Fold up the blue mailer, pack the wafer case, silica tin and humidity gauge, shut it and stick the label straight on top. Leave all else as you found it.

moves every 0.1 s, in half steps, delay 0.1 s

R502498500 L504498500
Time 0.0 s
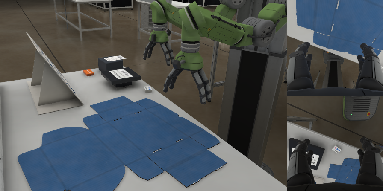C525 R516599574500600500578500437126t518426647i518574647m482574647r482426647e587564587 L535593457500600500422500563126t518574647i518426647m482426647r482574647e602547494

R502504500 L502504500
R504516500e500518500 L502516500e500516500
R504524500e500528500 L502524502e500528500
R502524500e498526500 L504524500e500528500
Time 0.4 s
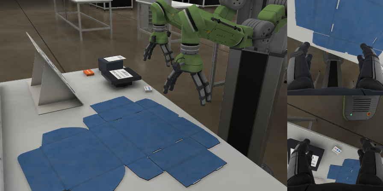C525 R516602574500600500578499437126t518426647i518574647m482574647r482426647e587565587 L536596457500600500422500563126t518574647i518426647m482426647r482574647e602549494

L502510500e500514498
hold
hold
R504500502
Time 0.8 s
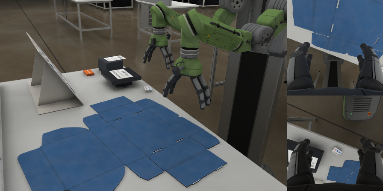C525 R516604574500600500578499437126t518426647i518574647m482574647r482426647e587569587 L535598457500600500422500563126t518574647i518426647m482426647r482574647e601553494

hold
hold
hold
hold
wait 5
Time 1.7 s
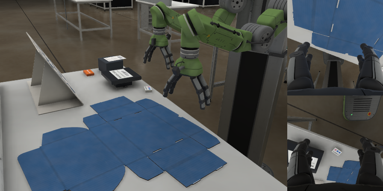C525 R516604574500600500578499437126t518426647i518574647m482574647r482426647e587569587 L535598457500600500422500563126t518574647i518426647m482426647r482574647e601552494

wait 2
R481502465508458504500t500502500i500498500m500498500r500502500 L555530468488498504500t500498500i500502500m500502500r500498500
R461504428516414511500t500508500i500492500m500492500r500508500 L611558437478494507500t500492500i500508500m500508500r500492500
R450502400517398517500t500512500i500488500m500488500r500512500 L641558422470492509500t500488500i500512500m500512500r500488500
R449500386517398523500t500511500i500489500m500489500r500511500 L646530418462492508500t500489500i500511500m500511500r500489500
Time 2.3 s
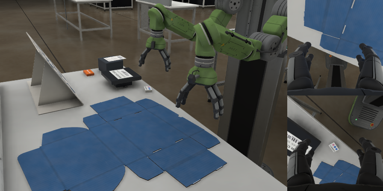C525 R510605564495600506596507473121t518431647i518568647m482568647r482432647e582569587 L550605449497599489420504560122t518569647i518431647m482431647r482569647e611561495

R447496372517400529500t500508499i500489499m500489499r500511499 L644500416454492506500t500491500i500511500m500511500r500489500
R448490360515402537500t500506500i500489500m500489500r500511500 L638470414448492506500t500494500i500511500m500511500r500489500
R448480352510406542500t500505500i500489500m500489500r500511500 L620438409444494506500t500496500i500511500m500511500r500489500
R450466346508410548500t500506500i500488500m500488500r500512500 L598418402438496505500t500495500i500511500m500511500r500489500
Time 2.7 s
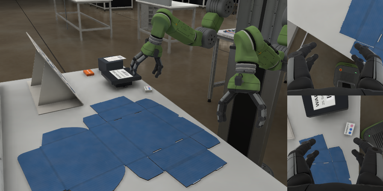C525 R498604536468594506585527545096t518442647i518554647m482554647r482446647e573572581 L579603429492590457417518552096t518557647i518445647m482445647r482555647e634575504

R450448350506418554500t500507500i500489500m500489500r500511500 L569404391434500505500t500493500i500511500m500511500r500489500
R446432358502426560500t500508500i500489500m500489500r500511500 L543396386430506503500t500492500i500511500m500511500r500489500
R437410379499438566500t500509500i500488500m500488500r500512500 L523386385426510499500t500492500i500512500m500512500r500488500
R428390403499448572500t500509500i500488500m500488500r500512500 L507382388424512493500t500491500i500512500m500512500r500488500
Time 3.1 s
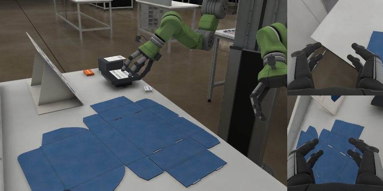C525 R485592504436575482531547583075t518451647i518541647m482541647r482459647e569573573 L592582405488559420417538541075t518549647i518458647m482458647r482542647e643578508

R419376429505458578500t500509500i500488500m500488500r500512500 L492372402421516483500t500491500i500512500m500512500r500488500
R414370446513464585500t500509500i500488500m500488500r500512500 L477364417417520475500t500491500i500505500m500505500r500495500
R418368459522470591500t500512500i500495500m500495500r500505500 L456362440415528464500t500490500i500506500m500506500r500495500
R427368463530474595500t500512500i500494500m500494500r500506500 L437368465418534455500t500488500r500497500
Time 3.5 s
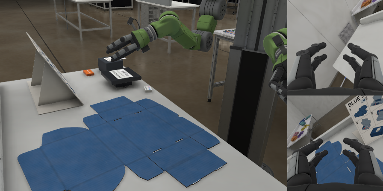C525 R466564488413532463478542588049t518462647i518527647m482527647r482472647e566573568 L588553384481510402429567521053t518539647i518469647m482469647r482531647e642577504

R449378464540474596500t500512500 L418392497422538445500t500495499i500510498m500510498r500489498
R472392463546476592500t500502500i500493499m500493499r500507499 L409420524428542439500t500498500i500501500m500501500r500498500
R498418460549478582500t500509497i500483495m500483495r500517495 L420462541441538437500t500498499i500502499m500502499r500498499
R516442459547480572500t500501500i500499500m500499500r500501500 L430490549449534434500t500497500i500497500m500497500r500503500
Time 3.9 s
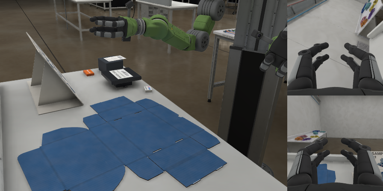C525 R457539479415487449450489586033t518473647i518522646m482522646r482478646e561572565 L571533384453475415464593493040t518531647i518475646m482475646r482525646e640574498

R528462461545480562500t500507498i500494498m500494498r500506498e494486500 L438518551459536428500t500497500i500498500m500498500r500502500e519338515
R533484465544482554500t500500501i500508502m500508502r500492502 L437546563463542416500
R540486464542482552500 L429568569472544403500
R543492466546482552500e505390512 L443588560478536401500
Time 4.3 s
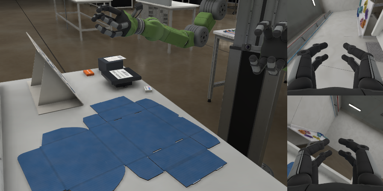C525 R462533470431473433455444569024t518478646i518518645m482518645r482482645e559567565 L561535389435475429495596471039t518528647i518473646m482473646r482527646e642557500

R560522456565476563500e504436508 L472620545484528405500e506452500
R566554447587474572500e498468504 L493632534488524407500e500488494
R558590452601476574500 L508642538500526410500e498504494
R545616468603478570500e498476502 L524646549512530412500e494512492
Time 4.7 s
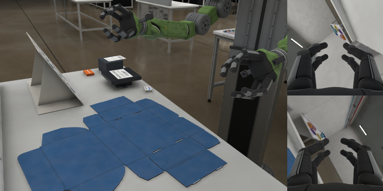C525 R472537461450481415479408532029t518477646i518522646m482522646r482478646e560553567 L555563400419522445550575457039t518528647i518473646m482473646r482527646e644545501

R534622493594478558500e496494500 L548640554522532413500e491496482
R529630513590474548500e498504500 L568630557528532411500e483478471
R537636530593466538500e496502498 L590602560532530409500e477472465
R544642544595460526500e494502496 L610576563534530407500e472468461
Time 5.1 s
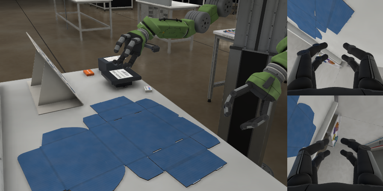C525 R481567460466528410521409464029t518477646i518522646m482522646r482478646e560551568 L567594412442576470577540451039t518528647i518473646m482473646r482527646e642545498

R543632562595456516500e490502492 L628538561536532407500e470466459
R539616580596452510500e487500485 L630508555534532413500e470468463
R534590599596450506500e481496481 L585496534520522443500e479482475
R531562615594448500500 L529494513
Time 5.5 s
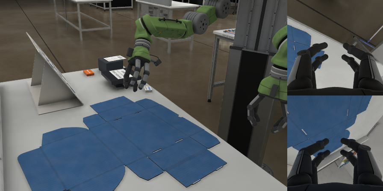C525 R490596476485579440550454427029t518477646i518522646m482522646r482478646e558552566 L594602424496600498579502439039t518528647i518473646m482473646r482527646e638539492

R527530629594446496500
R525502629586448494500
R517492585554466494500
R507494530522486495500
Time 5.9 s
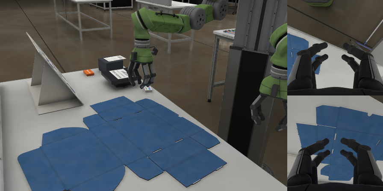C525 R496602504499600495576498435029t518477646i518522646m482522646r482478646e553545560 L596602425500600500578499438039t518528647i518473646m482473646r482527646e636538491

hold
Re498460496
Re500464500
hold
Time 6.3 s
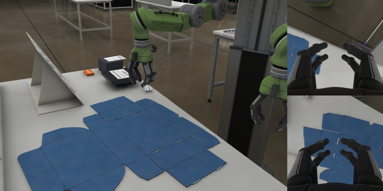C525 R496602505500600500578500437029t518477646i518522646m482522646r482478646e552543559 L596602425500600500578500437039t518528647i518473646m482473646r482527646e636538491

hold
hold
R504498502 L502496502
Re504474500
R504498502e502474500 Le498502498
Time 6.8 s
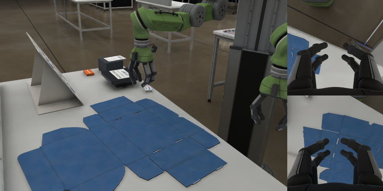C525 R496602505500600500578500437029t518477646i518522646m482522646r482478646e552542559 L596602425500600500578500437039t518528647i518473646m482473646r482527646e636538491

L502498502
hold
hold
L502498502 B503501498
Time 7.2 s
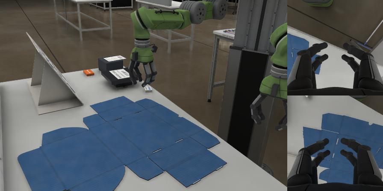C525 R497602505500600500578500437029t518477646i518522646m482522646r482478646e552539559 L596602425500600500578500437039t518528647i518473646m482473646r482527646e636538491

B510505492
B520510483
B531514475
B540517468
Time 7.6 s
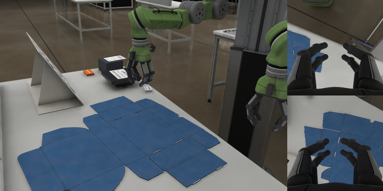C525 R493601505500600500576500435029t518477646i518522646m482522646r482478646e550539556 L590601421500600499576499435039t518528647i518473646m482473646r482527646e633538486

L498506492 B546520463
R498502496500500500500 B549521460
B549521460
L503496506500500500500 B547520462
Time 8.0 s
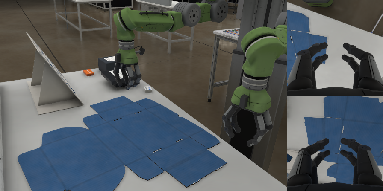C525 R480602498500600500568500427029t518477646i518522646m482522646r482478646e544539545 L566602404500600500568500427039t518528647i518473646m482473646r482527646e619538467

B542518466
B535515472
B525511479
B514506488
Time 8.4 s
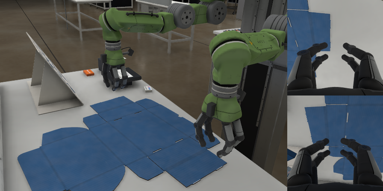C525 R468602495500600500561500420029t518477646i518522646m482522646r482478646e536539535 L545602394500600500561500421039t518528647i518473646m482473646r482527646e603538450

hold
hold
hold
hold
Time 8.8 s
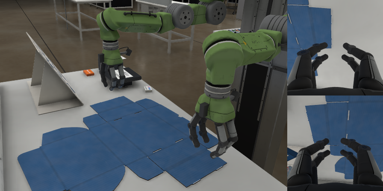C525 R467601496500600500560500420029t518477646i518522646m482522646r482478646e535539534 L543601393500600500560500420039t518528647i518473646m482473646r482527646e599538447

hold
hold
hold
R502498502
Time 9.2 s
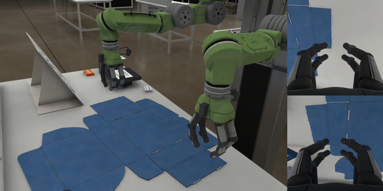C525 R467602495501600500560500420029t518477646i518522646m482522646r482478646e534539533 L543602393500600500560500420039t518528647i518473646m482473646r482527646e599538446

hold
hold
E505500
E525502
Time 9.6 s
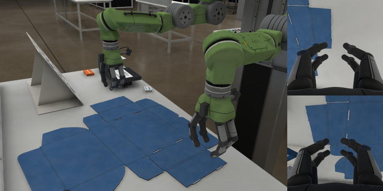C525 R467602496500600500560500420029t518477646i518522646m482522646r482478646e534539533 L543601393500600500560500420039t518528647i518473646m482473646r482527646e599538447

E556505
E590507
E617509
E629510
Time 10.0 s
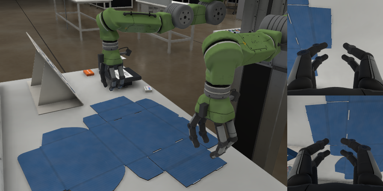C525 R467602495500600500560500420029t518477646i518522646m482522646r482478646e534539533 L543602393500600500560500420039t518528647i518473646m482473646r482527646e599538447

E625510
E605509
E572506
hold
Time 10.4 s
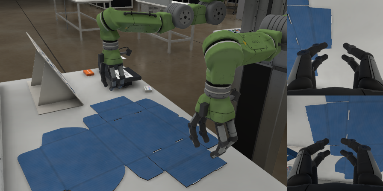C525 R467602495500600500560500420029t518477646i518522646m482522646r482478646e534539533 L543602393500600500560500420039t518528647i518473646m482473646r482527646e599538447

hold
hold
hold
hold
hold
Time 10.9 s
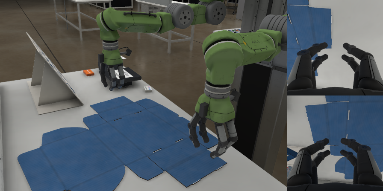C525 R467602495500600500560500420029t518477646i518522646m482522646r482478646e534539533 L543602393500600500560500420039t518528647i518473646m482473646r482527646e599538447

R494504501 L496504502
R462526504 L467528498t500498500i500501500m500501500r500499500
R426552510 L434554496t500494498i500509498m500509498r500491498
R406566510 L418566494t500498500i500502500m500502500r500499500
R401568509 L415566494t500497499i500504499m500504499r500496499
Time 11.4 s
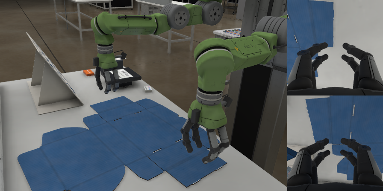C525 R459607496501600500560500420029t518477646i518522646m482522646r482478646e527540531 L536607393500600500560500420035t518526646i518474646m482474646r482526646e593539443

R413558510 L425558497t500490497i500513496m500513496r500487496
R424548511 L437550498t500500501i500500501m500500501r500500501
R444536511 L453538500t500495499i500508498m500508498r500492498
R472516507 L476518499t500505502i500493503m500493503r500507503
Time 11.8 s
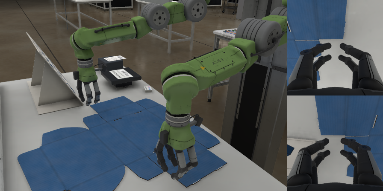C525 R440621498502600500559499420029t518477646i518522646m482522646r482478646e508538527 L519621391501600500560500420019t518518644i518484644m482484644r482516644e579539437

R496502502499500504500 L496504502e492510497
Li500494502m500494502
Lt500501501
hold
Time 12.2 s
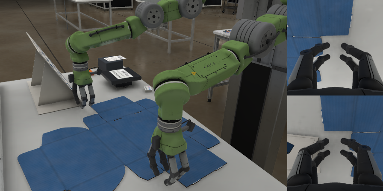C525 R436624499500600500559500420029t518477646i518522646m482522646r482478646e505537527 L516624391501600500560500420029t518523646i518478646m482478646r482522647e576540436

hold
hold
R502498501 L501500498
hold
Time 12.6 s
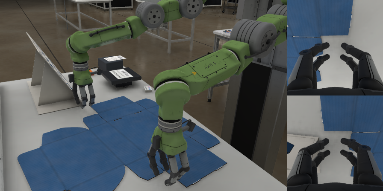C525 R436624498500600500559500420029t518477646i518522646m482522646r482478646e504537527 L516624391500600500560500420030t518523647i518477647m482477647r482523647e576540436

hold
R504498501
hold
hold
R508518496 L504518501
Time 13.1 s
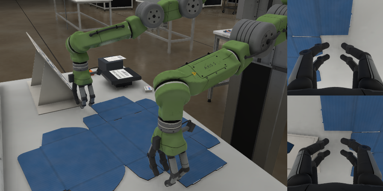C525 R435624498500600500559500420029t518477646i518522646m482522646r482478646e504537526 L516624391500600500560500420030t518523647i518477647m482477647r482523647e576540435

R513540490 L507542500
R533538489e520534497 L527538500e516536502
R553518492e551554508 L548516499e541548515
R570504497 L565504503
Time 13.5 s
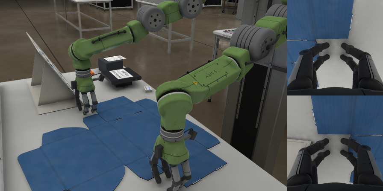C525 R439631496500600500559500420029t518477646i518522646m482522646r482478646e506540526 L519631390501600500560500420030t518523647i518477647m482477647r482523647e577544435

R573496499 L569498504
R573498499i500501500 L568498503
R570500497 L562500501
R566502495 L560500500500500500500
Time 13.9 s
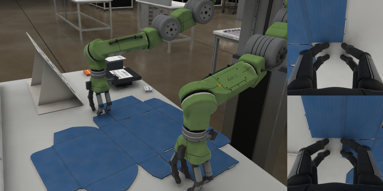C525 R454630496499600500559500420029t518477646i518522646m482522646r482478646e521551529 L533630391500600500560500420030t518523647i518477647m482477646r482523647e589552440

R565502496i500501501m500502501 L560500500
R567500497i500502501 L563500502
R568500498 L563498502
R548502499 L543498502
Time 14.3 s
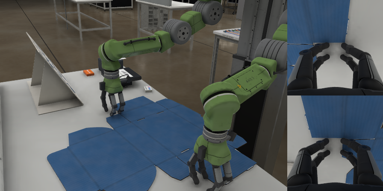C525 R468630495499600500559500420029t518477646i518522647m482522646r482478646e533555533 L546631391500600500560500420030t518523647i518477647m482477646r482523647e599556445

R520502500
Rm500502500
hold
L500500500
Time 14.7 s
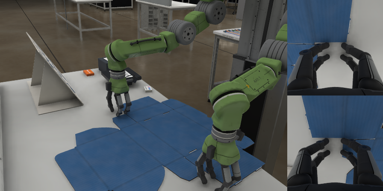C525 R472630494500600500560500420030t518477646i518523647m482523646r482478646e538556534 L549631391500600500560500420030t518523647i518477647m482477646r482523647e602557447

Ri500502501m500502501
hold
Rm500502501 L503498502
hold
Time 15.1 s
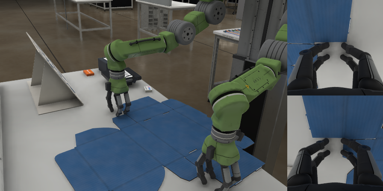C525 R472630494500600500560500420030t518477646i518523647m482523647r482478646e538556534 L549631391500600500560500420030t518523647i518477647m482477646r482523647e602557447

Ri500502500
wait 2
R486466489488506496500t500495500i500507500m500507500r500495500 L507462520497514500500t500495500i500504500m500504500r500495500
R468436479472514491500t500491500i500513500m500513500r500490500 L515432546493532502500i500510500m500510500
R451444469454522488500i500509500m500509500 L528444580488552503500t500494500i500505500m500505500r500495500
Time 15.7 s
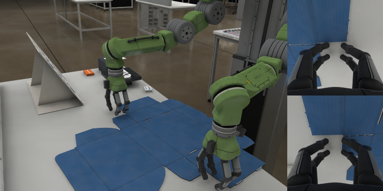C525 R470626492502600493557494418036t518475646i518526647m482526647r482476646e537555534 L550626393499600498554499416026t518521647i518479647m482479647r482521647e603557449

R445476464442528484500i500504500m500504500 L539476609483568502500t500494500i500505500m500505500r500495500
R437490461435530484500 L543494619482574504500t500495500i500504500m500503500r500495500
R437496458433532483500i500499500m500499500 L545498618482576504500t500498499i500504499m500504499r500496499
R438500456433532483500 L546498616482576504500t500493497i500511496m500511496r500489496
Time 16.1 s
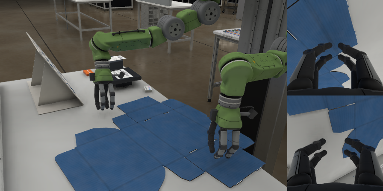C525 R458620483508587452537453420049t518468646i518533647m482533647r482468646e527552537 L558620415493599487508488401012t518514647i518485647m482485647r482515647e620560468

R441502451436532485500 L546500616482576504500t500499500i500501500m500501500r500498500
R464510441444528488500 L547500615482576504500
R486518435454524491500 L547498615482576504500
R499516457474516495500 L549498616482578504500
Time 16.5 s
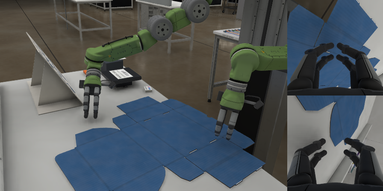C525 R447621470503558419514419443048t518468646i518533647m482532647r482468646e515553539 L567620440481596480456474414007t518512646i518489646m482488646r482512646e646559483

R502506484 L547504612485576504500t500501500
L542526598488564503500
L533546577489550504500
R503500500 L518536543493530502500
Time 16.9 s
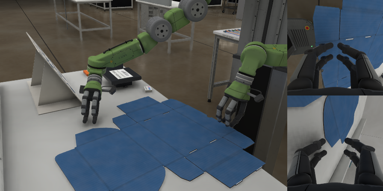C525 R447622467499552414511415448048t518468646i518533647m482532647r482468646e514554538 L575623462469593482421464450009t518513647i518488646m482487646r482512647e670554476

L505514516
Le509544502
Le509544504
Le508544506
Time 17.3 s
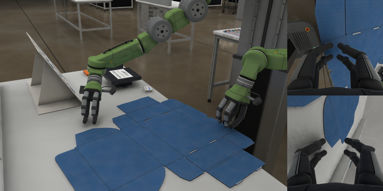C525 R447622466499552415511415448048t518468646i518533647m482532647r482468646e514554538 L576627465467593483418463457010t518513647i518487646m482487646r482512647e673554468

Le508544506
L503498500
Le509542504
Le508544503
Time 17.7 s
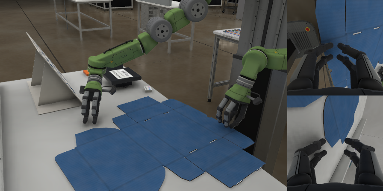C525 R447622466499552415511415448048t518468646i518533647m482532647r482468646e514554538 L577626465467593483418463457010t518513647i518487646m482487646r482512647e673554468

Le508544503
Le508544503
Le508544503
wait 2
R503498500 L502510501e499510504
R503500500500498500500 L500518500
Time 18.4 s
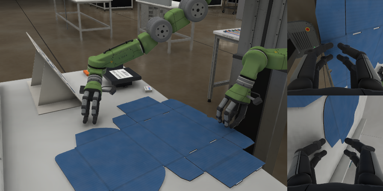C525 R447622466499552415511415448048t518468646i518533647m482532647r482468646e514554538 L577626465467593483418463457010t518513647i518487646m482487646r482512647e673554468

R503500500 L500518500
L502516501
L502516501
L502516501
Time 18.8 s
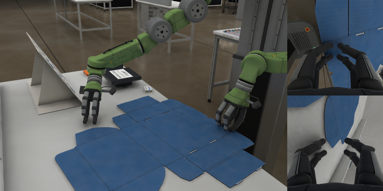C525 R447622466500552415511415448048t518468646i518533647m482532647r482468646e514555538 L576630465467593483418463457009t518513647i518488646m482488646r482512647e672556469

L502516501
L502516501i500498501
L502512501m500498501
R502498497 Lm500497502e505522504
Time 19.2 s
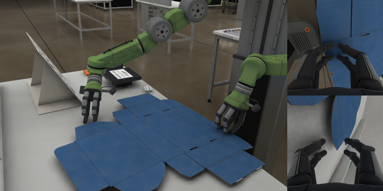C525 R448622466500552415511415448048t518468646i518533647m482532647r482468646e514555538 L576633465467593483418463457008t518513647i518489646m482489646r482512647e672557469

R516496482 Li500496502e506520505
R531496465 Li500495502m500496502e505516504
R538496456500498503500 Le505516504
R536494455 Le504512505
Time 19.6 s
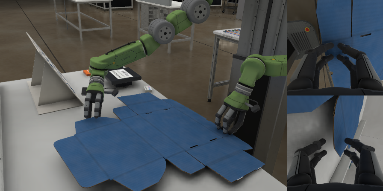C525 R451622461500552415511415448048t518468646i518533647m482532647r482468646e517556536 L576634465467593483418462457008t518513647i518489646m482489646r482512647e672558469

R536494455499498502500 Li500495502m500495502e502512504
R534496461499498502500 L503500500
R521494476500496503500 L503488500i500494502
R510492493500496503500 L502474501
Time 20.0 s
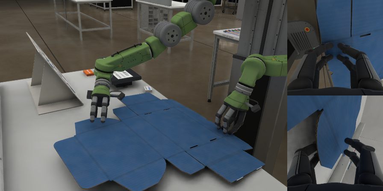C525 R459622452500552415514416448048t518468646i518533647m482532647r482468646e523558534 L576633465467593483418462457010t518513647i518487647m482487647r482512647e672558469

R503490500499496504500 L502452501m500496501
R503492502500496503500 L494434501498500503500i500499500m500499500
L454452501490494517500i500503499m500502499
L409480502479490534500m500503499
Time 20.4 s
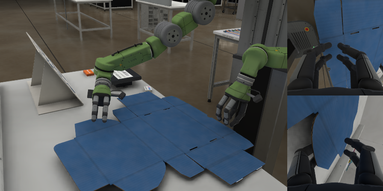C525 R459620452502553415517416448049t518468646i518533647m482532647r482468646e524558533 L575622465465592481419460457013t518513646i518483648m482484648r482512647e673556468

Rt500500501 L386492503473486543500i500503499
L380492503472486544500
L382494505471486546500
L392496504473488543500
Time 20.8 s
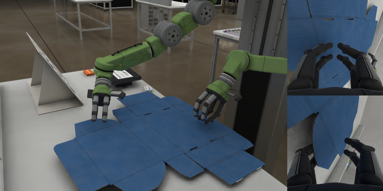C525 R459620451502553415517416448049t518468647i518533647m482532647r482468646e524558533 L550620464443572461440431461011t518513646i518486647m482486647r482512647e659564461

L434512505484492528500
L478530503
Rt500501499 L500538500
L503536500
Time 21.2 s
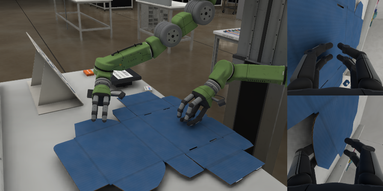C525 R459620452502553415517416448049t518468647i518533647m482532647r482468646e524558533 L537624465434558451454418466010t518513646i518487647m482487647r482513647e647571464

L503524500
hold
hold
Li500496501m500495501
R503492502499496504500 Li500495502
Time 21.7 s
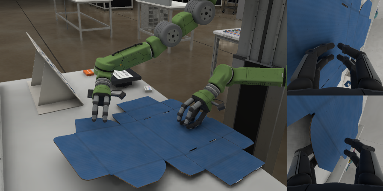C525 R459620452502553415517416448049t518468646i518533647m482532647r482468646e524558533 L538627465434558452454418465006t518513646i518491645m482491646r482513647e646572464

R514462508501476523500 Li500494502m500494501
R528434516503454540500 L502506497i500493502m500493502
R539424524501444548500 Li500492502m500492502
R546432532497442550500 Lm500491502
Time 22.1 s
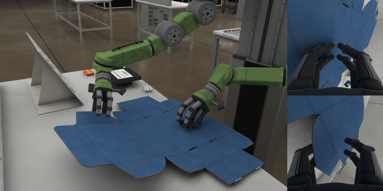C525 R462613453508554416538420453049t518467646i518533647m482532647r482468646e526558535 L537627465434558452454419465006t518513646i518491645m482491645r482513647e646572464

R553440542493440550500 Li500490503m500490503
R560448550490440550500 Li500489503m500489503
R570454560487442550500t500502500
R577462567486444549500 Li500488504m500488503
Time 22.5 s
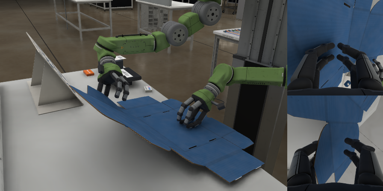C525 R474601462522556420579442481050t518467647i518532647m482532647r482467646e532559539 L537627465434558452454419465006t518513646i518491645m482491645r482513647e647572464

R582474574484444545500t500503500 Li500488504
R584488578483444542500r500501501 Li500488503m500489503
R584506578481446538500t500505500 Lm500490503
R581520575481448536500t500505499r500501500 L505508496497500500500
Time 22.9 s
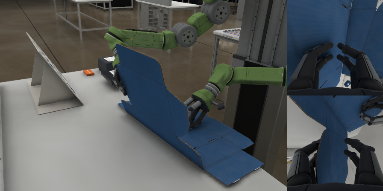C525 R491595477533556424594474522051t518465647i518532647m482532647r482467646e544562546 L537627465434558452454419465010t518513646i518487647m482487646r482513647e646572464

R578540573481450533500t500506499
R572558568480450530500
R563572562477448528500 Li500493501m500494501
R552574554478452526500t500502499 Lm500495501
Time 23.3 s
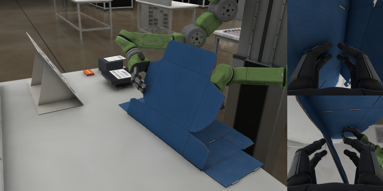C525 R507603493545556430582504556047t518469647i518532647m482532647r482469647e555565550 L537627465434558452454418465012t518513646i518485647m482485648r482513647e646572464

R532548531485470516500 Li500494501
R508512506498492503500 Lm500495501
R477464473515522484500t501503500 L504508495m500496501
R452428444528546469500 Li500494501
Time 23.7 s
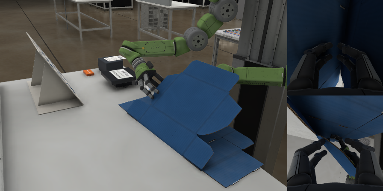C525 R514612501553554435567522571049t518468646i518532647m482532647r482469647e556567551 L537627465434558452454418465011t518513646i518486647m482485647r482513647e646572464

R432420424530556463500 Li500495501m500496501
R422434417526558462500 Lm500497501
R413456413524558461500t500499500 Li500495502
R405476410522560457500
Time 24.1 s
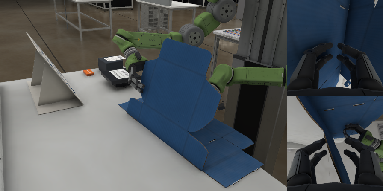C525 R501598487542556428589490544046t519470646i518532647m482532647r482468647e549563548 L537627465434558452454418465011t518513646i518486647m482486647r482513647e646572464

R404500408523564452500t500498500 Lm500497501
R405516420521562451500 Li500495501m500497501
R410522460515552459500
R417524508509538472500 Li500496501m500498501
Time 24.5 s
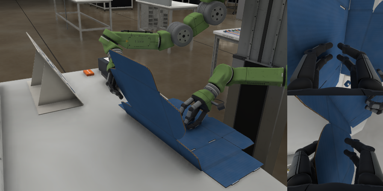C525 R480597468529556423588453500048t519469646i518532647m482532647r482468647e535559541 L537627465434558452454418465011t518513646i518486647m482486647r482513647e646572464

R427528538506524482500
R442534551504510488500
R476542559499488502500 Lm500497500
R509548564496468515500
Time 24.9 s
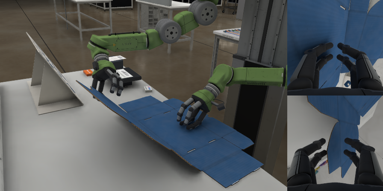C525 R465604474525555421578439482048t519468646i518532647m482532647r482468647e523556541 L537627465434558452454418465010t518513646i518487647m482487647r482513647e646572464

R529552564493456522500 Li500495501
R531546558493456522500
R520528537495472514500
R508508513
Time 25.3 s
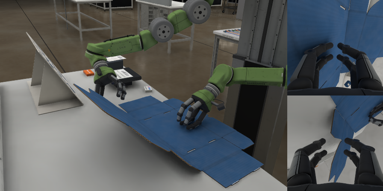C525 R469614487539556427586450508048t519468646i518532647m482532647r482468647e517556544 L537627465434558452454418465010t518513646i518487647m482487646r482513647e646572464

hold
R502498497502500501500
hold
R504502498501502498500
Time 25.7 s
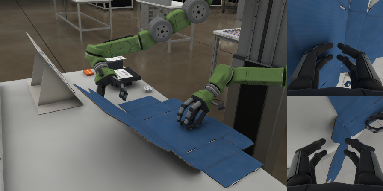C525 R469616489541556428587452513048t519468646i518532647m482532647r482468647e516556545 L537627465434558451454418465010t518513646i518487647m482487646r482513647e646572464

R516516489506510492500
R528528479508518486500
R538520466506516489500 Lm500496502
R540500463501506498500
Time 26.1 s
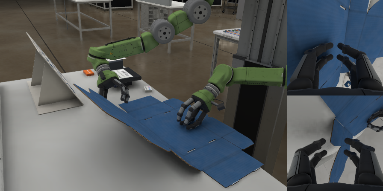C525 R472619487539556427585447505048t519468646i518532647m482532647r482468647e519558544 L537627465434558451454418465010t518513646i518487647m482488646r482513647e646572464

R550474490494490515500
R560454520485476531500
R574456528479468539500
R584468518476466542500
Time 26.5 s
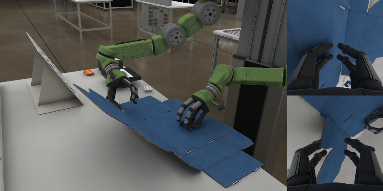C525 R482615484537557427589456511049t519468646i518532647m482532647r482468647e533563545 L537627465434558452454418465010t518513646i518487647m482487647r482513647e646572464

R588484498476466542500
R588496478477466538500t499501500
R579510457485476524500 Lm500496500
R566522442493490510500t499502500
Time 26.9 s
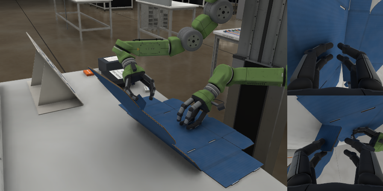C525 R500611485537557427592489538050t519467647i518532647m482532647r482468647e551567548 L537627465434558451454418465010t518513646i518487647m482487647r482513647e646572464

R540534430
R515540426
R501528451t500498501 Li500494501
R500512490t500496501
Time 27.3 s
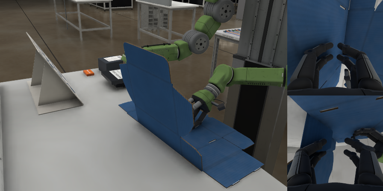C525 R509616470538556426591495542045t518471646i518532647m482532647r482466647e555570547 L538627465434557451454418466010t518513646i518487647m482487646r482513647e646572464

R500492537r500506500
R489472572t500496501r500507500 Li500494502
R459470579506504492500t500496501r500506500 Lm500496502
R435478567508508486500t501496501
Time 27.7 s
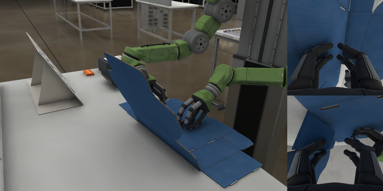C525 R508613475537556426590495542047t518469647i518532647m482532647r482469647e556570548 L537627465434558452454418465010t518513646i518487646m482487646r482513647e646572464

R450492540508508489500t501499500r500497501
R478502516t500501499r500494501
Rr500492501
R500504503502500497500r500491502 L501506498
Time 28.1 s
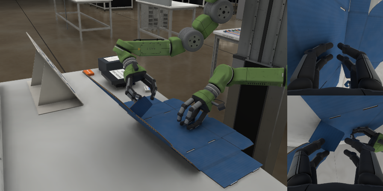C525 R499609484537556426592489538050t519467647i518532647m482532647r482475645e550567548 L538627465434558451454418466010t518513646i518487647m482487647r482513647e647572464

Rr500490502
R499506502r500491502
Rr500492501
Rr500493501
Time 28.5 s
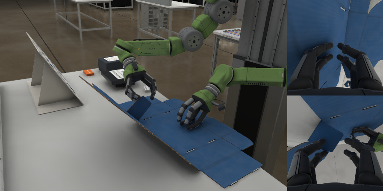C525 R499609484538556426592489538049t518468646i518532647m482532647r482469646e550567548 L538627465434558451454418466010t518513646i518487647m482487647r482513647e646572464

R496496509r500494501 L500486490506500499500t500505500i500489501m500490500r500505500
R485474524 L501446471520502497500t500510500i500481501m500483500r500511500
R481454523510508497500 L503424450535502496500t500515500i500481499m500483499r500516500
R483448502524526495500r500503500 L505438429548496496500t500515500i500488499m500487499r500516500
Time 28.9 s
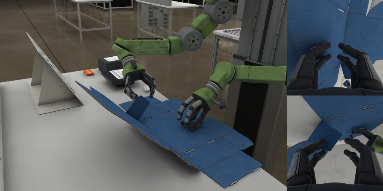C525 R498607486538556426592488538049t518468646i518532647m482532647r482463647e549566548 L538622462435562456452421461023t518517647i518478648m482479647r482516647e650570465

R489452484534538495500r500505500 L506456415556490495500t500510500i500495499m500494499
R501462476536544495500 L504464408561490495500i500500499m500498500
R510474473539546494500 L500470406561490495500i500501500
R519486472540548493500r500501499 L501474401565490493500
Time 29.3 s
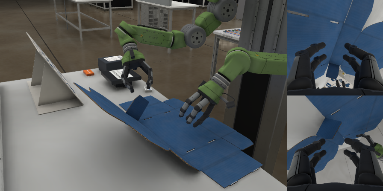C525 R495598484523570433597479511049t518468646i518532647m482532647r482467647e554563548 L538612446439577481452446431049t518532647i518467647m482468646r482531647e650566480

R532498467543552492500 L502476390573488492500
R545508463546554492500 L504478381576488492500
R553512462546554492500 L508484379576488492500
R553516465545552493500 L510492386573490492500
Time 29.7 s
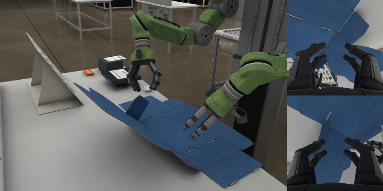C525 R501597478505589454592477467049t518468646i518532647m482532647r482468646e560561548 L539608424443580518458491410048t518532647i518468647m482468647r482532647e624565470

R549518471540546493500 L510500403564490490500
R541518475535542493500 L508502416556492492500
R536528479532538494500 L498514432548492493500
R533554482528534496500 L477544458535494496500
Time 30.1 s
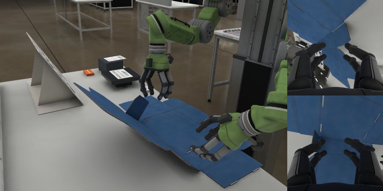C525 R511602472499598483573489432049t518468646i518532647m482532647r482468646e559556542 L540607402445566552465538414048t518532647i518468647m482468647r482532647e609555438

R529580484524528495500 L460568483522496497500
R519602492514518495500 L470548497510496497500
R506606499 L488516503
R501582506
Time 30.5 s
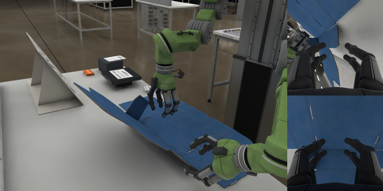C525 R517618468500600501557501418049t518468646i518532647m482532647r482468646e557557534 L535617396445555563468556423048t518532647i518468647m482468647r482532647e601550420

R500550507
R501524506
hold
hold
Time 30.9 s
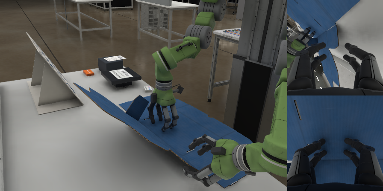C525 R517630469500600500557500418048t518468646i518532646m482532646r482468646e557561534 L535617396445556562469555422048t518532647i518468647m482468647r482532647e601551421

hold
hold
L498498503
Rr500501500
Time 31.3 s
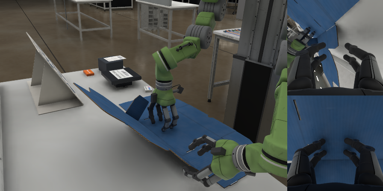C525 R517630468501600500557499418048t518468646i518532646m482531646r482467646e557561534 L535617396445556562469555422048t518532647i518468647m482468647r482532647e601551421

Rm500501501r500501501 L498498503
Rm500502501
hold
hold
L486512519500502500500
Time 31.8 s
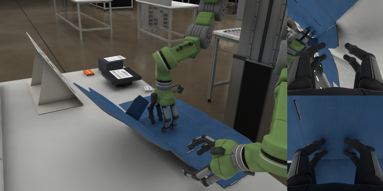C525 R517630469500600500557500418048t518468646i518532646m482532647r482468647e557561534 L534617396445556562469554422048t518532647i518468647m482468647r482532647e601551421

L471522539499504502500
L466516552
L473500557497504500500
L505474554488512513500
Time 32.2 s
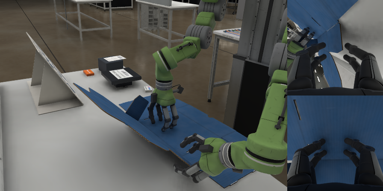C525 R517630468500600500557500418048t518468646i518532646m482532647r482468647e557561534 L529620405446556562467554423048t518532647i518468647m482468647r482532647e599554425

Ri500501500m500502500 L540454550478522526500
L554456558472530534500
L549468571471534536500
Ri500501501 L532484584471534536500
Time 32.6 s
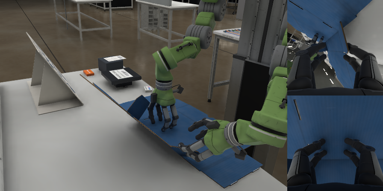C525 R517630468500600500557500418049t518468646i518532646m482532646r482468647e557561534 L536612416446557561446532422050t518534647i518468647m482468647r482532647e607559440

L512498591472532534500t500498500
L488510590483522522500
L469522582494510511500
Rm500500501 L449534562t500498500
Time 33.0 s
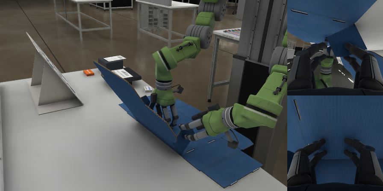C525 R517630468500600500557500418048t518468646i518532647m482533647r482468647e557561534 L537612434446557562428507431048t519532646i518468647m482468647r482533647e615565456

Rm500499500 L439538542
L457526521r500497500
L491514508t499502500r500496500
L534490488t499502500r500494500
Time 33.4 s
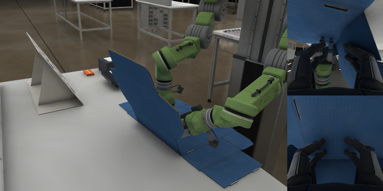C525 R517630468500600500557500418048t518468646i518532647m482533647r482468647e557561534 L527617442445556562427505431046t519530647i518468647m482468647r482535647e613567458

Rm500499500 L559464461501498498500t500501500r500496500
L554462433505496494500t500501500r500499500
L538466416508492489500r500501500
L528458426
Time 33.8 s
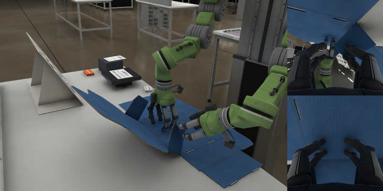C525 R517630469500600500556500417049t518468646i518532647m482532647r482468647e557561534 L537612432445556562430509430048t518532646i518468647m482468647r482530647e615565457

L524450451498500493500
L513458482474508481500
Rm500501500 L502470507448516466500
L497478518435522457500
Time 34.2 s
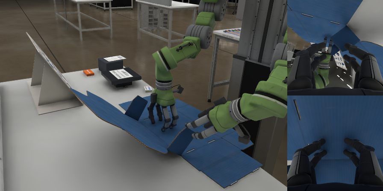C525 R517630468500600500557500417048t518468646i518532647m482531647r482468647e557561534 L541604423454569556429509430048t518532646i518468647m482468647r482532647e613560451

L498480519433522456500
L503484527431520459500
Rr500499500 L513492540433518466500
L537508565446512482500
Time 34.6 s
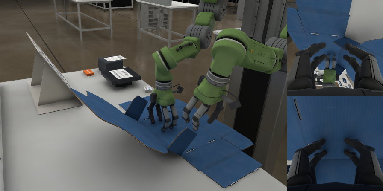C525 R516630469500600500557500418049t518468646i518532647m482532647r482468647e557561534 L542601427486598517421499439048t518532646i518468647m482468647r482532647e610558460

L559526589458506499500
L570536600473502513500
L575538600482502521500
L573538599485500524500
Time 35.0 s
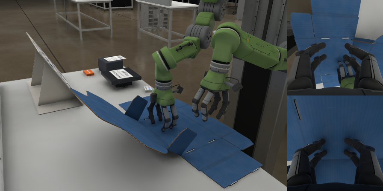C525 R516630469501600500557499418049t518468646i518532647m482532646r482468646e556561534 L554606445485598489419481445048t518532646i518468647m482468647r482532647e630565474

L572538598486500522500
L564536588487500520500
L557532577488502519500
L549542569491502516500
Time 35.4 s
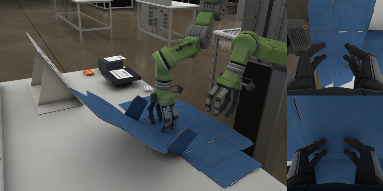C525 R517630468500600500556499417048t518468646i518532647m482532646r482468646e556561534 L569614464469593478423462448048t518532646i518468647m482468647r482532647e662562471

L538572553493500512500
Rr500499500 L525580536496500509500
L512548521
hold
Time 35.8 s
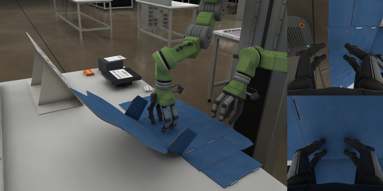C525 R517630468501600500556500417048t518468646i518532647m482532646r482468646e556561534 L576627474461588473427453451048t518532646i518468647m482468647r482532647e664560450

Ri500502500 L500500503
hold
L497506498
R500508503i500502501m500499500r500499501 L484520491
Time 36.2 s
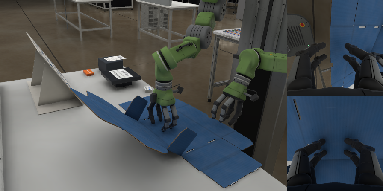C525 R517630468500600500556499417048t518468646i518532646m482533646r482468646e556561534 L576628474461588474427453450048t518532646i518468647m482468647r482532647e663560449

R500510503e500500500 L472526484e506524539
Re502504501 L462516477e504516525
Rm500500501 L461492476502500497500
L470458480509500484500e489512564
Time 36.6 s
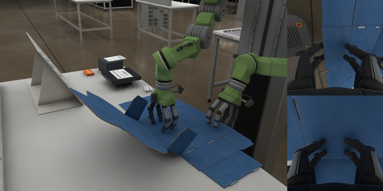C525 R517630468500600500557500418048t518468646i518532646m482532646r482468646e556561534 L570632470461588474427453451048t518532646i518468647m482468647r482532647e664563456

Ri500503501r500500501 L474434485514500478500e469514565
L463428480518500476500e439516562
L450434470516500479500i500504499m500504499
L440446463
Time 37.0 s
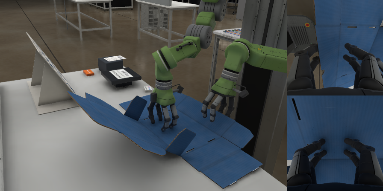C525 R516630468500600499556499417048t518468646i518532646m482532647r482467647e556561534 L564620466475596484421470446051t518532646i518464647m482464647r482532647e658566470

R502514507 L433460460501500496500i500506499m500507499
R502514507502498501500m500500499 L429476458i500507499m500508499
Rt501500501i500503502 L429494458i500508499m500508499
L433514460i500508499m500509499
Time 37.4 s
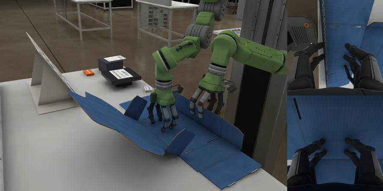C525 R516630468500600500556500417049t518468646i518533646m482532647r482468647e556561534 L551614457479597486420474446051t518532646i518465647m482464647r482532647e641569474

L447530468i500507499m500509499
Ri500501501 L470534483m500509499
Rt499500499 L491528496m500509499
Rr500500499 L500518500m500509499
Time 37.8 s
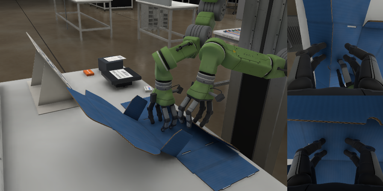C525 R516630468500600499557500418049t519468647i518533647m482532646r482468647e556561534 L542619452479597486419475446045t518532646i518470646m482467646r482532647e630571474

Li500502500
Li500500501
Ri500500501 Li500499501m500506501
Li500498502
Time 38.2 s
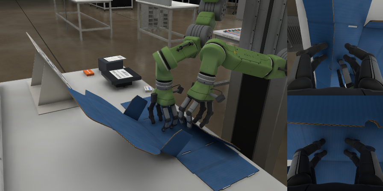C525 R517630468500600499557499418049t518468646i518533647m482532646r482468646e556561534 L542619452479597486419475446043t518532646i518472645m482469645r482532647e630571474

L503502502i500497502m500505501
L518478513i500496502
L534462525m500504501
Rr500500501 L551468535i500498500
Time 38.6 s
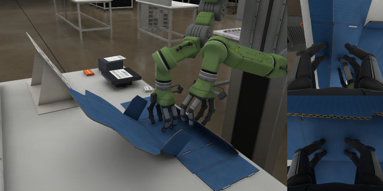C525 R517630468501600499557499418049t518468646i518533646m482532646r482468646e556561534 L545616454479597486420474446046t518532646i518469647m482470647r482532647e632570474

L557488540500500500500m500503500
Ri500499501 L553506537501500498500m500501500
R502498504r500499501 L546516532m500499500
R499470504 L541522528502500497500m500497500
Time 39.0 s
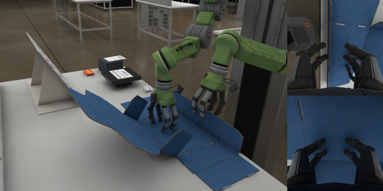C525 R517630468500600500557499418049t518468646i518533647m482532646r482468647e556561534 L556614461479597486420474446048t518532646i518468647m482472647r482532647e643568474

R499452502 L535518523m500496500
R502464501 L521508516
Ri500500499 L508502506
hold
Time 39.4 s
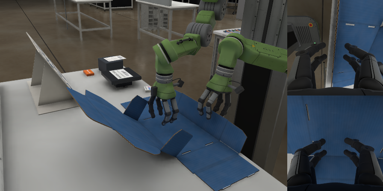C525 R517623469500600500557500418048t518468646i518532647m482532646r482467647e557559534 L562617465480597487419476446048t518532646i518468647m482469647r482532647e650567473

hold
hold
R499500502
R499500502 L502500501
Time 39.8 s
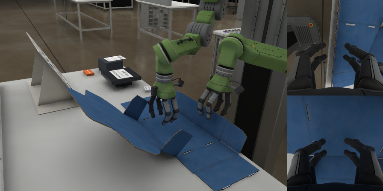C525 R517623469500600500557500418048t518468646i518532646m482532646r482467647e557559534 L562617465480597487419476446048t518532646i518468647m482469647r482532647e650567473

R499502502
hold
L502500501
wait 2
R500510500500504500500 L498498493500502500500
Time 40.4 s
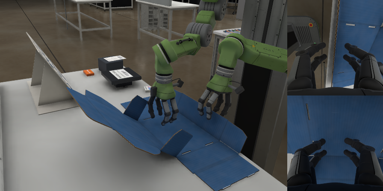C525 R516624469500600500557500418048t518468646i518532646m482532646r482467647e557559534 L562617465480597487419476446048t518532646i518468647m482469647r482532647e651567473

R497526498500508500500 L494496485499506502500
R494534498500510500500 L490494480498508503500
R495536496500510500500 L487494478498510503500
R498524499 L472486474
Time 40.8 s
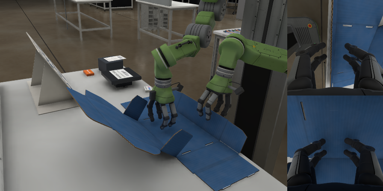C525 R515628468500600501553500415048t518468646i518532646m482532646r482467647e556560533 L560617462479597487418475449048t518532646i518468647m482469647r482532647e650567474

Rr500501500 L453478470
R502512504498502499500m500500501 L438482466m500500499
Ri500501501 L435492464
L436510465i500502499
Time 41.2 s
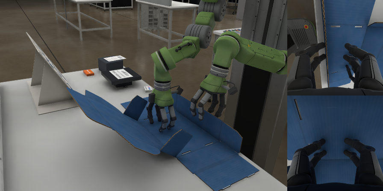C525 R515630468500600500550500414047t518468646i518531646m482532646r482467646e555560533 L551614456478597487416474452049t518532646i518466647m482466647r482532647e640569475

Ri500501501 L442526467i500503499m500503499
L464534478i500504499
L484532491m500504499
L498526499i500506500m500505500
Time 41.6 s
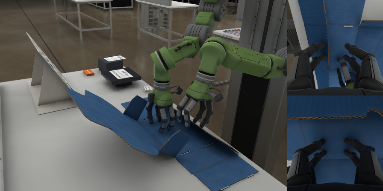C525 R515630467500600499550499413048t518468646i518532646m482532647r482467646e556560533 L540617449478597488416475451051t518532646i518465646m482465646r482532647e628570473

L498522499m500505501
Ri500502501m500501500
Lm500504502
Li500504502
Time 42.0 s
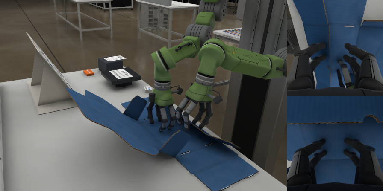C525 R515630468500600499550499413048t518468646i518532646m482532647r482468646e555560533 L540619449479597488416475452048t518532646i518467645m482468645r482532647e627571473

Rr500501501 L498516499m500504502
Ri500502502 L511496506
L526472515m500503502
L544468525i500502501
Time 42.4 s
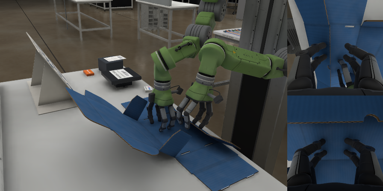C525 R515630468500600499550499413048t518468646i518532646m482532647r482468646e556560533 L541618450479597488416475451046t518532646i518470647m482470646r482532647e628570473

L558480536499500502500i500501500
L561498535m500501500
R502510504i500502501r500500501 L553512529501500498500i500499500m500499500
R500488503m500499500 L545520526i500497499m500498499
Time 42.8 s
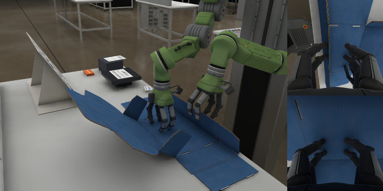C525 R515630468500600499550499413048t518468646i518532647m482532647r482468647e555560533 L552613456477597487416474452045t518532646i518471647m482471648r482532647e640568475

R500458503 L541522525502500497500
R500454500r500500499 L528514516m500498499
Ri500499499 L514504508
R503496502
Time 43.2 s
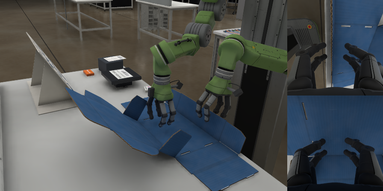C525 R515624468500600500550500413049t518468646i518533648m482532647r482468647e556558533 L560617460479597488416476451047t518532646i518469646m482469647r482532647e649567475

Rr500499500
R500498500t500501500i500497499m500498500r500502500 Lt500499500i500501500m500502500r500498500
R500472500t500507500i500492500m500493500r500507500 L503502502499500502500t500495500i500505500m500505500r500495500
R500438500t500511500i500488500m500488500r500512500 L506502502498502503500
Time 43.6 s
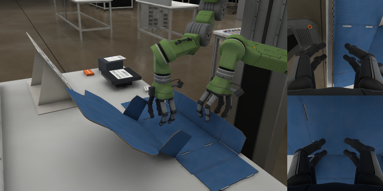C525 R515624468500600500550500413048t518468646i518532647m482532647r482468647e556558533 L560617461479597488416476451047t518532646i518468646m482468647r482532647e649567475

R502418501500498500500t500511500i500488500m500488500r500512500 L508500503496502505500t500495500m500505500r500495500
R502416504502494501500t500511500i500488500m500488500r500512500 L510498503496502505500t500495500i500504500m500505500r500495500
R505430516504480501500t500504499i500494498m500494498r500506498 Lt500496500i500504500m500505500r500495500
R510446530506460499500t501500500i500499500m500499500r500501500 L502500501499500502500t500496500i500504500m500505500r500495500
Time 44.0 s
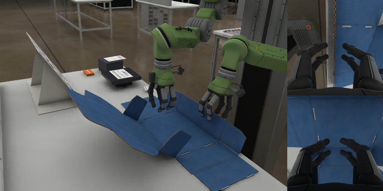C525 R515608468500600500552500414023t518480646i518519647m482519647r482481647e556553533 L562617461476596487416473453036t518526646i518473646m482474647r482526647e653566475

R513466540508450499500t500503500i500497500m500497500r500502500 L499500502t500496500i500504500m500505500r500495500
R513484542508446499500t500507498i500490497m500490497r500510497 Lt500496500i500504500m500505500r500495500
R515494544508444499500t500500501i500500501m500500501r500500501 Lt500496500i500504500m500505500r500495500
R516498542508444499500t500501501i500500501m500500501r500500501e515514524 Lt500496500i500504500m500505500r500495500
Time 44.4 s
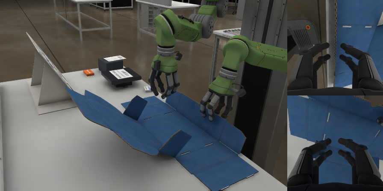C525 R517600475499600504577503437013t518485646i518514646m482514646r482486646e558550537 L562618461476596486416472453026t518520646i518478646m482480647r482520647e653566475

R515500541510444500500t500505498i500492497m500492497r500507497 Lt500496500i500504500m500505500r500495500
R515502541510444500500t500501500i500500501m500501500r500500501 Lt500496500i500504500m500505500r500495500
R515500541508446499500t500500501r500499501 Lt500496500i500504500m500505500r500495500
R516502542508446499500i500505502m500505502 Lt500496500i500504500m500505500r500495500
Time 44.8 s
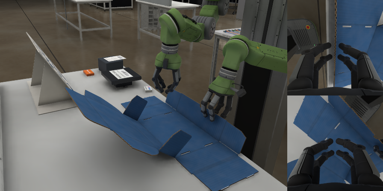C525 R520600484496600509596506474004t518489645i518509645m482509644r482491644e562553543 L562617461475596486416472453017t518516646i518482646m482486647r482515647e653567475

R516500542507446500500t500499501e521502536 Lt500496500i500504500m500505500r500495500
R516502542507446500500r500499500e523504537 L500500500t500496500i500504500m500505500r500495500e500494500
R515502544508444499500i500501500e521512536 L485500496502496497500t500496500i500504500m500505500r500494500
R514504545508444499500 L466500492505490494500t500496501i500504501m500503500
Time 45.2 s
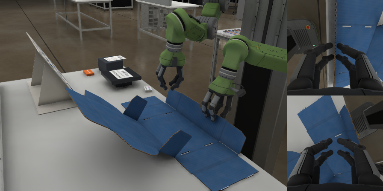C525 R523600493492599512599506515011t518486647i518513647m482514646r482487647e567555550 L562618461476596486416472453008t518511646i518487646m482491647r482509647e653566475

R509506549508446499500 L454498488506488492500t500496500i500504500m500501499r500499499
R504512555507448500500 L450498487506488489500t500498500i500505500r500500499
R492524561507462500500 L450498487506488489500t500500499i500506500
R478534563504480501500 L452498487506488492500t500492497i500510496m500513495r500489496
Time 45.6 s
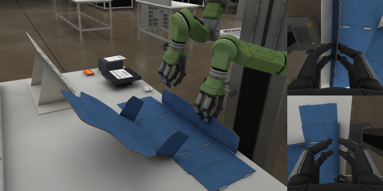C525 R525601504487598512584505554012t518486647i518514647m482514646r482486647e572559560 L553617459483598489419479445001t518508647i518491647m482490647r482507647e640569475

R481526543503492500500 L470498490504492495500t500483491i500521488m500525488r500476488
Lt500475486i500530480m500534480r500467479
R502500501 Li500530480m500534479r500468479
L503500500500500500500
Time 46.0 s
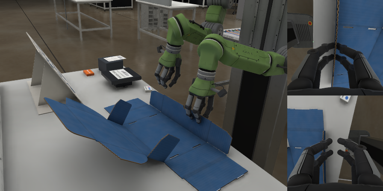C525 R522606513486598513579503561012t518486647i518514647m482514646r482486647e576563564 L546617457488599491421484440000t518506646i518493646m482492647r482505646e630569474

hold
hold
R500544497499506502500
R495580494497510500500
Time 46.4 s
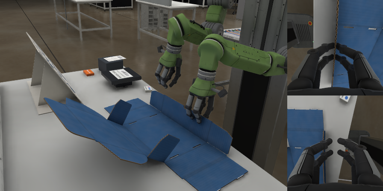C525 R522606513486598514579503561012t518486647i518514647m482514646r482486647e576563564 L547617457488599491421485440000t518506646i518493646m482492647r482504646e629569474

R467556501
R438512506500502500500
R429492492497502498500
R433488470494500495500 Li500532480m500532480
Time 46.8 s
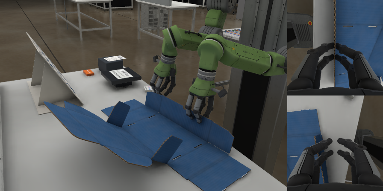C525 R515617513487598513582503558012t518486647i518514647m482514646r482487646e575568560 L547617457488599491421484440000t518505646i518492646m482493646r482505646e629569474

R448488449486500492500r500498500
R467490433481500488500 Lt500480488i500533479m500530481r500466478
R494494428476500485500r500497501
R516498428475500484500r500496501
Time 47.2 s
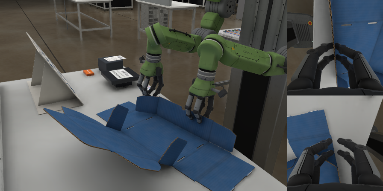C525 R504615502493600504582503557012t518486647i518514647m482514646r482488646e565568550 L547617457488599490422485439000t518504646i518491647m482494646r482507647e629569474

R539500434483500490500
R551500445492500497500r500497501
R544500458r500500501 Li500533479m500531479
R519506492502502501500m500506503r500501500 Lt500480487m500533478r500469479
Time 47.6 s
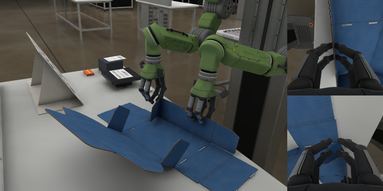C525 R509614488501600492582504557012t518486647i518514647m482509645r482485647e562567547 L548618456488599491422485440000t519504646i518491647m482493647r482505646e630569474

R476502532506502505500m500504502 Lt500479487i500532480r500470481
R447498565509504504500
R438490566501518496500
R441480553489532484500m500501500
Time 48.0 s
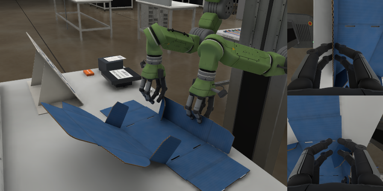C525 R506615493499600496583503556012t518486647i518514647m482514647r482486647e562567547 L547617457488599491421485440000t518504645i518491647m482492647r482504646e629569474

R446474539484542478500m500499499
R450472530482546474500
R452472524481548471500
R455474524482544474500
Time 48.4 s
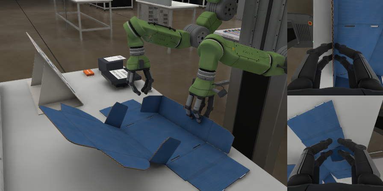C525 R494610502512598483595493530012t518486647i518514647m482514647r482486647e555562546 L547617457488599491421485440000t518504645i518491647m482492647r482504646e629569474

R474484515489528484500
R492492507
hold
Lm500534477
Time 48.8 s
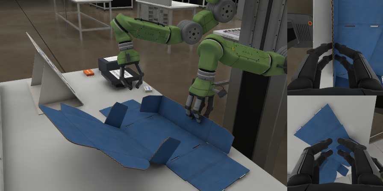C525 R488606505520594472598482510012t518486647i518514647m482514647r482486647e548558546 L546617457488599491421485440000t518504645i518491647m482492647r482505646e630569474

hold
R503500500
R503500500
R504500498 L503498500
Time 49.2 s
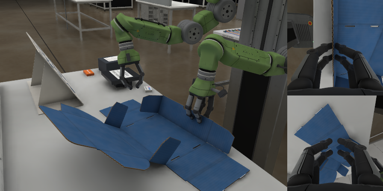C525 R488606504520594472598483511012t518486647i518514647m482514647r482486647e548558546 L547617457488599491421485440000t518504645i518491647m482492647r482504646e630569474

hold
hold
hold
R487500510501520488500t500495500i500505500m500505500r500495500
R471500519503540475500t500489500i500511500m500511500r500489500
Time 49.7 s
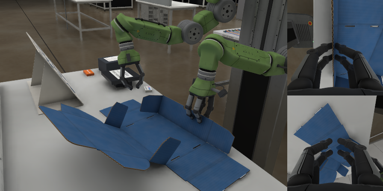C525 R488606504520594472598483511012t518486647i518514647m482514647r482486647e548558546 L547617457488599491421485440000t518504645i518492647m482492647r482505646e630569474

R463500520504548468500t500484500i500516500m500516500r500484500
R463502520504548468500t500483500i500518500m500518500r500482500
R464500521504548468500
R466502522504548471500
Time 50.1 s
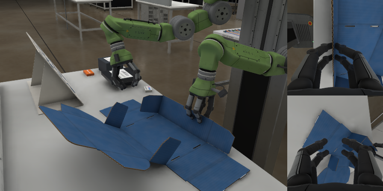C525 R481607508530589466590462479042t518470647i518528647m482528647r482472647e538553546 L547617457488599491421485440000t518504645i518491647m482492647r482505646e630569474

R467506521504548471500 L506494499502500501500t501479487r499471481
R467514521504548471500 L507488498503500502500
R471532519503544472500 L505486496505498504500
R476552515503538475500 L504486495505498504500
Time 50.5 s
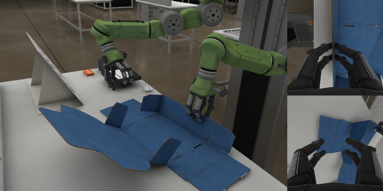C525 R474608512536583457566444449055t518464647i518535647m482535647r482464647e527548548 L547616456487599492421485440000t519504645i518492647m482492647r482505646e630568474

R487570508502522487500 L504486495505500504500i499531480m499535476r499471482
R501576498502508497500 L505488496505500504500
R519550482
R531516465
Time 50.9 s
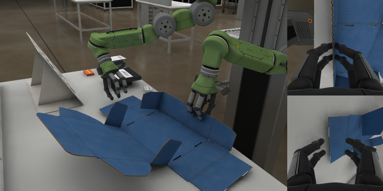C525 R470622514539578451547438438055t518464647i518536647m482536647r482464647e520552549 L547613456485599495422485439000t519504645i518492646m482492647r482505646e631568474

R535500459e537520487 L503498500e500498500
R535492459500500503500e520512493 Le498506499
R529458464505500506500e541496488 L502504501
R524420471513500512500e548486489 L498508503498500499500
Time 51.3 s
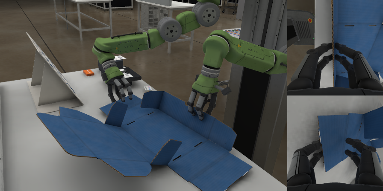C525 R476624506538579452548439437056t518464647i518536647m482536647r482464647e527555547 L548613456484599495422485439000t519504645i518492646m482492647r482505646e631568474

R528408466516500515500 L499512504497500498500e494506498
R537414457519500514500 L501512506494500498500
R545422446519500514500 L500512503495500496500
R549430437518500513500t500501499 L498510503495500496500
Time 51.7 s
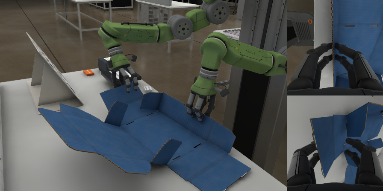C525 R482607499529588462554452430056t518464647i518536647m482536647r482464647e538552544 L547616456486599493422484440000t519504645i518491647m482492647r482505646e631569474

R554446431518498513500
R558458426518498513500 L502502501
R562470424518500513500 L503500500498500499500
R560482425516500512500r500501499
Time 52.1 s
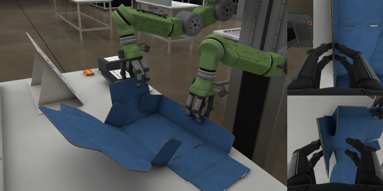C525 R493595484519595475559469425056t518463646i518536647m482536647r482463647e546548539 L547617457487599491422484440000t519504645i518491647m482493647r482505646e630569474

R540492453510500507500t500502500r500501500
R509498492500500500500
R462510551488500489500
R426526600477500481500
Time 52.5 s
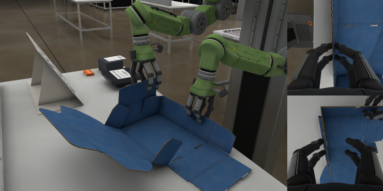C525 R501593474513598483560478423056t518464646i518536647m482536647r482464647e549546536 L547617456487599491422484440000t519504645i518491646m482493647r482505646e630569474

R415552614471500479500
R422568604473500480500
R443534577484500488500
R463488550t500499500
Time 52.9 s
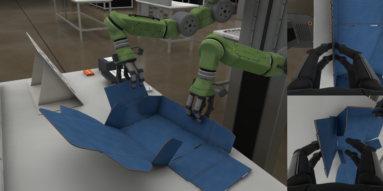C525 R485603495528590465555456429055t518465646i518536647m482536647r482464647e540549543 L547617457488599491422484440000t519504645i518491647m482493647r482505646e630569474

R477464535
R480462530
R488476519500500500500
hold
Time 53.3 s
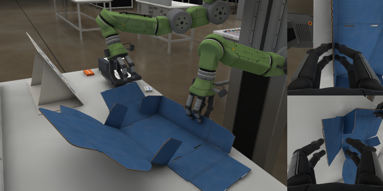C525 R478598504529588463554453430056t518464646i518536647m482536647r482464647e535546545 L547617457487599491422484440000t519504645i518491646m482493647r482505646e630569474

R500500503
hold
hold
hold
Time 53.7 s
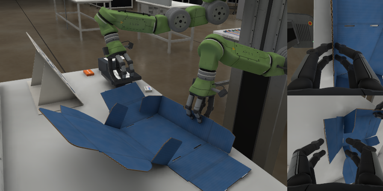C525 R477597505529588463554453430056t518464646i518536647m482536647r482464647e534545545 L547617457488599491422484440000t519504645i518491647m482493647r482505646e630569474

Li499531481m500535475
R503496500
hold
hold
hold
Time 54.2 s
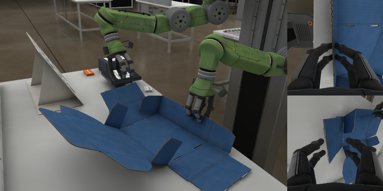C525 R477597505529588463554453430056t518464646i518536647m482536647r482464647e534545545 L547617457488599491422484440000t519504645i518491647m482493647r482505646e630569474

Rt500498501i500502501m500502501r500498501
Rt500489503i500511502m500511502r500489502
Rt500475503i500525502m500525502r500476502
Rt500470501i500532500m500533500r500468500
Rt500474498i500527498r500473498
Rt500485497i500517497m500517497r500483497
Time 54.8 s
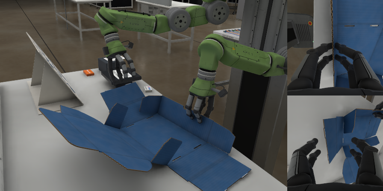C525 R477597505529588463554453430100t518441650i518557649m482557649r482443650e534545545 L547617457488599491422484440000t519504645i518491647m482493647r482505646e630569474

Rt500493498m500507498
hold
hold
R492506511502500501500t500511500i500495500m500495500r500505500 L501500498499498502500t500489494i500517492m500520489r500484492
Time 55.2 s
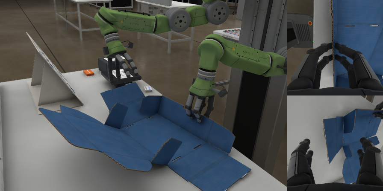C525 R477597505529588463554453430126t518426647i518574647m482573647r482426647e534545545 L547617457488599491422484440000t519504645i518491647m482493647r482505646e630569474

R479514524503500502500t500513500i500489500m500489500r500511500 L500500497t500501500i500499500m500499500r500501500
R476518529503498502500i500488500m500488500r500511500 L498500496499496502500t500501500m500499500
R476518529t500507499i500489499m500489499r500510499 L496500495498496503500t500501500i500499500m500499500r500501500
R476516529502500504500t500505500i500489500m500489500r500510500 Lt500501500i500499500m500500499r500502500
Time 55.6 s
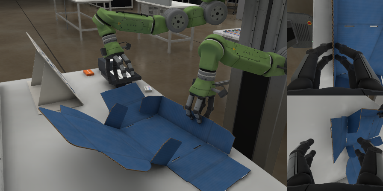C525 R473600509528589464555454430110t518438647i518564647m482564647r482436647e531545546 L546617456487599490423483439000t519506646i518489647m482490647r482506646e630569474

R476516529502500504500t500505500i500489500m500489500r500511500 Lt500502499i500498499m500499499r500503500
R477516528503498502500t500505500i500488500m500488500r500512500 Lt500510500i500492499m500493499r500510500
R477518528503500502500t500506500i500488499m500488498r500511500 L504490498500498500500t500518500i500487499m500486499r500515500
R479520524505500504500t500507500i500489495m500489495r500511496 L504450498501492498500t500516501i500487500m500486500r500515500
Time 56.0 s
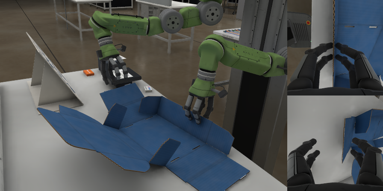C525 R467604515528590466556456430091t518444647i518551647m482551647r482448647e527547547 L546617456486598489423482438006t519509645i518487646m482488647r482510646e630569474

R481526523t500508500i500495498m500494497r500505500 L500410490504482495500i500492500m500491500r500511500
R486530515502500504500t500508498i500497496m500497496r500505495 L482414464510460490500
R494536508t500509495 L461438436515436484500
R502538497t500500501i500494498m500495498r500506498 L450456420516426482500
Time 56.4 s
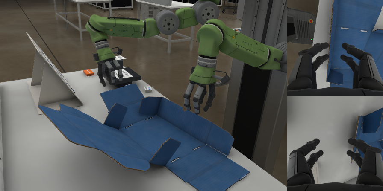C525 R463609520526591468557458429072t518454647i518541644m482540643r482458645e523549548 L545603452491599491434487426033t519525646i518475646m482475646r482524646e623564472

R508538489502500501500t500508501i500485497m500486497r500515496 L448466416516424482500
R515538484t500503499i500498500m500498500r500502500 L450478416518424483500
R516532485t500510496i500494499m500494499r500506498 L454490414518424483500
R512518491t500510495i500492498m500492498r500508498 L457504413516426482500
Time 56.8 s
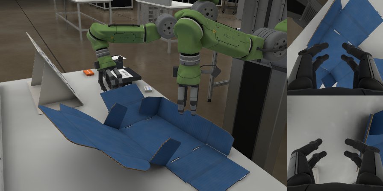C525 R464618518526591468557459429054t518461646i518531641m482531640r482469641e524553547 L533596435507600503483505402034t519525646i518475646m482475646r482525646e599550462

R507504498t500497497i500507500m500507501r500493500 L457514413515426484500
Rt500494499 L459520415515426484500
R503498500 L461520419514430485500
L475514449509454492500
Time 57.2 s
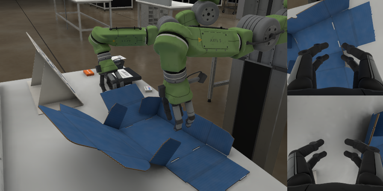C525 R465621517525591468557459429056t518463641i518535641m482535641r482465641e525554547 L524598417514596522538515409034t519525646i518475646m482475646r482525646e580537444

L493506482
hold
hold
hold
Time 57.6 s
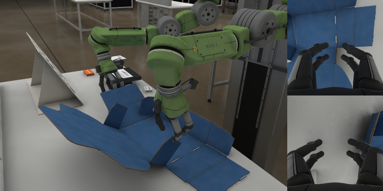C525 R465621517525591469557459429063t518460641i518540641m482540641r482460641e526554547 L520600410513595529557517419034t519525646i518475646m482475646r482525646e575533437

hold
hold
R498500499 L500502500
hold
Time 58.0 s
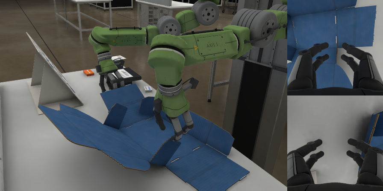C525 R465621517526591468557459429063t518460641i518540641m482540641r482460641e525554547 L520600410513595529556517419034t519525646i518475646m482475646r482525646e575533437

hold
hold
L494526495499500502500t500495500i500504500m500505500r500495500
R503498500 L481554488496500502500
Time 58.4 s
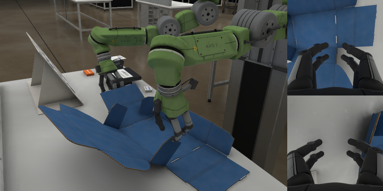C525 R465621517526591468557459429064t518460641i518540641m482540641r482460641e525554547 L520600410513595529556517419034t519525646i518475646m482475646r482525646e575533437

L475566484496500502500t500495500i500504500
L475560484498500503500t500495500i500504500m500505500r500495500
L487536490498500503500t500495500i500504500m500504500r500496500
Lt500495500i500504500m500504500r500496500
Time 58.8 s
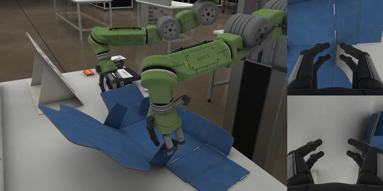C525 R465621517525591468557459429064t518460641i518540641m482540641r482460641e525554547 L515613407512595527556516419024t519519646i518479646m482480646r482520646e570536433

Lt500495500i500504500m500505500r500495500
Lt500495500i500504500
Lt500495500i500504500m500505500r500495500
Lt500495500i500504500m500505500r500495500
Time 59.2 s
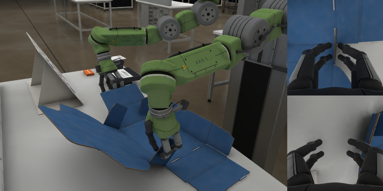C525 R465621517525591468557459429064t518460641i518540641m482540641r482460641e525554547 L514614407511596527556516419013t519513646i518484646m482485646r482515646e570537434

L500500500t500495500i500504500m500505500r500495500
R505498496 Lt500495500i500504500m500505500r500495500
R518496479 Lt500496500i500504500m500505500r500495500
R530492463 L506498502498500503500i500504500m500505500r500495500e506516505
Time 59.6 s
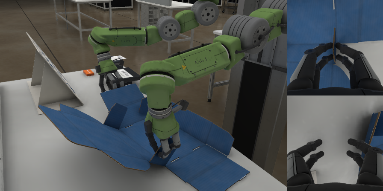C525 R465621517526591468557459429064t518460641i518540641m482540641r482460641e525554547 L514614407511596526556516419002t519507647i518488646m482491647r482510647e569537433

R532478464502500501500e512504491 L511498508492498511500i500501499m500502499r500499499e535552526
R526462472e522502491 L519498514483496520500t500490495i500513494m500514493r500487493e564580548
R522454477500500503500e508502496 L524498521479494524500t500482490i500525486m500525485r500475485e577584557
R527450470502500504500 L528498526476494529500t500477486i500531481m500533479r500469480e588584566
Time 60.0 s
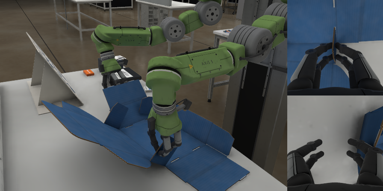C525 R470617510525592469557461428064t518460641i518540641m482540641r482460641e531555545 L515614408503598520556515418000t519505647i518490646m482492647r482507646e577547439

R533446462503500502500 L530502530473492537500m500532479
R539448454503500502500 L530506530470492540500t500479487
R544454448503500502500i500501501 L530510530470492540500
R546462445503500502500 L530514527472494541500
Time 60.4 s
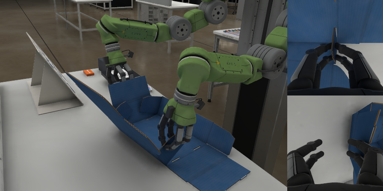C525 R476606502522593471558464427063t518460641i518540641m482540641r482460641e536553543 L520615413478598500557513419000t519504646i518491645m482493646r482506645e598564455

R546472445 L528520526472494541500
R530484463503500500500e513486490 L528524523469496542500
Re504488495 L526526522469500539500e563522539
R501498498498500499500 L518520513479502524500
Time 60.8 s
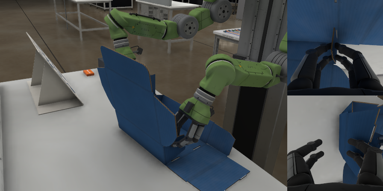C525 R485600492521594474559467426064t518460642i518540642m482540641r482460641e541550540 L525617418451584478556512418000t519504645i518491645m482493646r482506645e622574470

L508510506492500511500
hold
R502500501i500500499
R504498501
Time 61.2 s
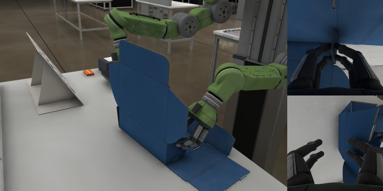C525 R485600491521594473559466427064t518460642i518540642m482540641r482460641e541550540 L527619419442576471555510417000t519504645i518491645m482493646r482506645e631575475

R518496486
R534494468502500501500
R543498455506500505500
R547504447513500510500m500501500 Li500531481r500471482
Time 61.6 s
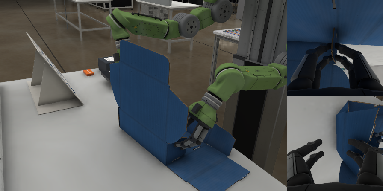C525 R488599488521594474559466426064t518460642i518540641m482539641r482460641e543550540 L527619419442576471555510417000t519504645i518491645m482493646r482506645e631575476

R544516448515500514500
R539532454516500515500m500502500
R531546465516500515500i500501501
R521554476518500513500m500504501
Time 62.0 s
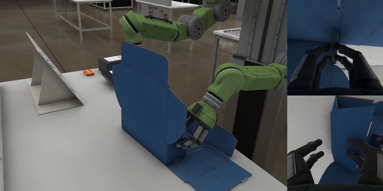C525 R497603478512598484561480423063t518460641i518539641m482538641r482460641e548552536 L527619419442576471555510417000t519504645i518491646m482493646r482506645e631575475

R514554488514500511500
R507548498510500507500m500503501
R503534502505500504500m500504501
Ri500502501
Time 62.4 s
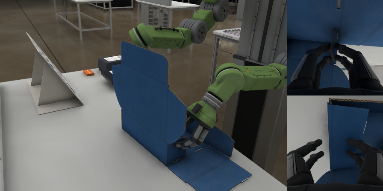C525 R499613474505600494562492422062t518460641i518539641m482540641r482460641e550555534 L527619419442576471555510417000t519504645i518491646m482493646r482506645e631575475

R501498506500500500500i500503502m500501500
R500486507497500498500
R499484504i500503502m500498500
Ri500502501m500498500
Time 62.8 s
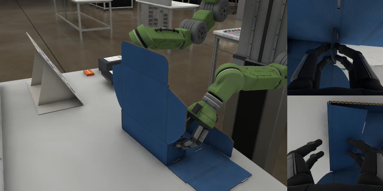C525 R500613475506600493562491422064t518460642i518540642m482542642r482460641e550555534 L527619419442576471555510417000t519504645i518491645m482493646r482506645e631575475

R502508501502500501500
R502520501505500504500i500501500
R502524501505500504500 Lt499480488m500532479r500472483
R499522504505500504500
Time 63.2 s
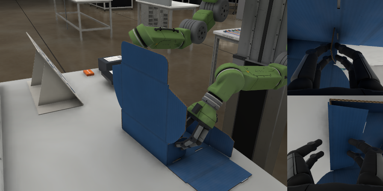C525 R499614475505600494562492422065t518460642i518541642m482540642r482460641e550556534 L527619419442576471555510417000t519504645i518491646m482493646r482506645e631575475

R499516504i500501500
hold
Ri500499500
hold
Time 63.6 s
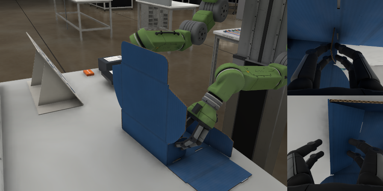C525 R499616475504600495562494422065t518460641i518542642m482540642r482460641e550557534 L527619419442576471555510417000t518504646i518491646m482493646r482506645e631575475

R502504504
R510512507503504502500
R516524515506508505500i500498500
R510528520506506505500
R498528523506502505500m500499499
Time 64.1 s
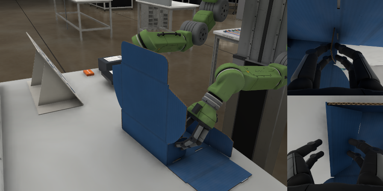C525 R501618476502600497560496420065t518460641i518541641m482541642r482460641e551557535 L527619419442576471555510417000t518504646i518491645m482493646r482506645e631575475

R489522522i500498500
R491514518503500502500
R495506514i500497500m500498500
hold
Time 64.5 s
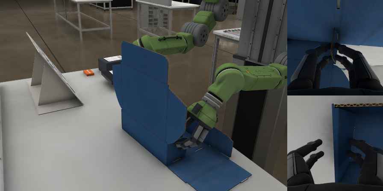C525 R500623479500600499559499419065t518460641i518541641m482541641r482460641e552559536 L527619419442576471555510417000t518504646i518491645m482493646r482506645e631575475

hold
Ri500496500
R500502503t500501498i500497500r500502497
R502506501t500505493i500498500r500505493
R503510500i500499500
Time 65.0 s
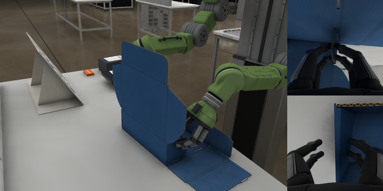C525 R499623480500600500559500419065t518460641i518541641m482541641r482461641e552559536 L527619419442576471555510417000t518504646i518491645m482493646r482505645e631575475

R504512498m500499500r500504493
R504512498t500501498r500504495
R504512498r500505497 Lt500480488r500473484
R504512498t500501498r500505498
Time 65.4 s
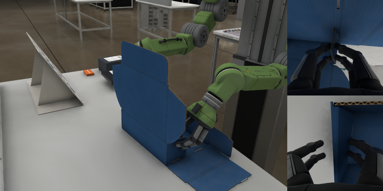C525 R500625479500600500559500419060t518465634i518541641m482541641r482467632e552560536 L527619419442576471555510417000t518504646i518491645m482493646r482505645e631575475

R504508498t500502498
R504504498t500502497r500505499
R502502497t500502498r500505500
R504500495r500505500
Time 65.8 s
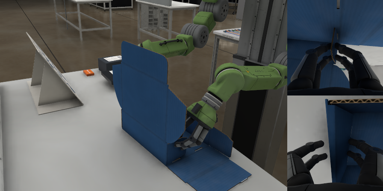C525 R501627478500600500559500419058t518467632i518541641m482540641r482472630e552560535 L527619419442576471555510417000t519504646i518491645m482493646r482506645e631575475

R505500496r500505500
R505500496t500501500r500505500
Rr500505500
R502500497t500501500r500505500
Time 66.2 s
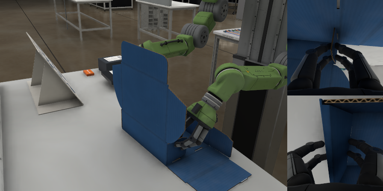C525 R501627477500600500559500419057t518468631i518541641m482540641r482478630e552560535 L527619419442576471555510417000t519504646i518491645m482493646r482506645e631575475

Rt500498504i500496500m500496500r500501500
Rt500503503i500486498m500486498r500508497
R500500503t500509500i500475494m500475494r500515492 Li500531480m500533478
R497498508t500515495i500468490m500469490r500521488
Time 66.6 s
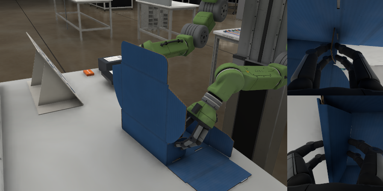C525 R502627477500600500559500419054t518468634i518538641m482538641r482479631e552560535 L527619419442576471555510417000t519504646i518491645m482493646r482506645e631575475

R496496509i500476492 L502502501
R494496508t500506496i500485493m500486493
R494500511
R496502509r500516492
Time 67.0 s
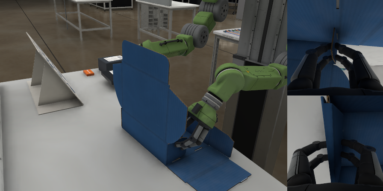C525 R500627478500600500559500419022t518483629i518521637m482521637r482484628e552560535 L527619419442576471555510417000t519504646i518491645m482493646r482506645e631575476

R498506509t500499501
R501508506t500499501
R502506504i500489495 Lr500474485
Rm500489495
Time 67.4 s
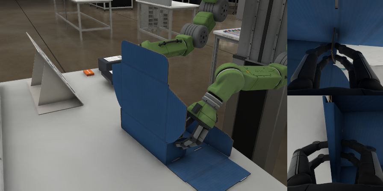C525 R500628479500600500558500419022t518482629i518520636m482520636r482487627e552560536 L527619420442576471555510417000t519504646i518491645m482493646r482505645e631575475

R502502501
hold
hold
hold
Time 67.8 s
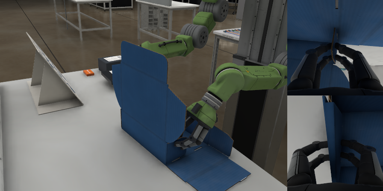C525 R500628479500600500558500419022t518482629i518520636m482520635r482487627e552561536 L527619420442576471554510417000t519504646i518491645m482493646r482505645e631575476

R505498496i500491496m500491496r500511495
R510496490t500499501i500496496m500496496r500503500
R509494492t500497502i500500495m500500496r500495503
Ri500502495m500502496r500493503
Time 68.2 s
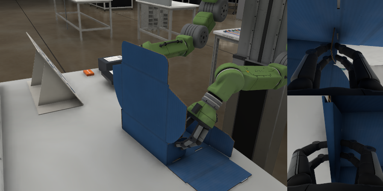C525 R501628478500600500559500419021t518481629i518518634m482518634r482486628e552560535 L527619419442576471555510417000t519504646i518491645m482493646r482506645e631575475

Rm500504497r500493503
R500500500i500503498r500494502
Ri500501498r500497501
Rt500503500m500500499r500501500
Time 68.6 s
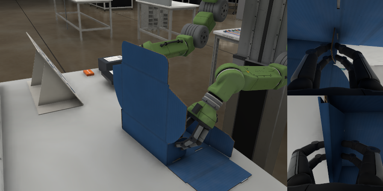C525 R501628477500600500559500419027t518479631i518522630m482522630r482478631e552560535 L527619419442576471555510417000t519504646i518491645m482493646r482506645e631575476

Rt500506500i500501500m500501500r500506499
R500498503i500501501
R499498504t500499500r500505500
Rr500505500
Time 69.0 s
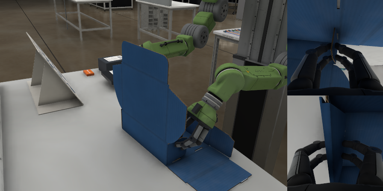C525 R501628478500600500559500419025t518483631i518524630m482524630r482482631e552560535 L527619419442576471555510417000t519504646i518491645m482493646r482506645e631575476

R499498502t500501498i500494498m500494498r500505497
R499498504t500508495i500486493m500486494r500513492
R499496504t500513492i500478488m500479489r500519487
Rt500511494i500482490m500482490
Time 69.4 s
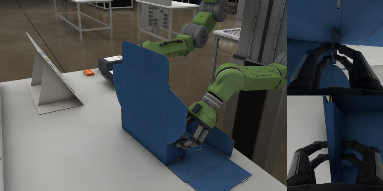C525 R501627478500600500559500419018t518486628i518519629m482519629r482486629e552560535 L527619419442576471555510417000t519504646i518491645m482493646r482506645e631575476

R498498506r500517490
R496498505t500507497i500487493m500487493
R498500503t500507499i500488496m500488496r500516493
R502506501t500507498i500488495m500488495
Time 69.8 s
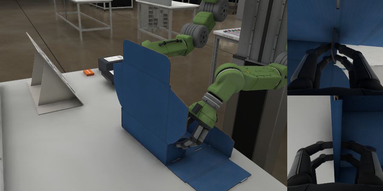C525 R500627479500600500559500419006t518491626i518513626m482512626r482491626e552560536 L527619419442576471555510417000t519504646i518491645m482493646r482506645e631575476

Rm500487494
R503502500i500487492m500487492r500516490
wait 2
Lt500482490i499528483m499530480r499476487
Lt500491496i500514494m500515493r500489495
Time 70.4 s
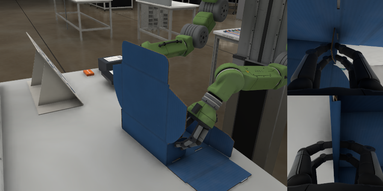C525 R500628479500600500559500419005t518492627i518513628m482512628r482491628e552561536 L527619419442576471555510417000t519505646i518490646m482492647r482507646e631575476

Lt500501500i500500501m500500501r500500501
Li500499500m500499500r500501500
Lt500502500i500499500m500499500r500501500
Lt500502499i500498499m500499499r500502499
Lt500504499i500497499m500497499r500503499
Lt500507500i500495499m500495499r500506500
Li500496501m500496500
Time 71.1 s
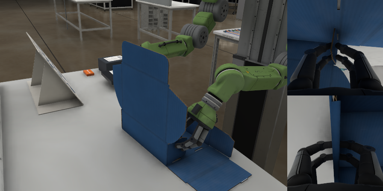C525 R500628479500600500559500419005t518492627i518513628m482513628r482491628e552561536 L527620419442576471555511417004t519508645i518488646m482490646r482509645e631575475

Lt500504501i500498501r500504501
Rr500516489 Li500501501r500501501
hold
hold
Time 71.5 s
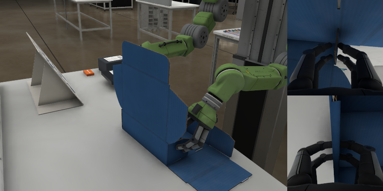C525 R500628479500600500559500419005t518492627i518513628m482513628r482491628e552561536 L527620419442576471555511417013t519514646i518485646m482487646r482514646e631575475

L503482502
L508460506
L511446508
L511442508500502500500
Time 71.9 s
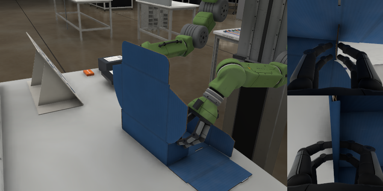C525 R500628479500600500559500419005t518492627i518513628m482513628r482491628e552561536 L528614420442576471555511417012t519514646i518486646m482487646r482514647e631574476

L526454515496520489500
L551472525490544470500
L563482532487560460500
L566484532487566458500
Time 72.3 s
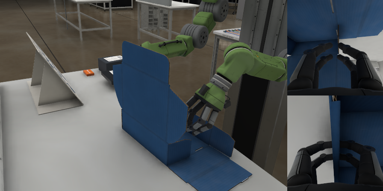C525 R500628479500600500559500419005t518492627i518513628m482513628r482491628e552561536 L536606424447582479537500407012t519514646i518486646m482487646r482514647e633572477

L568484533485566456500
L567484534485566456500
L567486534486566455500
L566490532486566455500
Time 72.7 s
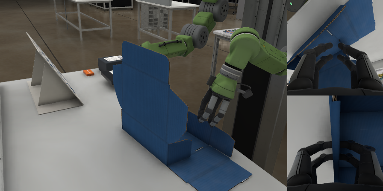C525 R500628479500600500559500419005t518492627i518513628m482513628r482491628e552561536 L550603431468594490487485402012t519514646i518486646m482487646r482514647e632569477

L567498527486566455500
L570506527486566455500
L571514522485566456500
L570518520487566458500
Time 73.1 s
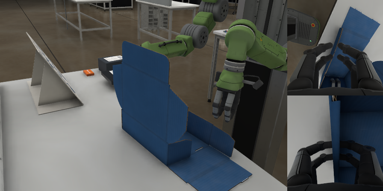C525 R500628479500600500559500419005t518492627i518513628m482513628r482491628e552561536 L565603437494599489439487422012t519514646i518486646m482487646r482514647e634566477

L550514513491546468500
L522508507
hold
L502500501501500498500
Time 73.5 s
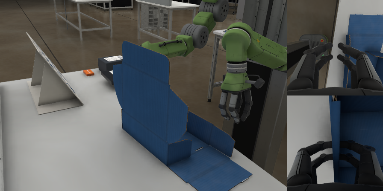C525 R500628479500600500559500419005t518492627i518513628m482513628r482491628e552561536 L574606439508598483419496442012t519514646i518486646m482487646r482514647e638566478

hold
Rr500516488
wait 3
R502498504 L502498501
hold
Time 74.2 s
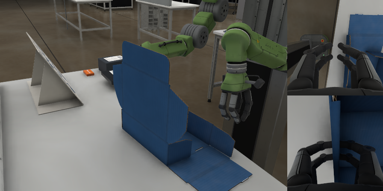C525 R500628479500600500559500419005t518492627i518513628m482513628r482491628e552561536 L574606439508598483419497442012t519514646i518486646m482487646r482514647e637566477

hold
L494542495499500502500
L485578484
L479558457
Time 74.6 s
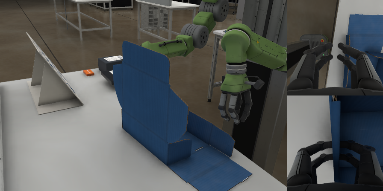C525 R500628480500600500559500419005t518492627i518513628m482513628r482491628e552561536 L574609439508598483419497442012t519514646i518486646m482487646r482514647e637567477

L476516435
Ri500487493 L460496433504498505500
Ri500486492 L442494447508498509500
Rt500505497 L429494475514500511500r500503500
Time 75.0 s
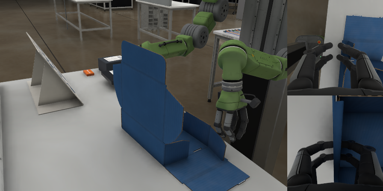C525 R500628479500600500558500419005t518492627i518513628m482512628r482491628e552561536 L567616427507599485419497441012t519514646i518486646m482487646r482512646e628571474

L423494503519500514500r500504501
L427498531520500517500
L439500552520500517500r500504501
L459500569513500512500r500503501
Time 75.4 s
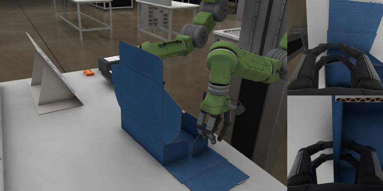C525 R500628479500600500558500419005t518492627i518513628m482512628r482491628e552561536 L551616426498600498419497441012t519514646i518486646m482487646r482513646e617570467

Rt500507496i500488493m500487493 L476502577m500501500r500501500
L493504552r500499500
L500500520500500500500m500499501
hold
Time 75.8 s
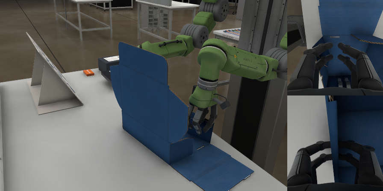C525 R500628480500600500559500420005t518491628i518512628m482513628r482491628e553561536 L545616440493600503420496441012t519514646i518486646m482487646r482515647e618570469

L504500491m500498501r500499500
L523498449495500496500
L541494411490498493500
L542484407502482497500
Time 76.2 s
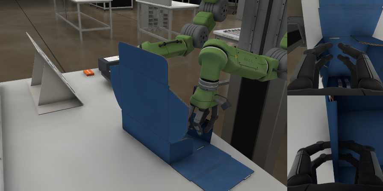C525 R500628480500600500559500420005t518491628i518512628m482513628r482491628e553561536 L546616435494600502419496441012t519514646i518486646m482487647r482514647e617570468

L533476422519466504500
L521472436528458509500
L515470444531454508500
L512470447531452508500
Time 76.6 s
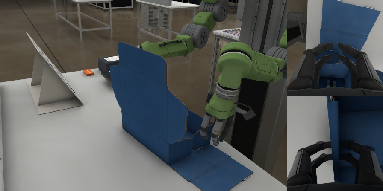C525 R500628479500600500559500419005t518491628i518512628m482513628r482491628e553561536 L553612418491599512433503425012t519514646i518486646m482486647r482514647e614566462

L510470453530456507500
L507480473518472506500
L504492491
hold
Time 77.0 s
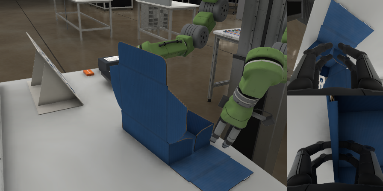C525 R500628479500600500559500419005t518491628i518512628m482513628r482491628e553561536 L555606409480594528458517411012t519514646i518486646m482486647r482514647e612560453

hold
hold
hold
Lt500503501i500497501m500497500r500503501
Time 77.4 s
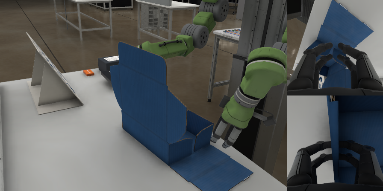C525 R500628479500600500559500419005t518491628i518512628m482513628r482491628e553561536 L555606409479594527458517411012t519514646i518486646m482486647r482514647e612560453

Lt500517505i500483505m500483504r500517504
Lt500535506i500462505m500462505r500539505
Lt500550500i500448500m500450500r500552500
Lt500543496i500455496m500455496r500545496
Li500472494r500527494
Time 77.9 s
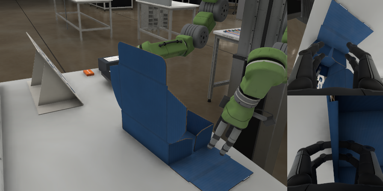C525 R500628479500600500559500419005t518491628i518512628m482513628r482491628e553561536 L555606409479594527458517411077t519547652i518454652m482454652r482547652e612560453

Lt500512496
Lt500504498
Lm500499499
hold
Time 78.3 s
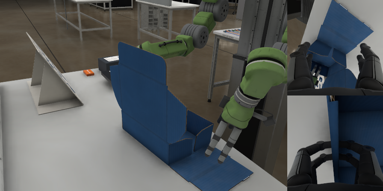C525 R500628479500600500559500419005t518491628i518512628m482513628r482491628e553561536 L555606409479594527458517411126t519574647i518426647m482426647r482573647e612560453

L504498498504494498500t500489500i500506500m500506499r500495500
L509498492512482494500t500486500i500511500m500511499r500489500
L512500484516472492500t500488500i500512500m500511500r500488500
L513500482518470493500t500492500i500511500m500511500r500489500
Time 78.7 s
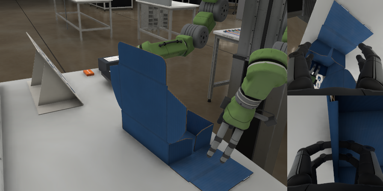C525 R500628479500600500559500419005t518491628i518512628m482513628r482491628e553561536 L555606408480593530464521409117t519565647i518432647m482432647r482568647e612559452

L513498482518470493500t500494500i500511500m500512500r500489500
L513498482516470492500t500495500i500511500m500512500r500489500
L515498484516470492500t500495500i500511500m500511500r500489500
L515500484516470492500t500494500i500511499m500512497r500489499
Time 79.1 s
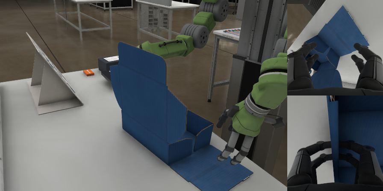C525 R500628479500600500559500419005t518491628i518512628m482512628r482491628e553561536 L558606404477590537487535407094t519556647i518445647m482446647r482554647e611556447

L513498482516470492500t500493500i500511496m500508498r500490496
L514500485518470493500t500492500i500505499m500506497r500495499
L514500485518470493500t500492498i500504497m500502498r500496497
L515502484516470492500t500497498i500502499m500502499r500498499
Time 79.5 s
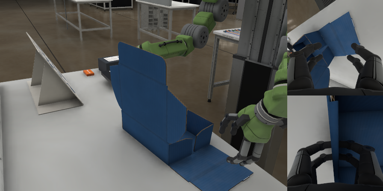C525 R500628479500600500559500419005t518491628i518512628m482512628r482491628e553561536 L561606400473586543510547412074t519548647i518458644m482458644r482542644e612552442

L513504482516470492500t500497500i500512496m500511497r500488496
L514510485516468492500t500498498i500500499m500500499r500500499
R500498503497500498500 L514516485516470492500t500493499i500505499m500506499r500495499
R499498504494500495500 L514524485518470493500t500488498i500510498m500510498r500490498
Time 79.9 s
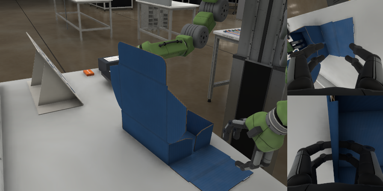C525 R500628479500600500559500419005t518491628i518512628m482512628r482491628e553561536 L563608396468582547532556424062t519543645i518465642m482464642r482535642e612551438

R496498505490500493500 L511534488515476494500t500500498i500496500m500496500r500504500
R496498505489500492500 L505546496508486496500m500493501
R498498506487502490500 L502552501501494498500t500506499
R498498506486502492500 L500552503
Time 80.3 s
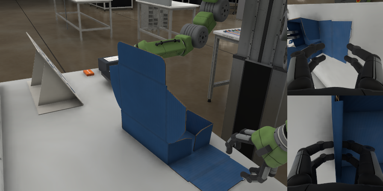C525 R500628480505600494559492420005t518491628i518512628m482513628r482491628e552561537 L565615393463578550547562437059t519539643i518464642m482463642r482536642e613552434

R499498504489500494500 L492540514
L480518530
R500498503497500498500 L472502541e496516532
L469498545e498516533
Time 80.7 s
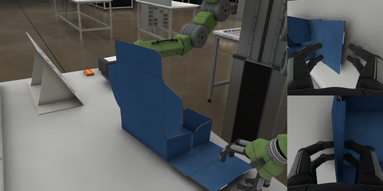C525 R499628480509599488558485420005t518491628i518512628m482513628r482492628e552561539 L563624396463579550547562437065t519541642i518460642m482459643r482541642e613556436

R502498501502500501500 L472476541497500498500
R504498495506500505500 L474440538490500493500
R507498490507500508500 L472416541486500489500t500491500r500491501
R509498492508500509500 L465414551484500488500t500490500r500490501
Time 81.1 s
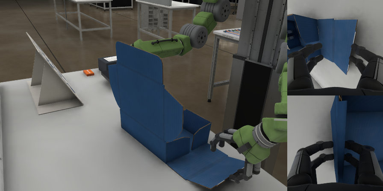C525 R499628481508599491558488420005t518490628i518512628m482512628r482490628e552561538 L558617403466583545550556434072t519548642i518460642m482459643r482548642e612557444

R508498493510500510500 L460420557485500486500t500491500r500490500
R505498494511500508500 L455430564485500486500t500493500
R504498495510500507500 L449440569484500488500
L444452575484500488500t500497500
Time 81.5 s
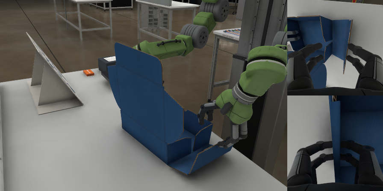C525 R500628480502600498559498419005t518491628i518511628m482512628r482491628e552561536 L550601414475591533555541427063t519539643i518460642m482459643r482539643e612551454

L443464580484502485500t500499500
L441478583484502485500t499500500r500499500
L454490565487500490500t500501500r500501500
L479496532t500502500
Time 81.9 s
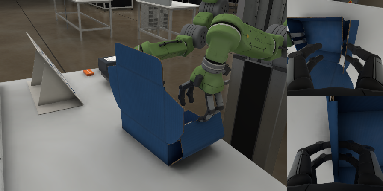C525 R500628479500600500559500419005t518491628i518511628m482512628r482491628e552561536 L537593430486597520558524423061t518537643i518460642m482459643r482537642e608547461

L517504480506500505500r500502500
Re498498499 L560516423519500514500t500502499e521516476
L586538392527500520500r500502500
L588564388529500524500t500502500
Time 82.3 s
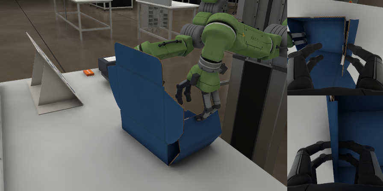C525 R500628480500600500559500419005t518491628i518511628m482512628r482491628e552560536 L540594427483596523558528424064t518539642i518459642m482459643r482539642e610548459

L571552411521500518500
L547508440508500509500r500501500
L531472461
L528460469498500499500
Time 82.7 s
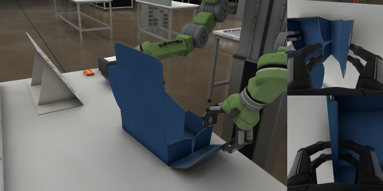C525 R500628479500600500559500419005t518491628i518511628m482512628r482491628e552560536 L554602408472588538553547430066t518541642i518459642m482459643r482540642e612551450

L522468477
hold
hold
hold
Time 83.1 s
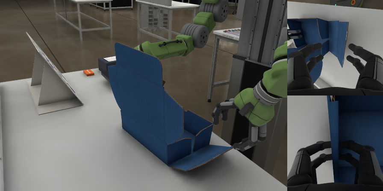C525 R500628479500600500559500419005t518491628i518512628m482512628r482491628e552560536 L558596402472588538553547430066t518541642i518459642m482459643r482541642e612547447

L502498501
L516510482498500499500t500499499i500500499m500501499r500499499
L539530447495500496500
L554550423494500495500t500499499
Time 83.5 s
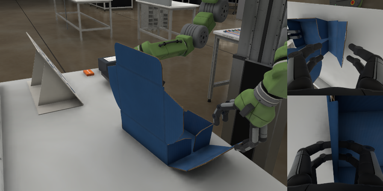C525 R500628479500600500559500419005t518491628i518512628m482512628r482491628e552560536 L559598401472589537554546429066t518541642i518459642m482459643r482541642e612547446

L559560417494500495500
L542574444492500497500
L510592490
L483578527
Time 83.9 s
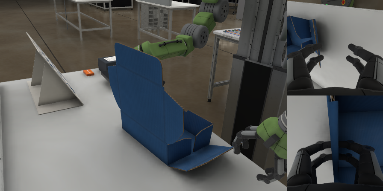C525 R500628479500600500559500419005t518491628i518512628m482512628r482491628e552560536 L570611385475590534554543428064t518540641i518460641m482460642r482540641e613552436

L467534548497500498500
L465486551
L468452546496500499500
L469438545496500499500
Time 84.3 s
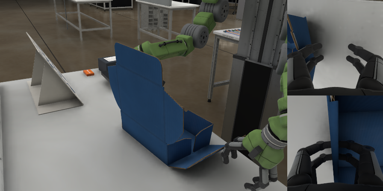C525 R500628479500600500559500419005t518491628i518512628m482512628r482491628e553560536 L565619392476591533555541427064t518540641i518460641m482460642r482540641e612557442

L467436548497500498500e496484529
L463444553e495490526
Re500506500 L458454556498500499500e494486525
L456464562498500499500e494488525
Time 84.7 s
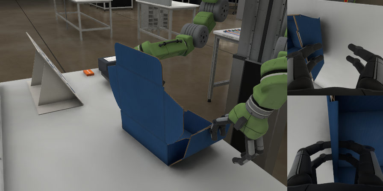C525 R500628479500600500559500419005t518491628i518512628m482512628r482491628e552560536 L557607402477593530556537426064t518540641i518460641m482460642r482540641e612555449

L454470565500502497500
L453480567498502499500
L452492569498500499500
L454504565494500495500
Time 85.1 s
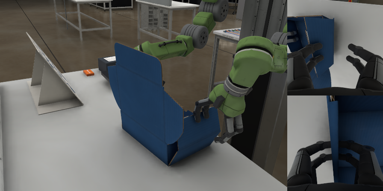C525 R500628479500600500559500419005t518491628i518512628m482512628r482491628e552561536 L547600416479594528556535425064t518540641i518460641m482461642r482540641e611553455

L457518561484500488500
L465538551478500483500m500499499
L474554538474500481500i500500501
L485558524478500483500m500498500
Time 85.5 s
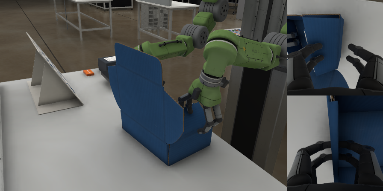C525 R500628479500600500559500419005t518491628i518512628m482512628r482491628e552561536 L538605428487598518558522422064t518540641i518460641m482461641r482540641e609555461

L495552514486500489500
L504546501490500493500
L512542491491500496500m500500501
L515536486491500496500i500498500m500501500
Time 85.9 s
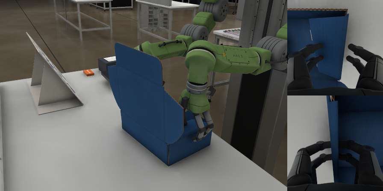C525 R500628479500600500559500419005t518491628i518512628m482512628r482491628e552561536 L536616431497600506560507420063t518540641i518461641m482459641r482540641e607558463

L516530482494500495500m500501500
L516522482495500496500
L514514485
L510508490i500501500
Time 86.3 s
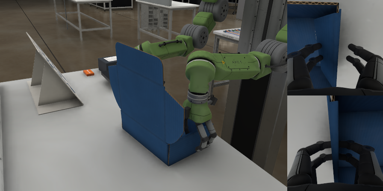C525 R500628479500600500559500419005t518491628i518512628m482512628r482491628e552561536 L539622427500600502560501420065t518540641i518458641m482459641r482540641e607561463

L505504496498500499500m500502500
L503500500i500502500
hold
Lm500503500
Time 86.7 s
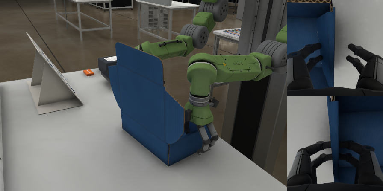C525 R500628479500600500559500419005t518491628i518512628m482512628r482491628e552561536 L540623426500600501560500420065t518540641i518458641m482459641r482540641e607561463

L502502501t500496495m500502500r500495493
L500506503t500495493m500501500
L499510504r500496493
L498512506t500498497r500496494
L498512506r500496496
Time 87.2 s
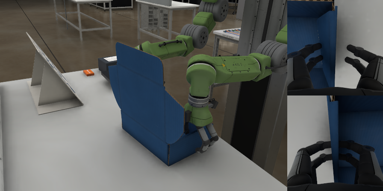C525 R500628479500600500559500419005t518491628i518512628m482512628r482491628e552561536 L539625426500600501560500420060t518535635i518459641m482459641r482534634e607561463

L499512504t500499499r500495497
L499508504t500498498r500496499
L498504506t500498497r500495500
L498500506t500498497r500495500
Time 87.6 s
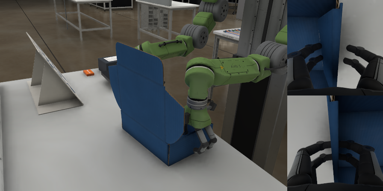C525 R500628479500600500559500419005t518491628i518512628m482512628r482491628e552561536 L539627427500600501560500420058t518533633i518459641m482459641r482529630e607562463

L498500506r500495500
L498500506t500499499r500495500
L498500503t500499500r500495500
L498500503r500495500
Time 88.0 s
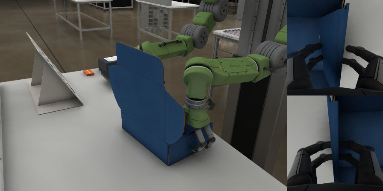C525 R500628479500600500559500419005t518491628i518512628m482512628r482491628e552561536 L538627428500600501560500420056t518532630i518459641m482459641r482523630e607562463

L498500506t500499500r500495500
Lt500504504r500495500
Lt500502504i500504500m500504500r500498499
L503500500t500496502i500514498m500515498r500491496
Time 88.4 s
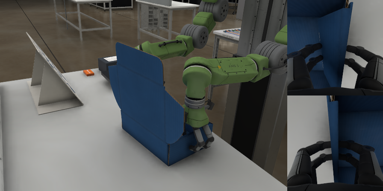C525 R500628479500600500559500419005t518491628i518512628m482512628r482491628e552561536 L538627429500600501560500420058t518533633i518459641m482459641r482520631e606562463

L505500496t500487497i500526494m500526494r500484491
L508498493t500484494i500531490m500531490r500479488
L509496492
L508496493t500495497i500515493m500515493r500484491
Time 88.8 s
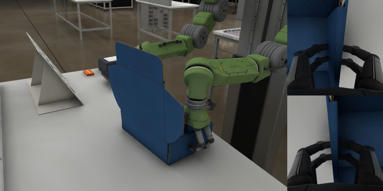C525 R500628479500600500559500419005t518491628i518512628m482512628r482491628e552561536 L538627428500600501560500420026t518520630i518478638m482478638r482514628e607562463

L508498493i500513494r500485492
L506502495t500501501
L504506498t500501501m500511495
L502506501i500510496r500489494
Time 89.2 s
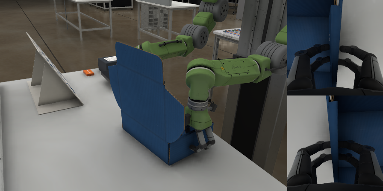C525 R500628479500600500559500419005t518491628i518512628m482512628r482491628e552561536 L539628427500600501560500420020t518518629i518481636m482481636r482510626e607562463

Lm500510496
L502500501
hold
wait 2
L506496495
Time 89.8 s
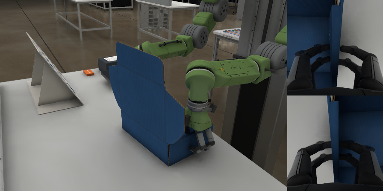C525 R500628479500600500559500419005t518491628i518512628m482512628r482491628e552561536 L539629427500600501560500420020t518518629i518482636m482482636r482510626e607563463

L510494490
Ri500488493m500487492r500517487 L510498490
L506504495
Rr500516488 L505504496
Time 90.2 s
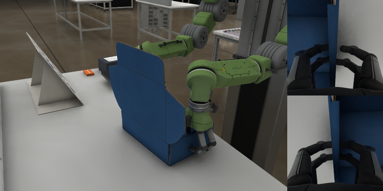C525 R500628479500600500559500419005t518492628i518513628m482513628r482492628e553561536 L540628426500600501560501420021t518518629i518481636m482481636r482508626e608563463

Rm500486491
hold
Lr500492495
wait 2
L500498503i500509496m500509496r500494496
Ri500487492 L493494512t500499500i500506495m500506495r500500501
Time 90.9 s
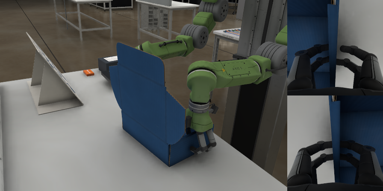C525 R500628479500600500559500419005t518492628i518513628m482513628r482492628e552561536 L540629426500600501560500420020t518518629i518482636m482481636r482508626e607563463

L492492514t500498501i500503495m500503495r500506504
L494494511r500507505
Li500500497m500500497r500506503
Lt500499501m500499499r500504502
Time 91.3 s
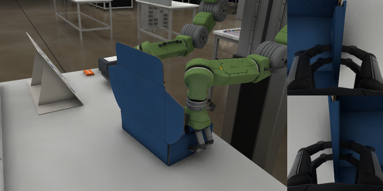C525 R500628480500600500559500419005t518492628i518513628m482513628r482492628e552561536 L539628428501600500560500420015t518516630i518485631m482485631r482515630e607562463

Li500499500
Lr500499500
Li500503501m500503501r500496500
L503498500i500505500m500504500r500494499
Li500505500m500505501r500494500
L503496500i500505500m500505500r500500499
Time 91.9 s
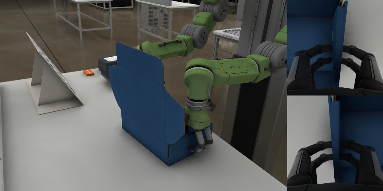C525 R500628479500600500559500419005t518492628i518513628m482513628r482492628e552561536 L539628427501600501560500420013t518516631i518486631m482486631r482515631e607562463

L503496500t500497498i500505497m500504497r500495497
L505496496t500492495i500512492m500512492r500487492
L506498495t500487493i500519487m500518487r500479487
L505502496t500488493i500520486m500520487r500479487
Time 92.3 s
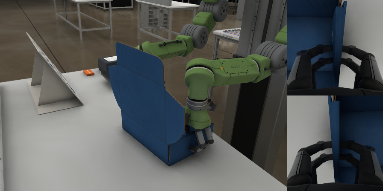C525 R500628479500600500559500419005t518492628i518513628m482513628r482492628e552561536 L539627427500600501560500420009t518514630i518488631m482488630r482513631e607562463

L503506500t500491495i500518488m500517489
hold
hold
Ri500488493r500515489 L503500500t500492495r500483489
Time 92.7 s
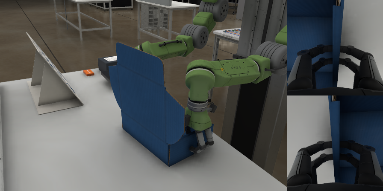C525 R500628479500600500559500419005t518492628i518513628m482513628r482492628e552561536 L539628427500600501560500420004t518510628i518490629m482490629r482511629e607562463

Rt500503498i500494497m500493496r500508495 Lt500496498i500509495m500509495r500491495
Rt500499500i500499500m500499500r500501500 Lt500501500i500501500m500501500r500499500
Ri500501500m500501500r500499500 Li500499500m500499500r500501500
Rt500498500i500502500m500502500r500498500 Lt500502500i500498500m500498500r500502500
Rt500498500i500502500m500502500r500497500 Lt500502500i500498500m500498500r500503500
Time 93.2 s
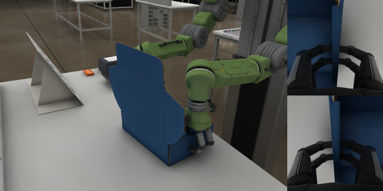C525 R500628479500600500559500419008t518491628i518514629m482515629r482491628e552561536 L539628427500600501560500420007t518512628i518488630m482488630r482511630e607562463

Rt500496500i500503500m500503500r500497500 L502500501t500504500i500497500m500497500r500504500
Rt500493501i500506500m500506500r500492501 Lt500506501i500493500m500493500r500506500
Rt500493502i500507501m500506501r500492502 Li500492500m500493500
Ri500504502m500504502 Lt500504502i500495501m500495501r500504501
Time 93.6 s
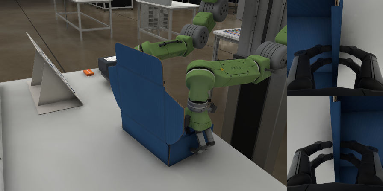C525 R500628479500600500559500419017t518485629i518519629m482519629r482486629e553561536 L539629427501600501560500420017t518517629i518484630m482484630r482516630e607562463

Rt500497501i500500501m500500501 Lm500498501
Rt500498501i500498501m500498501
hold
Rr500499500
hold
R502484501 L502484501
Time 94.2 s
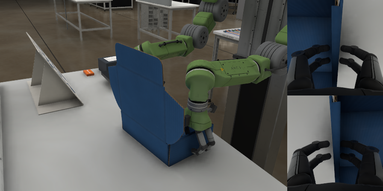C525 R500628479500600500559500419023t518480631i518520631m482520631r482481630e553561536 L539629427500600501560500420023t518520631i518480631m482480631r482519631e607562463

R502462501 L500462503
R504448501 L499446504
R504444501500498500500 L499442504
R503444500 L500442503
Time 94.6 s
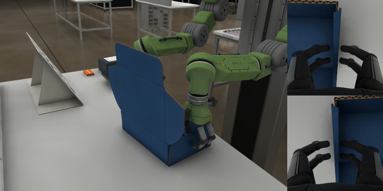C525 R500621479499600500559500419023t518480631i518520631m482520631r482481630e553559536 L539622427500600500560500420023t518520631i518480631m482480631r482519631e607560463

R502444501 L500444503500500500500
R508456493490500493500 L494458511510500507500
R520478483477500481500 L487478525524500518500
R526496475469500475500 L485496531531500523500
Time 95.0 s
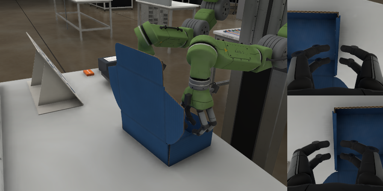C525 R501610479501600497560497420023t518480631i518520631m482520631r482481630e553555536 L538611428498600503560504420023t518520631i518480631m482480631r482519631e607556463

R526506475468500476500 L483504532532500524500e511512496
R520512483476500482500 L488510523524500518500
R510516493 L496516512511500508500
R503516500 L500518503503500502500
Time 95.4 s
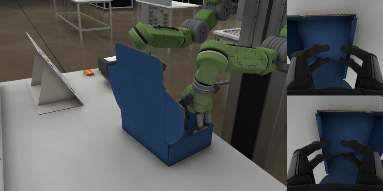C525 R506611473517596477557471423023t518480631i518520631m482520631r482481630e553557539 L534611435483596523557529423023t518520631i518480631m482480631r482519631e610558462

R502518501 L503520502
R502526501 L503528502r500502501
R503532500r500498501 L502534504t500502502
R503532500t500497504r500497503 L502536504t500503503
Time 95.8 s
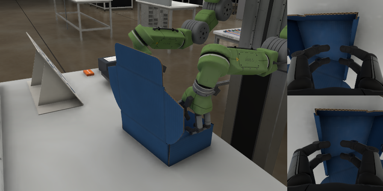C525 R506612473517595476557470424021t518483628i518520631m482520631r482483629e552557539 L534612435481595523557530423021t518517628i518480631m482480631r482517629e610559462

Rt500496505 Lt500504504r500504502
Rt500495506 Lt500505505r500505503
Rt500493506r500495504
Rt500493507r500494505 Lt500506506r500506504
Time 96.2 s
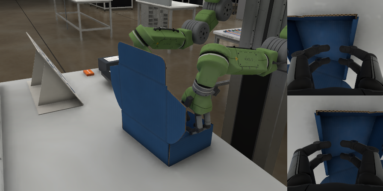C525 R506613473516596476558472423019t518484627i518520631m482520631r482484628e552557538 L534613435482596522557528423020t518517628i518480631m482480631r482516629e609559462

Rt500492507r500493505 Lr500507504
R503512500t500491507 L500514503t500507507
R503482500r500493504 L500484503
R492454524505502514500t500492505r500494503 L522456487486498499500t500506505r500506503
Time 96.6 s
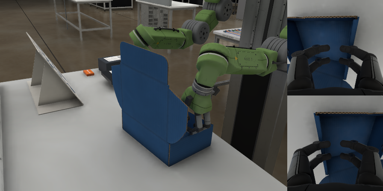C525 R506612473516596477558472423022t518482630i518520631m482520631r482481631e552557538 L534612435483596522557528423022t518518630i518480631m482480631r482519631e609559462

R477430565518504546500t500497501r500499500 L555432459452496494500t500502501r500501500
R482438571520504547500t500504497r500503498 L563440462449496495500t500497497r500497498
R497466540511502526500t500506496r500504497 L538466486474498498500t500496496
R499492512 Lr500497498
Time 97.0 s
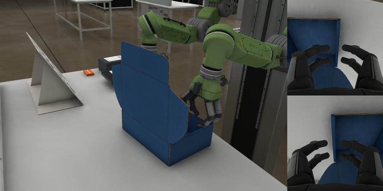C525 R502602482495599486560492420028t518476634i518520631m482520631r482477633e560555544 L542602428485599499559508420027t518523634i518480631m482480631r482523632e616557467

Rt500502498 Lt500498498
hold
hold
hold
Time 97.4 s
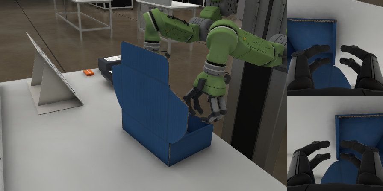C525 R502601483492599488560495420023t518481631i518520631m482520631r482480631e560555545 L543601427486599496559505420023t518519631i518480631m482480631r482520631e617557467

R503498502 L503498502
hold
hold
hold
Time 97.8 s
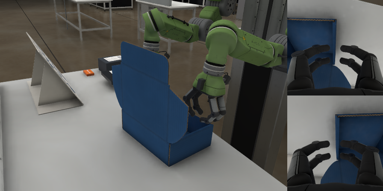C525 R502601483491599488560495420023t518480630i518520631m482520631r482480631e560555544 L543601427486599496559505420023t518519630i518480631m482480631r482520631e617557467

hold
Lt500505503i500496503m500496503r500504503
Lt500525511i500476512m500475512r500524512
Lt500556509i500444510m500444511r500556511
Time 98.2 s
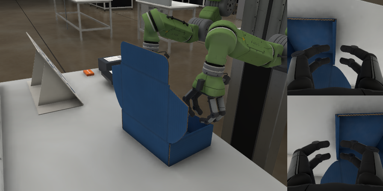C525 R501601483492599488560495420023t518480630i518520631m482520631r482480631e560555544 L543601427486599496559505420024t518520631i518480631m482480631r482520631e616557467

Lt500568497i500432499m500432499r500568499
Lt500557486i500442488m500443488r500557488
hold
Lt500512492i500484490m500484490r500516490
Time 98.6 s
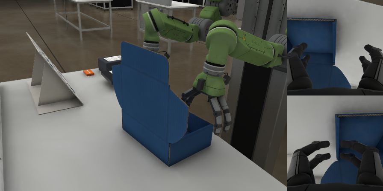C525 R501601483491599488560495420023t518480630i518520631m482520631r482480631e560555544 L543601427486599496559505420126t518589635i518414638m482414638r482586638e617557467

hold
Lm500496497
Rt500497503i500502503m500503503r500498503
Rt500487511i500515512m500515512r500485512
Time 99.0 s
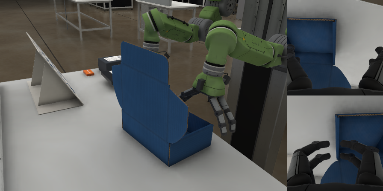C525 R501601483492599488560495420023t518480630i518520631m482520631r482480631e560555544 L543601427486599496559505420126t518601627i518398629m482399630r482600630e617557467

Rt500470516i500535517m500535517r500465517
Rt500453513i500545513m500545513r500455513
Rt500460506i500539505m500539505r500461505
Ri500524499m500524499r500477499
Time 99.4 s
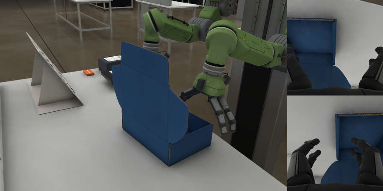C525 R501601483492599488560495420099t518442648i518558649m482558649r482442649e560555544 L543601427486599496559505420126t518601627i518398629m482399629r482600630e617557467

Rt500490498r500490498
hold
R502500501t500500499r500499500
R487506528500500503500t500505500i500498500m500498500r500501500 L493506492503500490500
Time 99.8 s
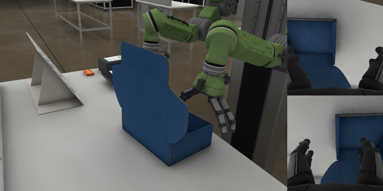C525 R501601483492599488560495420126t518426647i518574647m482574647r482427647e560555544 L543601427486599496559505420126t518601627i518398629m482399629r482600630e617557467

R463516570503500510500t500509501i500492502m500492502r500507502 L479518477506502475500
R464518573504502511500t500502500i500498500m500498500r500502500 L477514478506502475500
R481510536t500502501i500497501m500497501r500504501
Rt500506502i500490503m500490503r500510503 L500500500
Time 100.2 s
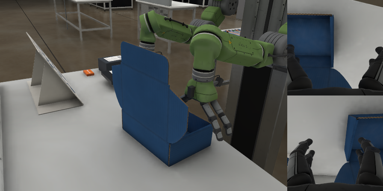C525 R495604494486599490560500420121t518432647i518569648m482569648r482430648e562558548 L540604423500600500559500419126t518601627i518398629m482399629r482600630e606554462

Rt500499500i500499500m500499500r500501500
R506496502t500503500i500494501m500494501r500506501
Rt500495498i500506497m500506497r500494497
hold
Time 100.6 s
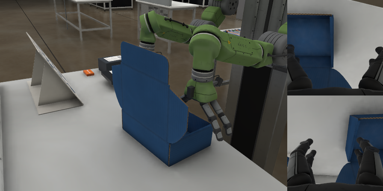C525 R495604495486598490560500420114t518434648i518564649m482564649r482436649e563558548 L540604424500600500559500419126t518601627i518398629m482399629r482600630e606554461

L502498501
Ri500502499
Rt500499500
hold
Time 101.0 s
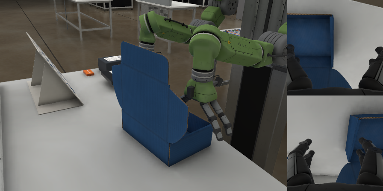C525 R495604494486599490559500420123t518431646i518570647m482570647r482430646e563558548 L540604424500600500559500419126t518601627i518398629m482399629r482600630e606554461

hold
hold
B499495499
B497487497
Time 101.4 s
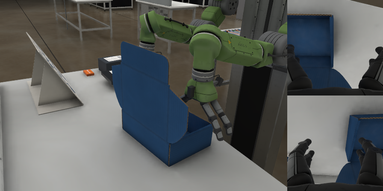C525 R495604495486598490559500420123t518430647i518569647m482570647r482430646e563558548 L540604424500600500559500419126t518601627i518398629m482399629r482600630e606554461

R499500504 B495478495
B493470493
B491461491
B489454489
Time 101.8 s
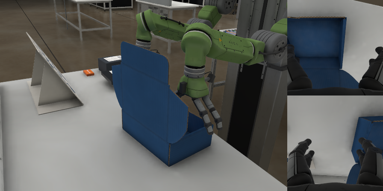C525 R490604506486599491558501419123t518430647i518569647m482570647r482430646e560558557 L534604434500600500558500418126t518601627i518398629m482399629r482600630e602554470

B488449488
B487445487
B486441487
B485438486
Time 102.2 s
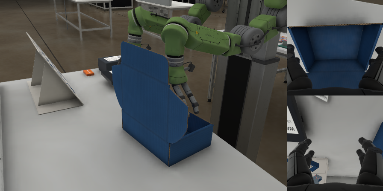C525 R481604532485599491555500417123t518430647i518569647m482570647r482430646e552558579 L522604459500600500555500416126t518601627i518398629m482399629r482600630e591554490

B485436485
B485435485
B485436485
B485439486
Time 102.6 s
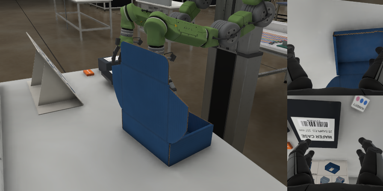C525 R470604565485598491551500414123t518430647i518569647m482570647r482430646e544558608 L508604490500600500551500414126t518601627i518398629m482399629r482600630e579554517

B486442486
B487446487
B488452489
B490459491
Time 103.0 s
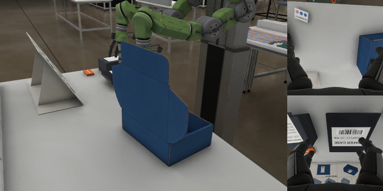C525 R462604594485598492548500412123t518430647i518569647m482570647r482430646e537558635 L497604518500600500547500412126t518601627i518398629m482399629r482600630e568554543

B492466492
B494473493
B496481496
B498490498
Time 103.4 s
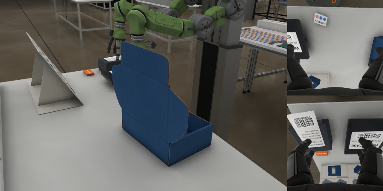C525 R458604611485598492546500411123t518430647i518569647m482570647r482430646e534558651 L491604534500600500545500411126t518601627i518398629m482399629r482600630e563554559

hold
hold
hold
hold
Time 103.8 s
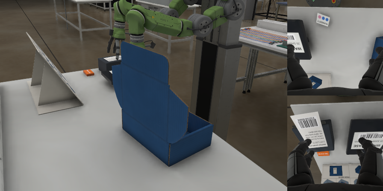C525 R458604612485599492546500411123t518430647i518569647m482570647r482430646e533558654 L490604534500600500545500411126t518601627i518398629m482399629r482600630e562554561

hold
hold
Rt500506500i500495500m500495500r500505500 L475496552
R496498507 L449496600
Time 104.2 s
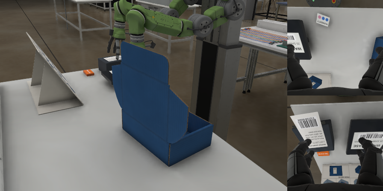C525 R458604612485598492546500411123t518430647i518569647m482570647r482430646e533558654 L490604536500600500545500411126t518601627i518398629m482399629r482600630e562554561

R464500540i500495500m500495500r500505500 L439494619
R428500578t500502500i500496500m500495500r500505500 L439494619
R414498597t500501500i500496500m500495500r500504500 L438498621
R417498595t500502500r500503500 L440510616
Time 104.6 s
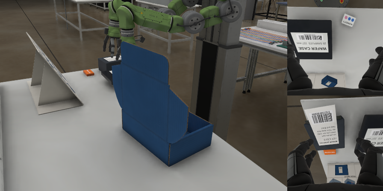C525 R447604623485599492546500411110t518436647i518563647m482563647r482437647e529558653 L477603561500600499545499411126t518601627i518398629m482399629r482600630e554551566

R449498559t500503500 L456548585
R485498521t500502501i500494501m500494501r500506501 L476582551
Rt500501500i500499500m500501500r500501500 L493564521
Rt500502501i500496501m500496501r500505501 L503522504501500503500
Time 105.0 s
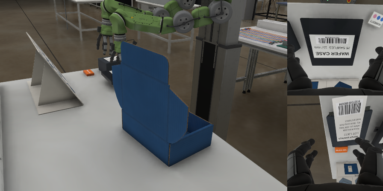C525 R438604634485599492546500411104t518439647i518559647m482558647r482441647e522558654 L468615577501600499545499411126t518601627i518398629m482399629r482600630e545552572

Rt500500499i500503499m500503499r500498499
hold
Ri500503499
Rm500501500r500498500
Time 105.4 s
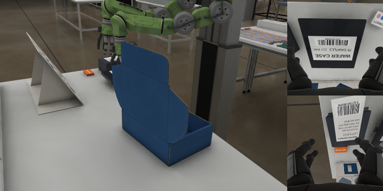C525 R438604633484598492546500411105t518439646i518560647m482560647r482441646e522558654 L468616577500600500545500411126t518601627i518398629m482399629r482600630e545553572

L501500498
hold
hold
L503498499
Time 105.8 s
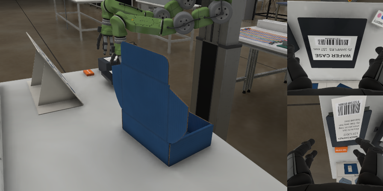C525 R438604633484598492546500411105t518439646i518561646m482561647r482439646e522558654 L468616577500600500545500411126t518601627i518398629m482399629r482600630e545553572

hold
hold
L496514507500498500500
L491530513
L495538511
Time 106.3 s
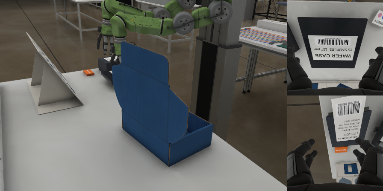C525 R438604633484598492546500411105t518439646i518561646m482561647r482439647e522558654 L468617577500600500546500411126t518601627i518398629m482399629r482600630e545553572

L498536504
L503524499
hold
hold
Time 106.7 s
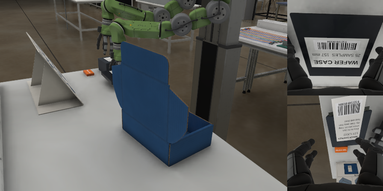C525 R438604633484598492546500411105t518439646i518561646m482561647r482439647e522558654 L466624579501600500546499411126t518601627i518398629m482399629r482600630e543555573

hold
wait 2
R503498499
R505498498 L504498500
hold
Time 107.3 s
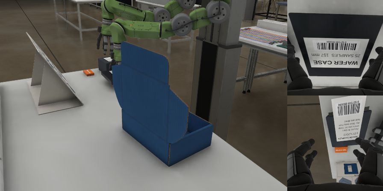C525 R438604633484598492546500411105t518439646i518561646m482561647r482439647e522558654 L466624579500600500546500411126t518601627i518398629m482399629r482600630e543555573

hold
hold
R502498465501498498500 Lt500494505i500506504m500507504r500493504
R502498431502496496500 Lt500489510i500512508m500513508r500488508
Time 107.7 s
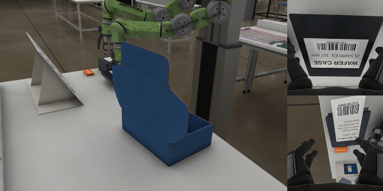C525 R439604633484598492546500411105t518439646i518561646m482561647r482439647e522558654 L467624579500600500546500411126t518601627i518398629m482399629r482600630e544555573

R501498415502496496500 Lt500488510i500513509m500513509r500487509
R501500420502496496500 Lt500488509i500512507m500512508r500496502
R503498450 Lt500498501i500501501m500499499r500502498
Lt500492503i500506503m500509504r500492504
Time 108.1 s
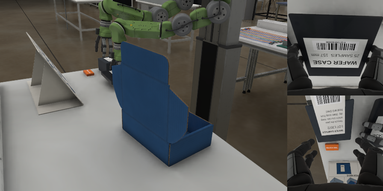C525 R438604617487599494548500412105t518439646i518561646m482561647r482439647e517556649 L467624579500600499546499411126t518591636i518408636m482408636r482593635e543555573

R502498501498500499500 Lt500485507i500517508m500521509r500480510
L504492502t500479510i500528512m500531513r500471513
L502452501t500480509m500530512
L502406496r500474511
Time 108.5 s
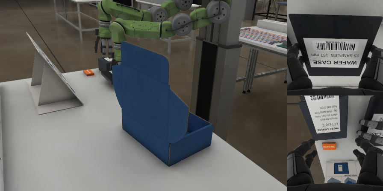C525 R438604615488599493548500412105t518439646i518561646m482561647r482439647e516555648 L467624579500600499546499411126t518589636i518410636m482410636r482591636e544555573

L508388480502498501500e506470492
L522400457500496500500
L536438426500494500500
L546478402500492500500
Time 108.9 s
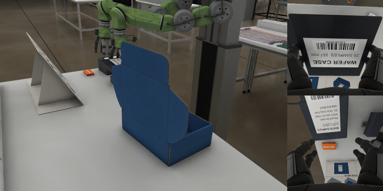C525 R438604615488599493548500412105t518439646i518561646m482561647r482439647e516555648 L469604574500600500547500412126t518589637i518410636m482410636r482590636e546550571

L551498391500492500500
L550498391500492500500
L551498391498492499500
L553500392498492499500m500530511r500476510
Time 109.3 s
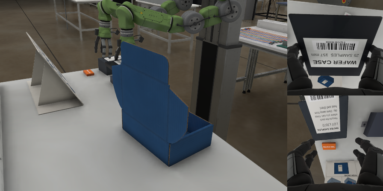C525 R438604615488599493548500412105t518439646i518561646m482561647r482439647e516555648 L479602553499600501552501415126t518589637i518410636m482410636r482590636e555551565

L552500394498492499500
L550500393498492499500
L550500393498492499500
L548500399498492499500
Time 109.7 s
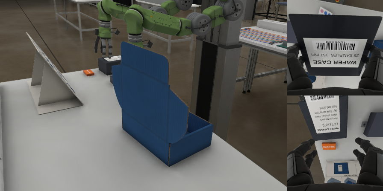C525 R439604615488599493548500412105t518439646i518561646m482561647r482439647e516555648 L490603529500600501557501418126t518589637i518410636m482410636r482590636e560552559

L530498437
L511496479
hold
hold
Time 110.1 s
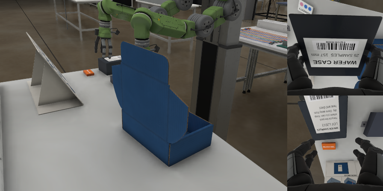C525 R439604615488599493548500412105t518439646i518561646m482561647r482439647e516555648 L496604515500600501560501420126t518589636i518410636m482411636r482590636e561552555

hold
hold
hold
Li500527511m500531512r500477510
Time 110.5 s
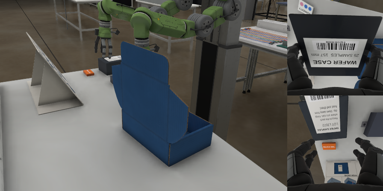C525 R439604615488599493548500412105t518439646i518561646m482561647r482439647e516555648 L496604515500600500560500420126t518589636i518410636m482411636r482590636e561552555

L503496504
R503498504
L501496503
hold
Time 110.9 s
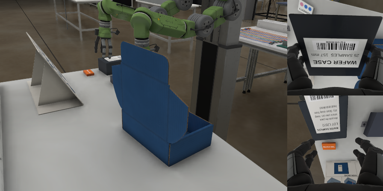C525 R439604615488599493548500412105t518439646i518561646m482561647r482439647e517555648 L496604516500600500560500420126t518589636i518410636m482411636r482590636e561552556

B500504500
B500515500
B500530501
B500542501
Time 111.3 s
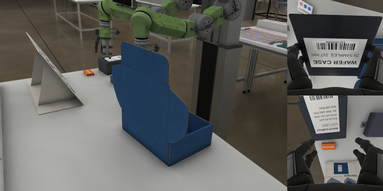C525 R439604614489599493548499412105t518439646i518561646m482561647r482439647e518555646 L496603514501600499560499420126t518589636i518410636m482411636r482590636e562552553

B500548501
B500546501
B500537501
B500523500
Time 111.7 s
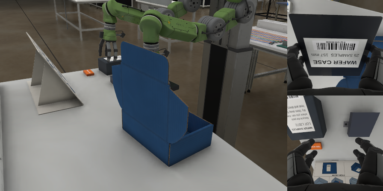C525 R449603595488599494549500413105t518439646i518561646m482561647r482439647e526555629 L507604495500600500560500420126t518589636i518410636m482411636r482590636e571552536

R493504517
hold
hold
hold
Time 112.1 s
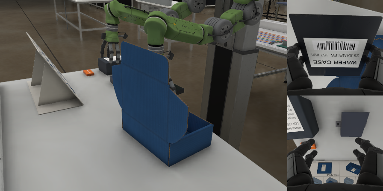C525 R451604590488599493549500413105t518439646i518561646m482561647r482439647e529555624 L509604491500600500560500420126t518589636i518410636m482411636r482590636e574552531

hold
Lt500481508i500526511m500532512r500478510
hold
hold
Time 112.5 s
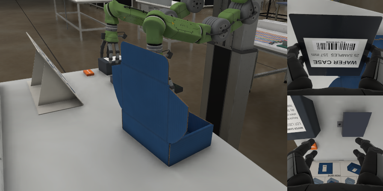C525 R451604591488599493549500413105t518439646i518561646m482561647r482439647e529555624 L509604491500600500560500420126t518589636i518410636m482411636r482591636e574552531

hold
hold
R451498529 L510496460
R404494551 L520498414
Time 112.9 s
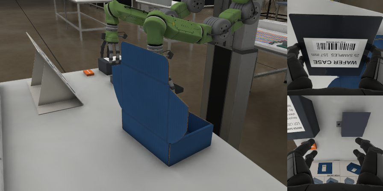C525 R451604591488599493549500413105t518439646i518561646m482561647r482439647e529555624 L509604491500600500560500420126t518589636i518410636m482411636r482591636e574552531

R381494560 L521500394
R381498560 L519500393
R387512561 L520498396
R403534558 L524500402
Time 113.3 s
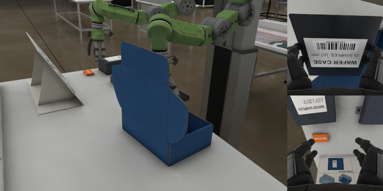C525 R428604602489599493549499413106t518439646i518561646m482561647r482439647e510551624 L512604471500600501560500420126t518589636i518410636m482411636r482591636e570551522

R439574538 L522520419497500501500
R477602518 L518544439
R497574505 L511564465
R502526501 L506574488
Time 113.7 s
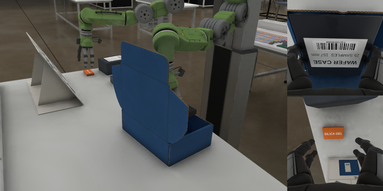C525 R414618610490599493549499413106t518439646i518561646m482561647r482439647e497550625 L516610453500600501560500420126t518590636i518410636m482411636r482591636e567551511

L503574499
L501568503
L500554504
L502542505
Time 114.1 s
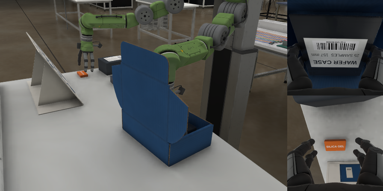C525 R414622610488599493548500413106t518439646i518561646m482561647r482439647e497551625 L516626451500600500560500420126t518590636i518410636m482411636r482591636e566556510

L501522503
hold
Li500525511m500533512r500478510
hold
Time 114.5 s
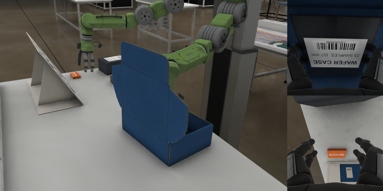C525 R413622610488599493548500413106t518439646i518561646m482561647r482439647e497551625 L516632451500600500560500420126t518590636i518410637m482411636r482591635e566557510

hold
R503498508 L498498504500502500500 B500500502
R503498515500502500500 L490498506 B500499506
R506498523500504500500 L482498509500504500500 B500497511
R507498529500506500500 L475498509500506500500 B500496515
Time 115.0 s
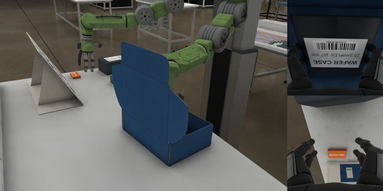C525 R414622611488599493549500413106t518439646i518561646m482561647r482439647e497552625 L516632451500600500560500420126t518590636i518411637m482411637r482591635e566557510

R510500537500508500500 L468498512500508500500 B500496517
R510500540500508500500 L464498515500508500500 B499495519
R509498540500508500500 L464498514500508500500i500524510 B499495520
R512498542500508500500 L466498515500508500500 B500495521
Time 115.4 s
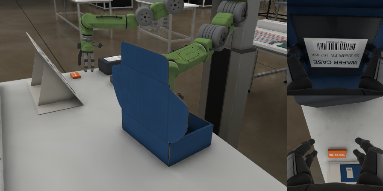C525 R413622610488599493548500413106t518439646i518561646m482561647r482439647e498553625 L516632451500600500559500420126t518590636i518411637m482411637r482591635e566556509

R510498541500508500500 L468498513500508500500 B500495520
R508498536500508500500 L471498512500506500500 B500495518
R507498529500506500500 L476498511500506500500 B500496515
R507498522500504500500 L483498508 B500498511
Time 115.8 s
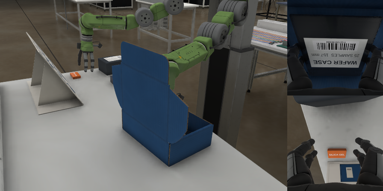C525 R413622610488599493548499413106t518439646i518561646m482561647r482439647e498554625 L516632451500600500560500420126t518590636i518411637m482411637r482591635e566554509

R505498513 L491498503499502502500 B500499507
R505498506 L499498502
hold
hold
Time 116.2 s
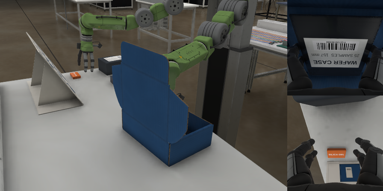C525 R413622610488599493549499413106t518439646i518561646m482561647r482439647e498555625 L516632451500600499560500420126t518590636i518411637m482411637r482591635e566553509

hold
R468498480500502500500 L502498501t500490505i500511506m500516508r500489506
R433498460 Lt499500500i500500501m500500501r500500501
R420496450500502500500 Lt500501499i500499499m500499499r500501499
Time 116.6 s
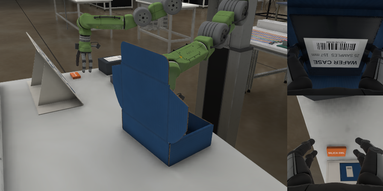C525 R409622607488599493548499412106t518439646i518561646m482561647r482439647e495553624 L517632451500600499560500420126t518590636i518410636m482411636r482592635e566553509

R426498455500504500500 Lt500502499i500499499m500499499r500501499
R453496469 Lt500502498i500499499m500499499r500502499
R484494488 Lt500502498i500498499m500498499r500503499
Lt500506494i500492495m500493496r500506496
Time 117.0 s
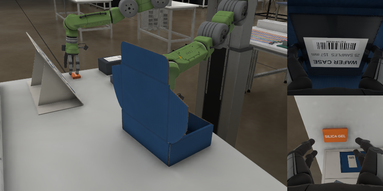C525 R396622599489599493547499412106t518439646i518561646m482561647r482439647e477541618 L516632451500600499560500420126t518593634i518408635m482408635r482595633e566553509

L505494503t500505495i500494496r500504497
L503456502t500503497
L502410501t500501500r500501499
L499384504
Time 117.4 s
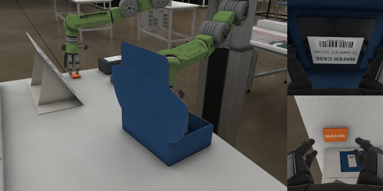C525 R396622599489599493547499411106t518439646i518561646m482561647r482439647e477540618 L516625451500600499560499420126t518598629i518402631m482402632r482598631e567553510

L500380514500502500500
L495404548502506501500
L490438586502512501500
L486470610500516503500
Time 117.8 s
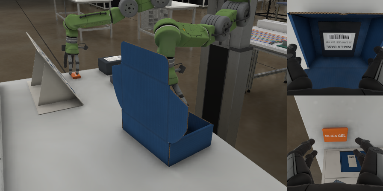C525 R396622599489599493547499411106t518439646i518561646m482561647r482439647e477540618 L515604458498600498558500418126t518598629i518402632m482402631r482597632e569547514

L483490620499516504500
L482500625500516503500
L482502625500518503500
L481502624500518503500
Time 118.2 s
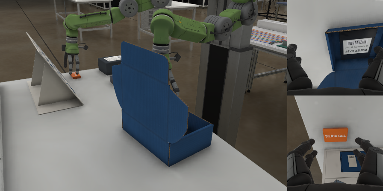C525 R396622599489599493546499411106t518439646i518561646m482561647r482439647e477540618 L511601483495600497548499412126t518598629i518402632m482402631r482597632e575551529

L481502624502516504500
L483502623501516506500
L483502623499516504500
L483502623499518504500e517510534
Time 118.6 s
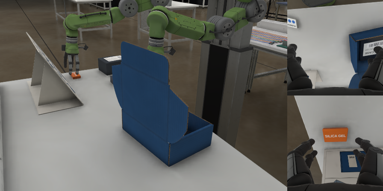C525 R396622599489599493547499411106t518439646i518561646m482561647r482439647e477540618 L507601509492600496537499407126t518598629i518402632m482402631r482597632e581553541

L482500625502518504500e512508528
L483502623502516504500e507506525
L483504623499516504500
L485522614499516504500
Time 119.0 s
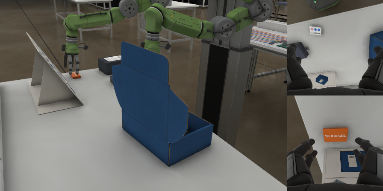C525 R396622599489599493547499411106t518439646i518561646m482561647r482439647e477541618 L502602536488599496525499403126t518598629i518402632m482402631r482597632e584554548

L486544603502514504500
L493576569503510502500
L498602530
L503580507
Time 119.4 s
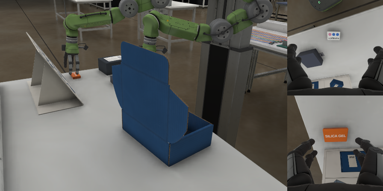C525 R396622600489599493547499411106t518439646i518561646m482561647r482439647e477541618 L499614554487599497517499401126t518598629i518402632m482402631r482597632e585558552

L504534501
hold
hold
L503500500499500502500
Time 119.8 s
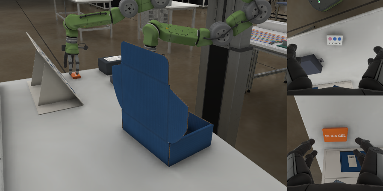C525 R396622599489599493547499411106t518439646i518561646m482561647r482439647e477541618 L499621554486599498517500401126t518598629i518402632m482402631r482597632e585561552

hold
hold
R504496498
L503498500
hold
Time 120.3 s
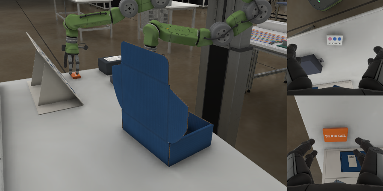C525 R396622599489599493547499411106t518439646i518561646m482561647r482439647e477541618 L499621554486599497517500401126t518598629i518402632m482402631r482597632e585561552

hold
R506528499500500503500t500503500i500498500m500498500r500502500 L503490500t500498502i500502501m500502501r500498501
R507554497t500506500i500494500m500495500r500505500 L503482500t500492507i500508505m500508505r500492505
R506542499r500505500 L501480498t500487510i500513508m500513508r500487508
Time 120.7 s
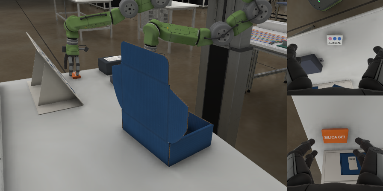C525 R396626599488599493547500411103t518440646i518560646m482560647r482440647e477541618 L499620554486599497517500401126t518597630i518403632m482403632r482596632e586561552

Ri500494500m500495500r500505500 L503482500t500487510i500512508m500512508r500488508
R504498501i500495500m500495500r500505500 L503480500t500488508i500510507m500510507r500489507
Rt500501500r500505500 L504478501t500489507i500511507m500512507r500489507
Rt500502500m500497500 L504480501t500490506i500512507m500512507r500489507
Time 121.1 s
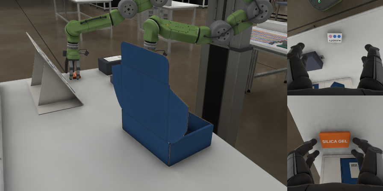C525 R396630599488599493547500411092t518445646i518553646m482554647r482446646e476542617 L499616554486599497517500401126t518582642i518416641m482416641r482583641e585560552

Rt500503500 L503480500t500491504i500512505m500512505r500489505
Rt500503501i500494501m500494501r500506501 L501480498t500493501i500512502m500510502r500489502
Rt500501500i500499500m500499500r500501500 L501480498t500494500i500511501m500511501r500489501
Rt500501500i500501500r500499500 L503480500t500496500i500512500m500512500r500489500
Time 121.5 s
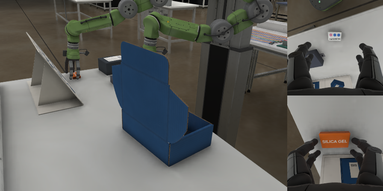C525 R396630599488599493546500411086t518448647i518550647m482550647r482450647e476542617 L499612554486599497517500401123t518571647i518432647m482431647r482569647e585558552

L502480501t500496500i500512500m500512500r500489500
L503480500t500493500i500511500m500511500r500489500
Rm500501500 L503478500t500491500i500511500m500512500r500489500
L503480500t500490500i500505500m500505500r500491500
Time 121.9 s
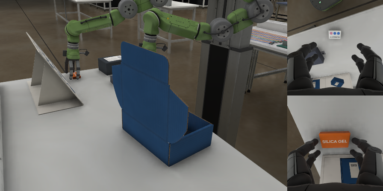C525 R396630599488599493546500411087t518449646i518551647m482551647r482449647e476542617 L499607554486599497517500401102t518563647i518445647m482445647r482556647e585557552

L503482500t500491500i500505500m500505500r500496500
L502486501t500491500i500503500m500503500r500497500
L502492504501498498500t500499500i500503500r500497500
L502502504t500495500i500514499m500515499r500485499
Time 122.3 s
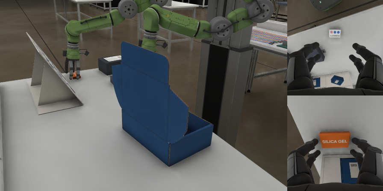C525 R396630599488599493546500411087t518449646i518552646m482551647r482449647e476542617 L499604554486599497517500401085t518552647i518451647m482451647r482549647e584555552

L502514504t500499500i500501500m500501500r500499500
L502530501t500495500i500504500m500504500r500496500
L503542500t500498500i500494500m500493500r500507500
L503546500
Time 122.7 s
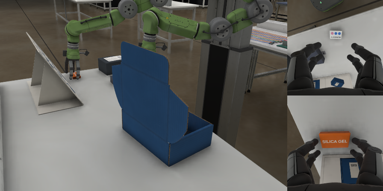C525 R396630599488599493546500411087t518449646i518552646m482551647r482449647e476542617 L499609555487599497518500402077t518549647i518456647m482456647r482544647e584556552

L503546500
L503546500
L503542500
L503526500
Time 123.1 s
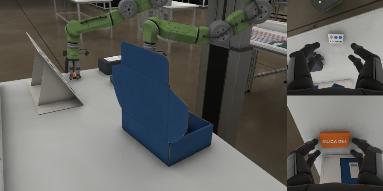C525 R396630599488599493546500411087t518449646i518552646m482551647r482449647e476542618 L499619555487599497518500402080t518548647i518453646m482452646r482548647e584560552

hold
hold
hold
hold
Rt500503500i500497500m500498500r500503500 L503530500t500497500i500503500m500503500r500497500
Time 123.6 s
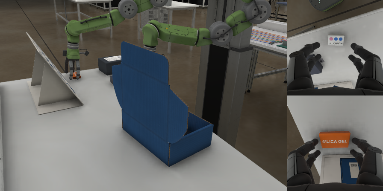C525 R396630599488599493546500411087t518449646i518552646m482551647r482449647e476542618 L499621555487599497518500402080t518548647i518453646m482452646r482548647e585561552

Rt500509500i500491500m500492500r500508500 L503556500t500495500i500505500m500505500r500495500
Rt500503500i500499500m500499500r500501500 L506544499t500495500i500505500m500505500
Rt500505500i500491500m500491500r500509500 Lt500496500i500505500m500505500r500495500
Rt500497500i500498500m500498500r500502500 L503500500i500505500m500505500r500495500
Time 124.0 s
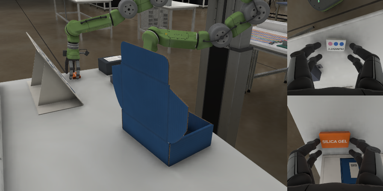C525 R396630599488599493546500411076t518454646i518546647m482547647r482453647e476542617 L499629555487599497518500402072t518544647i518456646m482456646r482544647e585563552

Rt500504500i500495500m500495500r500505500 Lt500496500
Rt500502500i500500501m500495500r500504500 Li500504500m500504500r500496500
R503490500t500504500i500501500 Lt500491499i500512499m500512499r500488499
R503448500t500504500i500490499m500492499r500508499 Lt500499500i500502500m500502500r500498500
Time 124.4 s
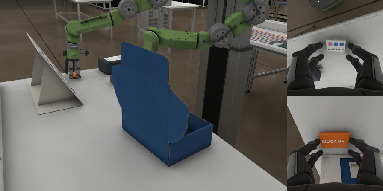C525 R396630599488599493546500411073t518455646i518544647m482543647r482457647e476542618 L499629555486599497518500402063t518540647i518461646m482460646r482540647e585563552

R504402498t500512499i500477496m500482497r500519497 Li500498500m500498500r500502500
R510378497t500520497i500466493m500473494r500528494 Lt500503500
R521384495t500518498i500473495m500481496r500520496
R556420483501498498500i500475496m500492498r500508498
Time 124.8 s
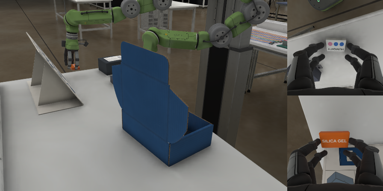C525 R396613599487599493546500411069t518456647i518541646m482526644r482474644e480541618 L499630555487599497518500402060t518539647i518463646m482462646r482538646e585563552

R592458470501496498500t500514499i500481498m500505502r500494502
R612486464501494498500t500512499i500485499m500511503r500489503
R615496462498492499500t500509499i500488499m500512503r500488503
R617502463500492497500t500507499i500489499m500510502r500490502
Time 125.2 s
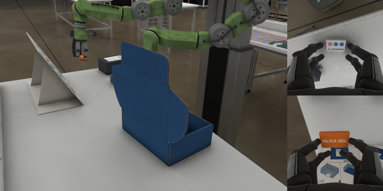C525 R413602594487599493549501413070t518456647i518542647m482521644r482478644e496545618 L499629555487599497518500402061t518539647i518462646m482461646r482539646e585563552

R619502464500494497500t500506500i500491500m500508502r500492502
R617502463500494497500t500506500i500492500m500506501r500494501
R617504463500494497500t500505500i500493500m500505501r500495501
R618504461500494497500e580518515 Le500498500
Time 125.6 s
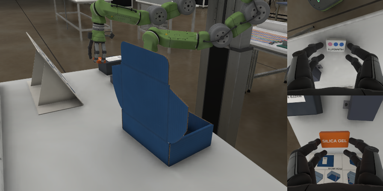C525 R437602586487599492553500415071t518456647i518543647m482532646r482468646e516551620 L499629555486599498518500402061t518539647i518462646m482461646r482539646e585563552

R618502461500494497500t500506500i500491499m500501500r500499500
R617502463500492497500t500507500i500488499m500497499r500503499
R609502464t500509500i500486499m500495499r500505499
R569502478500496497500
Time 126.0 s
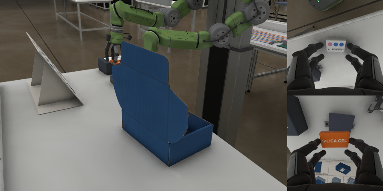C525 R462603578488599492557500418071t518456647i518543647m482534646r482466646e533554624 L499629555486599498518500402061t518539647i518462646m482461646r482539646e585563552

R527500493i500487499
Rt500507499i500489499m500501500r500499500
Rt500506499i500490499m500503500r500497500
Ri500492499m500504500
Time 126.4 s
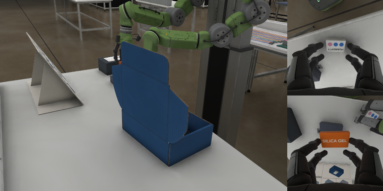C525 R471603575489599492558500419070t518456647i518543647m482530646r482470646e538554626 L499629555486599498518500402061t518539647i518462646m482461646r482539646e584563552

Rt500505500r500496501
R497498483t500506500r500498501 Lt500494500i500506500m500506500r500494500
R482500453t500507500i500490499m500499500r500501500 Lt500489500i500511500m500511500r500489500
R470500432t500509499i500488499m500497500r500504499 Lt500497500i500505500m500505500r500495500
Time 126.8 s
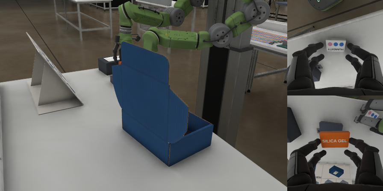C525 R470604574489599492558499419071t518456647i518543647m482534646r482466646e537554625 L499629555486599497518500402060t518538647i518462646m482462646r482538646e585563552

R466498424i500487499m500496500r500505499 Lt500490498i500514497m500514497r500485497
R473498441r500503500 Lt501500500i500499500m500503500r500497500
R488496472t500507500i500488499m500499500r500500501 Lt500496500i500505500m500504500r500496500
Rt500506500i500490499m500502500r500497500 Lt500489498i500516497m500511498r500489498
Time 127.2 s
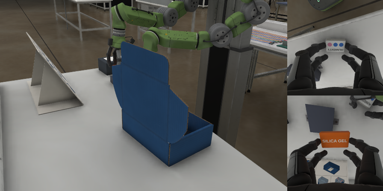C525 R463604559490599492558500419070t518456646i518543647m482531646r482470646e527552615 L499630554486599497518500402046t518532646i518469646m482474645r482526645e584563552

Rt500505500i500491499m500504500r500496500 Lt500481494i500528491m500523492r500477492
R505498503500500503500i500492500r500496500 L503470502t500480494i500529491m500523492r500477492
Rm500503501 L502420501t500479494m500514495r500486495
R501500498t500507499i500490499m500499500r500501500 L499384494t500484496i500523494m500500501r500500501e497470498
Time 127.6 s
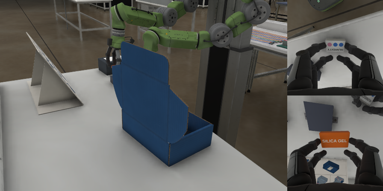C525 R463604559489599492558500419071t518456647i518543647m482533646r482467646e527552615 L499627555486599497517500402044t519530646i518470646m482491640r482508640e585562552

Rt500509500i500487499m500496500r500504500 L502376484500496500500t500488498i500517496m500493504r500507504e492470497
Ri500485498m500494499r500506499e500498500 L507404456500490500500t500491498i500514497m500489504r500511504e493472493
Ri500487499m500496500r500504500 L513450413500480500500t500492499i500511498m500489504r500511504
Rt500507499i500488499m500500499r500501500 L516484384501474498500t500494499i500509499m500490503r500510503
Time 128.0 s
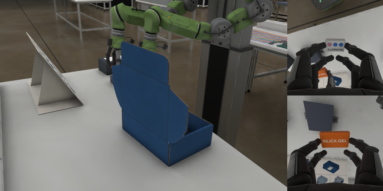C525 R463604559489599492558500419070t518456647i518543647m482531646r482469646e527552615 L500604550486599497521500402045t519531647i518470646m482488643r482512643e585556551

Ri500490499m500503500r500497500 L518498375501472498500i500507499m500493502r500507502
Rt500506499i500492499m500505500r500496500 L519502373498472499500
Rt500505500i500492500r500495501 L519504373497472500500i500509498m500499500r500501500
Ri500493500m500504501 L518504375497472500500t500492498i500512497m500502499r500498499
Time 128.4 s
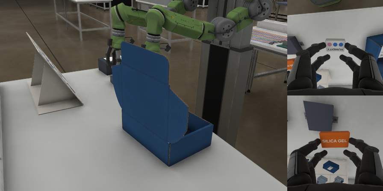C525 R463604559488599492558500419071t518456646i518543647m482532646r482468646e527552615 L503603524487599496540501408046t519531647i518469647m482478645r482521646e584555546

Ri500491500m500501501r500499500 L518504375498470499500t500491498i501513497m500504499r500496499
Rt500508500i500488499m500497500r500503499 L514502402498476499500r500496499
Rt500509499i500486498m500494499r500506498 L508500451
Rt500510499i500485498m500494499r500505499
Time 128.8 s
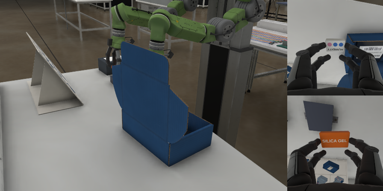C525 R463604559488599492558500419071t518456647i518543647m482534646r482466646e527552615 L506604499489599493557501418045t519531647i518469647m482481645r482519645e580554539

Ri500487499m500497500r500503500 Li501512498m500499500r500501500
Rt500508499i500489499m500501500r500499500 L502498504497500500500t500492498i501511498r500502500
Rt500506500i500491500m500504501r500496501 Li501510498m500498500
Rt500505500i500492500m500505501r500495501 Lt500493499i501510498m500498501r500502501
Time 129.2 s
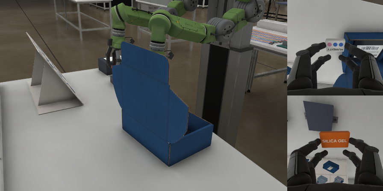C525 R463604559488599492558500419070t518456647i518543647m482530646r482471645e527552615 L507604498489599492558500418045t519531647i518469647m482481645r482518645e580555539

Li501511498m500499500r500501500
Rt500505500i500492499m500503500r500497500 Lt500492499i501512498m500501500r500499500
R500500503t500506500i500490499m500499500r500501500 Li501512498
R500500503t500508500i500488499m500497500r500503500 Li501511498m500501500r500499500
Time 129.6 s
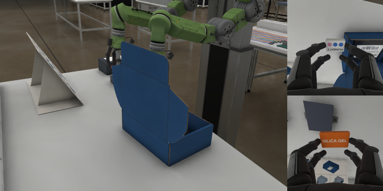C525 R463604559488599492558500419071t518456647i518543647m482534647r482466646e527552615 L506604498489599492558500418045t519531647i518469647m482480645r482520645e580555539

Rt500510499i500486498m500495499r500505499 Lt500493498i501511498m500499500r500501500
Rm500495499 Li501510498r500502500
Rt500508499i500487498m500498499 Lt500494499i501509499m500497501r500503501
Rt500506499i500490499m500503500r500498500 Li501509499
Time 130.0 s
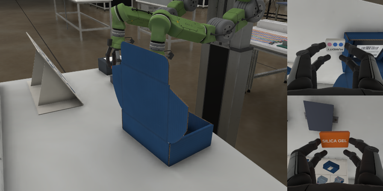C525 R463604559488599492558500419070t518456647i518542647m482530646r482470646e527552615 L506604498489599492558500418045t519531647i518469647m482480645r482520645e580555539

Rt500505500i500492500m500505501r500496501 Lt500493499i501511498m500501500r500499500 B500505500
Ri500493500r500495501 Li501511497 B501514501
Rm500503500 L503498500i501511497m500501499r500499499 B503525501
Rt500507500i500490499m500499500r500499500 Li501510498m500499500r500501500 B504534501
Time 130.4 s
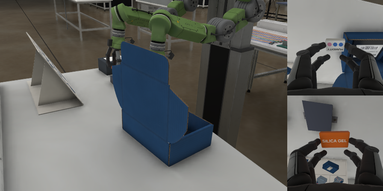C525 R464604558489599492558500419071t518456647i518543647m482534646r482467646e528552613 L507603497489599491558499418045t519531647i518469647m482479645r482521645e582555537

Rt500508499i500488499m500497499r500503499 Lt500494498i501509498 B504543501
Rt500509499i500486498m500495499r500505499 Li501509499 B504550502
Ri500487499 Li501509498 B505556502
Rt500508500i500488499m500499500r500501500 Lt500492498i501512497m500502499r500498499 B506560502
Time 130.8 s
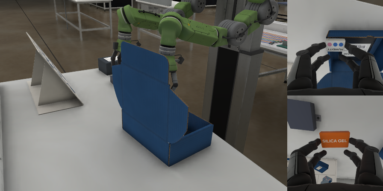C525 R473604541489599492558500419070t518456647i518543647m482532646r482468646e537552597 L517604480489599492558500419046t519531647i518469647m482479645r482521645e591555522

Rt500507500i500490500m500502501r500498501 Lt500490498i502514496m500504499r500496499 B506562501
Rt500506500i500491500m500504501r500497501 Li502515497m500505499r500495499 B505563501
Rt500505500i500492500m500504501r500496501 Lt500489498i502515497 B505562502
Rt500504500m500504500 Lt500490498i502514497 B506559502
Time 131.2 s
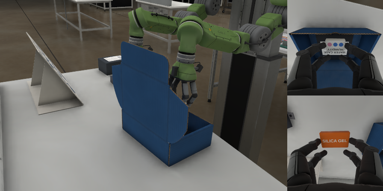C525 R487604517489599492559500419071t518456647i518543647m482532646r482468646e550552574 L531604457489599492558500419045t519531647i518470647m482481644r482518644e605555499

Rt500505500m500502500 Lt500491498i502513497m500499500r500501500 B506555502
Rt500507500i500489499m500498500r500501500 Lt500492499i502511498m500497501r500503501 B504549502
Rt500509499i500486498m500495499r500505499 Lt500493499i502510498m500496501r500504501 B503541501
Rt500510499i500485498m500493499r500506499 Lt500494499i502509498m500496501r500504501 B503532501
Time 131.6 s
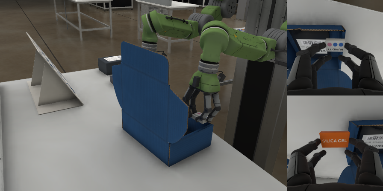C525 R500604495488599492559501419071t518456647i518543647m482535646r482466647e563552553 L544604435489599492559500419045t519531647i518469647m482482644r482517644e617555478

Rt500509499m500496499 Li502509498m500497501r500503501 B503524501
Rt500508499i500488499m500499500r500500499 Li502508499m500497501 B501514500
Rt500506500i500491500m500504501r500496501 Li502510498m500499500
Rt500505500i500492500m500505501r500495501 Li502510498m500501500r500499500
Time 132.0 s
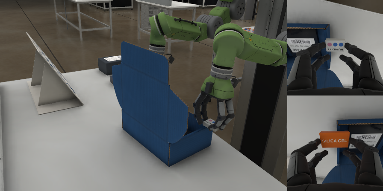C525 R506604486488599492559501420070t518456647i518542647m482529646r482471646e568552544 L550604425489599492559500419046t519531647i518469647m482478645r482521645e623555469

Ri500493500m500505501r500495501 Li502510498
Lt500493499i502510498
Rt500506500i500490499m500500499r500500499 Li502510498
Rt500508499i500487498m500497499r500504499 Li502510498m500499500r500501500
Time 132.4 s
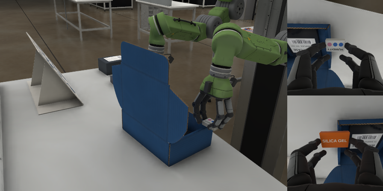C525 R505604487489599492559500419071t518456647i518543647m482534647r482466646e568552544 L549603427489599491559499419046t519531647i518469647m482479645r482520646e623555469

Rt500509499i500486498m500495499r500505499 Lt500494499i502509498
Lt499495499i502508498m500498500r500502500
Ri500488499m500499500r500501500 Li502508498m500498500r500502500
Rt500507500i500490500m500502501r500498501 Li502508498
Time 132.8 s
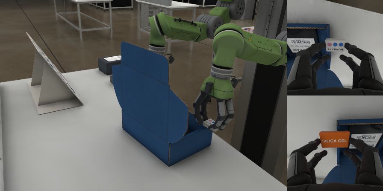C525 R505604486489599492559501420070t518456647i518542647m482531646r482470645e568552544 L550604426489599492559500419046t519531647i518469647m482478645r482521646e623555469

R504490488t500506500i500491500m500504501r500496501 Lt500493499i502510499m500501500r500499500
R510472450t500505500i500492500r500496501 Lt500492498i502512498m500503499r500497499
R513468418i500492499m500503500r500497500 Li502512497m500504499r500496499
R517490403t500506500i500491499m500501500r500499500 Li502511497m500502499r500498499
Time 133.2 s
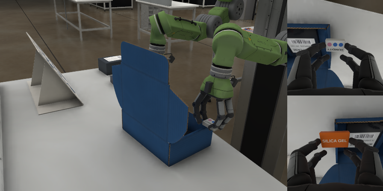C525 R506602482489599492559500419071t518456647i518543647m482533647r482467646e567550541 L550603426489599491559500419045t518531647i518469647m482478645r482522645e623555469

R516524410t500507500i500489499m500498500r500502500 Lt500493499i502511498
R513558432497498500500t500509499i500487498m500496499r500504499 Li502510498m500499500r500501500
R508578459497498500500m500495499r500505499 Li502510498
R505580484m500498499r500503499 Li502510498
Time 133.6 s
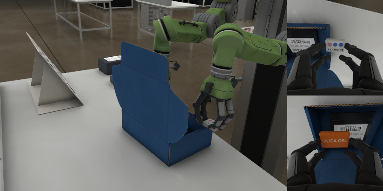C525 R509606463489599493560501420070t518456647i518543647m482533646r482468646e563549529 L550604426489599492559500419045t518531647i518469647m482480644r482520645e623555469

R501570498t500507499i500489499m500501500r500499500 Lt501494499i502509499m500499501r500501501
R502558504t500506500i500491500m500503501r500497501 Li502509499
R502542504t500505500i500492500m500504501r500496501 Li502509498r500501500
R500520503i500493500m500504501r500496501 Li502509498m500499500r500501500
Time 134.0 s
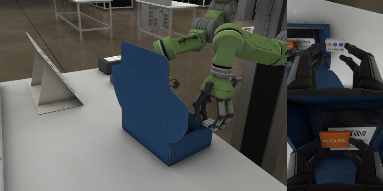C525 R509621461489599492560500420071t518456646i518543647m482531646r482469646e562553528 L550604426489599491559500419046t518531647i518469647m482479645r482521645e623555469

Lt500495499i502508498m500498500r500502500
Rt500506500i500490500m500500499r500500499 Li502508498
Rt500507499i500489499m500497499r500503499 Li502509498m500499500r500501500
Rt500504500i500493500m500498500r500502500 Lt500493498i502511498m500502500r500498500
Rt500501500i500499500m500501501r500499501 Lt500492498i502512497m500504499r500497499
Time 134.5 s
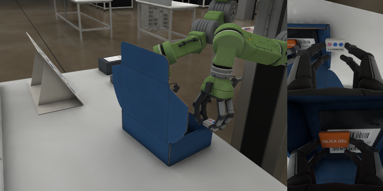C525 R509624461489599492560500420071t518456646i518543647m482533646r482467646e562554528 L550604426489599492559500419046t519531647i518469647m482477645r482522645e623555469

R502502504t500499500i500501500m500503501r500497501 Li502512497r500496499
Rt500498500i500502500m500504500r500496500 Li502512497
Rt500498500i500502500m500504500r500496500 Li502511498r500499500
Rt500497500i500503500m500504500r500496500 Li502511498m500499500r500501500
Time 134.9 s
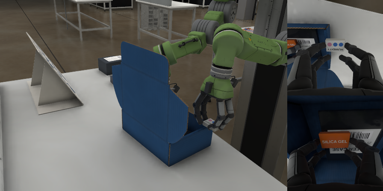C525 R509624461489599492560500420074t518454646i518545647m482536647r482465647e562554528 L550604426489599492559500419045t519531647i518469647m482481645r482519644e623555469

Rt500493500i500507500m500511500r500489500 Li502510498
R502498501t500492500i500510500m500515500r500484500 Lt499493498i502510498
Rt500495500i500508500 Li502510498
Rt500499500i500503500r500492500 Li502510498
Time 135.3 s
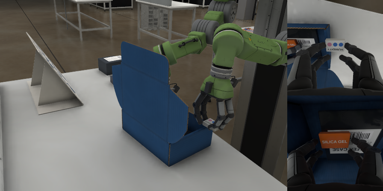C525 R509624461489599492560500420089t518447647i518552647m482547647r482452647e562554528 L550604426489599492559500419045t518531647i518469647m482480645r482520645e623555469

Ri500499500 Lt500492498i502513497m500502500r500498500
Lt500491498i502514497m500503499
Li502514497r500497499
Li502514497
Li502513497r500499500
Li502512498m500499501r500501501
Lt501492499i502512498
Li502512498
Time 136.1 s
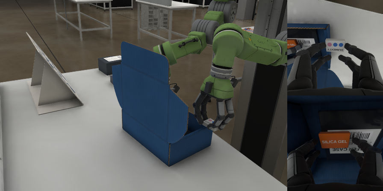C525 R509624461489599492560500420090t518447647i518553647m482552647r482448647e562554528 L550604426489599492559500419045t518531647i518469647m482482644r482518644e623555469

R502482501 Li502511497m500499500r500501500
R502438501 Lt500493499i502510498m500498501r500502501
R501402508 L487498511t500494499i502509499m500497501r500504501
R503396527 L452500532t500495499i502508499m500496501
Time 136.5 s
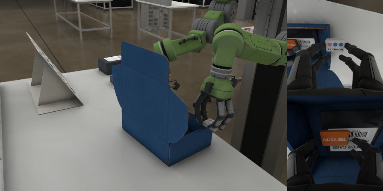C525 R509619461489599492560500420089t518447647i518553647m482552647r482448647e562553528 L550604426489599492559500419045t519531647i518469647m482481645r482519645e623555469

R505418554500500500500 L420502548i502507499
R506460586 L408500554i502507498r500502500
R508492610500500500500 L414510553500498500500i502509498r500501500
R511504617499502502500 L430532545t500494499i502510498m500501500r500499500
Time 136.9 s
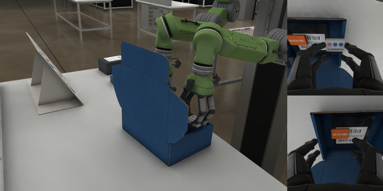C525 R510602471488599491560500420089t518447647i518553647m482552647r482448647e566550536 L535604434489599492559500419046t519531647i518469647m482477646r482522646e613552468

R513506617 L452554532t500493498i502511497m500503499r500497499
R513506617500500503500 L479568515t500492498i502512497
R512504598 L498570503i502511498
R508502553 L504560498i502511498
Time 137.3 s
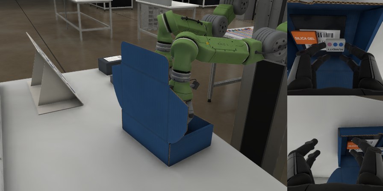C525 R512603496486598489560499420089t518447647i518553647m482552647r482448647e578553553 L524615441490599491560499420045t519531647i518470647m482479645r482521645e604553468

L504542498i502511498m500501500r500499500
Li502512498
L503504500i502512498
Li502511498
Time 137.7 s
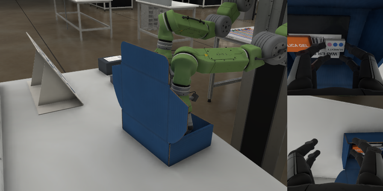C525 R513604502486598490560500420089t518447647i518553647m482552647r482448647e581553557 L524624441490599492560499420045t519531647i518469647m482480645r482520645e604555468

R503498502 Li502511498
Rt500506500i500496500m500496500r500504500 Lt500495499i501507499
Rt500511500i500491500m500490500r500509500 Lt500499500i500501500
Rt500512500i500489500m500488500r500511500 Lt500501500i500499500m500499500r500501500
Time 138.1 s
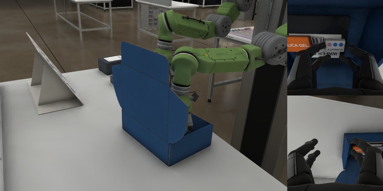C525 R513604503486599490560500420088t518448647i518552647m482552647r482448647e581553557 L524624441489599492560500420045t519531647i518469647m482480645r482519645e605556468

Rt500508500i500489500m500488500r500512500 Lt500502500i500499500m500498500r500502500
Rt500505500i500489500m500490500r500511500 Lt500502500i500498500m500497500r500503500
Rt500503500i500495500m500495500r500505500 Lt500503500i500498500m500496500r500504500
Rt500504500i500495500m500496500r500504500 L500498500t500507500i500493500m500488501r500512501
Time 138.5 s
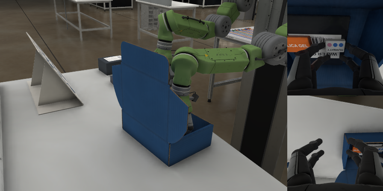C525 R513604503486599490560500420063t518460647i518540647m482538647r482461647e581553557 L524624441490599492560500420049t519533647i518467647m482479645r482521645e605556468

Rt500501500i500499500m500499500r500501500 Lt500508500i500491500m500484502r500517502
Rt500504500i500493499m500493499r500507499 Lt500505500i500494500m500485502
Rt500501500i500499500m500499500r500501500 Lm500491501r500510501
Rt500503499i500496499m500496499r500504499
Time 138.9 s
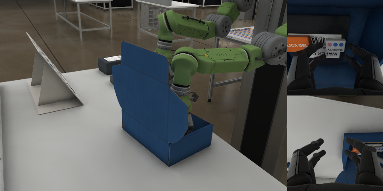C525 R513604503486599490560500420056t518463647i518535647m482534647r482465647e581553557 L524624441489599492560500420064t519540647i518460647m482465647r482535647e604556468

Rt500501500i500501500m500502500r500498500 Lm500498500
hold
hold
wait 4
L502482501
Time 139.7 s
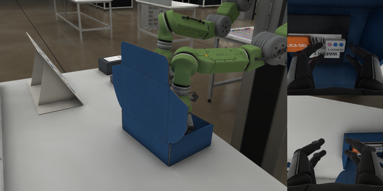C525 R513604503486599490560500420052t518465647i518534646m482534646r482466646e581553557 L524624441489599492560500420064t519540647i518460647m482460647r482540647e604556468

L502442501
L502408501
L504396501
L504410501500500500500
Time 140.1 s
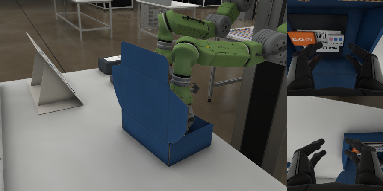C525 R513604503486599490560500420052t518465647i518534646m482534646r482466646e581553557 L524613441489599491560500420064t519540647i518460647m482460647r482540647e605553469

L503450500
hold
hold
hold
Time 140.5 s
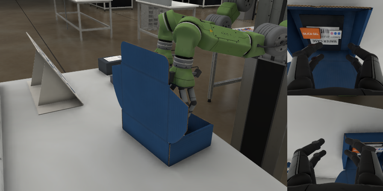C525 R513604503486599490560500420052t518465647i518534646m482534646r482466646e581553557 L524601441489599491560500420064t519540647i518460647m482460647r482540647e605548468

hold
hold
hold
R503498502 L504498501
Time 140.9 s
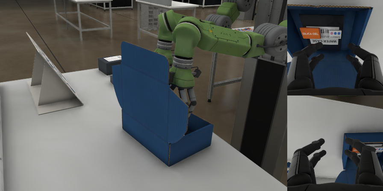C525 R513604503486599490560500420052t518465647i518534646m482534646r482466646e581553557 L524601441489599491560500420064t519540647i518460647m482460647r482540647e604548468

hold
hold
R468462486497468500500t500502500i500499500m500499500r500501500 L523466462502534504500t500498500i500502500m500502500r500498500
R435424474496434499500t500505500i500495500m500495500r500505500 L543432425502568507500t500493500i500507500m500507500r500493500
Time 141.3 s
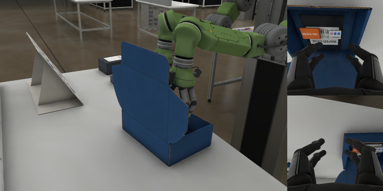C525 R512603503487599490562500421052t518466647i518534646m482534646r482466646e582553557 L525601440489599492557500418064t519540647i518460647m482460647r482540647e605548468

R421408469496422499500 L553416408502582507500t500488500i500512500m500512500r500488500
R421410469496420499500t500505500i500495500m500495500r500505500e398462450 L554418406504584505500t500488500i500512500m500512500r500488500
R420408471494420498500t500505500i500495500m500495500r500505500 L553416405502584507500t500496499i500505499m500505499r500495499
R420410471494422498500t500503500 L548418408502584507500t500489497i500515496m500515496r500485496
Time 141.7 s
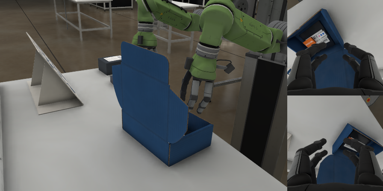C525 R495584496497598480595497469042t518471647i518529646m482529646r482470646e564547547 L535584421482598504501504400042t519528647i518471647m482471647r482529647e609545460

R419424465494424501500t500508498i500488497m500488497r500512497 L527428416504580505500t500498500i500501500m500502500r500499500
R419438458494428501500t500502500i500498500m500498500r500502500e398414452 L505438419502578507500t500493498i500509498m500509498r500491498e479464455
R424456454494436501500t500499501i500501501m500501501r500499501e406418453 L476456428501570506500t500503502i500497502m500496502r500504502
R430470451494442501500t500497501 L449474438502562504500t500502501i500498501e431424425
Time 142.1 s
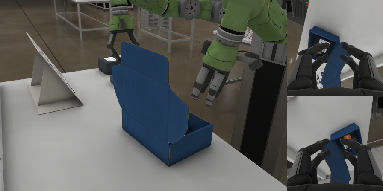C525 R478569488511597478597495524029t518477646i518522645m482522645r482477645e541531537 L539570403482597516445503417029t519523645i518478645m482479645r482522645e605534445

R436482453496448502500 L439482448502554504500
R461486469496468502500r500499500 L458486469499534504500
R490494490498488503500 Lm500499500
hold
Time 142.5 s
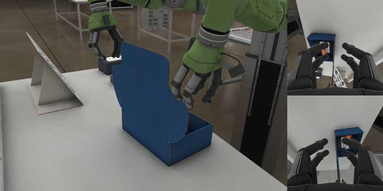C525 R467566479518596480585495553035t518474647i518525647m482525647r482474647e524518528 L528567393487596524420504440035t519526647i518475646m482475647r482525647e593520432

R508496506
hold
hold
hold
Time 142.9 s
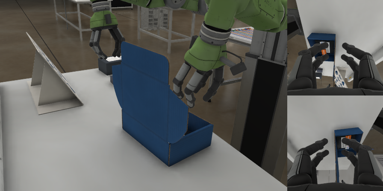C525 R468566480517597480585497553035t518474647i518525647m482526647r482474647e525519528 L530566394486596523421503439035t519526647i518475646m482474647r482525647e593521432

R500502497 L498502499
R500500497 L498500499
hold
L502498504
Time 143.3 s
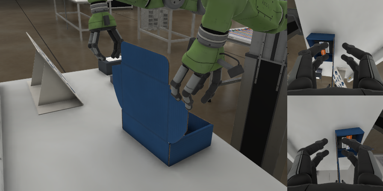C525 R466567479517597480585496553035t518474647i518525647m482526647r482474647e524519528 L528567393486596523421503439035t519526647i518475646m482474647r482525647e593521432

hold
hold
R512514491t500502500i500498500m500498500r500502500 L495512514t500498500i500501500m500502500r500498500
R521526478500502500500t500505500i500494500m500494500r500505500 L488524526501502498500t500494500i500505500m500506500r500495500
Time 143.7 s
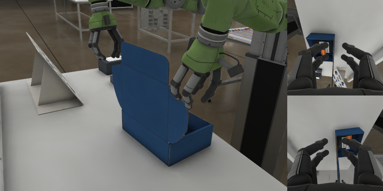C525 R467567479516597480585497553035t518474647i518525647m482526647r482474647e524519527 L528567394486596523421503439035t519526647i518475646m482474647r482525647e592521432

R525532473t500505500 L486530532
R523530472t500505500i500494500m500494500r500505500 L483528533t500494500i500505500m500506500r500494500
R525530473t500505500i500494500m500494500r500505500 L485532531t500494500i500505500m500506500r500494500
R522526474t500505500i500494500m500494500r500505500 L484528528t500495500i500505500m500506500r500494500
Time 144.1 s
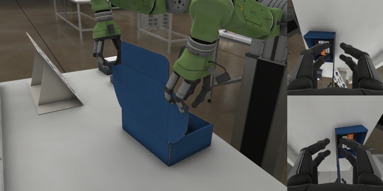C525 R471574473517597480585496552023t518480647i518519647m482519647r482479647e527523525 L524574400488596523420504440023t519519647i518480646m482481647r482520647e591525435

R515518486t500505500i500494500m500494500r500505500 L491516518t500494500i500505500m500506500r500494500
Rt500505500i500494500m500494500r500505500 Lt500495500i500505500m500506500r500494500
R503498500t500505500i500494500m500494500r500505500 Lt500495500i500505500m500506500r500494500
Rt500505500i500494500m500494500r500505500 L503498502t500495500i500505500m500506500r500494500
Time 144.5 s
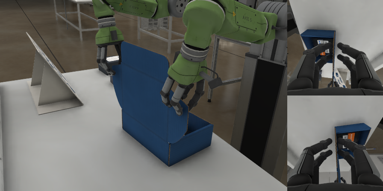C525 R473577470517597480585496552010t518486647i518512647m482513647r482485647e528526524 L522577403487596523420504440010t519512647i518485647m482487647r482513647e590528437

Rt500505500i500494500m500494500r500505500 Lt500495500i500505500m500506500r500494500
R505496504500504500500t500505500i500494500m500494500r500505500 L505498504497494500500t500495500i500505500m500506500r500494500
R512496507500528500500t500505500i500496499m500498499r500506500 L510498510498472499500t500499499i500505500m500501499
R522498511502552501500t500500499i500498499r500506500 L519498519498446499500t500500499i500505500m500501499r500499499
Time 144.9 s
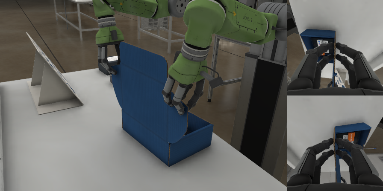C525 R474577470516597479587496549001t518490647i518507648m482508648r482490647e529526524 L522577403486597522423503436001t519507647i518490647m482491648r482508648e591528437

R529498511502564501500t500505497i500492496m500491496r500506497 L521498525498434499500t500493497i500506497m500510496r500491496
R531498508502566501500t500515493i500480490m500476489r500516491 L519496529498432499500t500482492i500516491m500524488r500480489
R530498503502568501500t500524487i500471482m500466480r500526483 L513496529498430499500t500474486i500525484m500535479r500470482
R530498497502568501500t500527485i500469480m500464477r500529481 L507498528498430499500t500473485i500528482m500536477r500468479
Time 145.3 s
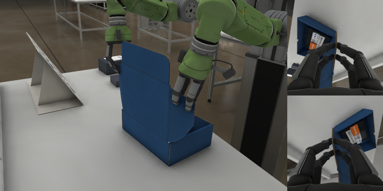C525 R479577472504597476600497504000t518490647i518503646m482508647r482494646e538532528 L526577407479597512461503408000t519508647i518494646m482492647r482505646e598535445

R529498494502566501500i500470480 L503498530498430499500t500475485
R528498493500566503500m500466478 L502498531498432499500
R535498496495566506500r500530480 L506498536496432505500
R541502498490566510500 L509502542493432512500
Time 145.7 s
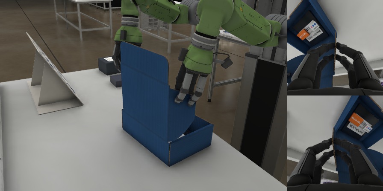C525 R484577471490597478590499456000t518491647i518503646m482506647r482494646e548535531 L527577413477597498511501401000t519506647i518494646m482493647r482505646e603538453

R543504499488564513500e561538522 L512504544491434516500
R544506498485562514500e556538522 L511506543493436517500e517522527
R543510499481558516500 L508510540493438520500
R542516504476548519500 L510514540491446526500
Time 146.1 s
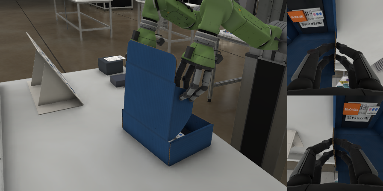C525 R492578471471593479560500420000t518491647i518503646m482506647r482493646e561543535 L529578421472594480557500418000t519506647i518494646m482493647r482505646e611545464

R545532520470522530500 L530530540481472536500
R550544537469496542500 L550542540468500543500
R553556546469484552500 L560556539460514545500
R548564543470484557500 L557564534454516546500
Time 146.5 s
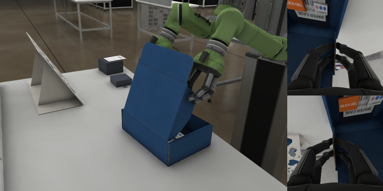C525 R501585476448578465551495414000t518491647i518503646m482506647r482493646e579554551 L536584428452578460568505427000t519506646i518494646m482493647r482506646e631557476

R538566536471490556500 L547568527455512544500
R530566527470494550500 L536568522461506543500
R526558519473496540500 L527562520470502537500
R518534509483496523500 L515538513483502523500
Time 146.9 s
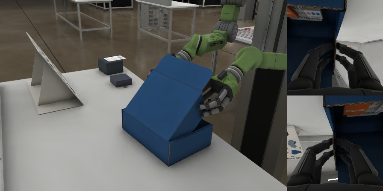C525 R508597482427545448557497418000t518491647i518503646m482506647r482493646e597564576 L545597433430545445562502422000t519506646i518494646m482493647r482505646e661567485

L505516506
R501500498
Rm500468479
Rt500517492i500479488m500478488r500522488
Rt500504499i500495498m500494498r500506498
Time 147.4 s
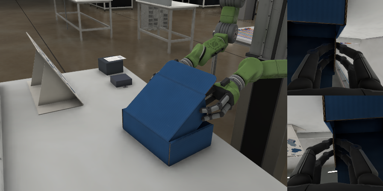C525 R509600483425538446558497418000t519490647i518504646m482506647r482492646e599566580 L546600434426538444562503421000t519506646i518494646m482493647r482505646e667569485

Rt500499500i500501500m500501500r500499500
Rt500499500i500501500m500501500r500499500
Rt500499499i500502499m500502499r500499499
Rt500499499m500502499r500499499
Rt500494499i500510500m500509499r500494499
Rt500488499i500515501m500514500r500487500
Rt500484499i500519501m500517500r500483500
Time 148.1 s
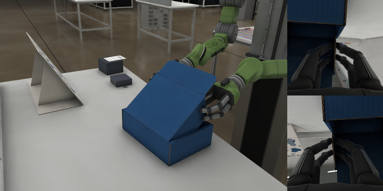C525 R509600483425537445558497419005t519486647i518507645m482509646r482488646e599566580 L546600434426538444562503421000t519506646i518494646m482493647r482505646e667569485

Rt500491500r500489500
Rr500495500 L499500502
hold
Rt500501500
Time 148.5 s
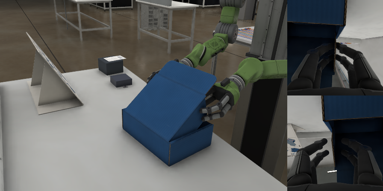C525 R510600483425537445558497419036t519473646i518525646m482525647r482474646e599566580 L546600434426538444562503421000t519506646i518494646m482493647r482505646e667569485

hold
R507500508499500502500
R529500524498498506500
R545500540498498509500
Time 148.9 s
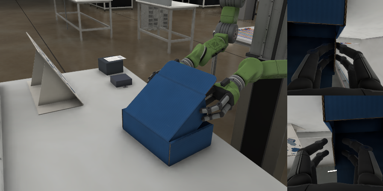C525 R511600484425536445558497419036t519474646i518526646m482526647r482474646e600566581 L546600434426538444562503421000t519506646i518494646m482493647r482505646e667569485

R538498550497500510500
R516496556498504509500
R487496558499508504500
R465498558499510502500e547494490 Le500498500
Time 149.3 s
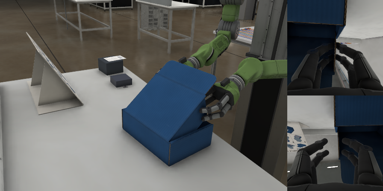C525 R517599495422531446557500418036t519474646i518526646m482526647r482474646e605564592 L546600434426538444562503421000t519506646i518494646m482493647r482505646e667569485

R457502558500512500500
R456494550501510498500 Le502508501
R462476522509506492500e511486461
R466460495515500483500e488496466
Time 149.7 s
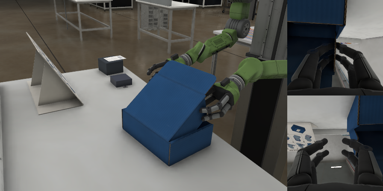C525 R508598506419533452551500414036t519474646i518526646m482526647r482474646e615561587 L546600434426538444562503421000t519506646i518494646m482493647r482505646e667569485

R471452479517496480500e473494465 Le500496500
R472450477517494477500
R463436470523494469500
R454416461530492463500
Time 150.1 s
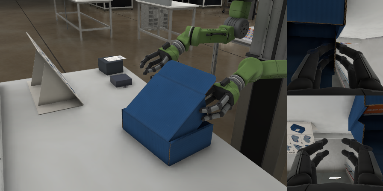C525 R502589502427551455554503416036t519474646i518526646m482526647r482474646e610559579 L546600434426538444562503421000t519506646i518494646m482493647r482505646e667569485

R478406452531492458500
R515406449528494456500e390466417 Le500502500
R556420452523496462500e418470432 Le500504500
R583440452517498470500e448480446
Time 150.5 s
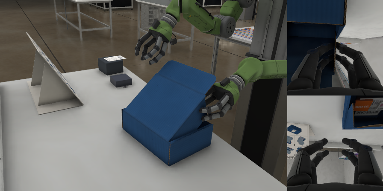C525 R501569491448577464559503420036t519474646i518526646m482526647r482474646e588555562 L546600434426538444562503421000t519506646i518494646m482493647r482505646e667569485

R591470440513500475500e464490451
R589496426511502478500e472492447
R583516417511502481500
R579528416510500483500
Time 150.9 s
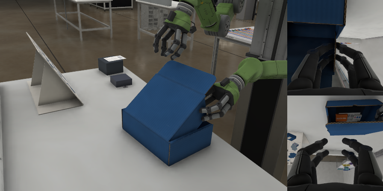C525 R520564478461588472559501420036t519474646i518526646m482526647r482474646e579552551 L545600434426538444562502421000t519506646i518494646m482493647r482505646e667570485

R554522443506500489500
R524510478
hold
R500502503
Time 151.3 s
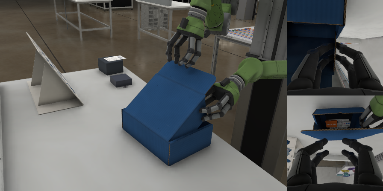C525 R529568468467591476559500420036t519474646i518526646m482526647r482474646e578549544 L546600434426538444561502421000t519506646i518494646m482493647r482505646e667570485

hold
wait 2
R502498504
hold
hold
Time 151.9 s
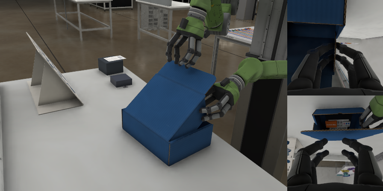C525 R529568468467591475559500420036t519474646i518526646m482526647r482474646e578549544 L545600434426538444562502421000t519506646i518494646m482493647r482505646e667570485

hold
R504504505 Lt499485492i500518491m500523488r500480489
R507510508501500498500 Lt500497499i500503499m500504499r500496499
R508514509 Lt500501500i500499500m500499500r500501500
R507514510 L505500504t500501500i500499500m500499500r500501500
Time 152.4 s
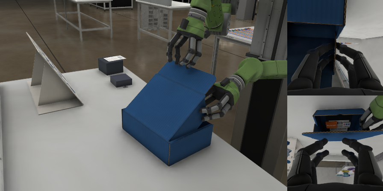C525 R530569469467591476559500420036t519474646i518526646m482526647r482474646e579549545 L546600434426538444562502421000t519507647i518493646m482492647r482506647e667570485

R508512509501498498500 L523502519496502502500t500501499i500498499m500499499r500501499
R508510509 L546502536492502504500t500501499i500498500m500498499r500502499
R511512508502500497500 L558496533491500506500t500507499i500493500m500493499r500508499
R513512509 L559492514492498507500t500514500i500487501m500488500r500515500
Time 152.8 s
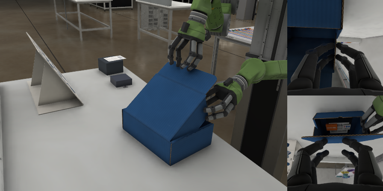C525 R531572471468592476560500420036t518474646i518526646m482526647r482474646e580550547 L550600438426535443561501421003t519510647i518491646m482490647r482509647e673569485

R513512509502500497500 L553494482495494504500t500516500i500484501m500485500r500517500
R508512509 L548496456497490500500t500510500m500489500r500512500
R504508505t500500501 L544498443499488502500r500506500
R502504504501500498500 L534500443500490500500
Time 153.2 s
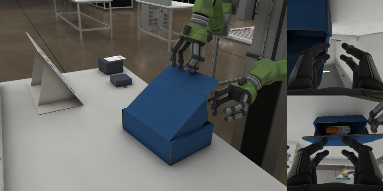C525 R533574472470593478560500420036t518474646i518526646m482526647r482474646e581551549 L562599435427531439564500423032t519525647i518477647m482477647r482524646e682566488

R507510508502500497500 L499496447508496493500
R510520510504500495500 L461488449517502487500
R513526512504500495500 L441484452521508485500
R515534513505500494500 L426482445525512483500
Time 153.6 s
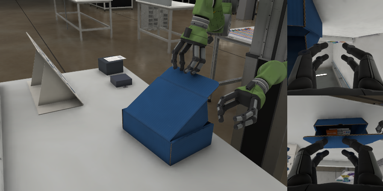C525 R535577473472594479560500420036t518474647i518526646m482526647r482474646e581551550 L562599423431538439567501425036t519526646i518474647m482474647r482526646e674564495

R518542516506500492500 L406480436531514478500
R519546514507500490500 L388482453536518474500
R518550513507500490500 L379490485540518472500
R516550512507500490500t500499499 L379500520540518472500
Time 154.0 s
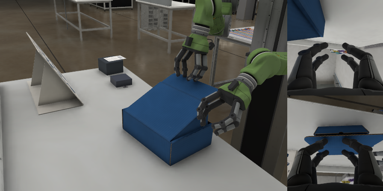C525 R539585476477596483560500420036t518474647i518526646m482526647r482474646e582553553 L543596411433559456560509420036t519526646i518474647m482474647r482526646e648564483

R513550512507500490500 L381508544537516473500
R512550511506500492500 L384514556536516474500
R510552510506500492500 L385516559536516474500
R508550506506500492500t500501500 L392516555533514475500
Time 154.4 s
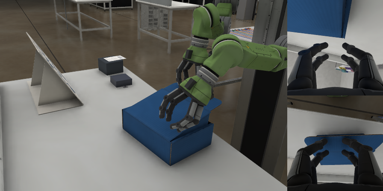C525 R541596479484598488560501420037t518473646i518526646m482526647r482474646e583555554 L517598419443580483553520417036t519526646i518474647m482474647r482526646e620557467

R505544504504500491500 L404516546530512480500
R503540502503500492500i500500501 L416522543527510483500e387428461
R508538506502500497500 L439552539521508485500
R513536509 L468584533516506489500
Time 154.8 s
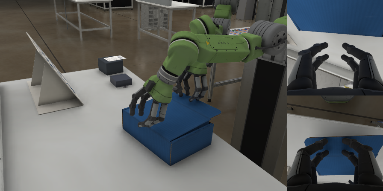C525 R543607479490599492560500420036t518474646i518526646m482526647r482474646e582557553 L495602430456589508549531418036t519526646i518474647m482474647r482526646e593542457

R516538512 L494570525
R518542513i500501500 L508530513
R520566517502500497500 L511508506
R515582513504500495500r500499501 L506502502500500500500
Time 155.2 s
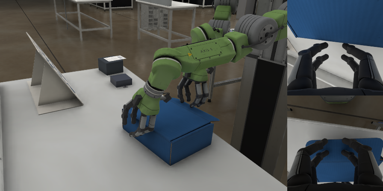C525 R545614481490599492560500420036t518474646i518526647m482525645r482475646e584559556 L491614435461591515548534419036t519526646i518474647m482474647r482526646e585540455

R506568505m500503502
R500540500r500499501
R495512496
R494490495
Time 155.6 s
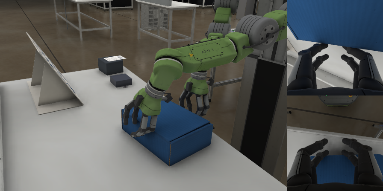C525 R547627483492599494560500420036t518474646i518526647m482526647r482474647e584563557 L491614435461591515548534419036t519526646i518474647m482474647r482526646e585540455

R489466492501500498500
R482442484e484490468 Li500501500
R474430478501500498500
R472430477
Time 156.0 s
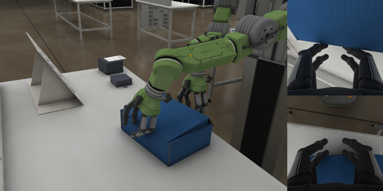C525 R545622481493600494560500420036t518474646i518526647m482527647r482474647e583561554 L491614435461591515548534419036t519526646i518474647m482474647r482526646e585540455

R472438477499502504500
R472450477497502508500 Li500500499
R471466479493500510500m500500499
R471482479492500511500
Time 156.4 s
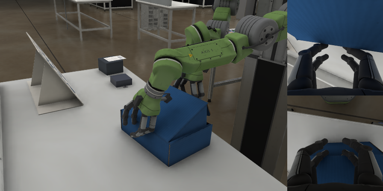C525 R539610477491599494560500420036t518474646i518527647m482527647r482474647e580558549 L491614435461591515548534419035t519526646i518474647m482474647r482526646e585540455

R481492486 Lt500501500
Rm500499500
hold
Li500501500
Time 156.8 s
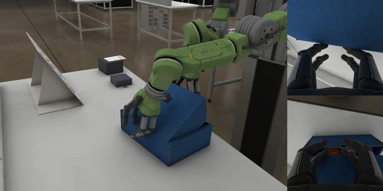C525 R534608473487599490560500420036t518474646i518527647m482527646r482474647e579558547 L491614435461591515548534419036t519526646i518474646m482474647r482526646e585540455

R500500500499500502500
R494512495495500506500m500499500
R486526489492498511500
R489536492493498510500m500499500r500500499 L504494498500500500500t499500501
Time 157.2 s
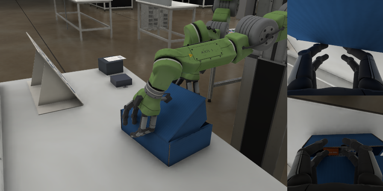C525 R533609473484598488560500420036t518474646i518527647m482526647r482474647e579559547 L491614435461591515548534419036t519526646i518474646m482474647r482526646e585540455

R495538496m500499500 L502482494500498500500
R500526500 L507448498t500499500
Rr500499500 L519418504500498497500
L548420516497498490500i500499500
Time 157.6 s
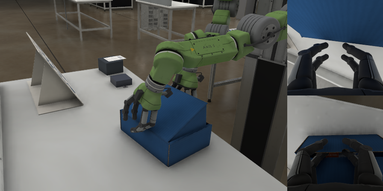C525 R532616472481597486561500421036t518474646i518527647m482526647r482474646e580562549 L492607434461591514549534420035t518526647i518475646m482474647r482526646e586539455

L577440524495496486500
L592458530495494484500
L598462532493494482500
R500500500r500500501 L598466532494496481500
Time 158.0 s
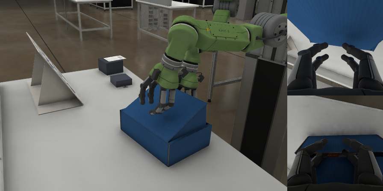C525 R532616472481597485561500421036t518474646i518527647m482526647r482474646e580562549 L508595439469595509555526421036t518525647i518474646m482474647r482526646e598539461

L595472533494496481500
Rr500500501e500498497 L570502527497496488500e543516522
R500498500 L542536521e529528514
R502488501 L521540513e514522508
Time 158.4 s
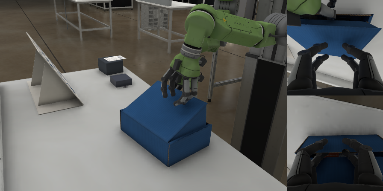C525 R532616472481597486561500421036t518474646i518527647m482526647r482473647e580562549 L525592445477597505560518422035t518525647i518474646m482474647r482526646e610540468

R503474500 L510524507e503508502
R506466502 L505512506501500498500t501502500e502506501
R510464507e504494505 L505510506
R520464517498500503500e511500518 L508516506t501502501
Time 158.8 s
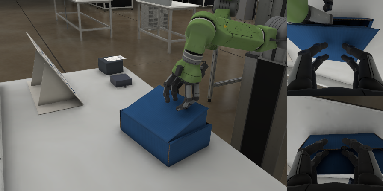C525 R533611472481597486561500421036t518474646i518527647m482526647r482473647e580560549 L527596446478597505560517422035t518525646i518474646m482474647r482526646e613543469

R527464527495498506500m500501500r500501499e522500538 L510520507
R502462558491480516500e535508570 L510526507t500503501e504504501
R464462593487458525500 L510530507
R431464603491446533500 L508532506
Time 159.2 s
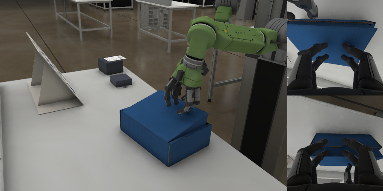C525 R534603481475594478569502427036t518474646i518527647m482526647r482474646e585561558 L528601447479598506560518422035t519525646i518474646m482474647r482526646e614544469

R413468595498444540500 L505532506
R414476576506444546500 L505534504
R427480558512442551500 L503530500
R463486533520440554500 L503520500
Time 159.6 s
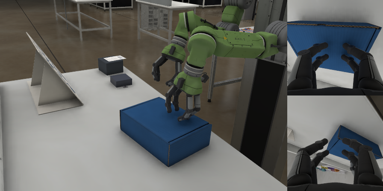C525 R516597499461584463589524461036t518474646i518527647m482526647r482474646e596564570 L529608448479598505560517422037t518527647i518474646m482474647r482526646e615547470

R500490510524438555500 L502506501
R526494495528436556500 L503492502
R539498487528438556500 L503472502499504502500t500502502
R546498482530440554500 L509452492494524505500t500500501
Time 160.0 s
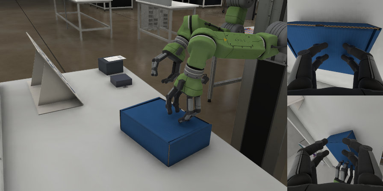C525 R516595500448573456578562510036t518474646i518527647m482526647r482474646e604566576 L529608447479598505560517422037t518527647i518474646m482474647r482526646e615547470

R546496482528442550500 L518444479488548506500t500499500
R534498488518462533500 L527458470482568507500
L528478466478580509500t500499499
R503500500500498503500 L529494464478584509500
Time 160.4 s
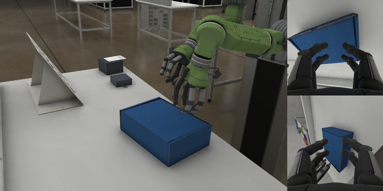C525 R523594497443565449548576543036t518474646i518527647m482527647r482474646e608565587 L533598443476597504524510403037t518526647i518474646m482474647r482526646e618546470

R500500500 L530498463477584508500
L530496463476584509500
L530498463476584509500
L529496464478584509500
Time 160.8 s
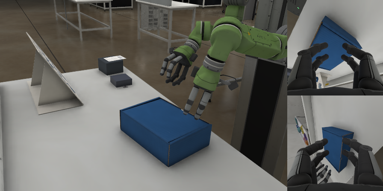C525 R523594497443564449548577543036t518474646i518527647m482527647r482474646e609565587 L539598434472596504462493408036t518526646i518474646m482474647r482526646e623550469

L529496467478582509500
L518496479485554507500
L509500492
hold
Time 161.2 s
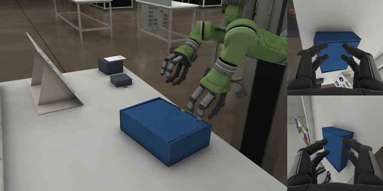C525 R523594497443564449548577543036t518474646i518527647m482527647r482474646e609565587 L544597429469595507425480436036t518526646i518474646m482474647r482526646e625553467

hold
hold
hold
L502498501
R503498502 L503496502
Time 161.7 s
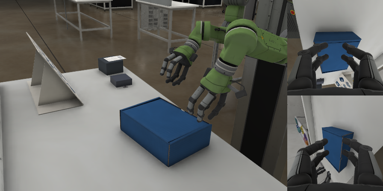C525 R523594497443564449548577543036t518474646i518527647m482527647r482474646e609565587 L544597428469595506426480436036t518526646i518474646m482474647r482526646e625553467

L505496504
R502498501
hold
hold
hold
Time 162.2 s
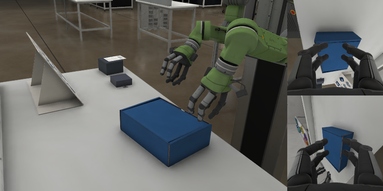C525 R523594497443564449548577543036t518474646i518527647m482527647r482474646e609564587 L544597429469595506426480436036t518526646i518474646m482474647r482526646e625553468

B499496500
B498490499
B497484497
B495478496
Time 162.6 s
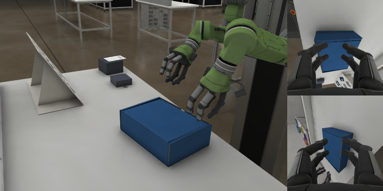C525 R523594499443564449548576543036t518474646i518527647m482527647r482474646e608564589 L543597431469595507425480436036t518526646i518474646m482474647r482526646e625553469

B494471496
B493465495
B491460494
B490455493
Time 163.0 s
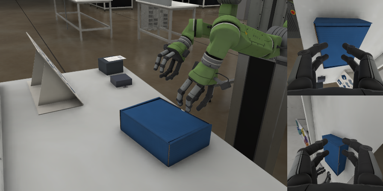C525 R516594513442564450548577542036t518474646i518527647m482527647r482474646e604564600 L536597445469595507425480437036t518526646i518474646m482474647r482526646e619553480

B489450493
B489446492
B488443491
B487440490
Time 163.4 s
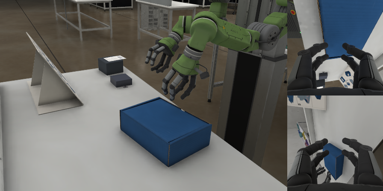C525 R507594536441564451549577541036t518474646i518527647m482527647r482474646e597564620 L525597467469595508423480439036t518526646i518474646m482474647r482526646e609553500

B486437490
B486434490
B485433490
B485433490
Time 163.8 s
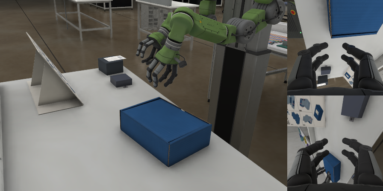C525 R496594566440564453550577540036t518474646i518527647m482527647r482474646e588564647 L511597497470595509421480442036t518526646i518474646m482474647r482526646e597553526

B485433490
B486433490
B486434490
B486436491
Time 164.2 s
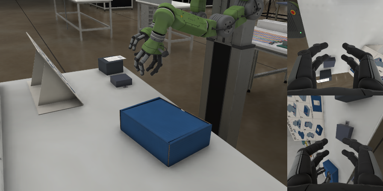C525 R485594598438564455552577538036t518474646i518527647m482527647r482474646e580564675 L498597528470595509420480444036t518526646i518474646m482474647r482526646e585553555

B486438491
L503498499 B487440491
B488444491
B489448492
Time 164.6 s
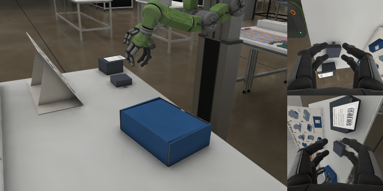C525 R475594627437564456553577537036t518474646i518527647m482527647r482474646e572564702 L487597557470595510418480446036t518526646i518474646m482474647r482526646e574553581

B490453493
B491458494
B492463494
B493469495
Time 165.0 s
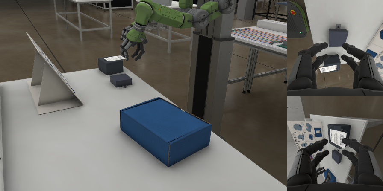C525 R469594649436564457554577536036t518474646i518527647m482527647r482474646e567564723 L479597578471595511417480448036t518526646i518474646m482474647r482526646e567553602

B495475496
B496480497
B497486498
hold
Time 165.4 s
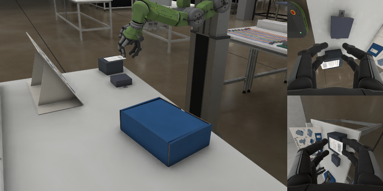C525 R466594660436564458554577535036t518474646i518527647m482527647r482474646e565564734 L476597590471595511416480449036t518526646i518474646m482474647r482526646e562553614

hold
hold
hold
hold
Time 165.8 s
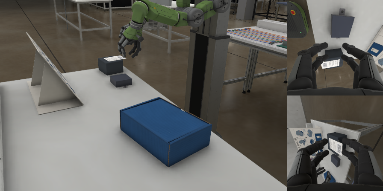C525 R466594660436564458554577535036t518474646i518527647m482527647r482474646e565564736 L476597590471595511416480449036t518526646i518474646m482474647r482526646e562553615

hold
R504502500498500504500i500499500m500499500
R521512477490500515500t500504500i500495500m500495500r500504500
R539522450481500528500
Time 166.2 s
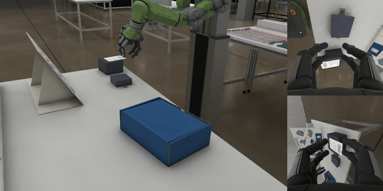C525 R467595660434562458552578534036t518474646i518526647m482526647r482474646e565564736 L475597590471595511416480449036t518526646i518474646m482474647r482526646e562553615

R548532437478500534500t500501500i500498499m500498499r500501500
R533560440481498528500t500505499i500492498m500492498r500508498
R512584450485498521500t500501500i500499500m500499500r500501500
R501560471492498512500t500503499i500495499m500496499r500504499
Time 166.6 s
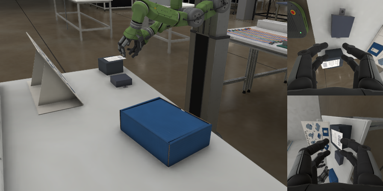C525 R474605647423541451534591522025t518479646i518520646m482520646r482480646e555567748 L476597590471595511416480449036t518526646i518474646m482474647r482526646e562553615

R501520489t500499501i500502501m500502501r500498501
Re502508501 Le500498500
hold
hold
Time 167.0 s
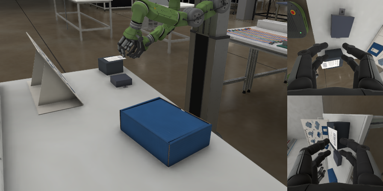C525 R474610644422537449531593521026t518479647i518520646m482520646r482479646e551571746 L475597590471595511416480449036t518526646i518474646m482474647r482526646e562552615

Ri500501500
hold
R500500500
R499500502 L501500498
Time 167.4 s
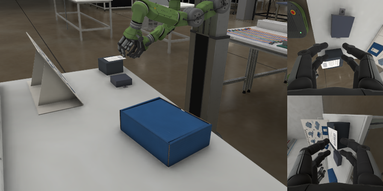C525 R473610645422537449531593521027t518479647i518521647m482521646r482479646e552572746 L475597590471595511416480449036t518526646i518474646m482474647r482526646e562552615

R499498502
hold
hold
hold
R493510492t500505500i500495500m500495500r500504500 Lt500495500i500505500m500506500r500495500
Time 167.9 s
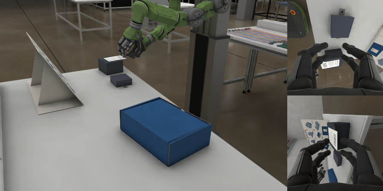C525 R473610645422537449531593521027t518479647i518521647m482521646r482479646e552572746 L475597590471595511416480449036t518526646i518474646m482474647r482526646e562552615

R483518485 Lt500489500i500511500m500511500r500489500
R476518481t500505500i500495500r500504500 Lt500497499i500504499m500505499r500496499
R473514482t500505500i500495500m500495500r500504500 Lt500494498i500509497m500510497r500490497
R472508479t500505500i500495500m500495500r500504500 Lt500497500i500502500m500504500r500497500
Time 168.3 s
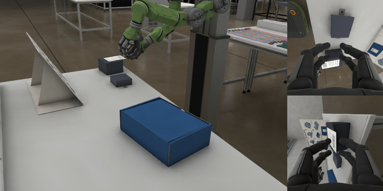C525 R470613642422537449531593521018t518483647i518517647m482517646r482482646e552574741 L475597590471595511416480449021t518518646i518481646m482482647r482519646e562552615

R473504482t500505500i500495500m500495500r500504500 Lt500497501i500502501
R483502489t500505500i500495500m500495500r500504500 Lt500498501i500501502r500500502
Rt500505500i500495500m500495500r500504500 Li500501500m500502499r500498500
Rt500505500i500495500m500495500r500504500 Lt500495498i500507497m500508497r500492497
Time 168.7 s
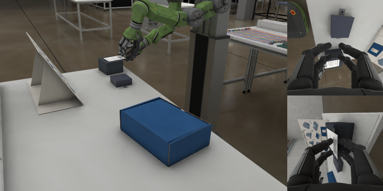C525 R464615638422537449531593520007t518489647i518512647m482511647r482487646e551576735 L475597590471595511416480449017t518516646i518483646m482485647r482516646e562552615

Rt500505500i500495500m500495500r500504500 Lt500499500i500501500m500501500r500499500
Ri500495500m500495500r500504500 Lt500501501i500500501m500498501r500501501
Rt500500499r500505500 Lt500502501
Rt500500499i500499499m500499499r500505500
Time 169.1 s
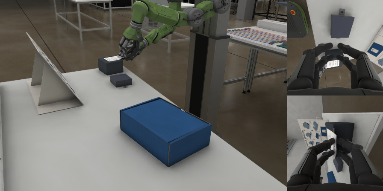C525 R464615638422537449531593521000t518493648i518508647m482507647r482491647e551576735 L475597590471595511416480449012t518514646i518486646m482488646r482513646e562552615

Rt500505498i500495498m500495498r500503499 Lr500501500
Rt500510497i500491496m500490496r500507497 L505498494m500499500
R504494502t500512495i500486493m500485493r500511494 L524498458500494500500
R506486505i500486493m500485493r500512494 L543498416500490500500
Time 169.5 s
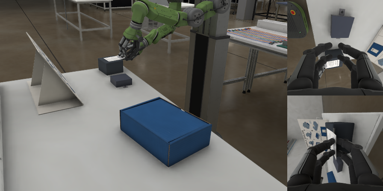C525 R464615638422537449531593521000t518494647i518507647m482506647r482493647e551576735 L476597589471595511416480449014t518515646i518485647m482486646r482515647e562552615

R519470512i500486493 L554498395500488500500
R529452517i500487494 L553498401499488502500
R531444518r500512494 L536498440497492501500
R527442518
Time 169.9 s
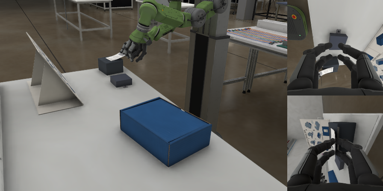C525 R467609640422538449531593521000t518494647i518506646m482505647r482493646e552573740 L485597569469595509421480442014t518515646i518485647m482485646r482515647e564552610

R524442519 L502498501
R516444517
R474446511503502495500
R426450505507502490500e524510431 Le500498500
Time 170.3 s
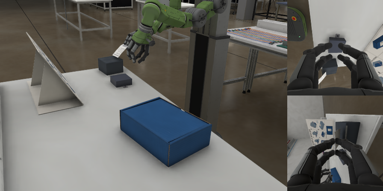C525 R472597644423538449532593521000t518494647i518506646m482505647r482493646e552569746 L487596567469595508422480441014t518515646i518485647m482485646r482515647e564552610

R393462499509500487500e504520396
R377474495509498487500e466522386
R369480496510498485500e431518390
R377484498510498485500 Le496506498
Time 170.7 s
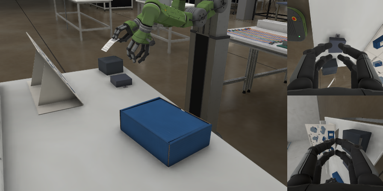C525 R452589644426547452539588526000t518494647i518506646m482504647r482493646e552573727 L487596567469595508422480441014t518515646i518485647m482485646r482515647e564552610

R425488502
R476496503502500496500
R504498502 L505496503500500500500
hold
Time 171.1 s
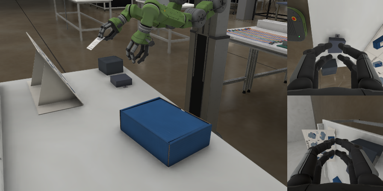C525 R434587644430554453545584530000t518494647i518506646m482504647r482493646e540574714 L486597567470595508422480441014t518515646i518485647m482485646r482515647e564552610

L502498501
hold
R501502498
R503502499
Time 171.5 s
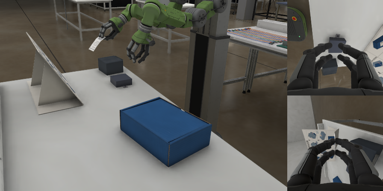C525 R435586644430554453545584530000t518494647i518506646m482504647r482493646e540574714 L487596567470595508422480441014t518515646i518485647m482485646r482515647e564552610

hold
hold
hold
hold
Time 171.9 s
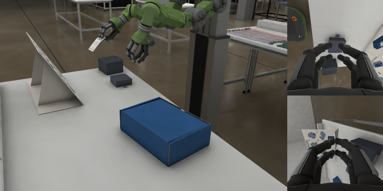C525 R435587643430554453545584530000t518494647i518506646m482504647r482493646e540574714 L487597567470595508422480441014t518515646i518485647m482485646r482515647e564552610

B500502500
B501506500
B502513501
B502520502
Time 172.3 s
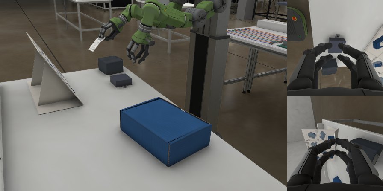C525 R435587643430554453545584530000t518494647i518506646m482504647r482493646e540574713 L487596566470595508422480441014t518515646i518485647m482485646r482515647e565552609

B502526502
R505498494 B503532502
B504538503
B505544503
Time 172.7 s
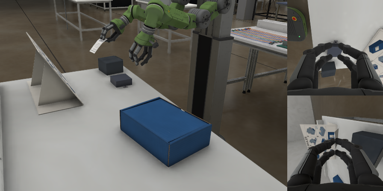C525 R439587632431554453545584530000t518494647i518506646m482504647r482493646e544574703 L491597556470595508422480441014t518515646i518485647m482485646r482515647e569552599

B505548503
B506552504
B506556504
B507560504
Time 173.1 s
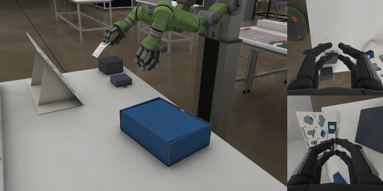C525 R447587612431554452545584531000t518494647i518506646m482504647r482493646e551574684 L500597536470595507423480440014t518515646i518485647m482485646r482515647e577552579

B507563505
B507565505
Rr500513493 B506566505
B507566504
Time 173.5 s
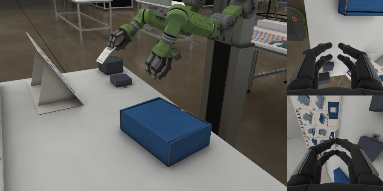C525 R458587584432554451544584531000t518494647i518506646m482504647r482493646e561574658 L512597509470595507423480439014t518515646i518485647m482485646r482515647e588552554

B507566505
B507566505
B507565505
B507562504
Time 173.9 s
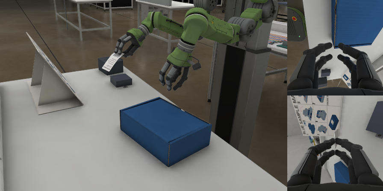C525 R470587555432554450544584532000t518494647i518506646m482504646r482493646e572574631 L525597481469595507424480438014t518515646i518485647m482485646r482515647e600552528

B506559504
B506556504
B505553504
B505548504
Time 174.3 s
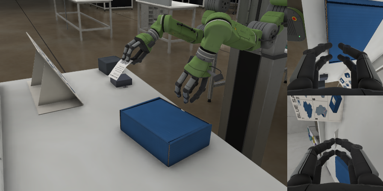C525 R481587529433554449544584533000t518494647i518506646m482504646r482493646e582574607 L537597456469595507425480437014t518515646i518485647m482485646r482515647e612552503

Ri500488495 B505542503
B504537502
B503532502
B503525502
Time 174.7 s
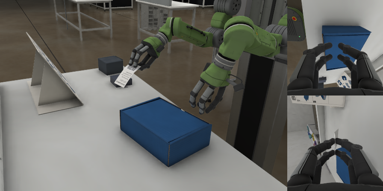C525 R489587511433554449543584533000t518495647i518506647m482504646r482493646e589574589 L546597438469595506426480436014t518515646i518485647m482485646r482515647e620552486

B502519502
B501512501
B501506500
hold
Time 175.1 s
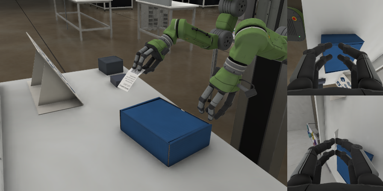C525 R493587502434554449543584533000t518495647i518506647m482504646r482493646e593574581 L550597429469595506426480436014t518515646i518485647m482485646r482515647e625552478

hold
L501498503
hold
hold
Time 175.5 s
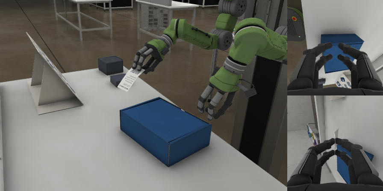C525 R493587502434554448543584533000t518495647i518506647m482504646r482493646e593574580 L550597430469595506426480436014t518515646i518485647m482485646r482515647e624552478

R525504466498500503500 L471498487
R546510436496500507500 L437498473
R554514423493500508500 L422500467
R552514422492500509500 L427500470
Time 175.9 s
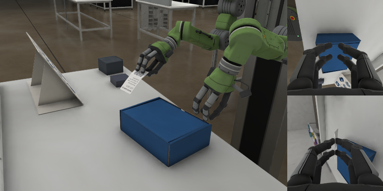C525 R498588496432552448541585532000t518495647i518506647m482504646r482493646e593575581 L544596427469595506426480436014t518515646i518485647m482485646r482515647e619551473

R553512424492498509500 L457498483
R556510427493498508500 L486496496
R558510428493498508500
R556510427493500508500
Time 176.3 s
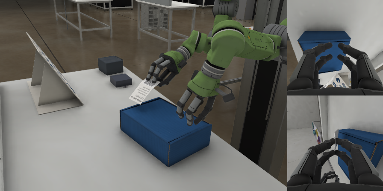C525 R508591478429545445536589527000t518495647i518506647m482504646r482493646e591576579 L533597422470595506426481436014t518515646i518485647m482485646r482515647e611548468

R554512423493500508500
R548512429495498509500
R530508458497498505500
R513502487
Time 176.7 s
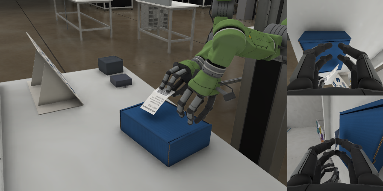C525 R520593462427538444530592524000t518495647i518506647m482504646r482493646e588577571 L534596422469595506426480436014t518515646i518485647m482485646r482515647e611548468

hold
hold
R500498504
hold
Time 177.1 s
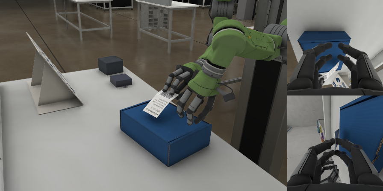C525 R521594460427537443529593523000t518495647i518506647m482504646r482493646e588577570 L534596422469595506426480436014t518515646i518485647m482485646r482515647e611549468

R498498503 L501500503
R497498505
hold
hold
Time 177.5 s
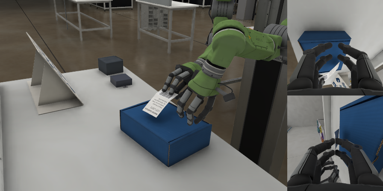C525 R521594460427538443530593523000t518495647i518506647m482504646r482493646e588577570 L534597422469595506426480436014t518515646i518485647m482485646r482515647e611549468

hold
R501502503500502500500 L480498521498500492500
R501508503500504500500 L458500535496502484500
R501512503500504500500 L447502541495502481500
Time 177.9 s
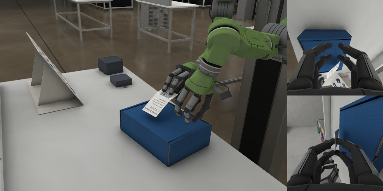C525 R521594461426537444530593523000t518495647i518506647m482504646r482493646e588577570 L531597425473596505425482436014t518515646i518485647m482485646r482515647e610548468

R501514503498504499500 L448502543494502480500
R501516503 L451500543494502480500
R502518504 L451500543495500481500
R504518505502500497500 L452502544496500484500
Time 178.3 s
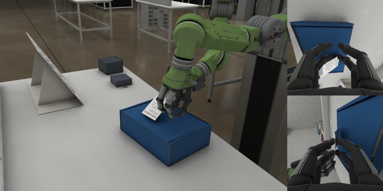C525 R521598461425538445531593522000t518495647i518506647m482504646r482493646e588577570 L520598433488599502422492438014t518515646i518485647m482485646r482515647e597542469

R507518504506500494500 L455506543495502485500
R506518506507500492500 L460516543496502491500
R506518506507500488500 L466526545499500495500
R508516507511500486500 L472532546
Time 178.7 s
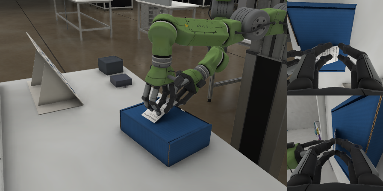C525 R522602462427543447535590525000t518495647i518506647m482504646r482493646e588577569 L510601442498600499421498438014t518515646i518485647m482485646r482515647e585536471

R509514505512500484500 L477530542
R507508504 L487520525499500502500
R504500500502500497500 L497506510
hold
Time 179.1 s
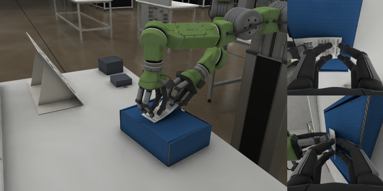C525 R523605463431552450543585531000t518495647i518506647m482504646r482493646e588576568 L506606449499600499421498438014t518515646i518485647m482485646r482515647e580536474

R502498501
hold
hold
hold
L503496502
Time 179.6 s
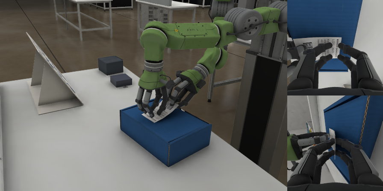C525 R523605463431553450543585531000t518495647i518506647m482504646r482493646e588576568 L506606449499600499421498438014t518515646i518485647m482485646r482515647e580536474

hold
hold
hold
Rt500505498i500493497m500494497r500507497 L502508501
Rt500499500i500499500m500499500r500501500 L502518501
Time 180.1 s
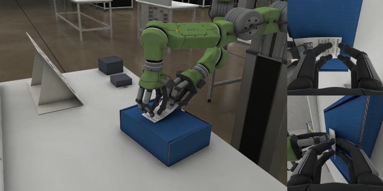C525 R523605463431553450543585531000t518495647i518506647m482504646r482493646e588576568 L506606449499600499421498438014t518515646i518485647m482485646r482515647e580536474

Ri500501500m500501500r500499500 L502522501
Rt500498500i500502500m500502500r500498500 L500518500
Rt500498500i500503500m500502500 L502512501
Rt500497500i500503500m500502500r500497500
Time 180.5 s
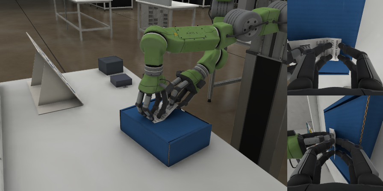C525 R523605462431553450543585531000t518493647i518507647m482506647r482491646e588576568 L506610449499600499421498438014t518515646i518485646m482485646r482515646e580538474

Rt500492500i500509500m500509500r500492500
Rt500490500i500513499m500512500r500489500
Ri500513498r500492500
Ri500510498r500496500
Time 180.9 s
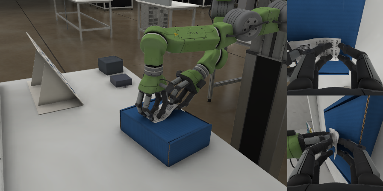C525 R523605462431553450543585531014t518485647i518515647m482513647r482485646e588576568 L506610449498600499421498438014t518515646i518485646m482485646r482515646e580537474

Li500501501m500500501
Ri500502499
Ri500500499 Lm500500501
Ri500498499
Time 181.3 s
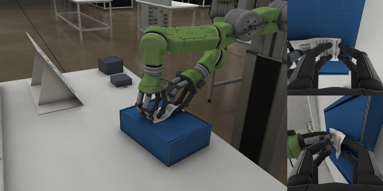C525 R523605462431552450542585531027t518481647i518525646m482520647r482481646e588576568 L506610449499600499421498438014t518515646i518485646m482485646r482515646e580537474

Rt500500499i500497499 Lm500499501
Ri500497500
R503498502i500496500
R509494508
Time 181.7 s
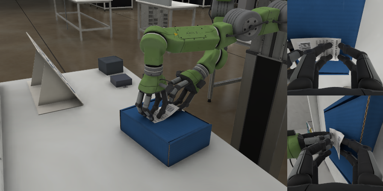C525 R523605462431552450543585531025t518481646i518522646m482520647r482481646e588576568 L506610449499600499421498438014t518515646i518485647m482486647r482515646e580537474

R516488512i500497500
R525490520i500497499
R532490531 L504506500
R535482561504498498500i500497499 L508494502
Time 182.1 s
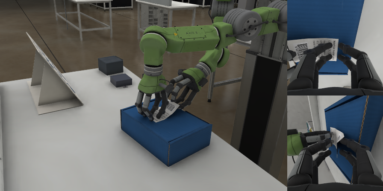C525 R526604464431552450542585531023t518481646i518520647m482520647r482481646e589576570 L506609449499600499421498438013t518515646i518485647m482484647r482515646e580537474

R529474588505494496500 L510482506
R494480602510488492500i500498500 L517478515
R458488603514482485500 L524482522m500501499
R440492599517478484500 L530496523
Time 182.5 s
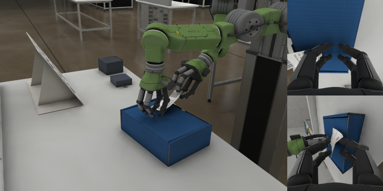C525 R529600480436557448544582537020t518481646i518518646m482520647r482481646e593575586 L507607450498600499421498438013t518515646i518485647m482484647r482515646e582538475

R436494594517476484500i500501500 L527506521
R435496592517476484500e516496474 L519520514
R440494583516478486500e493508461 L512526507e505508503
R463496553510486492500i500501500e485510470 L508520502
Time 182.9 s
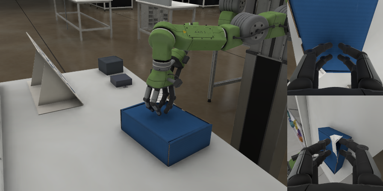C525 R516599501453570446546571553020t518481646i518518646m482520647r482481646e600573587 L513608454498600499421498438013t518515646i518485647m482485646r482515646e588542478

R487498518i500501501 L503504502
R499498502503500499500i500501501 L505492503i500499500
R503498499i500501501 L510480506
Ri500501500 L516476512
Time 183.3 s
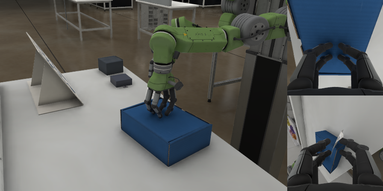C525 R511599508460574446545567559022t518481646i518519647m482520647r482481646e598574583 L514609455499600499421498438013t518515646i518486647m482485646r482515646e588542478

L526484518
L531496521
L529506522
L519520514
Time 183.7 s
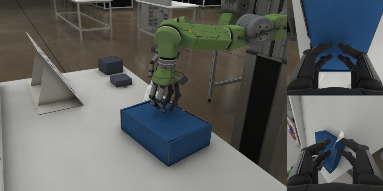C525 R511599508460574447545567559023t518481646i518520647m482520647r482481646e598574584 L518606458498600499421498438014t518515646i518485647m482485646r482515646e594543480

L510526506
L505520503
Ri500499499
hold
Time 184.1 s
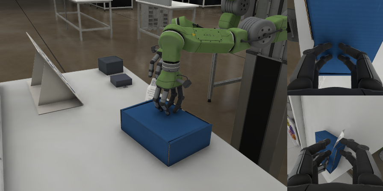C525 R511599508460574447545567559023t518481646i518520647m482520647r482481646e598574583 L521610460498600499421498438014t518515646i518485646m482485646r482515646e596545481

hold
hold
Li500501500
R503500499 Lm500499500
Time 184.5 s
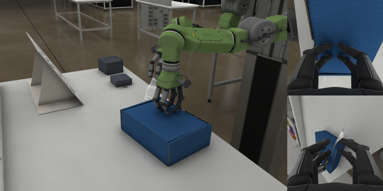C525 R511599508460574447545567559022t518481646i518519646m482520647r482481646e598574583 L521610460498600499421498438014t518515646i518485646m482485646r482515646e596545482

Ri500500501
R503498499 Lm500499501
Lt500501501r500501501
hold
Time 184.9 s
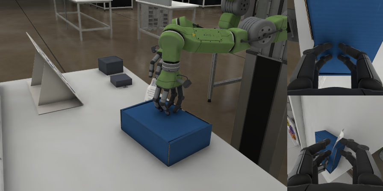C525 R512599508460574447545567559022t518481646i518519647m482520647r482481646e598574584 L521610460498600499421498438014t518515646i518485646m482485646r482515646e596545482

hold
Rt500498500i500501500m500501499r500499500 L502486501i500499500m500499500
Rt500493500i500508499m500506499r500493500e498498499 L505466499t500508500i500493500m500492500r500508500e504496500
Rt500488500i500515499m500512499r500488500 L519438484498500503500t500512500i500487501m500488500r500513500
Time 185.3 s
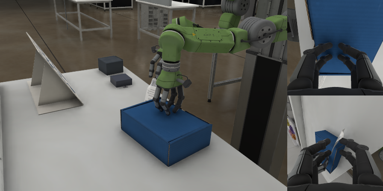C525 R512599508460574447545567559022t518481646i518519647m482520647r482481646e598574584 L521609460499600499421498438014t518515647i518485646m482485647r482515647e596545482

Rt500488500i500518499m500513500r500487500 L541426464495500509500t500516499i500483500m500484499r500517499
Ri500516499r500491500 L567444440491500511500m500487500r500513500
L584474423490500513500
L591490415489500514500
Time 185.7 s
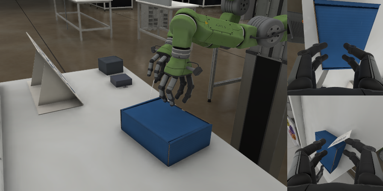C525 R511599508460574447545567559052t518468646i518536646m482532646r482468646e598574584 L528597453493600495422491439044t518531647i518470647m482471646r482530647e605545481

Ri500502500 L591492412486500515500r500501500
Ri500499501 L590490414486500515500i500499500
Ri500497501 L583492422487500513500
R502500501i500495501 L552494452
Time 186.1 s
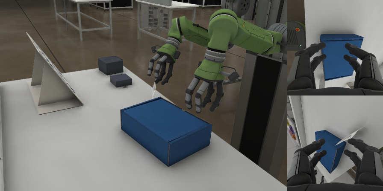C525 R512599508460574447545567559058t518467646i518541646m482533646r482467646e598574584 L547594434481597487423477440049t518533646i518467646m482467647r482533647e623551482

Ri500495500 L521498485
Ri500495500 L503498499498500499500
Ri500496500 L499500502
Ri500496500
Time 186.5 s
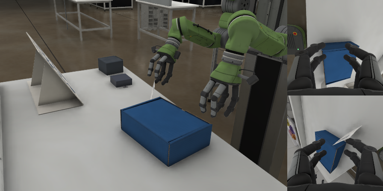C525 R512599507460574447545567559052t518467646i518536646m482533646r482467646e598574584 L554594427478596483424472441050t518533646i518467646m482467647r482533647e627553483

hold
hold
hold
hold
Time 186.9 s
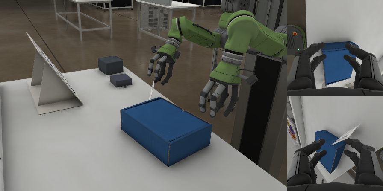C525 R512599508460574447545567559049t518467646i518532646m482533646r482467646e598574584 L554594427478596483424472441050t518533646i518467646m482467647r482533647e627553483

hold
hold
Ri500500501
hold
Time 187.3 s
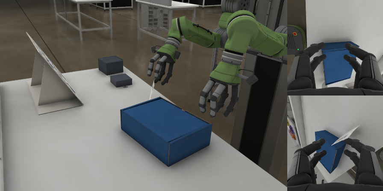C525 R512599508460574447545567559049t518467646i518532646m482533646r482467646e598574584 L554594427478596483424472441050t518533646i518467646m482467647r482533647e627553483

Ri500501500
Ri500501500
hold
hold
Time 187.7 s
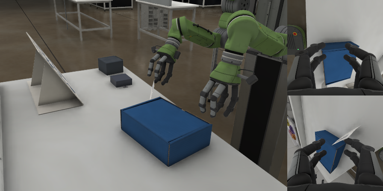C525 R512599508460574447545567559049t518467646i518533647m482533646r482467646e598574584 L554594427478596483424472441050t518533646i518467646m482467647r482533647e627553483

hold
hold
hold
Ri500501499
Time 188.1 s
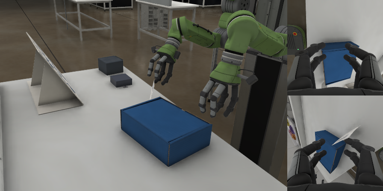C525 R512599508460574447545567559050t518467646i518533647m482533646r482467646e598574584 L554594427478596483424472441050t518533646i518467646m482467647r482533647e627553483

R502494501 Lt500497500i500503500m500504500r500496500
R502474501 Lt500492500i500509500m500509500r500491500
R502454501 Lt500489500i500512500m500512500r500488500
R502444501 Lt500489500i500512500m500512500r500487500
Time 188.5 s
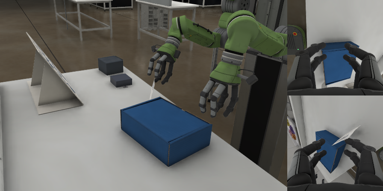C525 R512597508460574447545567559051t518467646i518534646m482533646r482467646e597573583 L554594427478596483424472441044t518530646i518469647m482470647r482530647e627553483

R501444503 Lt500489500i500511500m500511500r500489500
R502444501i500499500 Lt500494498i500509497m500510497r500490497
R502446501 Lt500499500i500502500m500502500r500498500
R502450501 Lt500499500i500502499m500502499r500498499
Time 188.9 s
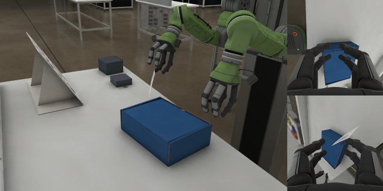C525 R512585508459574447545567559051t518467646i518534646m482533646r482467646e594571581 L554594427478596483424472441017t518517646i518483646m482483646r482516647e627553483

R501458503 Lt500492498i500511497m500512496r500488496
R502466501 Lt500500501i500501501m500501501r500499501
R502472501i500500501 Lt500498499i500503499m500504499r500496499
R502484501 Lt500493498i500509497m500509497r500491497
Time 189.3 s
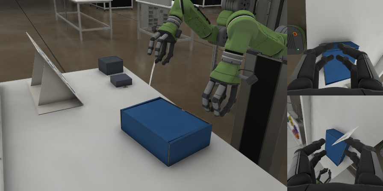C525 R512576508460574447545567559050t518467646i518533646m482533646r482467646e591569579 L554594427478596483424472441006t518512645i518490644m482491644r482509644e627553483

Lt500501501i500497501m500496501r500504501
hold
Li500492503
Lt500502501
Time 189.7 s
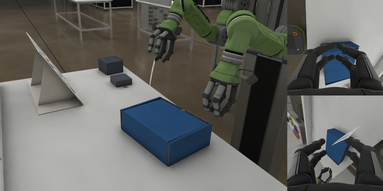C525 R512574508460574447545567559050t518467646i518533647m482533646r482467646e590569578 L554594427478596483424472441008t518513646i518489645m482489645r482511645e627553483

hold
B500499501
Ri500499499 B500498502
B500497504
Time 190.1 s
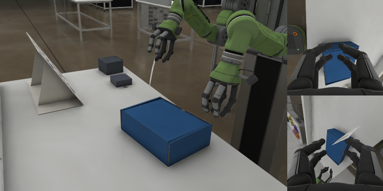C525 R512574508460574447545567560050t518467646i518533647m482533646r482467646e590569578 L554594427478596483424472441014t518515647i518485646m482485646r482514646e627553483

B501495505
B501493507
B501492508
Ri500501500 B501492509
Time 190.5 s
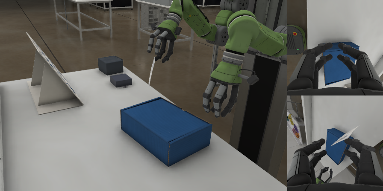C525 R511574507460574446544567560049t518467646i518532646m482533646r482467646e588569579 L554594428478596483425472440014t518515647i518485646m482485646r482515646e627553484

B501491510
B501490511
B501490511
B501490511
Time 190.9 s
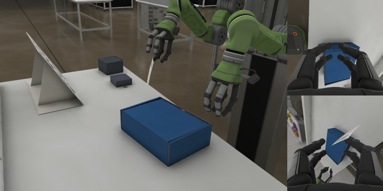C525 R510574507462574445542567561050t518467646i518533646m482533646r482467646e585569581 L555594429479596482427472438014t518515647i518485646m482485646r482515646e626553487

B501490511
Ri500501501 B501490511
B501491510
B501491509
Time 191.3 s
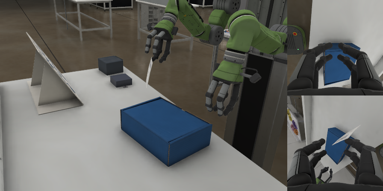C525 R509574506464574444540567563050t518467646i518533646m482533646r482467646e581569583 L557594430480596481429472435014t518515647i518485646m482485646r482515646e625553491

B501492508
B501494507
Ri500499500 B500495506
R503498500 B500496504
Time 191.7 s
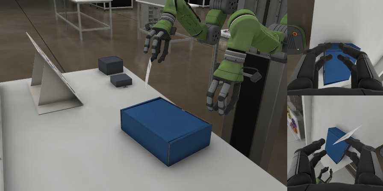C525 R507574506465574443538567564051t518467646i518534647m482533646r482467646e578569584 L557594430480596481431472433014t518515647i518485646m482485646r482515646e625553493

B500498502
hold
Ri500499499 B500499502
B500498503
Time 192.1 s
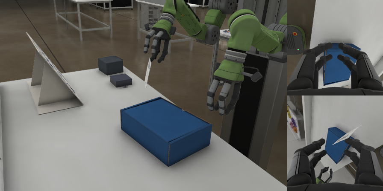C525 R507574506466574443538567564050t518467646i518533647m482533646r482467646e578569585 L558594431480596481431472433014t518515647i518485646m482485646r482515646e625553494

B501496505
B501494506
B501493507
B501492508
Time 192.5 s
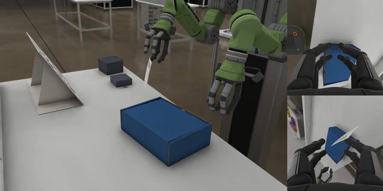C525 R507574505467574442537567565049t518467646i518532646m482533646r482467646e576569585 L559594431480596481432472432014t518515647i518485646m482485646r482515646e624553495

Ri500501500 B501491510
B501490511
B501490511
B501490511
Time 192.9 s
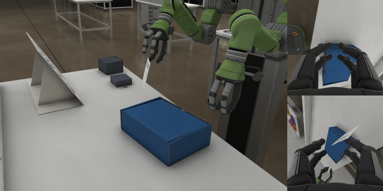C525 R506574505468574441535567566050t518467646i518533646m482533646r482467646e573569587 L559594432481596480434472430014t518515647i518485646m482485646r482515646e623553498

B501490511
B501490511
Ri500500501 B501490511
B501491510
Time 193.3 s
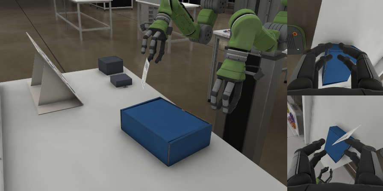C525 R505574504470574440533567567050t518467646i518533646m482533646r482467646e569569588 L561594433482596479436472428014t518515647i518485646m482485646r482515646e622553501

Ri500500501 B501492509
B501493508
B501494507
B500496505
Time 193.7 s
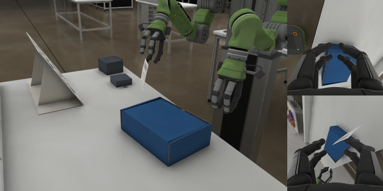C525 R504574503472574439531567568050t518467646i518533647m482533646r482467646e565569589 L561594434482596479438472426014t518515647i518485646m482485646r482515646e621553504

B500497503
Ri500500499
B500499501
B500499502
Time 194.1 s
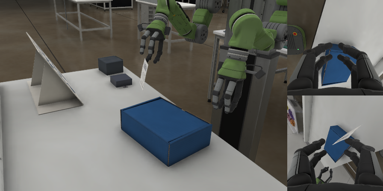C525 R503574503473574439530567568050t518467646i518533647m482533646r482467646e564569589 L562594434483596479439472426014t518515647i518485646m482485646r482515646e621553505

B500497503
B501495505
B501494507
L499498504 B501493508
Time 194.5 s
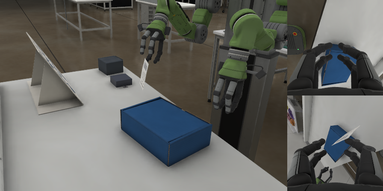C525 R503574502473574439530567568050t518467646i518533646m482533646r482467646e563569590 L563594434483596479440472425014t518515647i518485646m482485646r482515646e621553505

B501491509
B501490510
B501490510
B501490511
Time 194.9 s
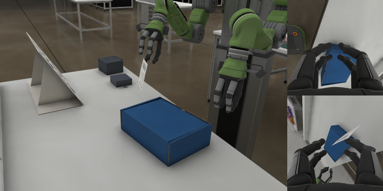C525 R502574502475574438528567569050t518467646i518533646m482533646r482467646e559569591 L563594435483596478442472423014t518515647i518485646m482485646r482515646e620553508

B501490511
B501490511
Ri500499500 B501490511
B501491511
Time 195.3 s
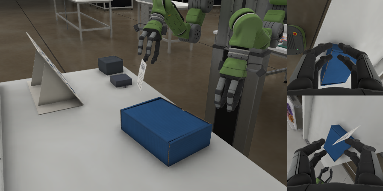C525 R501574501477574437526567570050t518467646i518533646m482533646r482467646e555569592 L564594437484596478444472422014t518515647i518485646m482485646r482515646e618553511

B501492510
B501492508
B501493507
B500495506
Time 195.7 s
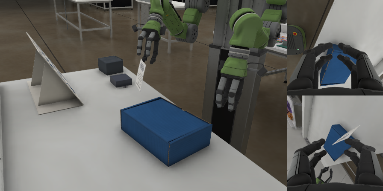C525 R500574500479574437523567571050t518467646i518533646m482533646r482467646e552569592 L565594438485596477447472420014t518515647i518485646m482485646r482515646e617553514

B500496504
B500498503
Ri500500501
B500499501
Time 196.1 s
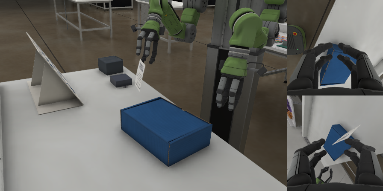C525 R499574500480574436523567571050t518467646i518533646m482533646r482467646e550569593 L565594438485596477448472419014t518515647i518485646m482485646r482515646e616553515

B500497502
B501496504
Ri500501499 B501495506
B501493507
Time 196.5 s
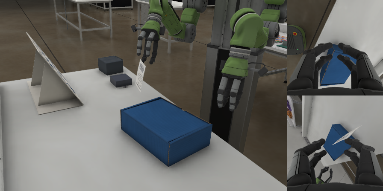C525 R500574500480574436522567571050t518467646i518533647m482533646r482467646e549569593 L566594438485596477449472419014t518515647i518485646m482485646r482515646e616553515

B501492508
B501491509
B501491511
B501490511
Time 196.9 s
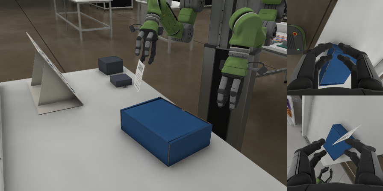C525 R498574499482574436520567572051t518467646i518534646m482533646r482467646e546569593 L566594439486596476450472418014t518515647i518485646m482485646r482515646e615553518

B501490511
Ri500499500 B501490511
B501490511
B501490511
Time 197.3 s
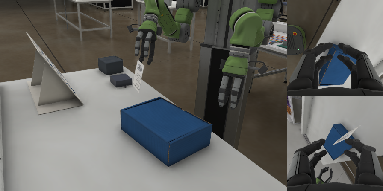C525 R498574498484574435518567572051t518467646i518534646m482533646r482467646e542569594 L567594441487596476453472416014t518515647i518485646m482485646r482515646e613553520

B501491510
B501492509
B501493508
Ri500500501 B500494507
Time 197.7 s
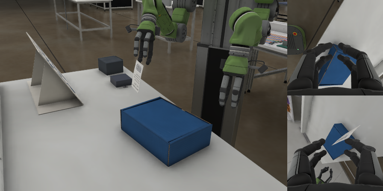C525 R496574497486574435516567573050t518467646i518533646m482533646r482467646e538569594 L568594442487596476456472415014t518515647i518485646m482485646r482515646e612553523

B500495506
B500496504
hold
B500499501
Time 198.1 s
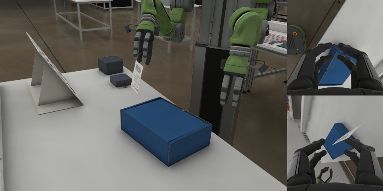C525 R496574497487574434514567573050t518467646i518533647m482533646r482467646e536569594 L569594443488596475457472414014t518515647i518485646m482485646r482515646e611553525

B501499502
B501497504
Ri500499499 B501495505
B500493507
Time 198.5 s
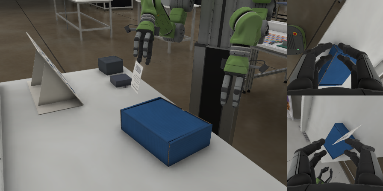C525 R496574496487574434514567573050t518467646i518533647m482533646r482467646e535569594 L569594443488596475458472414014t518515647i518485646m482485646r482515646e610553525

B501492509
B501490510
Ri500501500 B501490511
B501490511
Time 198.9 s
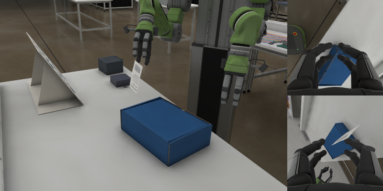C525 R495574495489574434512567573049t518467646i518532646m482533646r482467646e532569594 L569594444488596475460472413014t518515647i518485646m482485646r482515646e609553527

B501490511
B501491510
B501492509
B501493508
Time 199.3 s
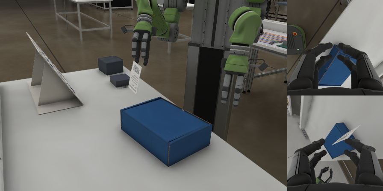C525 R494574494491574434510567574050t518467646i518533646m482533646r482467646e528569595 L570594445489596475463472411014t518515647i518485646m482485646r482515646e607553530

B500494507
Ri500501500 B500496505
hold
hold
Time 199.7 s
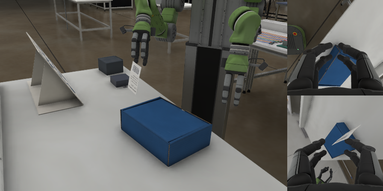C525 R494574494493574434508567574050t518467646i518533646m482533646r482467646e525569595 L571594446490596474465472411014t518515647i518485646m482485646r482515646e606553531

hold
hold
hold
hold
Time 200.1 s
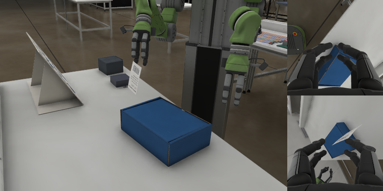C525 R494574494492574434508567574050t518467646i518533646m482533646r482467646e525569594 L571594446490596474465472411014t518515647i518485646m482485646r482515646e606553531

hold
R509500479500498500500 L454502473507520505500
R518500454500496500500 L409506440516540512500
R519502442500494500500 L393506426516546514500
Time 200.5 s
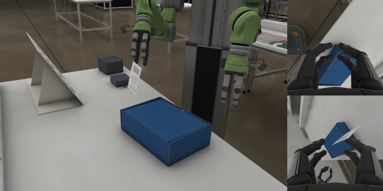C525 R495574492493574433508567574050t518467646i518534646m482533646r482467646e525569593 L567594444487596477460474412014t518515647i518485646m482485646r482515646e604552527

R517504443500494500500 L396508428516546514500
R518502452500494500500i500499501 L405506437514542513500
R519500463 L415500448511536512500
R517498468498496501500 L426498458510532510500
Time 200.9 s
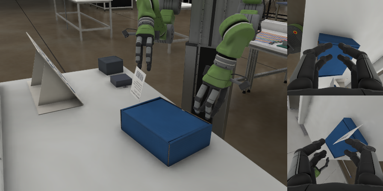C525 R499575480496575434505566575050t518467646i518534647m482533646r482467646e522568584 L545597429474597497435480426014t518515647i518485646m482485646r482515646e592543502

R518498461498494501500 L453496475506522508500
R519500451500494500500
R521502446499494498500 L500500500
R523500445499494498500
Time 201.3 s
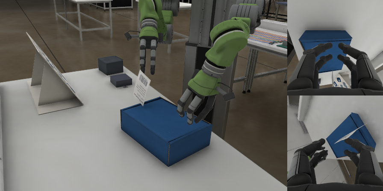C525 R502575470498575434502566575050t518467646i518533647m482533646r482467646e521567577 L534597423470595507425481437014t518515647i518485646m482485646r482515646e586535489

R523500445498494501500i500500499 L501498502
R519500447498494501500
R518500457
R513500466500496500500
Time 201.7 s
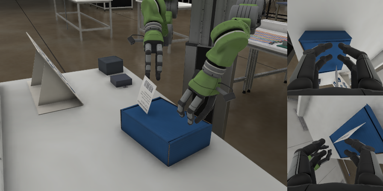C525 R507576458501575433498567575049t518467646i518532647m482533646r482467646e520565567 L534597423469595506425480436014t518515647i518485646m482485646r482515646e586536490

R511502474i500501500
R510498476
R506498486498498501500
R503498496
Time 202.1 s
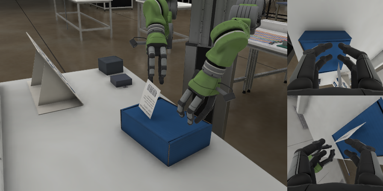C525 R510576451502575434497566575050t518467646i518533646m482533646r482467646e520563561 L534597423469595506425480436014t518515647i518485646m482485646r482515646e586536490

hold
hold
hold
hold
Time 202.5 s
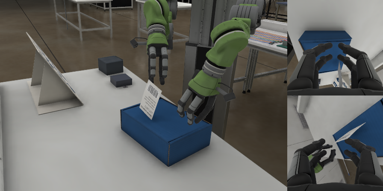C525 R510576450502575433496567574050t518467646i518533646m482533646r482467646e520563560 L534597423469595506425480436014t518515647i518485646m482485646r482515646e586536490

L500498504
R500498504
hold
hold
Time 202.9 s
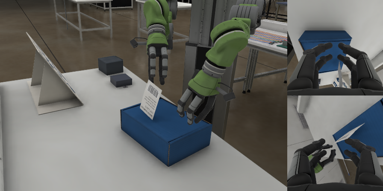C525 R510576450502574433496567574050t518467646i518533646m482533646r482467646e520563561 L534597423469595506425480436014t518515647i518485646m482485646r482515646e586536490

hold
hold
hold
hold
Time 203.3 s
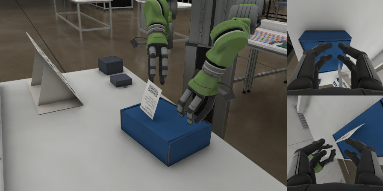C525 R510576450502574433496567574050t518467646i518533646m482533646r482467646e520563561 L534597423469595506425480436014t518515647i518485646m482485646r482515646e586536490

hold
hold
hold
hold
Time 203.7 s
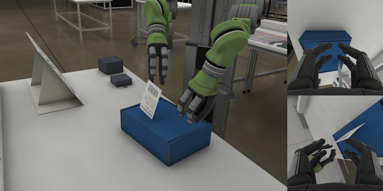C525 R510576450502574433496567574050t518467646i518533646m482533646r482467646e520563561 L534597423469595506425480436014t518515647i518485646m482485646r482515646e586536490

Ri500501501
hold
R501498502e500490500
R508498494
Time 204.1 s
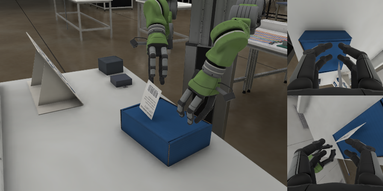C525 R510576450502574433496567574051t518467646i518534647m482533646r482467646e520563561 L534597423469595506425480436014t518515647i518485646m482485646r482515646e586536490

R515500485i500499500
R516506483
R511506487
R504508503498500501500i500499499
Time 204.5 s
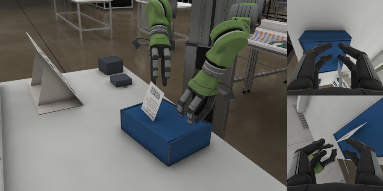C525 R512576447502575433496567574051t518467646i518534647m482533646r482467646e521561559 L534597423469595506425480436014t518515647i518485646m482485646r482515646e586535490

R499510519497500504500
R496510527496500505500
R495508525496500505500
R494510523496500505500
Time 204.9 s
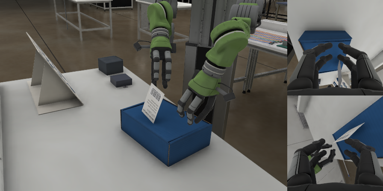C525 R513579449501573432495568573050t518467646i518533646m482533646r482467646e521563562 L534597423469595506425480436014t518515647i518485646m482485646r482515646e586535490

R498514522494500506500
R510516522492500511500
R521514523488500516500
R527514522485500519500
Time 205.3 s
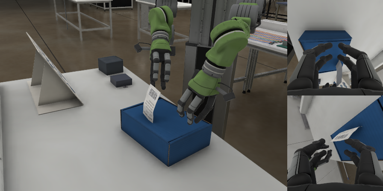C525 R512582454497570429491570570050t518467646i518533646m482533646r482467646e523567569 L534597423469595506425480436014t518515647i518485646m482485646r482515646e586535490

R528518523485500519500
R527518522484500517500
R525522521484500517500
R522524520485500519500
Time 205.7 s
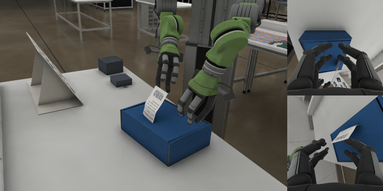C525 R518585458488561422481576563050t518467646i518533646m482533646r482467646e526571580 L534597423469595506425480436014t518515647i518485646m482485646r482515646e586535490

R521524518487500518500
R513512511i500501500
R506504506497500504500
hold
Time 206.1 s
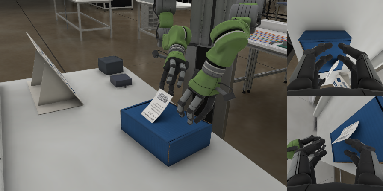C525 R522589461481553417472578556050t518467646i518533646m482533646r482467646e526574588 L534597423469595506425480436014t518515647i518485646m482485646r482515646e586535490

hold
hold
R502506508497498504500
R506512515493496508500
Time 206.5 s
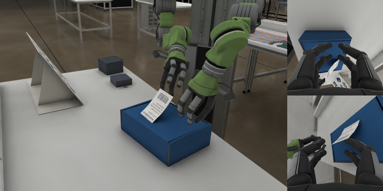C525 R522590461481553417472578556050t518467646i518533646m482533646r482467646e526574588 L534597423469595506425480436014t518515647i518485646m482485646r482515646e586535490

R507514517491496509500
R507514517491496509500i500500501
R506516515491494509500
R508516514491494509500
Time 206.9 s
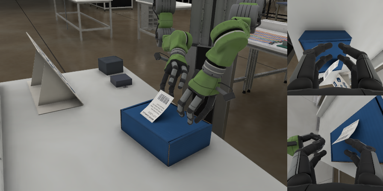C525 R523592464480547414465579551051t518467646i518534647m482533646r482467646e526575593 L534597423469595506425480436014t518515647i518485646m482485646r482515646e586535490

R506510511
Ri500499500
hold
hold
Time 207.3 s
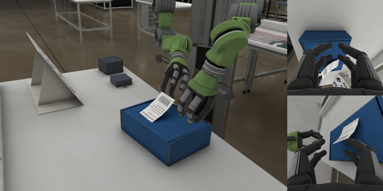C525 R524595465481543412461579547050t518467646i518533647m482533646r482467646e525576597 L534597423469595506425480436014t518515647i518485646m482485646r482515646e586535490

Ri500499499 L467504527496502488500
L432508552494502476500
Ri500500499 L417510565491502471500
L415510566491502471500
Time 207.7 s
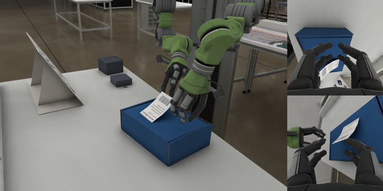C525 R524595465481543412461579547049t518467646i518532647m482533646r482467646e525576597 L528598428477597505423485437014t518515647i518485646m482485646r482515646e580535492

L419510566493502474500
L425508567493502479500
Ri500501500e501498497 L434504572496502488500e451504531
L439500578
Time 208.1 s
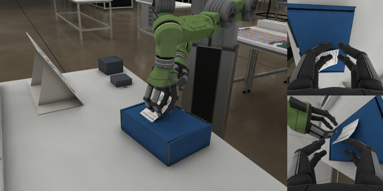C525 R524595465481543412461579547050t518467646i518533646m482533646r482467646e525576597 L510601442497600499421497439014t518515647i518485646m482485646r482515646e566532499

L443500580
L445502579
R501500502 L453520566
L465542550
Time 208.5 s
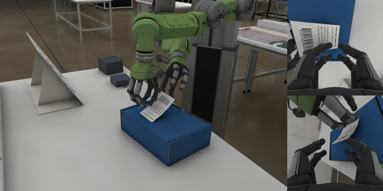C525 R524594465481543412461579547050t518467646i518533646m482533646r482467646e525576597 L497601458498600498420498439014t518515647i518485646m482485646r482515646e559533507

Ri500500501 L481538528
L496522509
L507508496
L511502492500500500500
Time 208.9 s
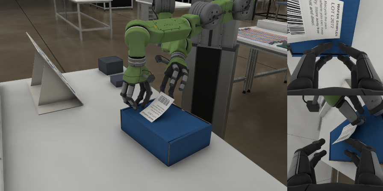C525 R524595465481543412461579547051t518467646i518534647m482533646r482467646e525576597 L492608465498600499420498439014t518515647i518485646m482485646r482515646e556535510

R506498499 L512498489
R506498494 L510498490
R508500494 L510498490
R506498494 L510498490
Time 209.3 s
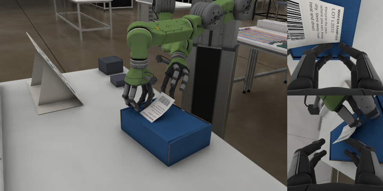C525 R524595465481543412461579547050t518467646i518533647m482533646r482467646e526576596 L494609463498600499420498439014t518515647i518485646m482485646r482515646e557536508

R505498497
hold
Ri500499499
R501498502
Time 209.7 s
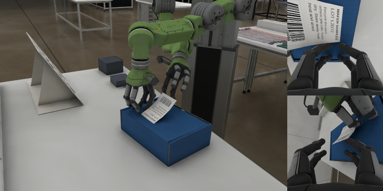C525 R525595464481543412461579547050t518467646i518533647m482533646r482467646e526576595 L495609461498600499420498439014t518515647i518485646m482485646r482515646e558536508

hold
hold
R502498499i500501500 L504498500
R504498498
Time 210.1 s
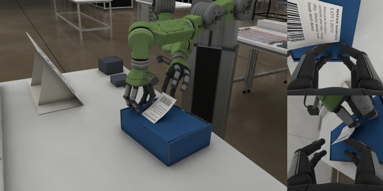C525 R525595464481543412461579547049t518467646i518532646m482533646r482467646e526576595 L495609461498600499420498439014t518515647i518485646m482485646r482515646e558536508

hold
L503500501
hold
hold
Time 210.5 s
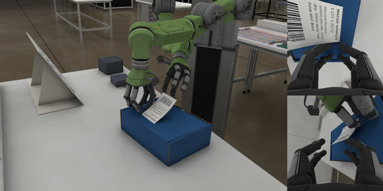C525 R525595463481543412461579547050t518467646i518533646m482533646r482467646e526576594 L495609461498600499420498439014t518515647i518485646m482485646r482515646e558536508

hold
L508476494
R502500504i500501501 L517456482
R505506504 L530466466
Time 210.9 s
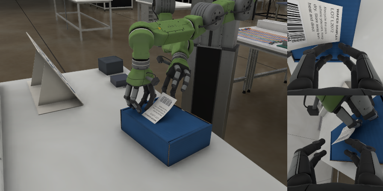C525 R525595463481543412461579547050t518467646i518533646m482533646r482467646e526576595 L496607460499600499420498439014t518515647i518485646m482485646r482515646e558535507

R506510506 L540490456
R505514504 L544512456
R505514504 L540524465
R504514507i500499500 L526526481
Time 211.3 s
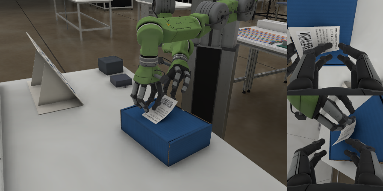C525 R526597464481543412461579547051t518467646i518534647m482533646r482467646e526576595 L503604452498600499420498439014t518515647i518485646m482485646r482515646e562535503

R505512509 L511520494
R503508505 L504520503
L500516504
R501498502i500499499 L500512504
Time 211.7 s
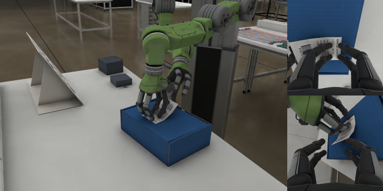C525 R526600465481543412461579547050t518467646i518533647m482533646r482467646e525576596 L506609449498600499420498440014t518515647i518485646m482485646r482515646e563537502

Lm500500501
Li500500501
hold
Lr500501501
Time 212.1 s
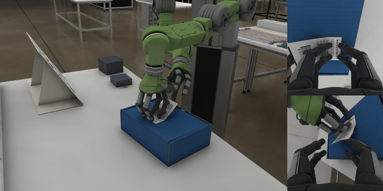C525 R526600465481543412461579547051t518467646i518534647m482533646r482467646e525576596 L506610449498600499420498440014t518515647i518485646m482485646r482514646e563537502

hold
hold
Li500500501
hold
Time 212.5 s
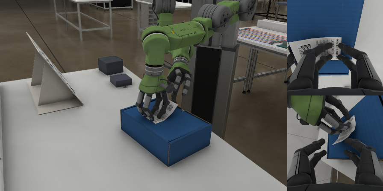C525 R526599465481543412461579547050t518467646i518533646m482533646r482467646e525576596 L506610449498600499420498440014t518515647i518485646m482485646r482514646e563537502

hold
Lr500502501
hold
R497500499
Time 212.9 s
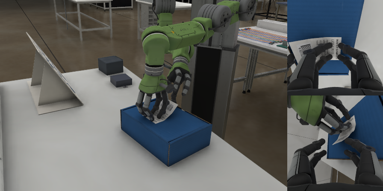C525 R526599465481543412461579547050t518467646i518533646m482533646r482467646e525576596 L506610449498600498420498440014t518515647i518485647m482485646r482514646e563537502

hold
Lm500499501
hold
hold
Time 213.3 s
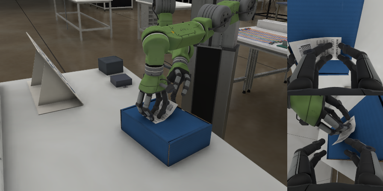C525 R526599465481543412461579547050t518467646i518533646m482533646r482467646e525576596 L506610449498600498420498440014t518515647i518485647m482485647r482514646e563537502

R507498505 Lr500503501
R513498511 Li500499501
R516498514
R516498512
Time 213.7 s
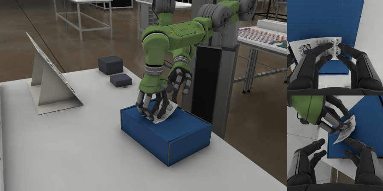C525 R527599466481543412461579547050t518467646i518533646m482533646r482467646e525576597 L506610449498600499420498440014t518515647i518485647m482485647r482514646e563537502

R516498512
R516498512
hold
hold
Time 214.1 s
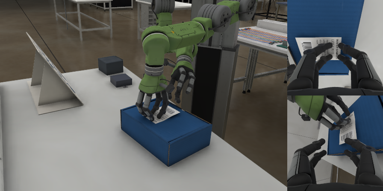C525 R531599469481543412461579547050t518467646i518533646m482533646r482467646e525576599 L506610449498600499420498440014t518515647i518485647m482485647r482514646e563537502

R500500500
hold
R499498507
R497486540502502499500 Lr500504502
R493476576503504496500 L502508504m500498501
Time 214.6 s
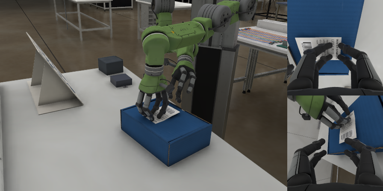C525 R531599469481543412461579547050t518467646i518533646m482533646r482467646e525576599 L506610449498600499420498440014t518515647i518485647m482485647r482515646e563537502

R475478593506510490500 L503494505
R455484590508514485500 L506480508r500504501
R444488586511516483500 L517474516i500500499m500500499r500501500
R444488586511518483500 L530480522m500501499r500498499
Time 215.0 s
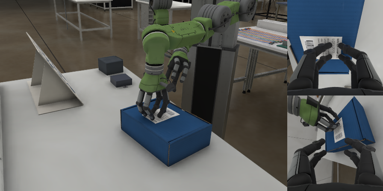C525 R526595487478548415470579553050t518467646i518533646m482533646r482467646e521573615 L507608449498600499420498439014t518515647i518484648m482484647r482518648e564537503

R444490586510520481500 L535494527r500497499
R448492580511518483500 L534508525
R467496549508510489500 L523524517
R489498517503504496500e508502511 L511532508e504508503
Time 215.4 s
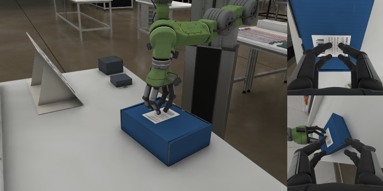C525 R513593505475558422488578562050t518467646i518533646m482533646r482467646e523566630 L513606454498600498420498440014t518515647i518485646m482485647r482516647e570542508

L503524501
hold
hold
hold
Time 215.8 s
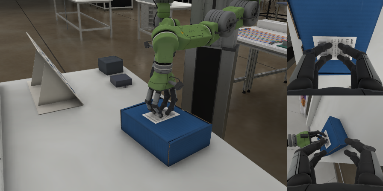C525 R512593507475559423490577563050t518467646i518533646m482533646r482467646e524566631 L514610455498600499420498439013t518514646i518485646m482484646r482514646e571543509

Lr500502500
L504506500t500502501i500501501
Re500498500 L505492502m500501501r500502501e503510501
L509478504t500503501
L516474512t500501500m500501500r500500501
L527480522r500499500
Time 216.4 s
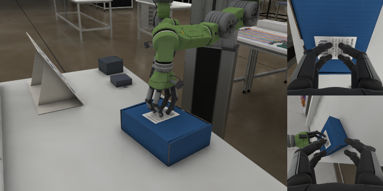C525 R512593507475559424490577563050t518467646i518533646m482533646r482467646e524566631 L514608455498600499420498439014t518516647i518485647m482485647r482516647e572544509

L532494526t500499499
L530508522m500499500
L521524514t500499500m500499500
R500500500 L510532506i500500499
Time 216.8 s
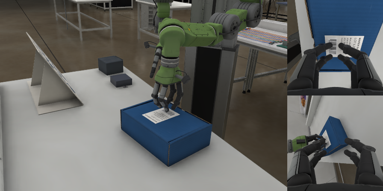C525 R512593507475559423490577563050t518467646i518533646m482533646r482467646e524566631 L520606460498600498420497439014t518515646i518485647m482486647r482515647e577546514

L503522501
L501508502i500499500
Lr500501500
Lt500501500
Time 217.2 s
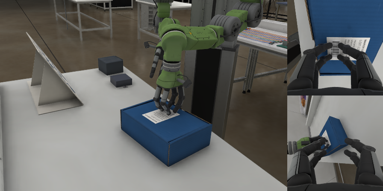C525 R512593507475559423490577563050t518467646i518533646m482533646r482467646e524566631 L521610460498600498420497439013t518514646i518486646m482485646r482514646e578548515

Lm500501500
hold
Lr500501500
hold
Lr500502501
hold
L501504502t500505501i500495501m500497501r500505501
L501488502t500512501i500488501m500490501r500512501
L504466500t500519500i500480500m500482500r500520500
L524438485497500504500t500514500i500485500m500485500r500515500
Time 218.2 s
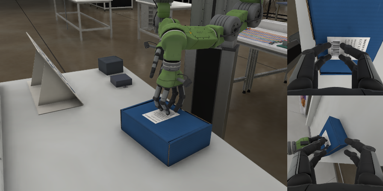C525 R512593507475559423490577563050t518467646i518533646m482533646r482467646e524566631 L521608460498600499420498440027t518522647i518479647m482480647r482521647e578548515

L549426469495500507500t500506499i500492499m500492499r500507499
L576446451492500511500t500499500i500499500m500498500
L595474436490500515500t500498500r500499500
L605490428488500516500
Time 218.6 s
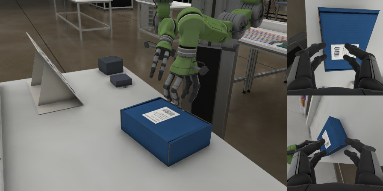C525 R512593507475559423490577563050t518467646i518533646m482533646r482467646e524566632 L533596452492599494421490440046t518531647i518469647m482469647r482531646e584546515

L605492426488500516500
L605492426487500514500
L599492434489500513500
L561494461493500508500
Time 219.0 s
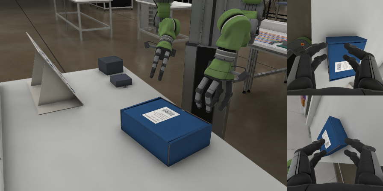C525 R512593507475559423490577563050t518467646i518533646m482533646r482467646e524566631 L555595436480597486423475441045t518530647i518469647m482469647r482531647e596550514

L521496489
hold
hold
hold
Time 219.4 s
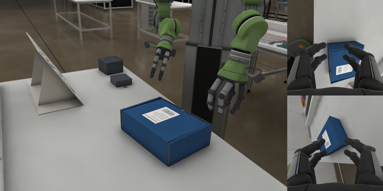C525 R512593507475559423490577563050t518467646i518533646m482533646r482467646e524566631 L560594432478596484423472442045t518530647i518469647m482469647r482531647e600551513

hold
hold
L498498501
hold
hold
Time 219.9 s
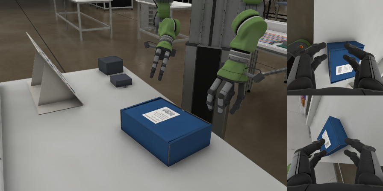C525 R512593507475559423490577563050t518467646i518533646m482533646r482467646e524566631 L560594432478596484423473442045t518530647i518469647m482469647r482531647e600551513

hold
hold
hold
hold
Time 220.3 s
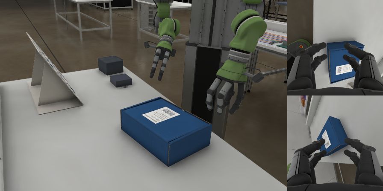C525 R512593507475559423490577563050t518467646i518533646m482533646r482467646e524566631 L560594432478596484423473442045t518530647i518469647m482469647r482531647e600551513

hold
hold
hold
hold
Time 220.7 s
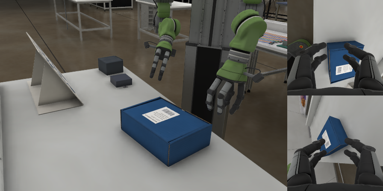C525 R512593507475559423490577563050t518467646i518533646m482533646r482467646e524566631 L560594432478596484423473442045t518530647i518469647m482469647r482531647e600551513

done
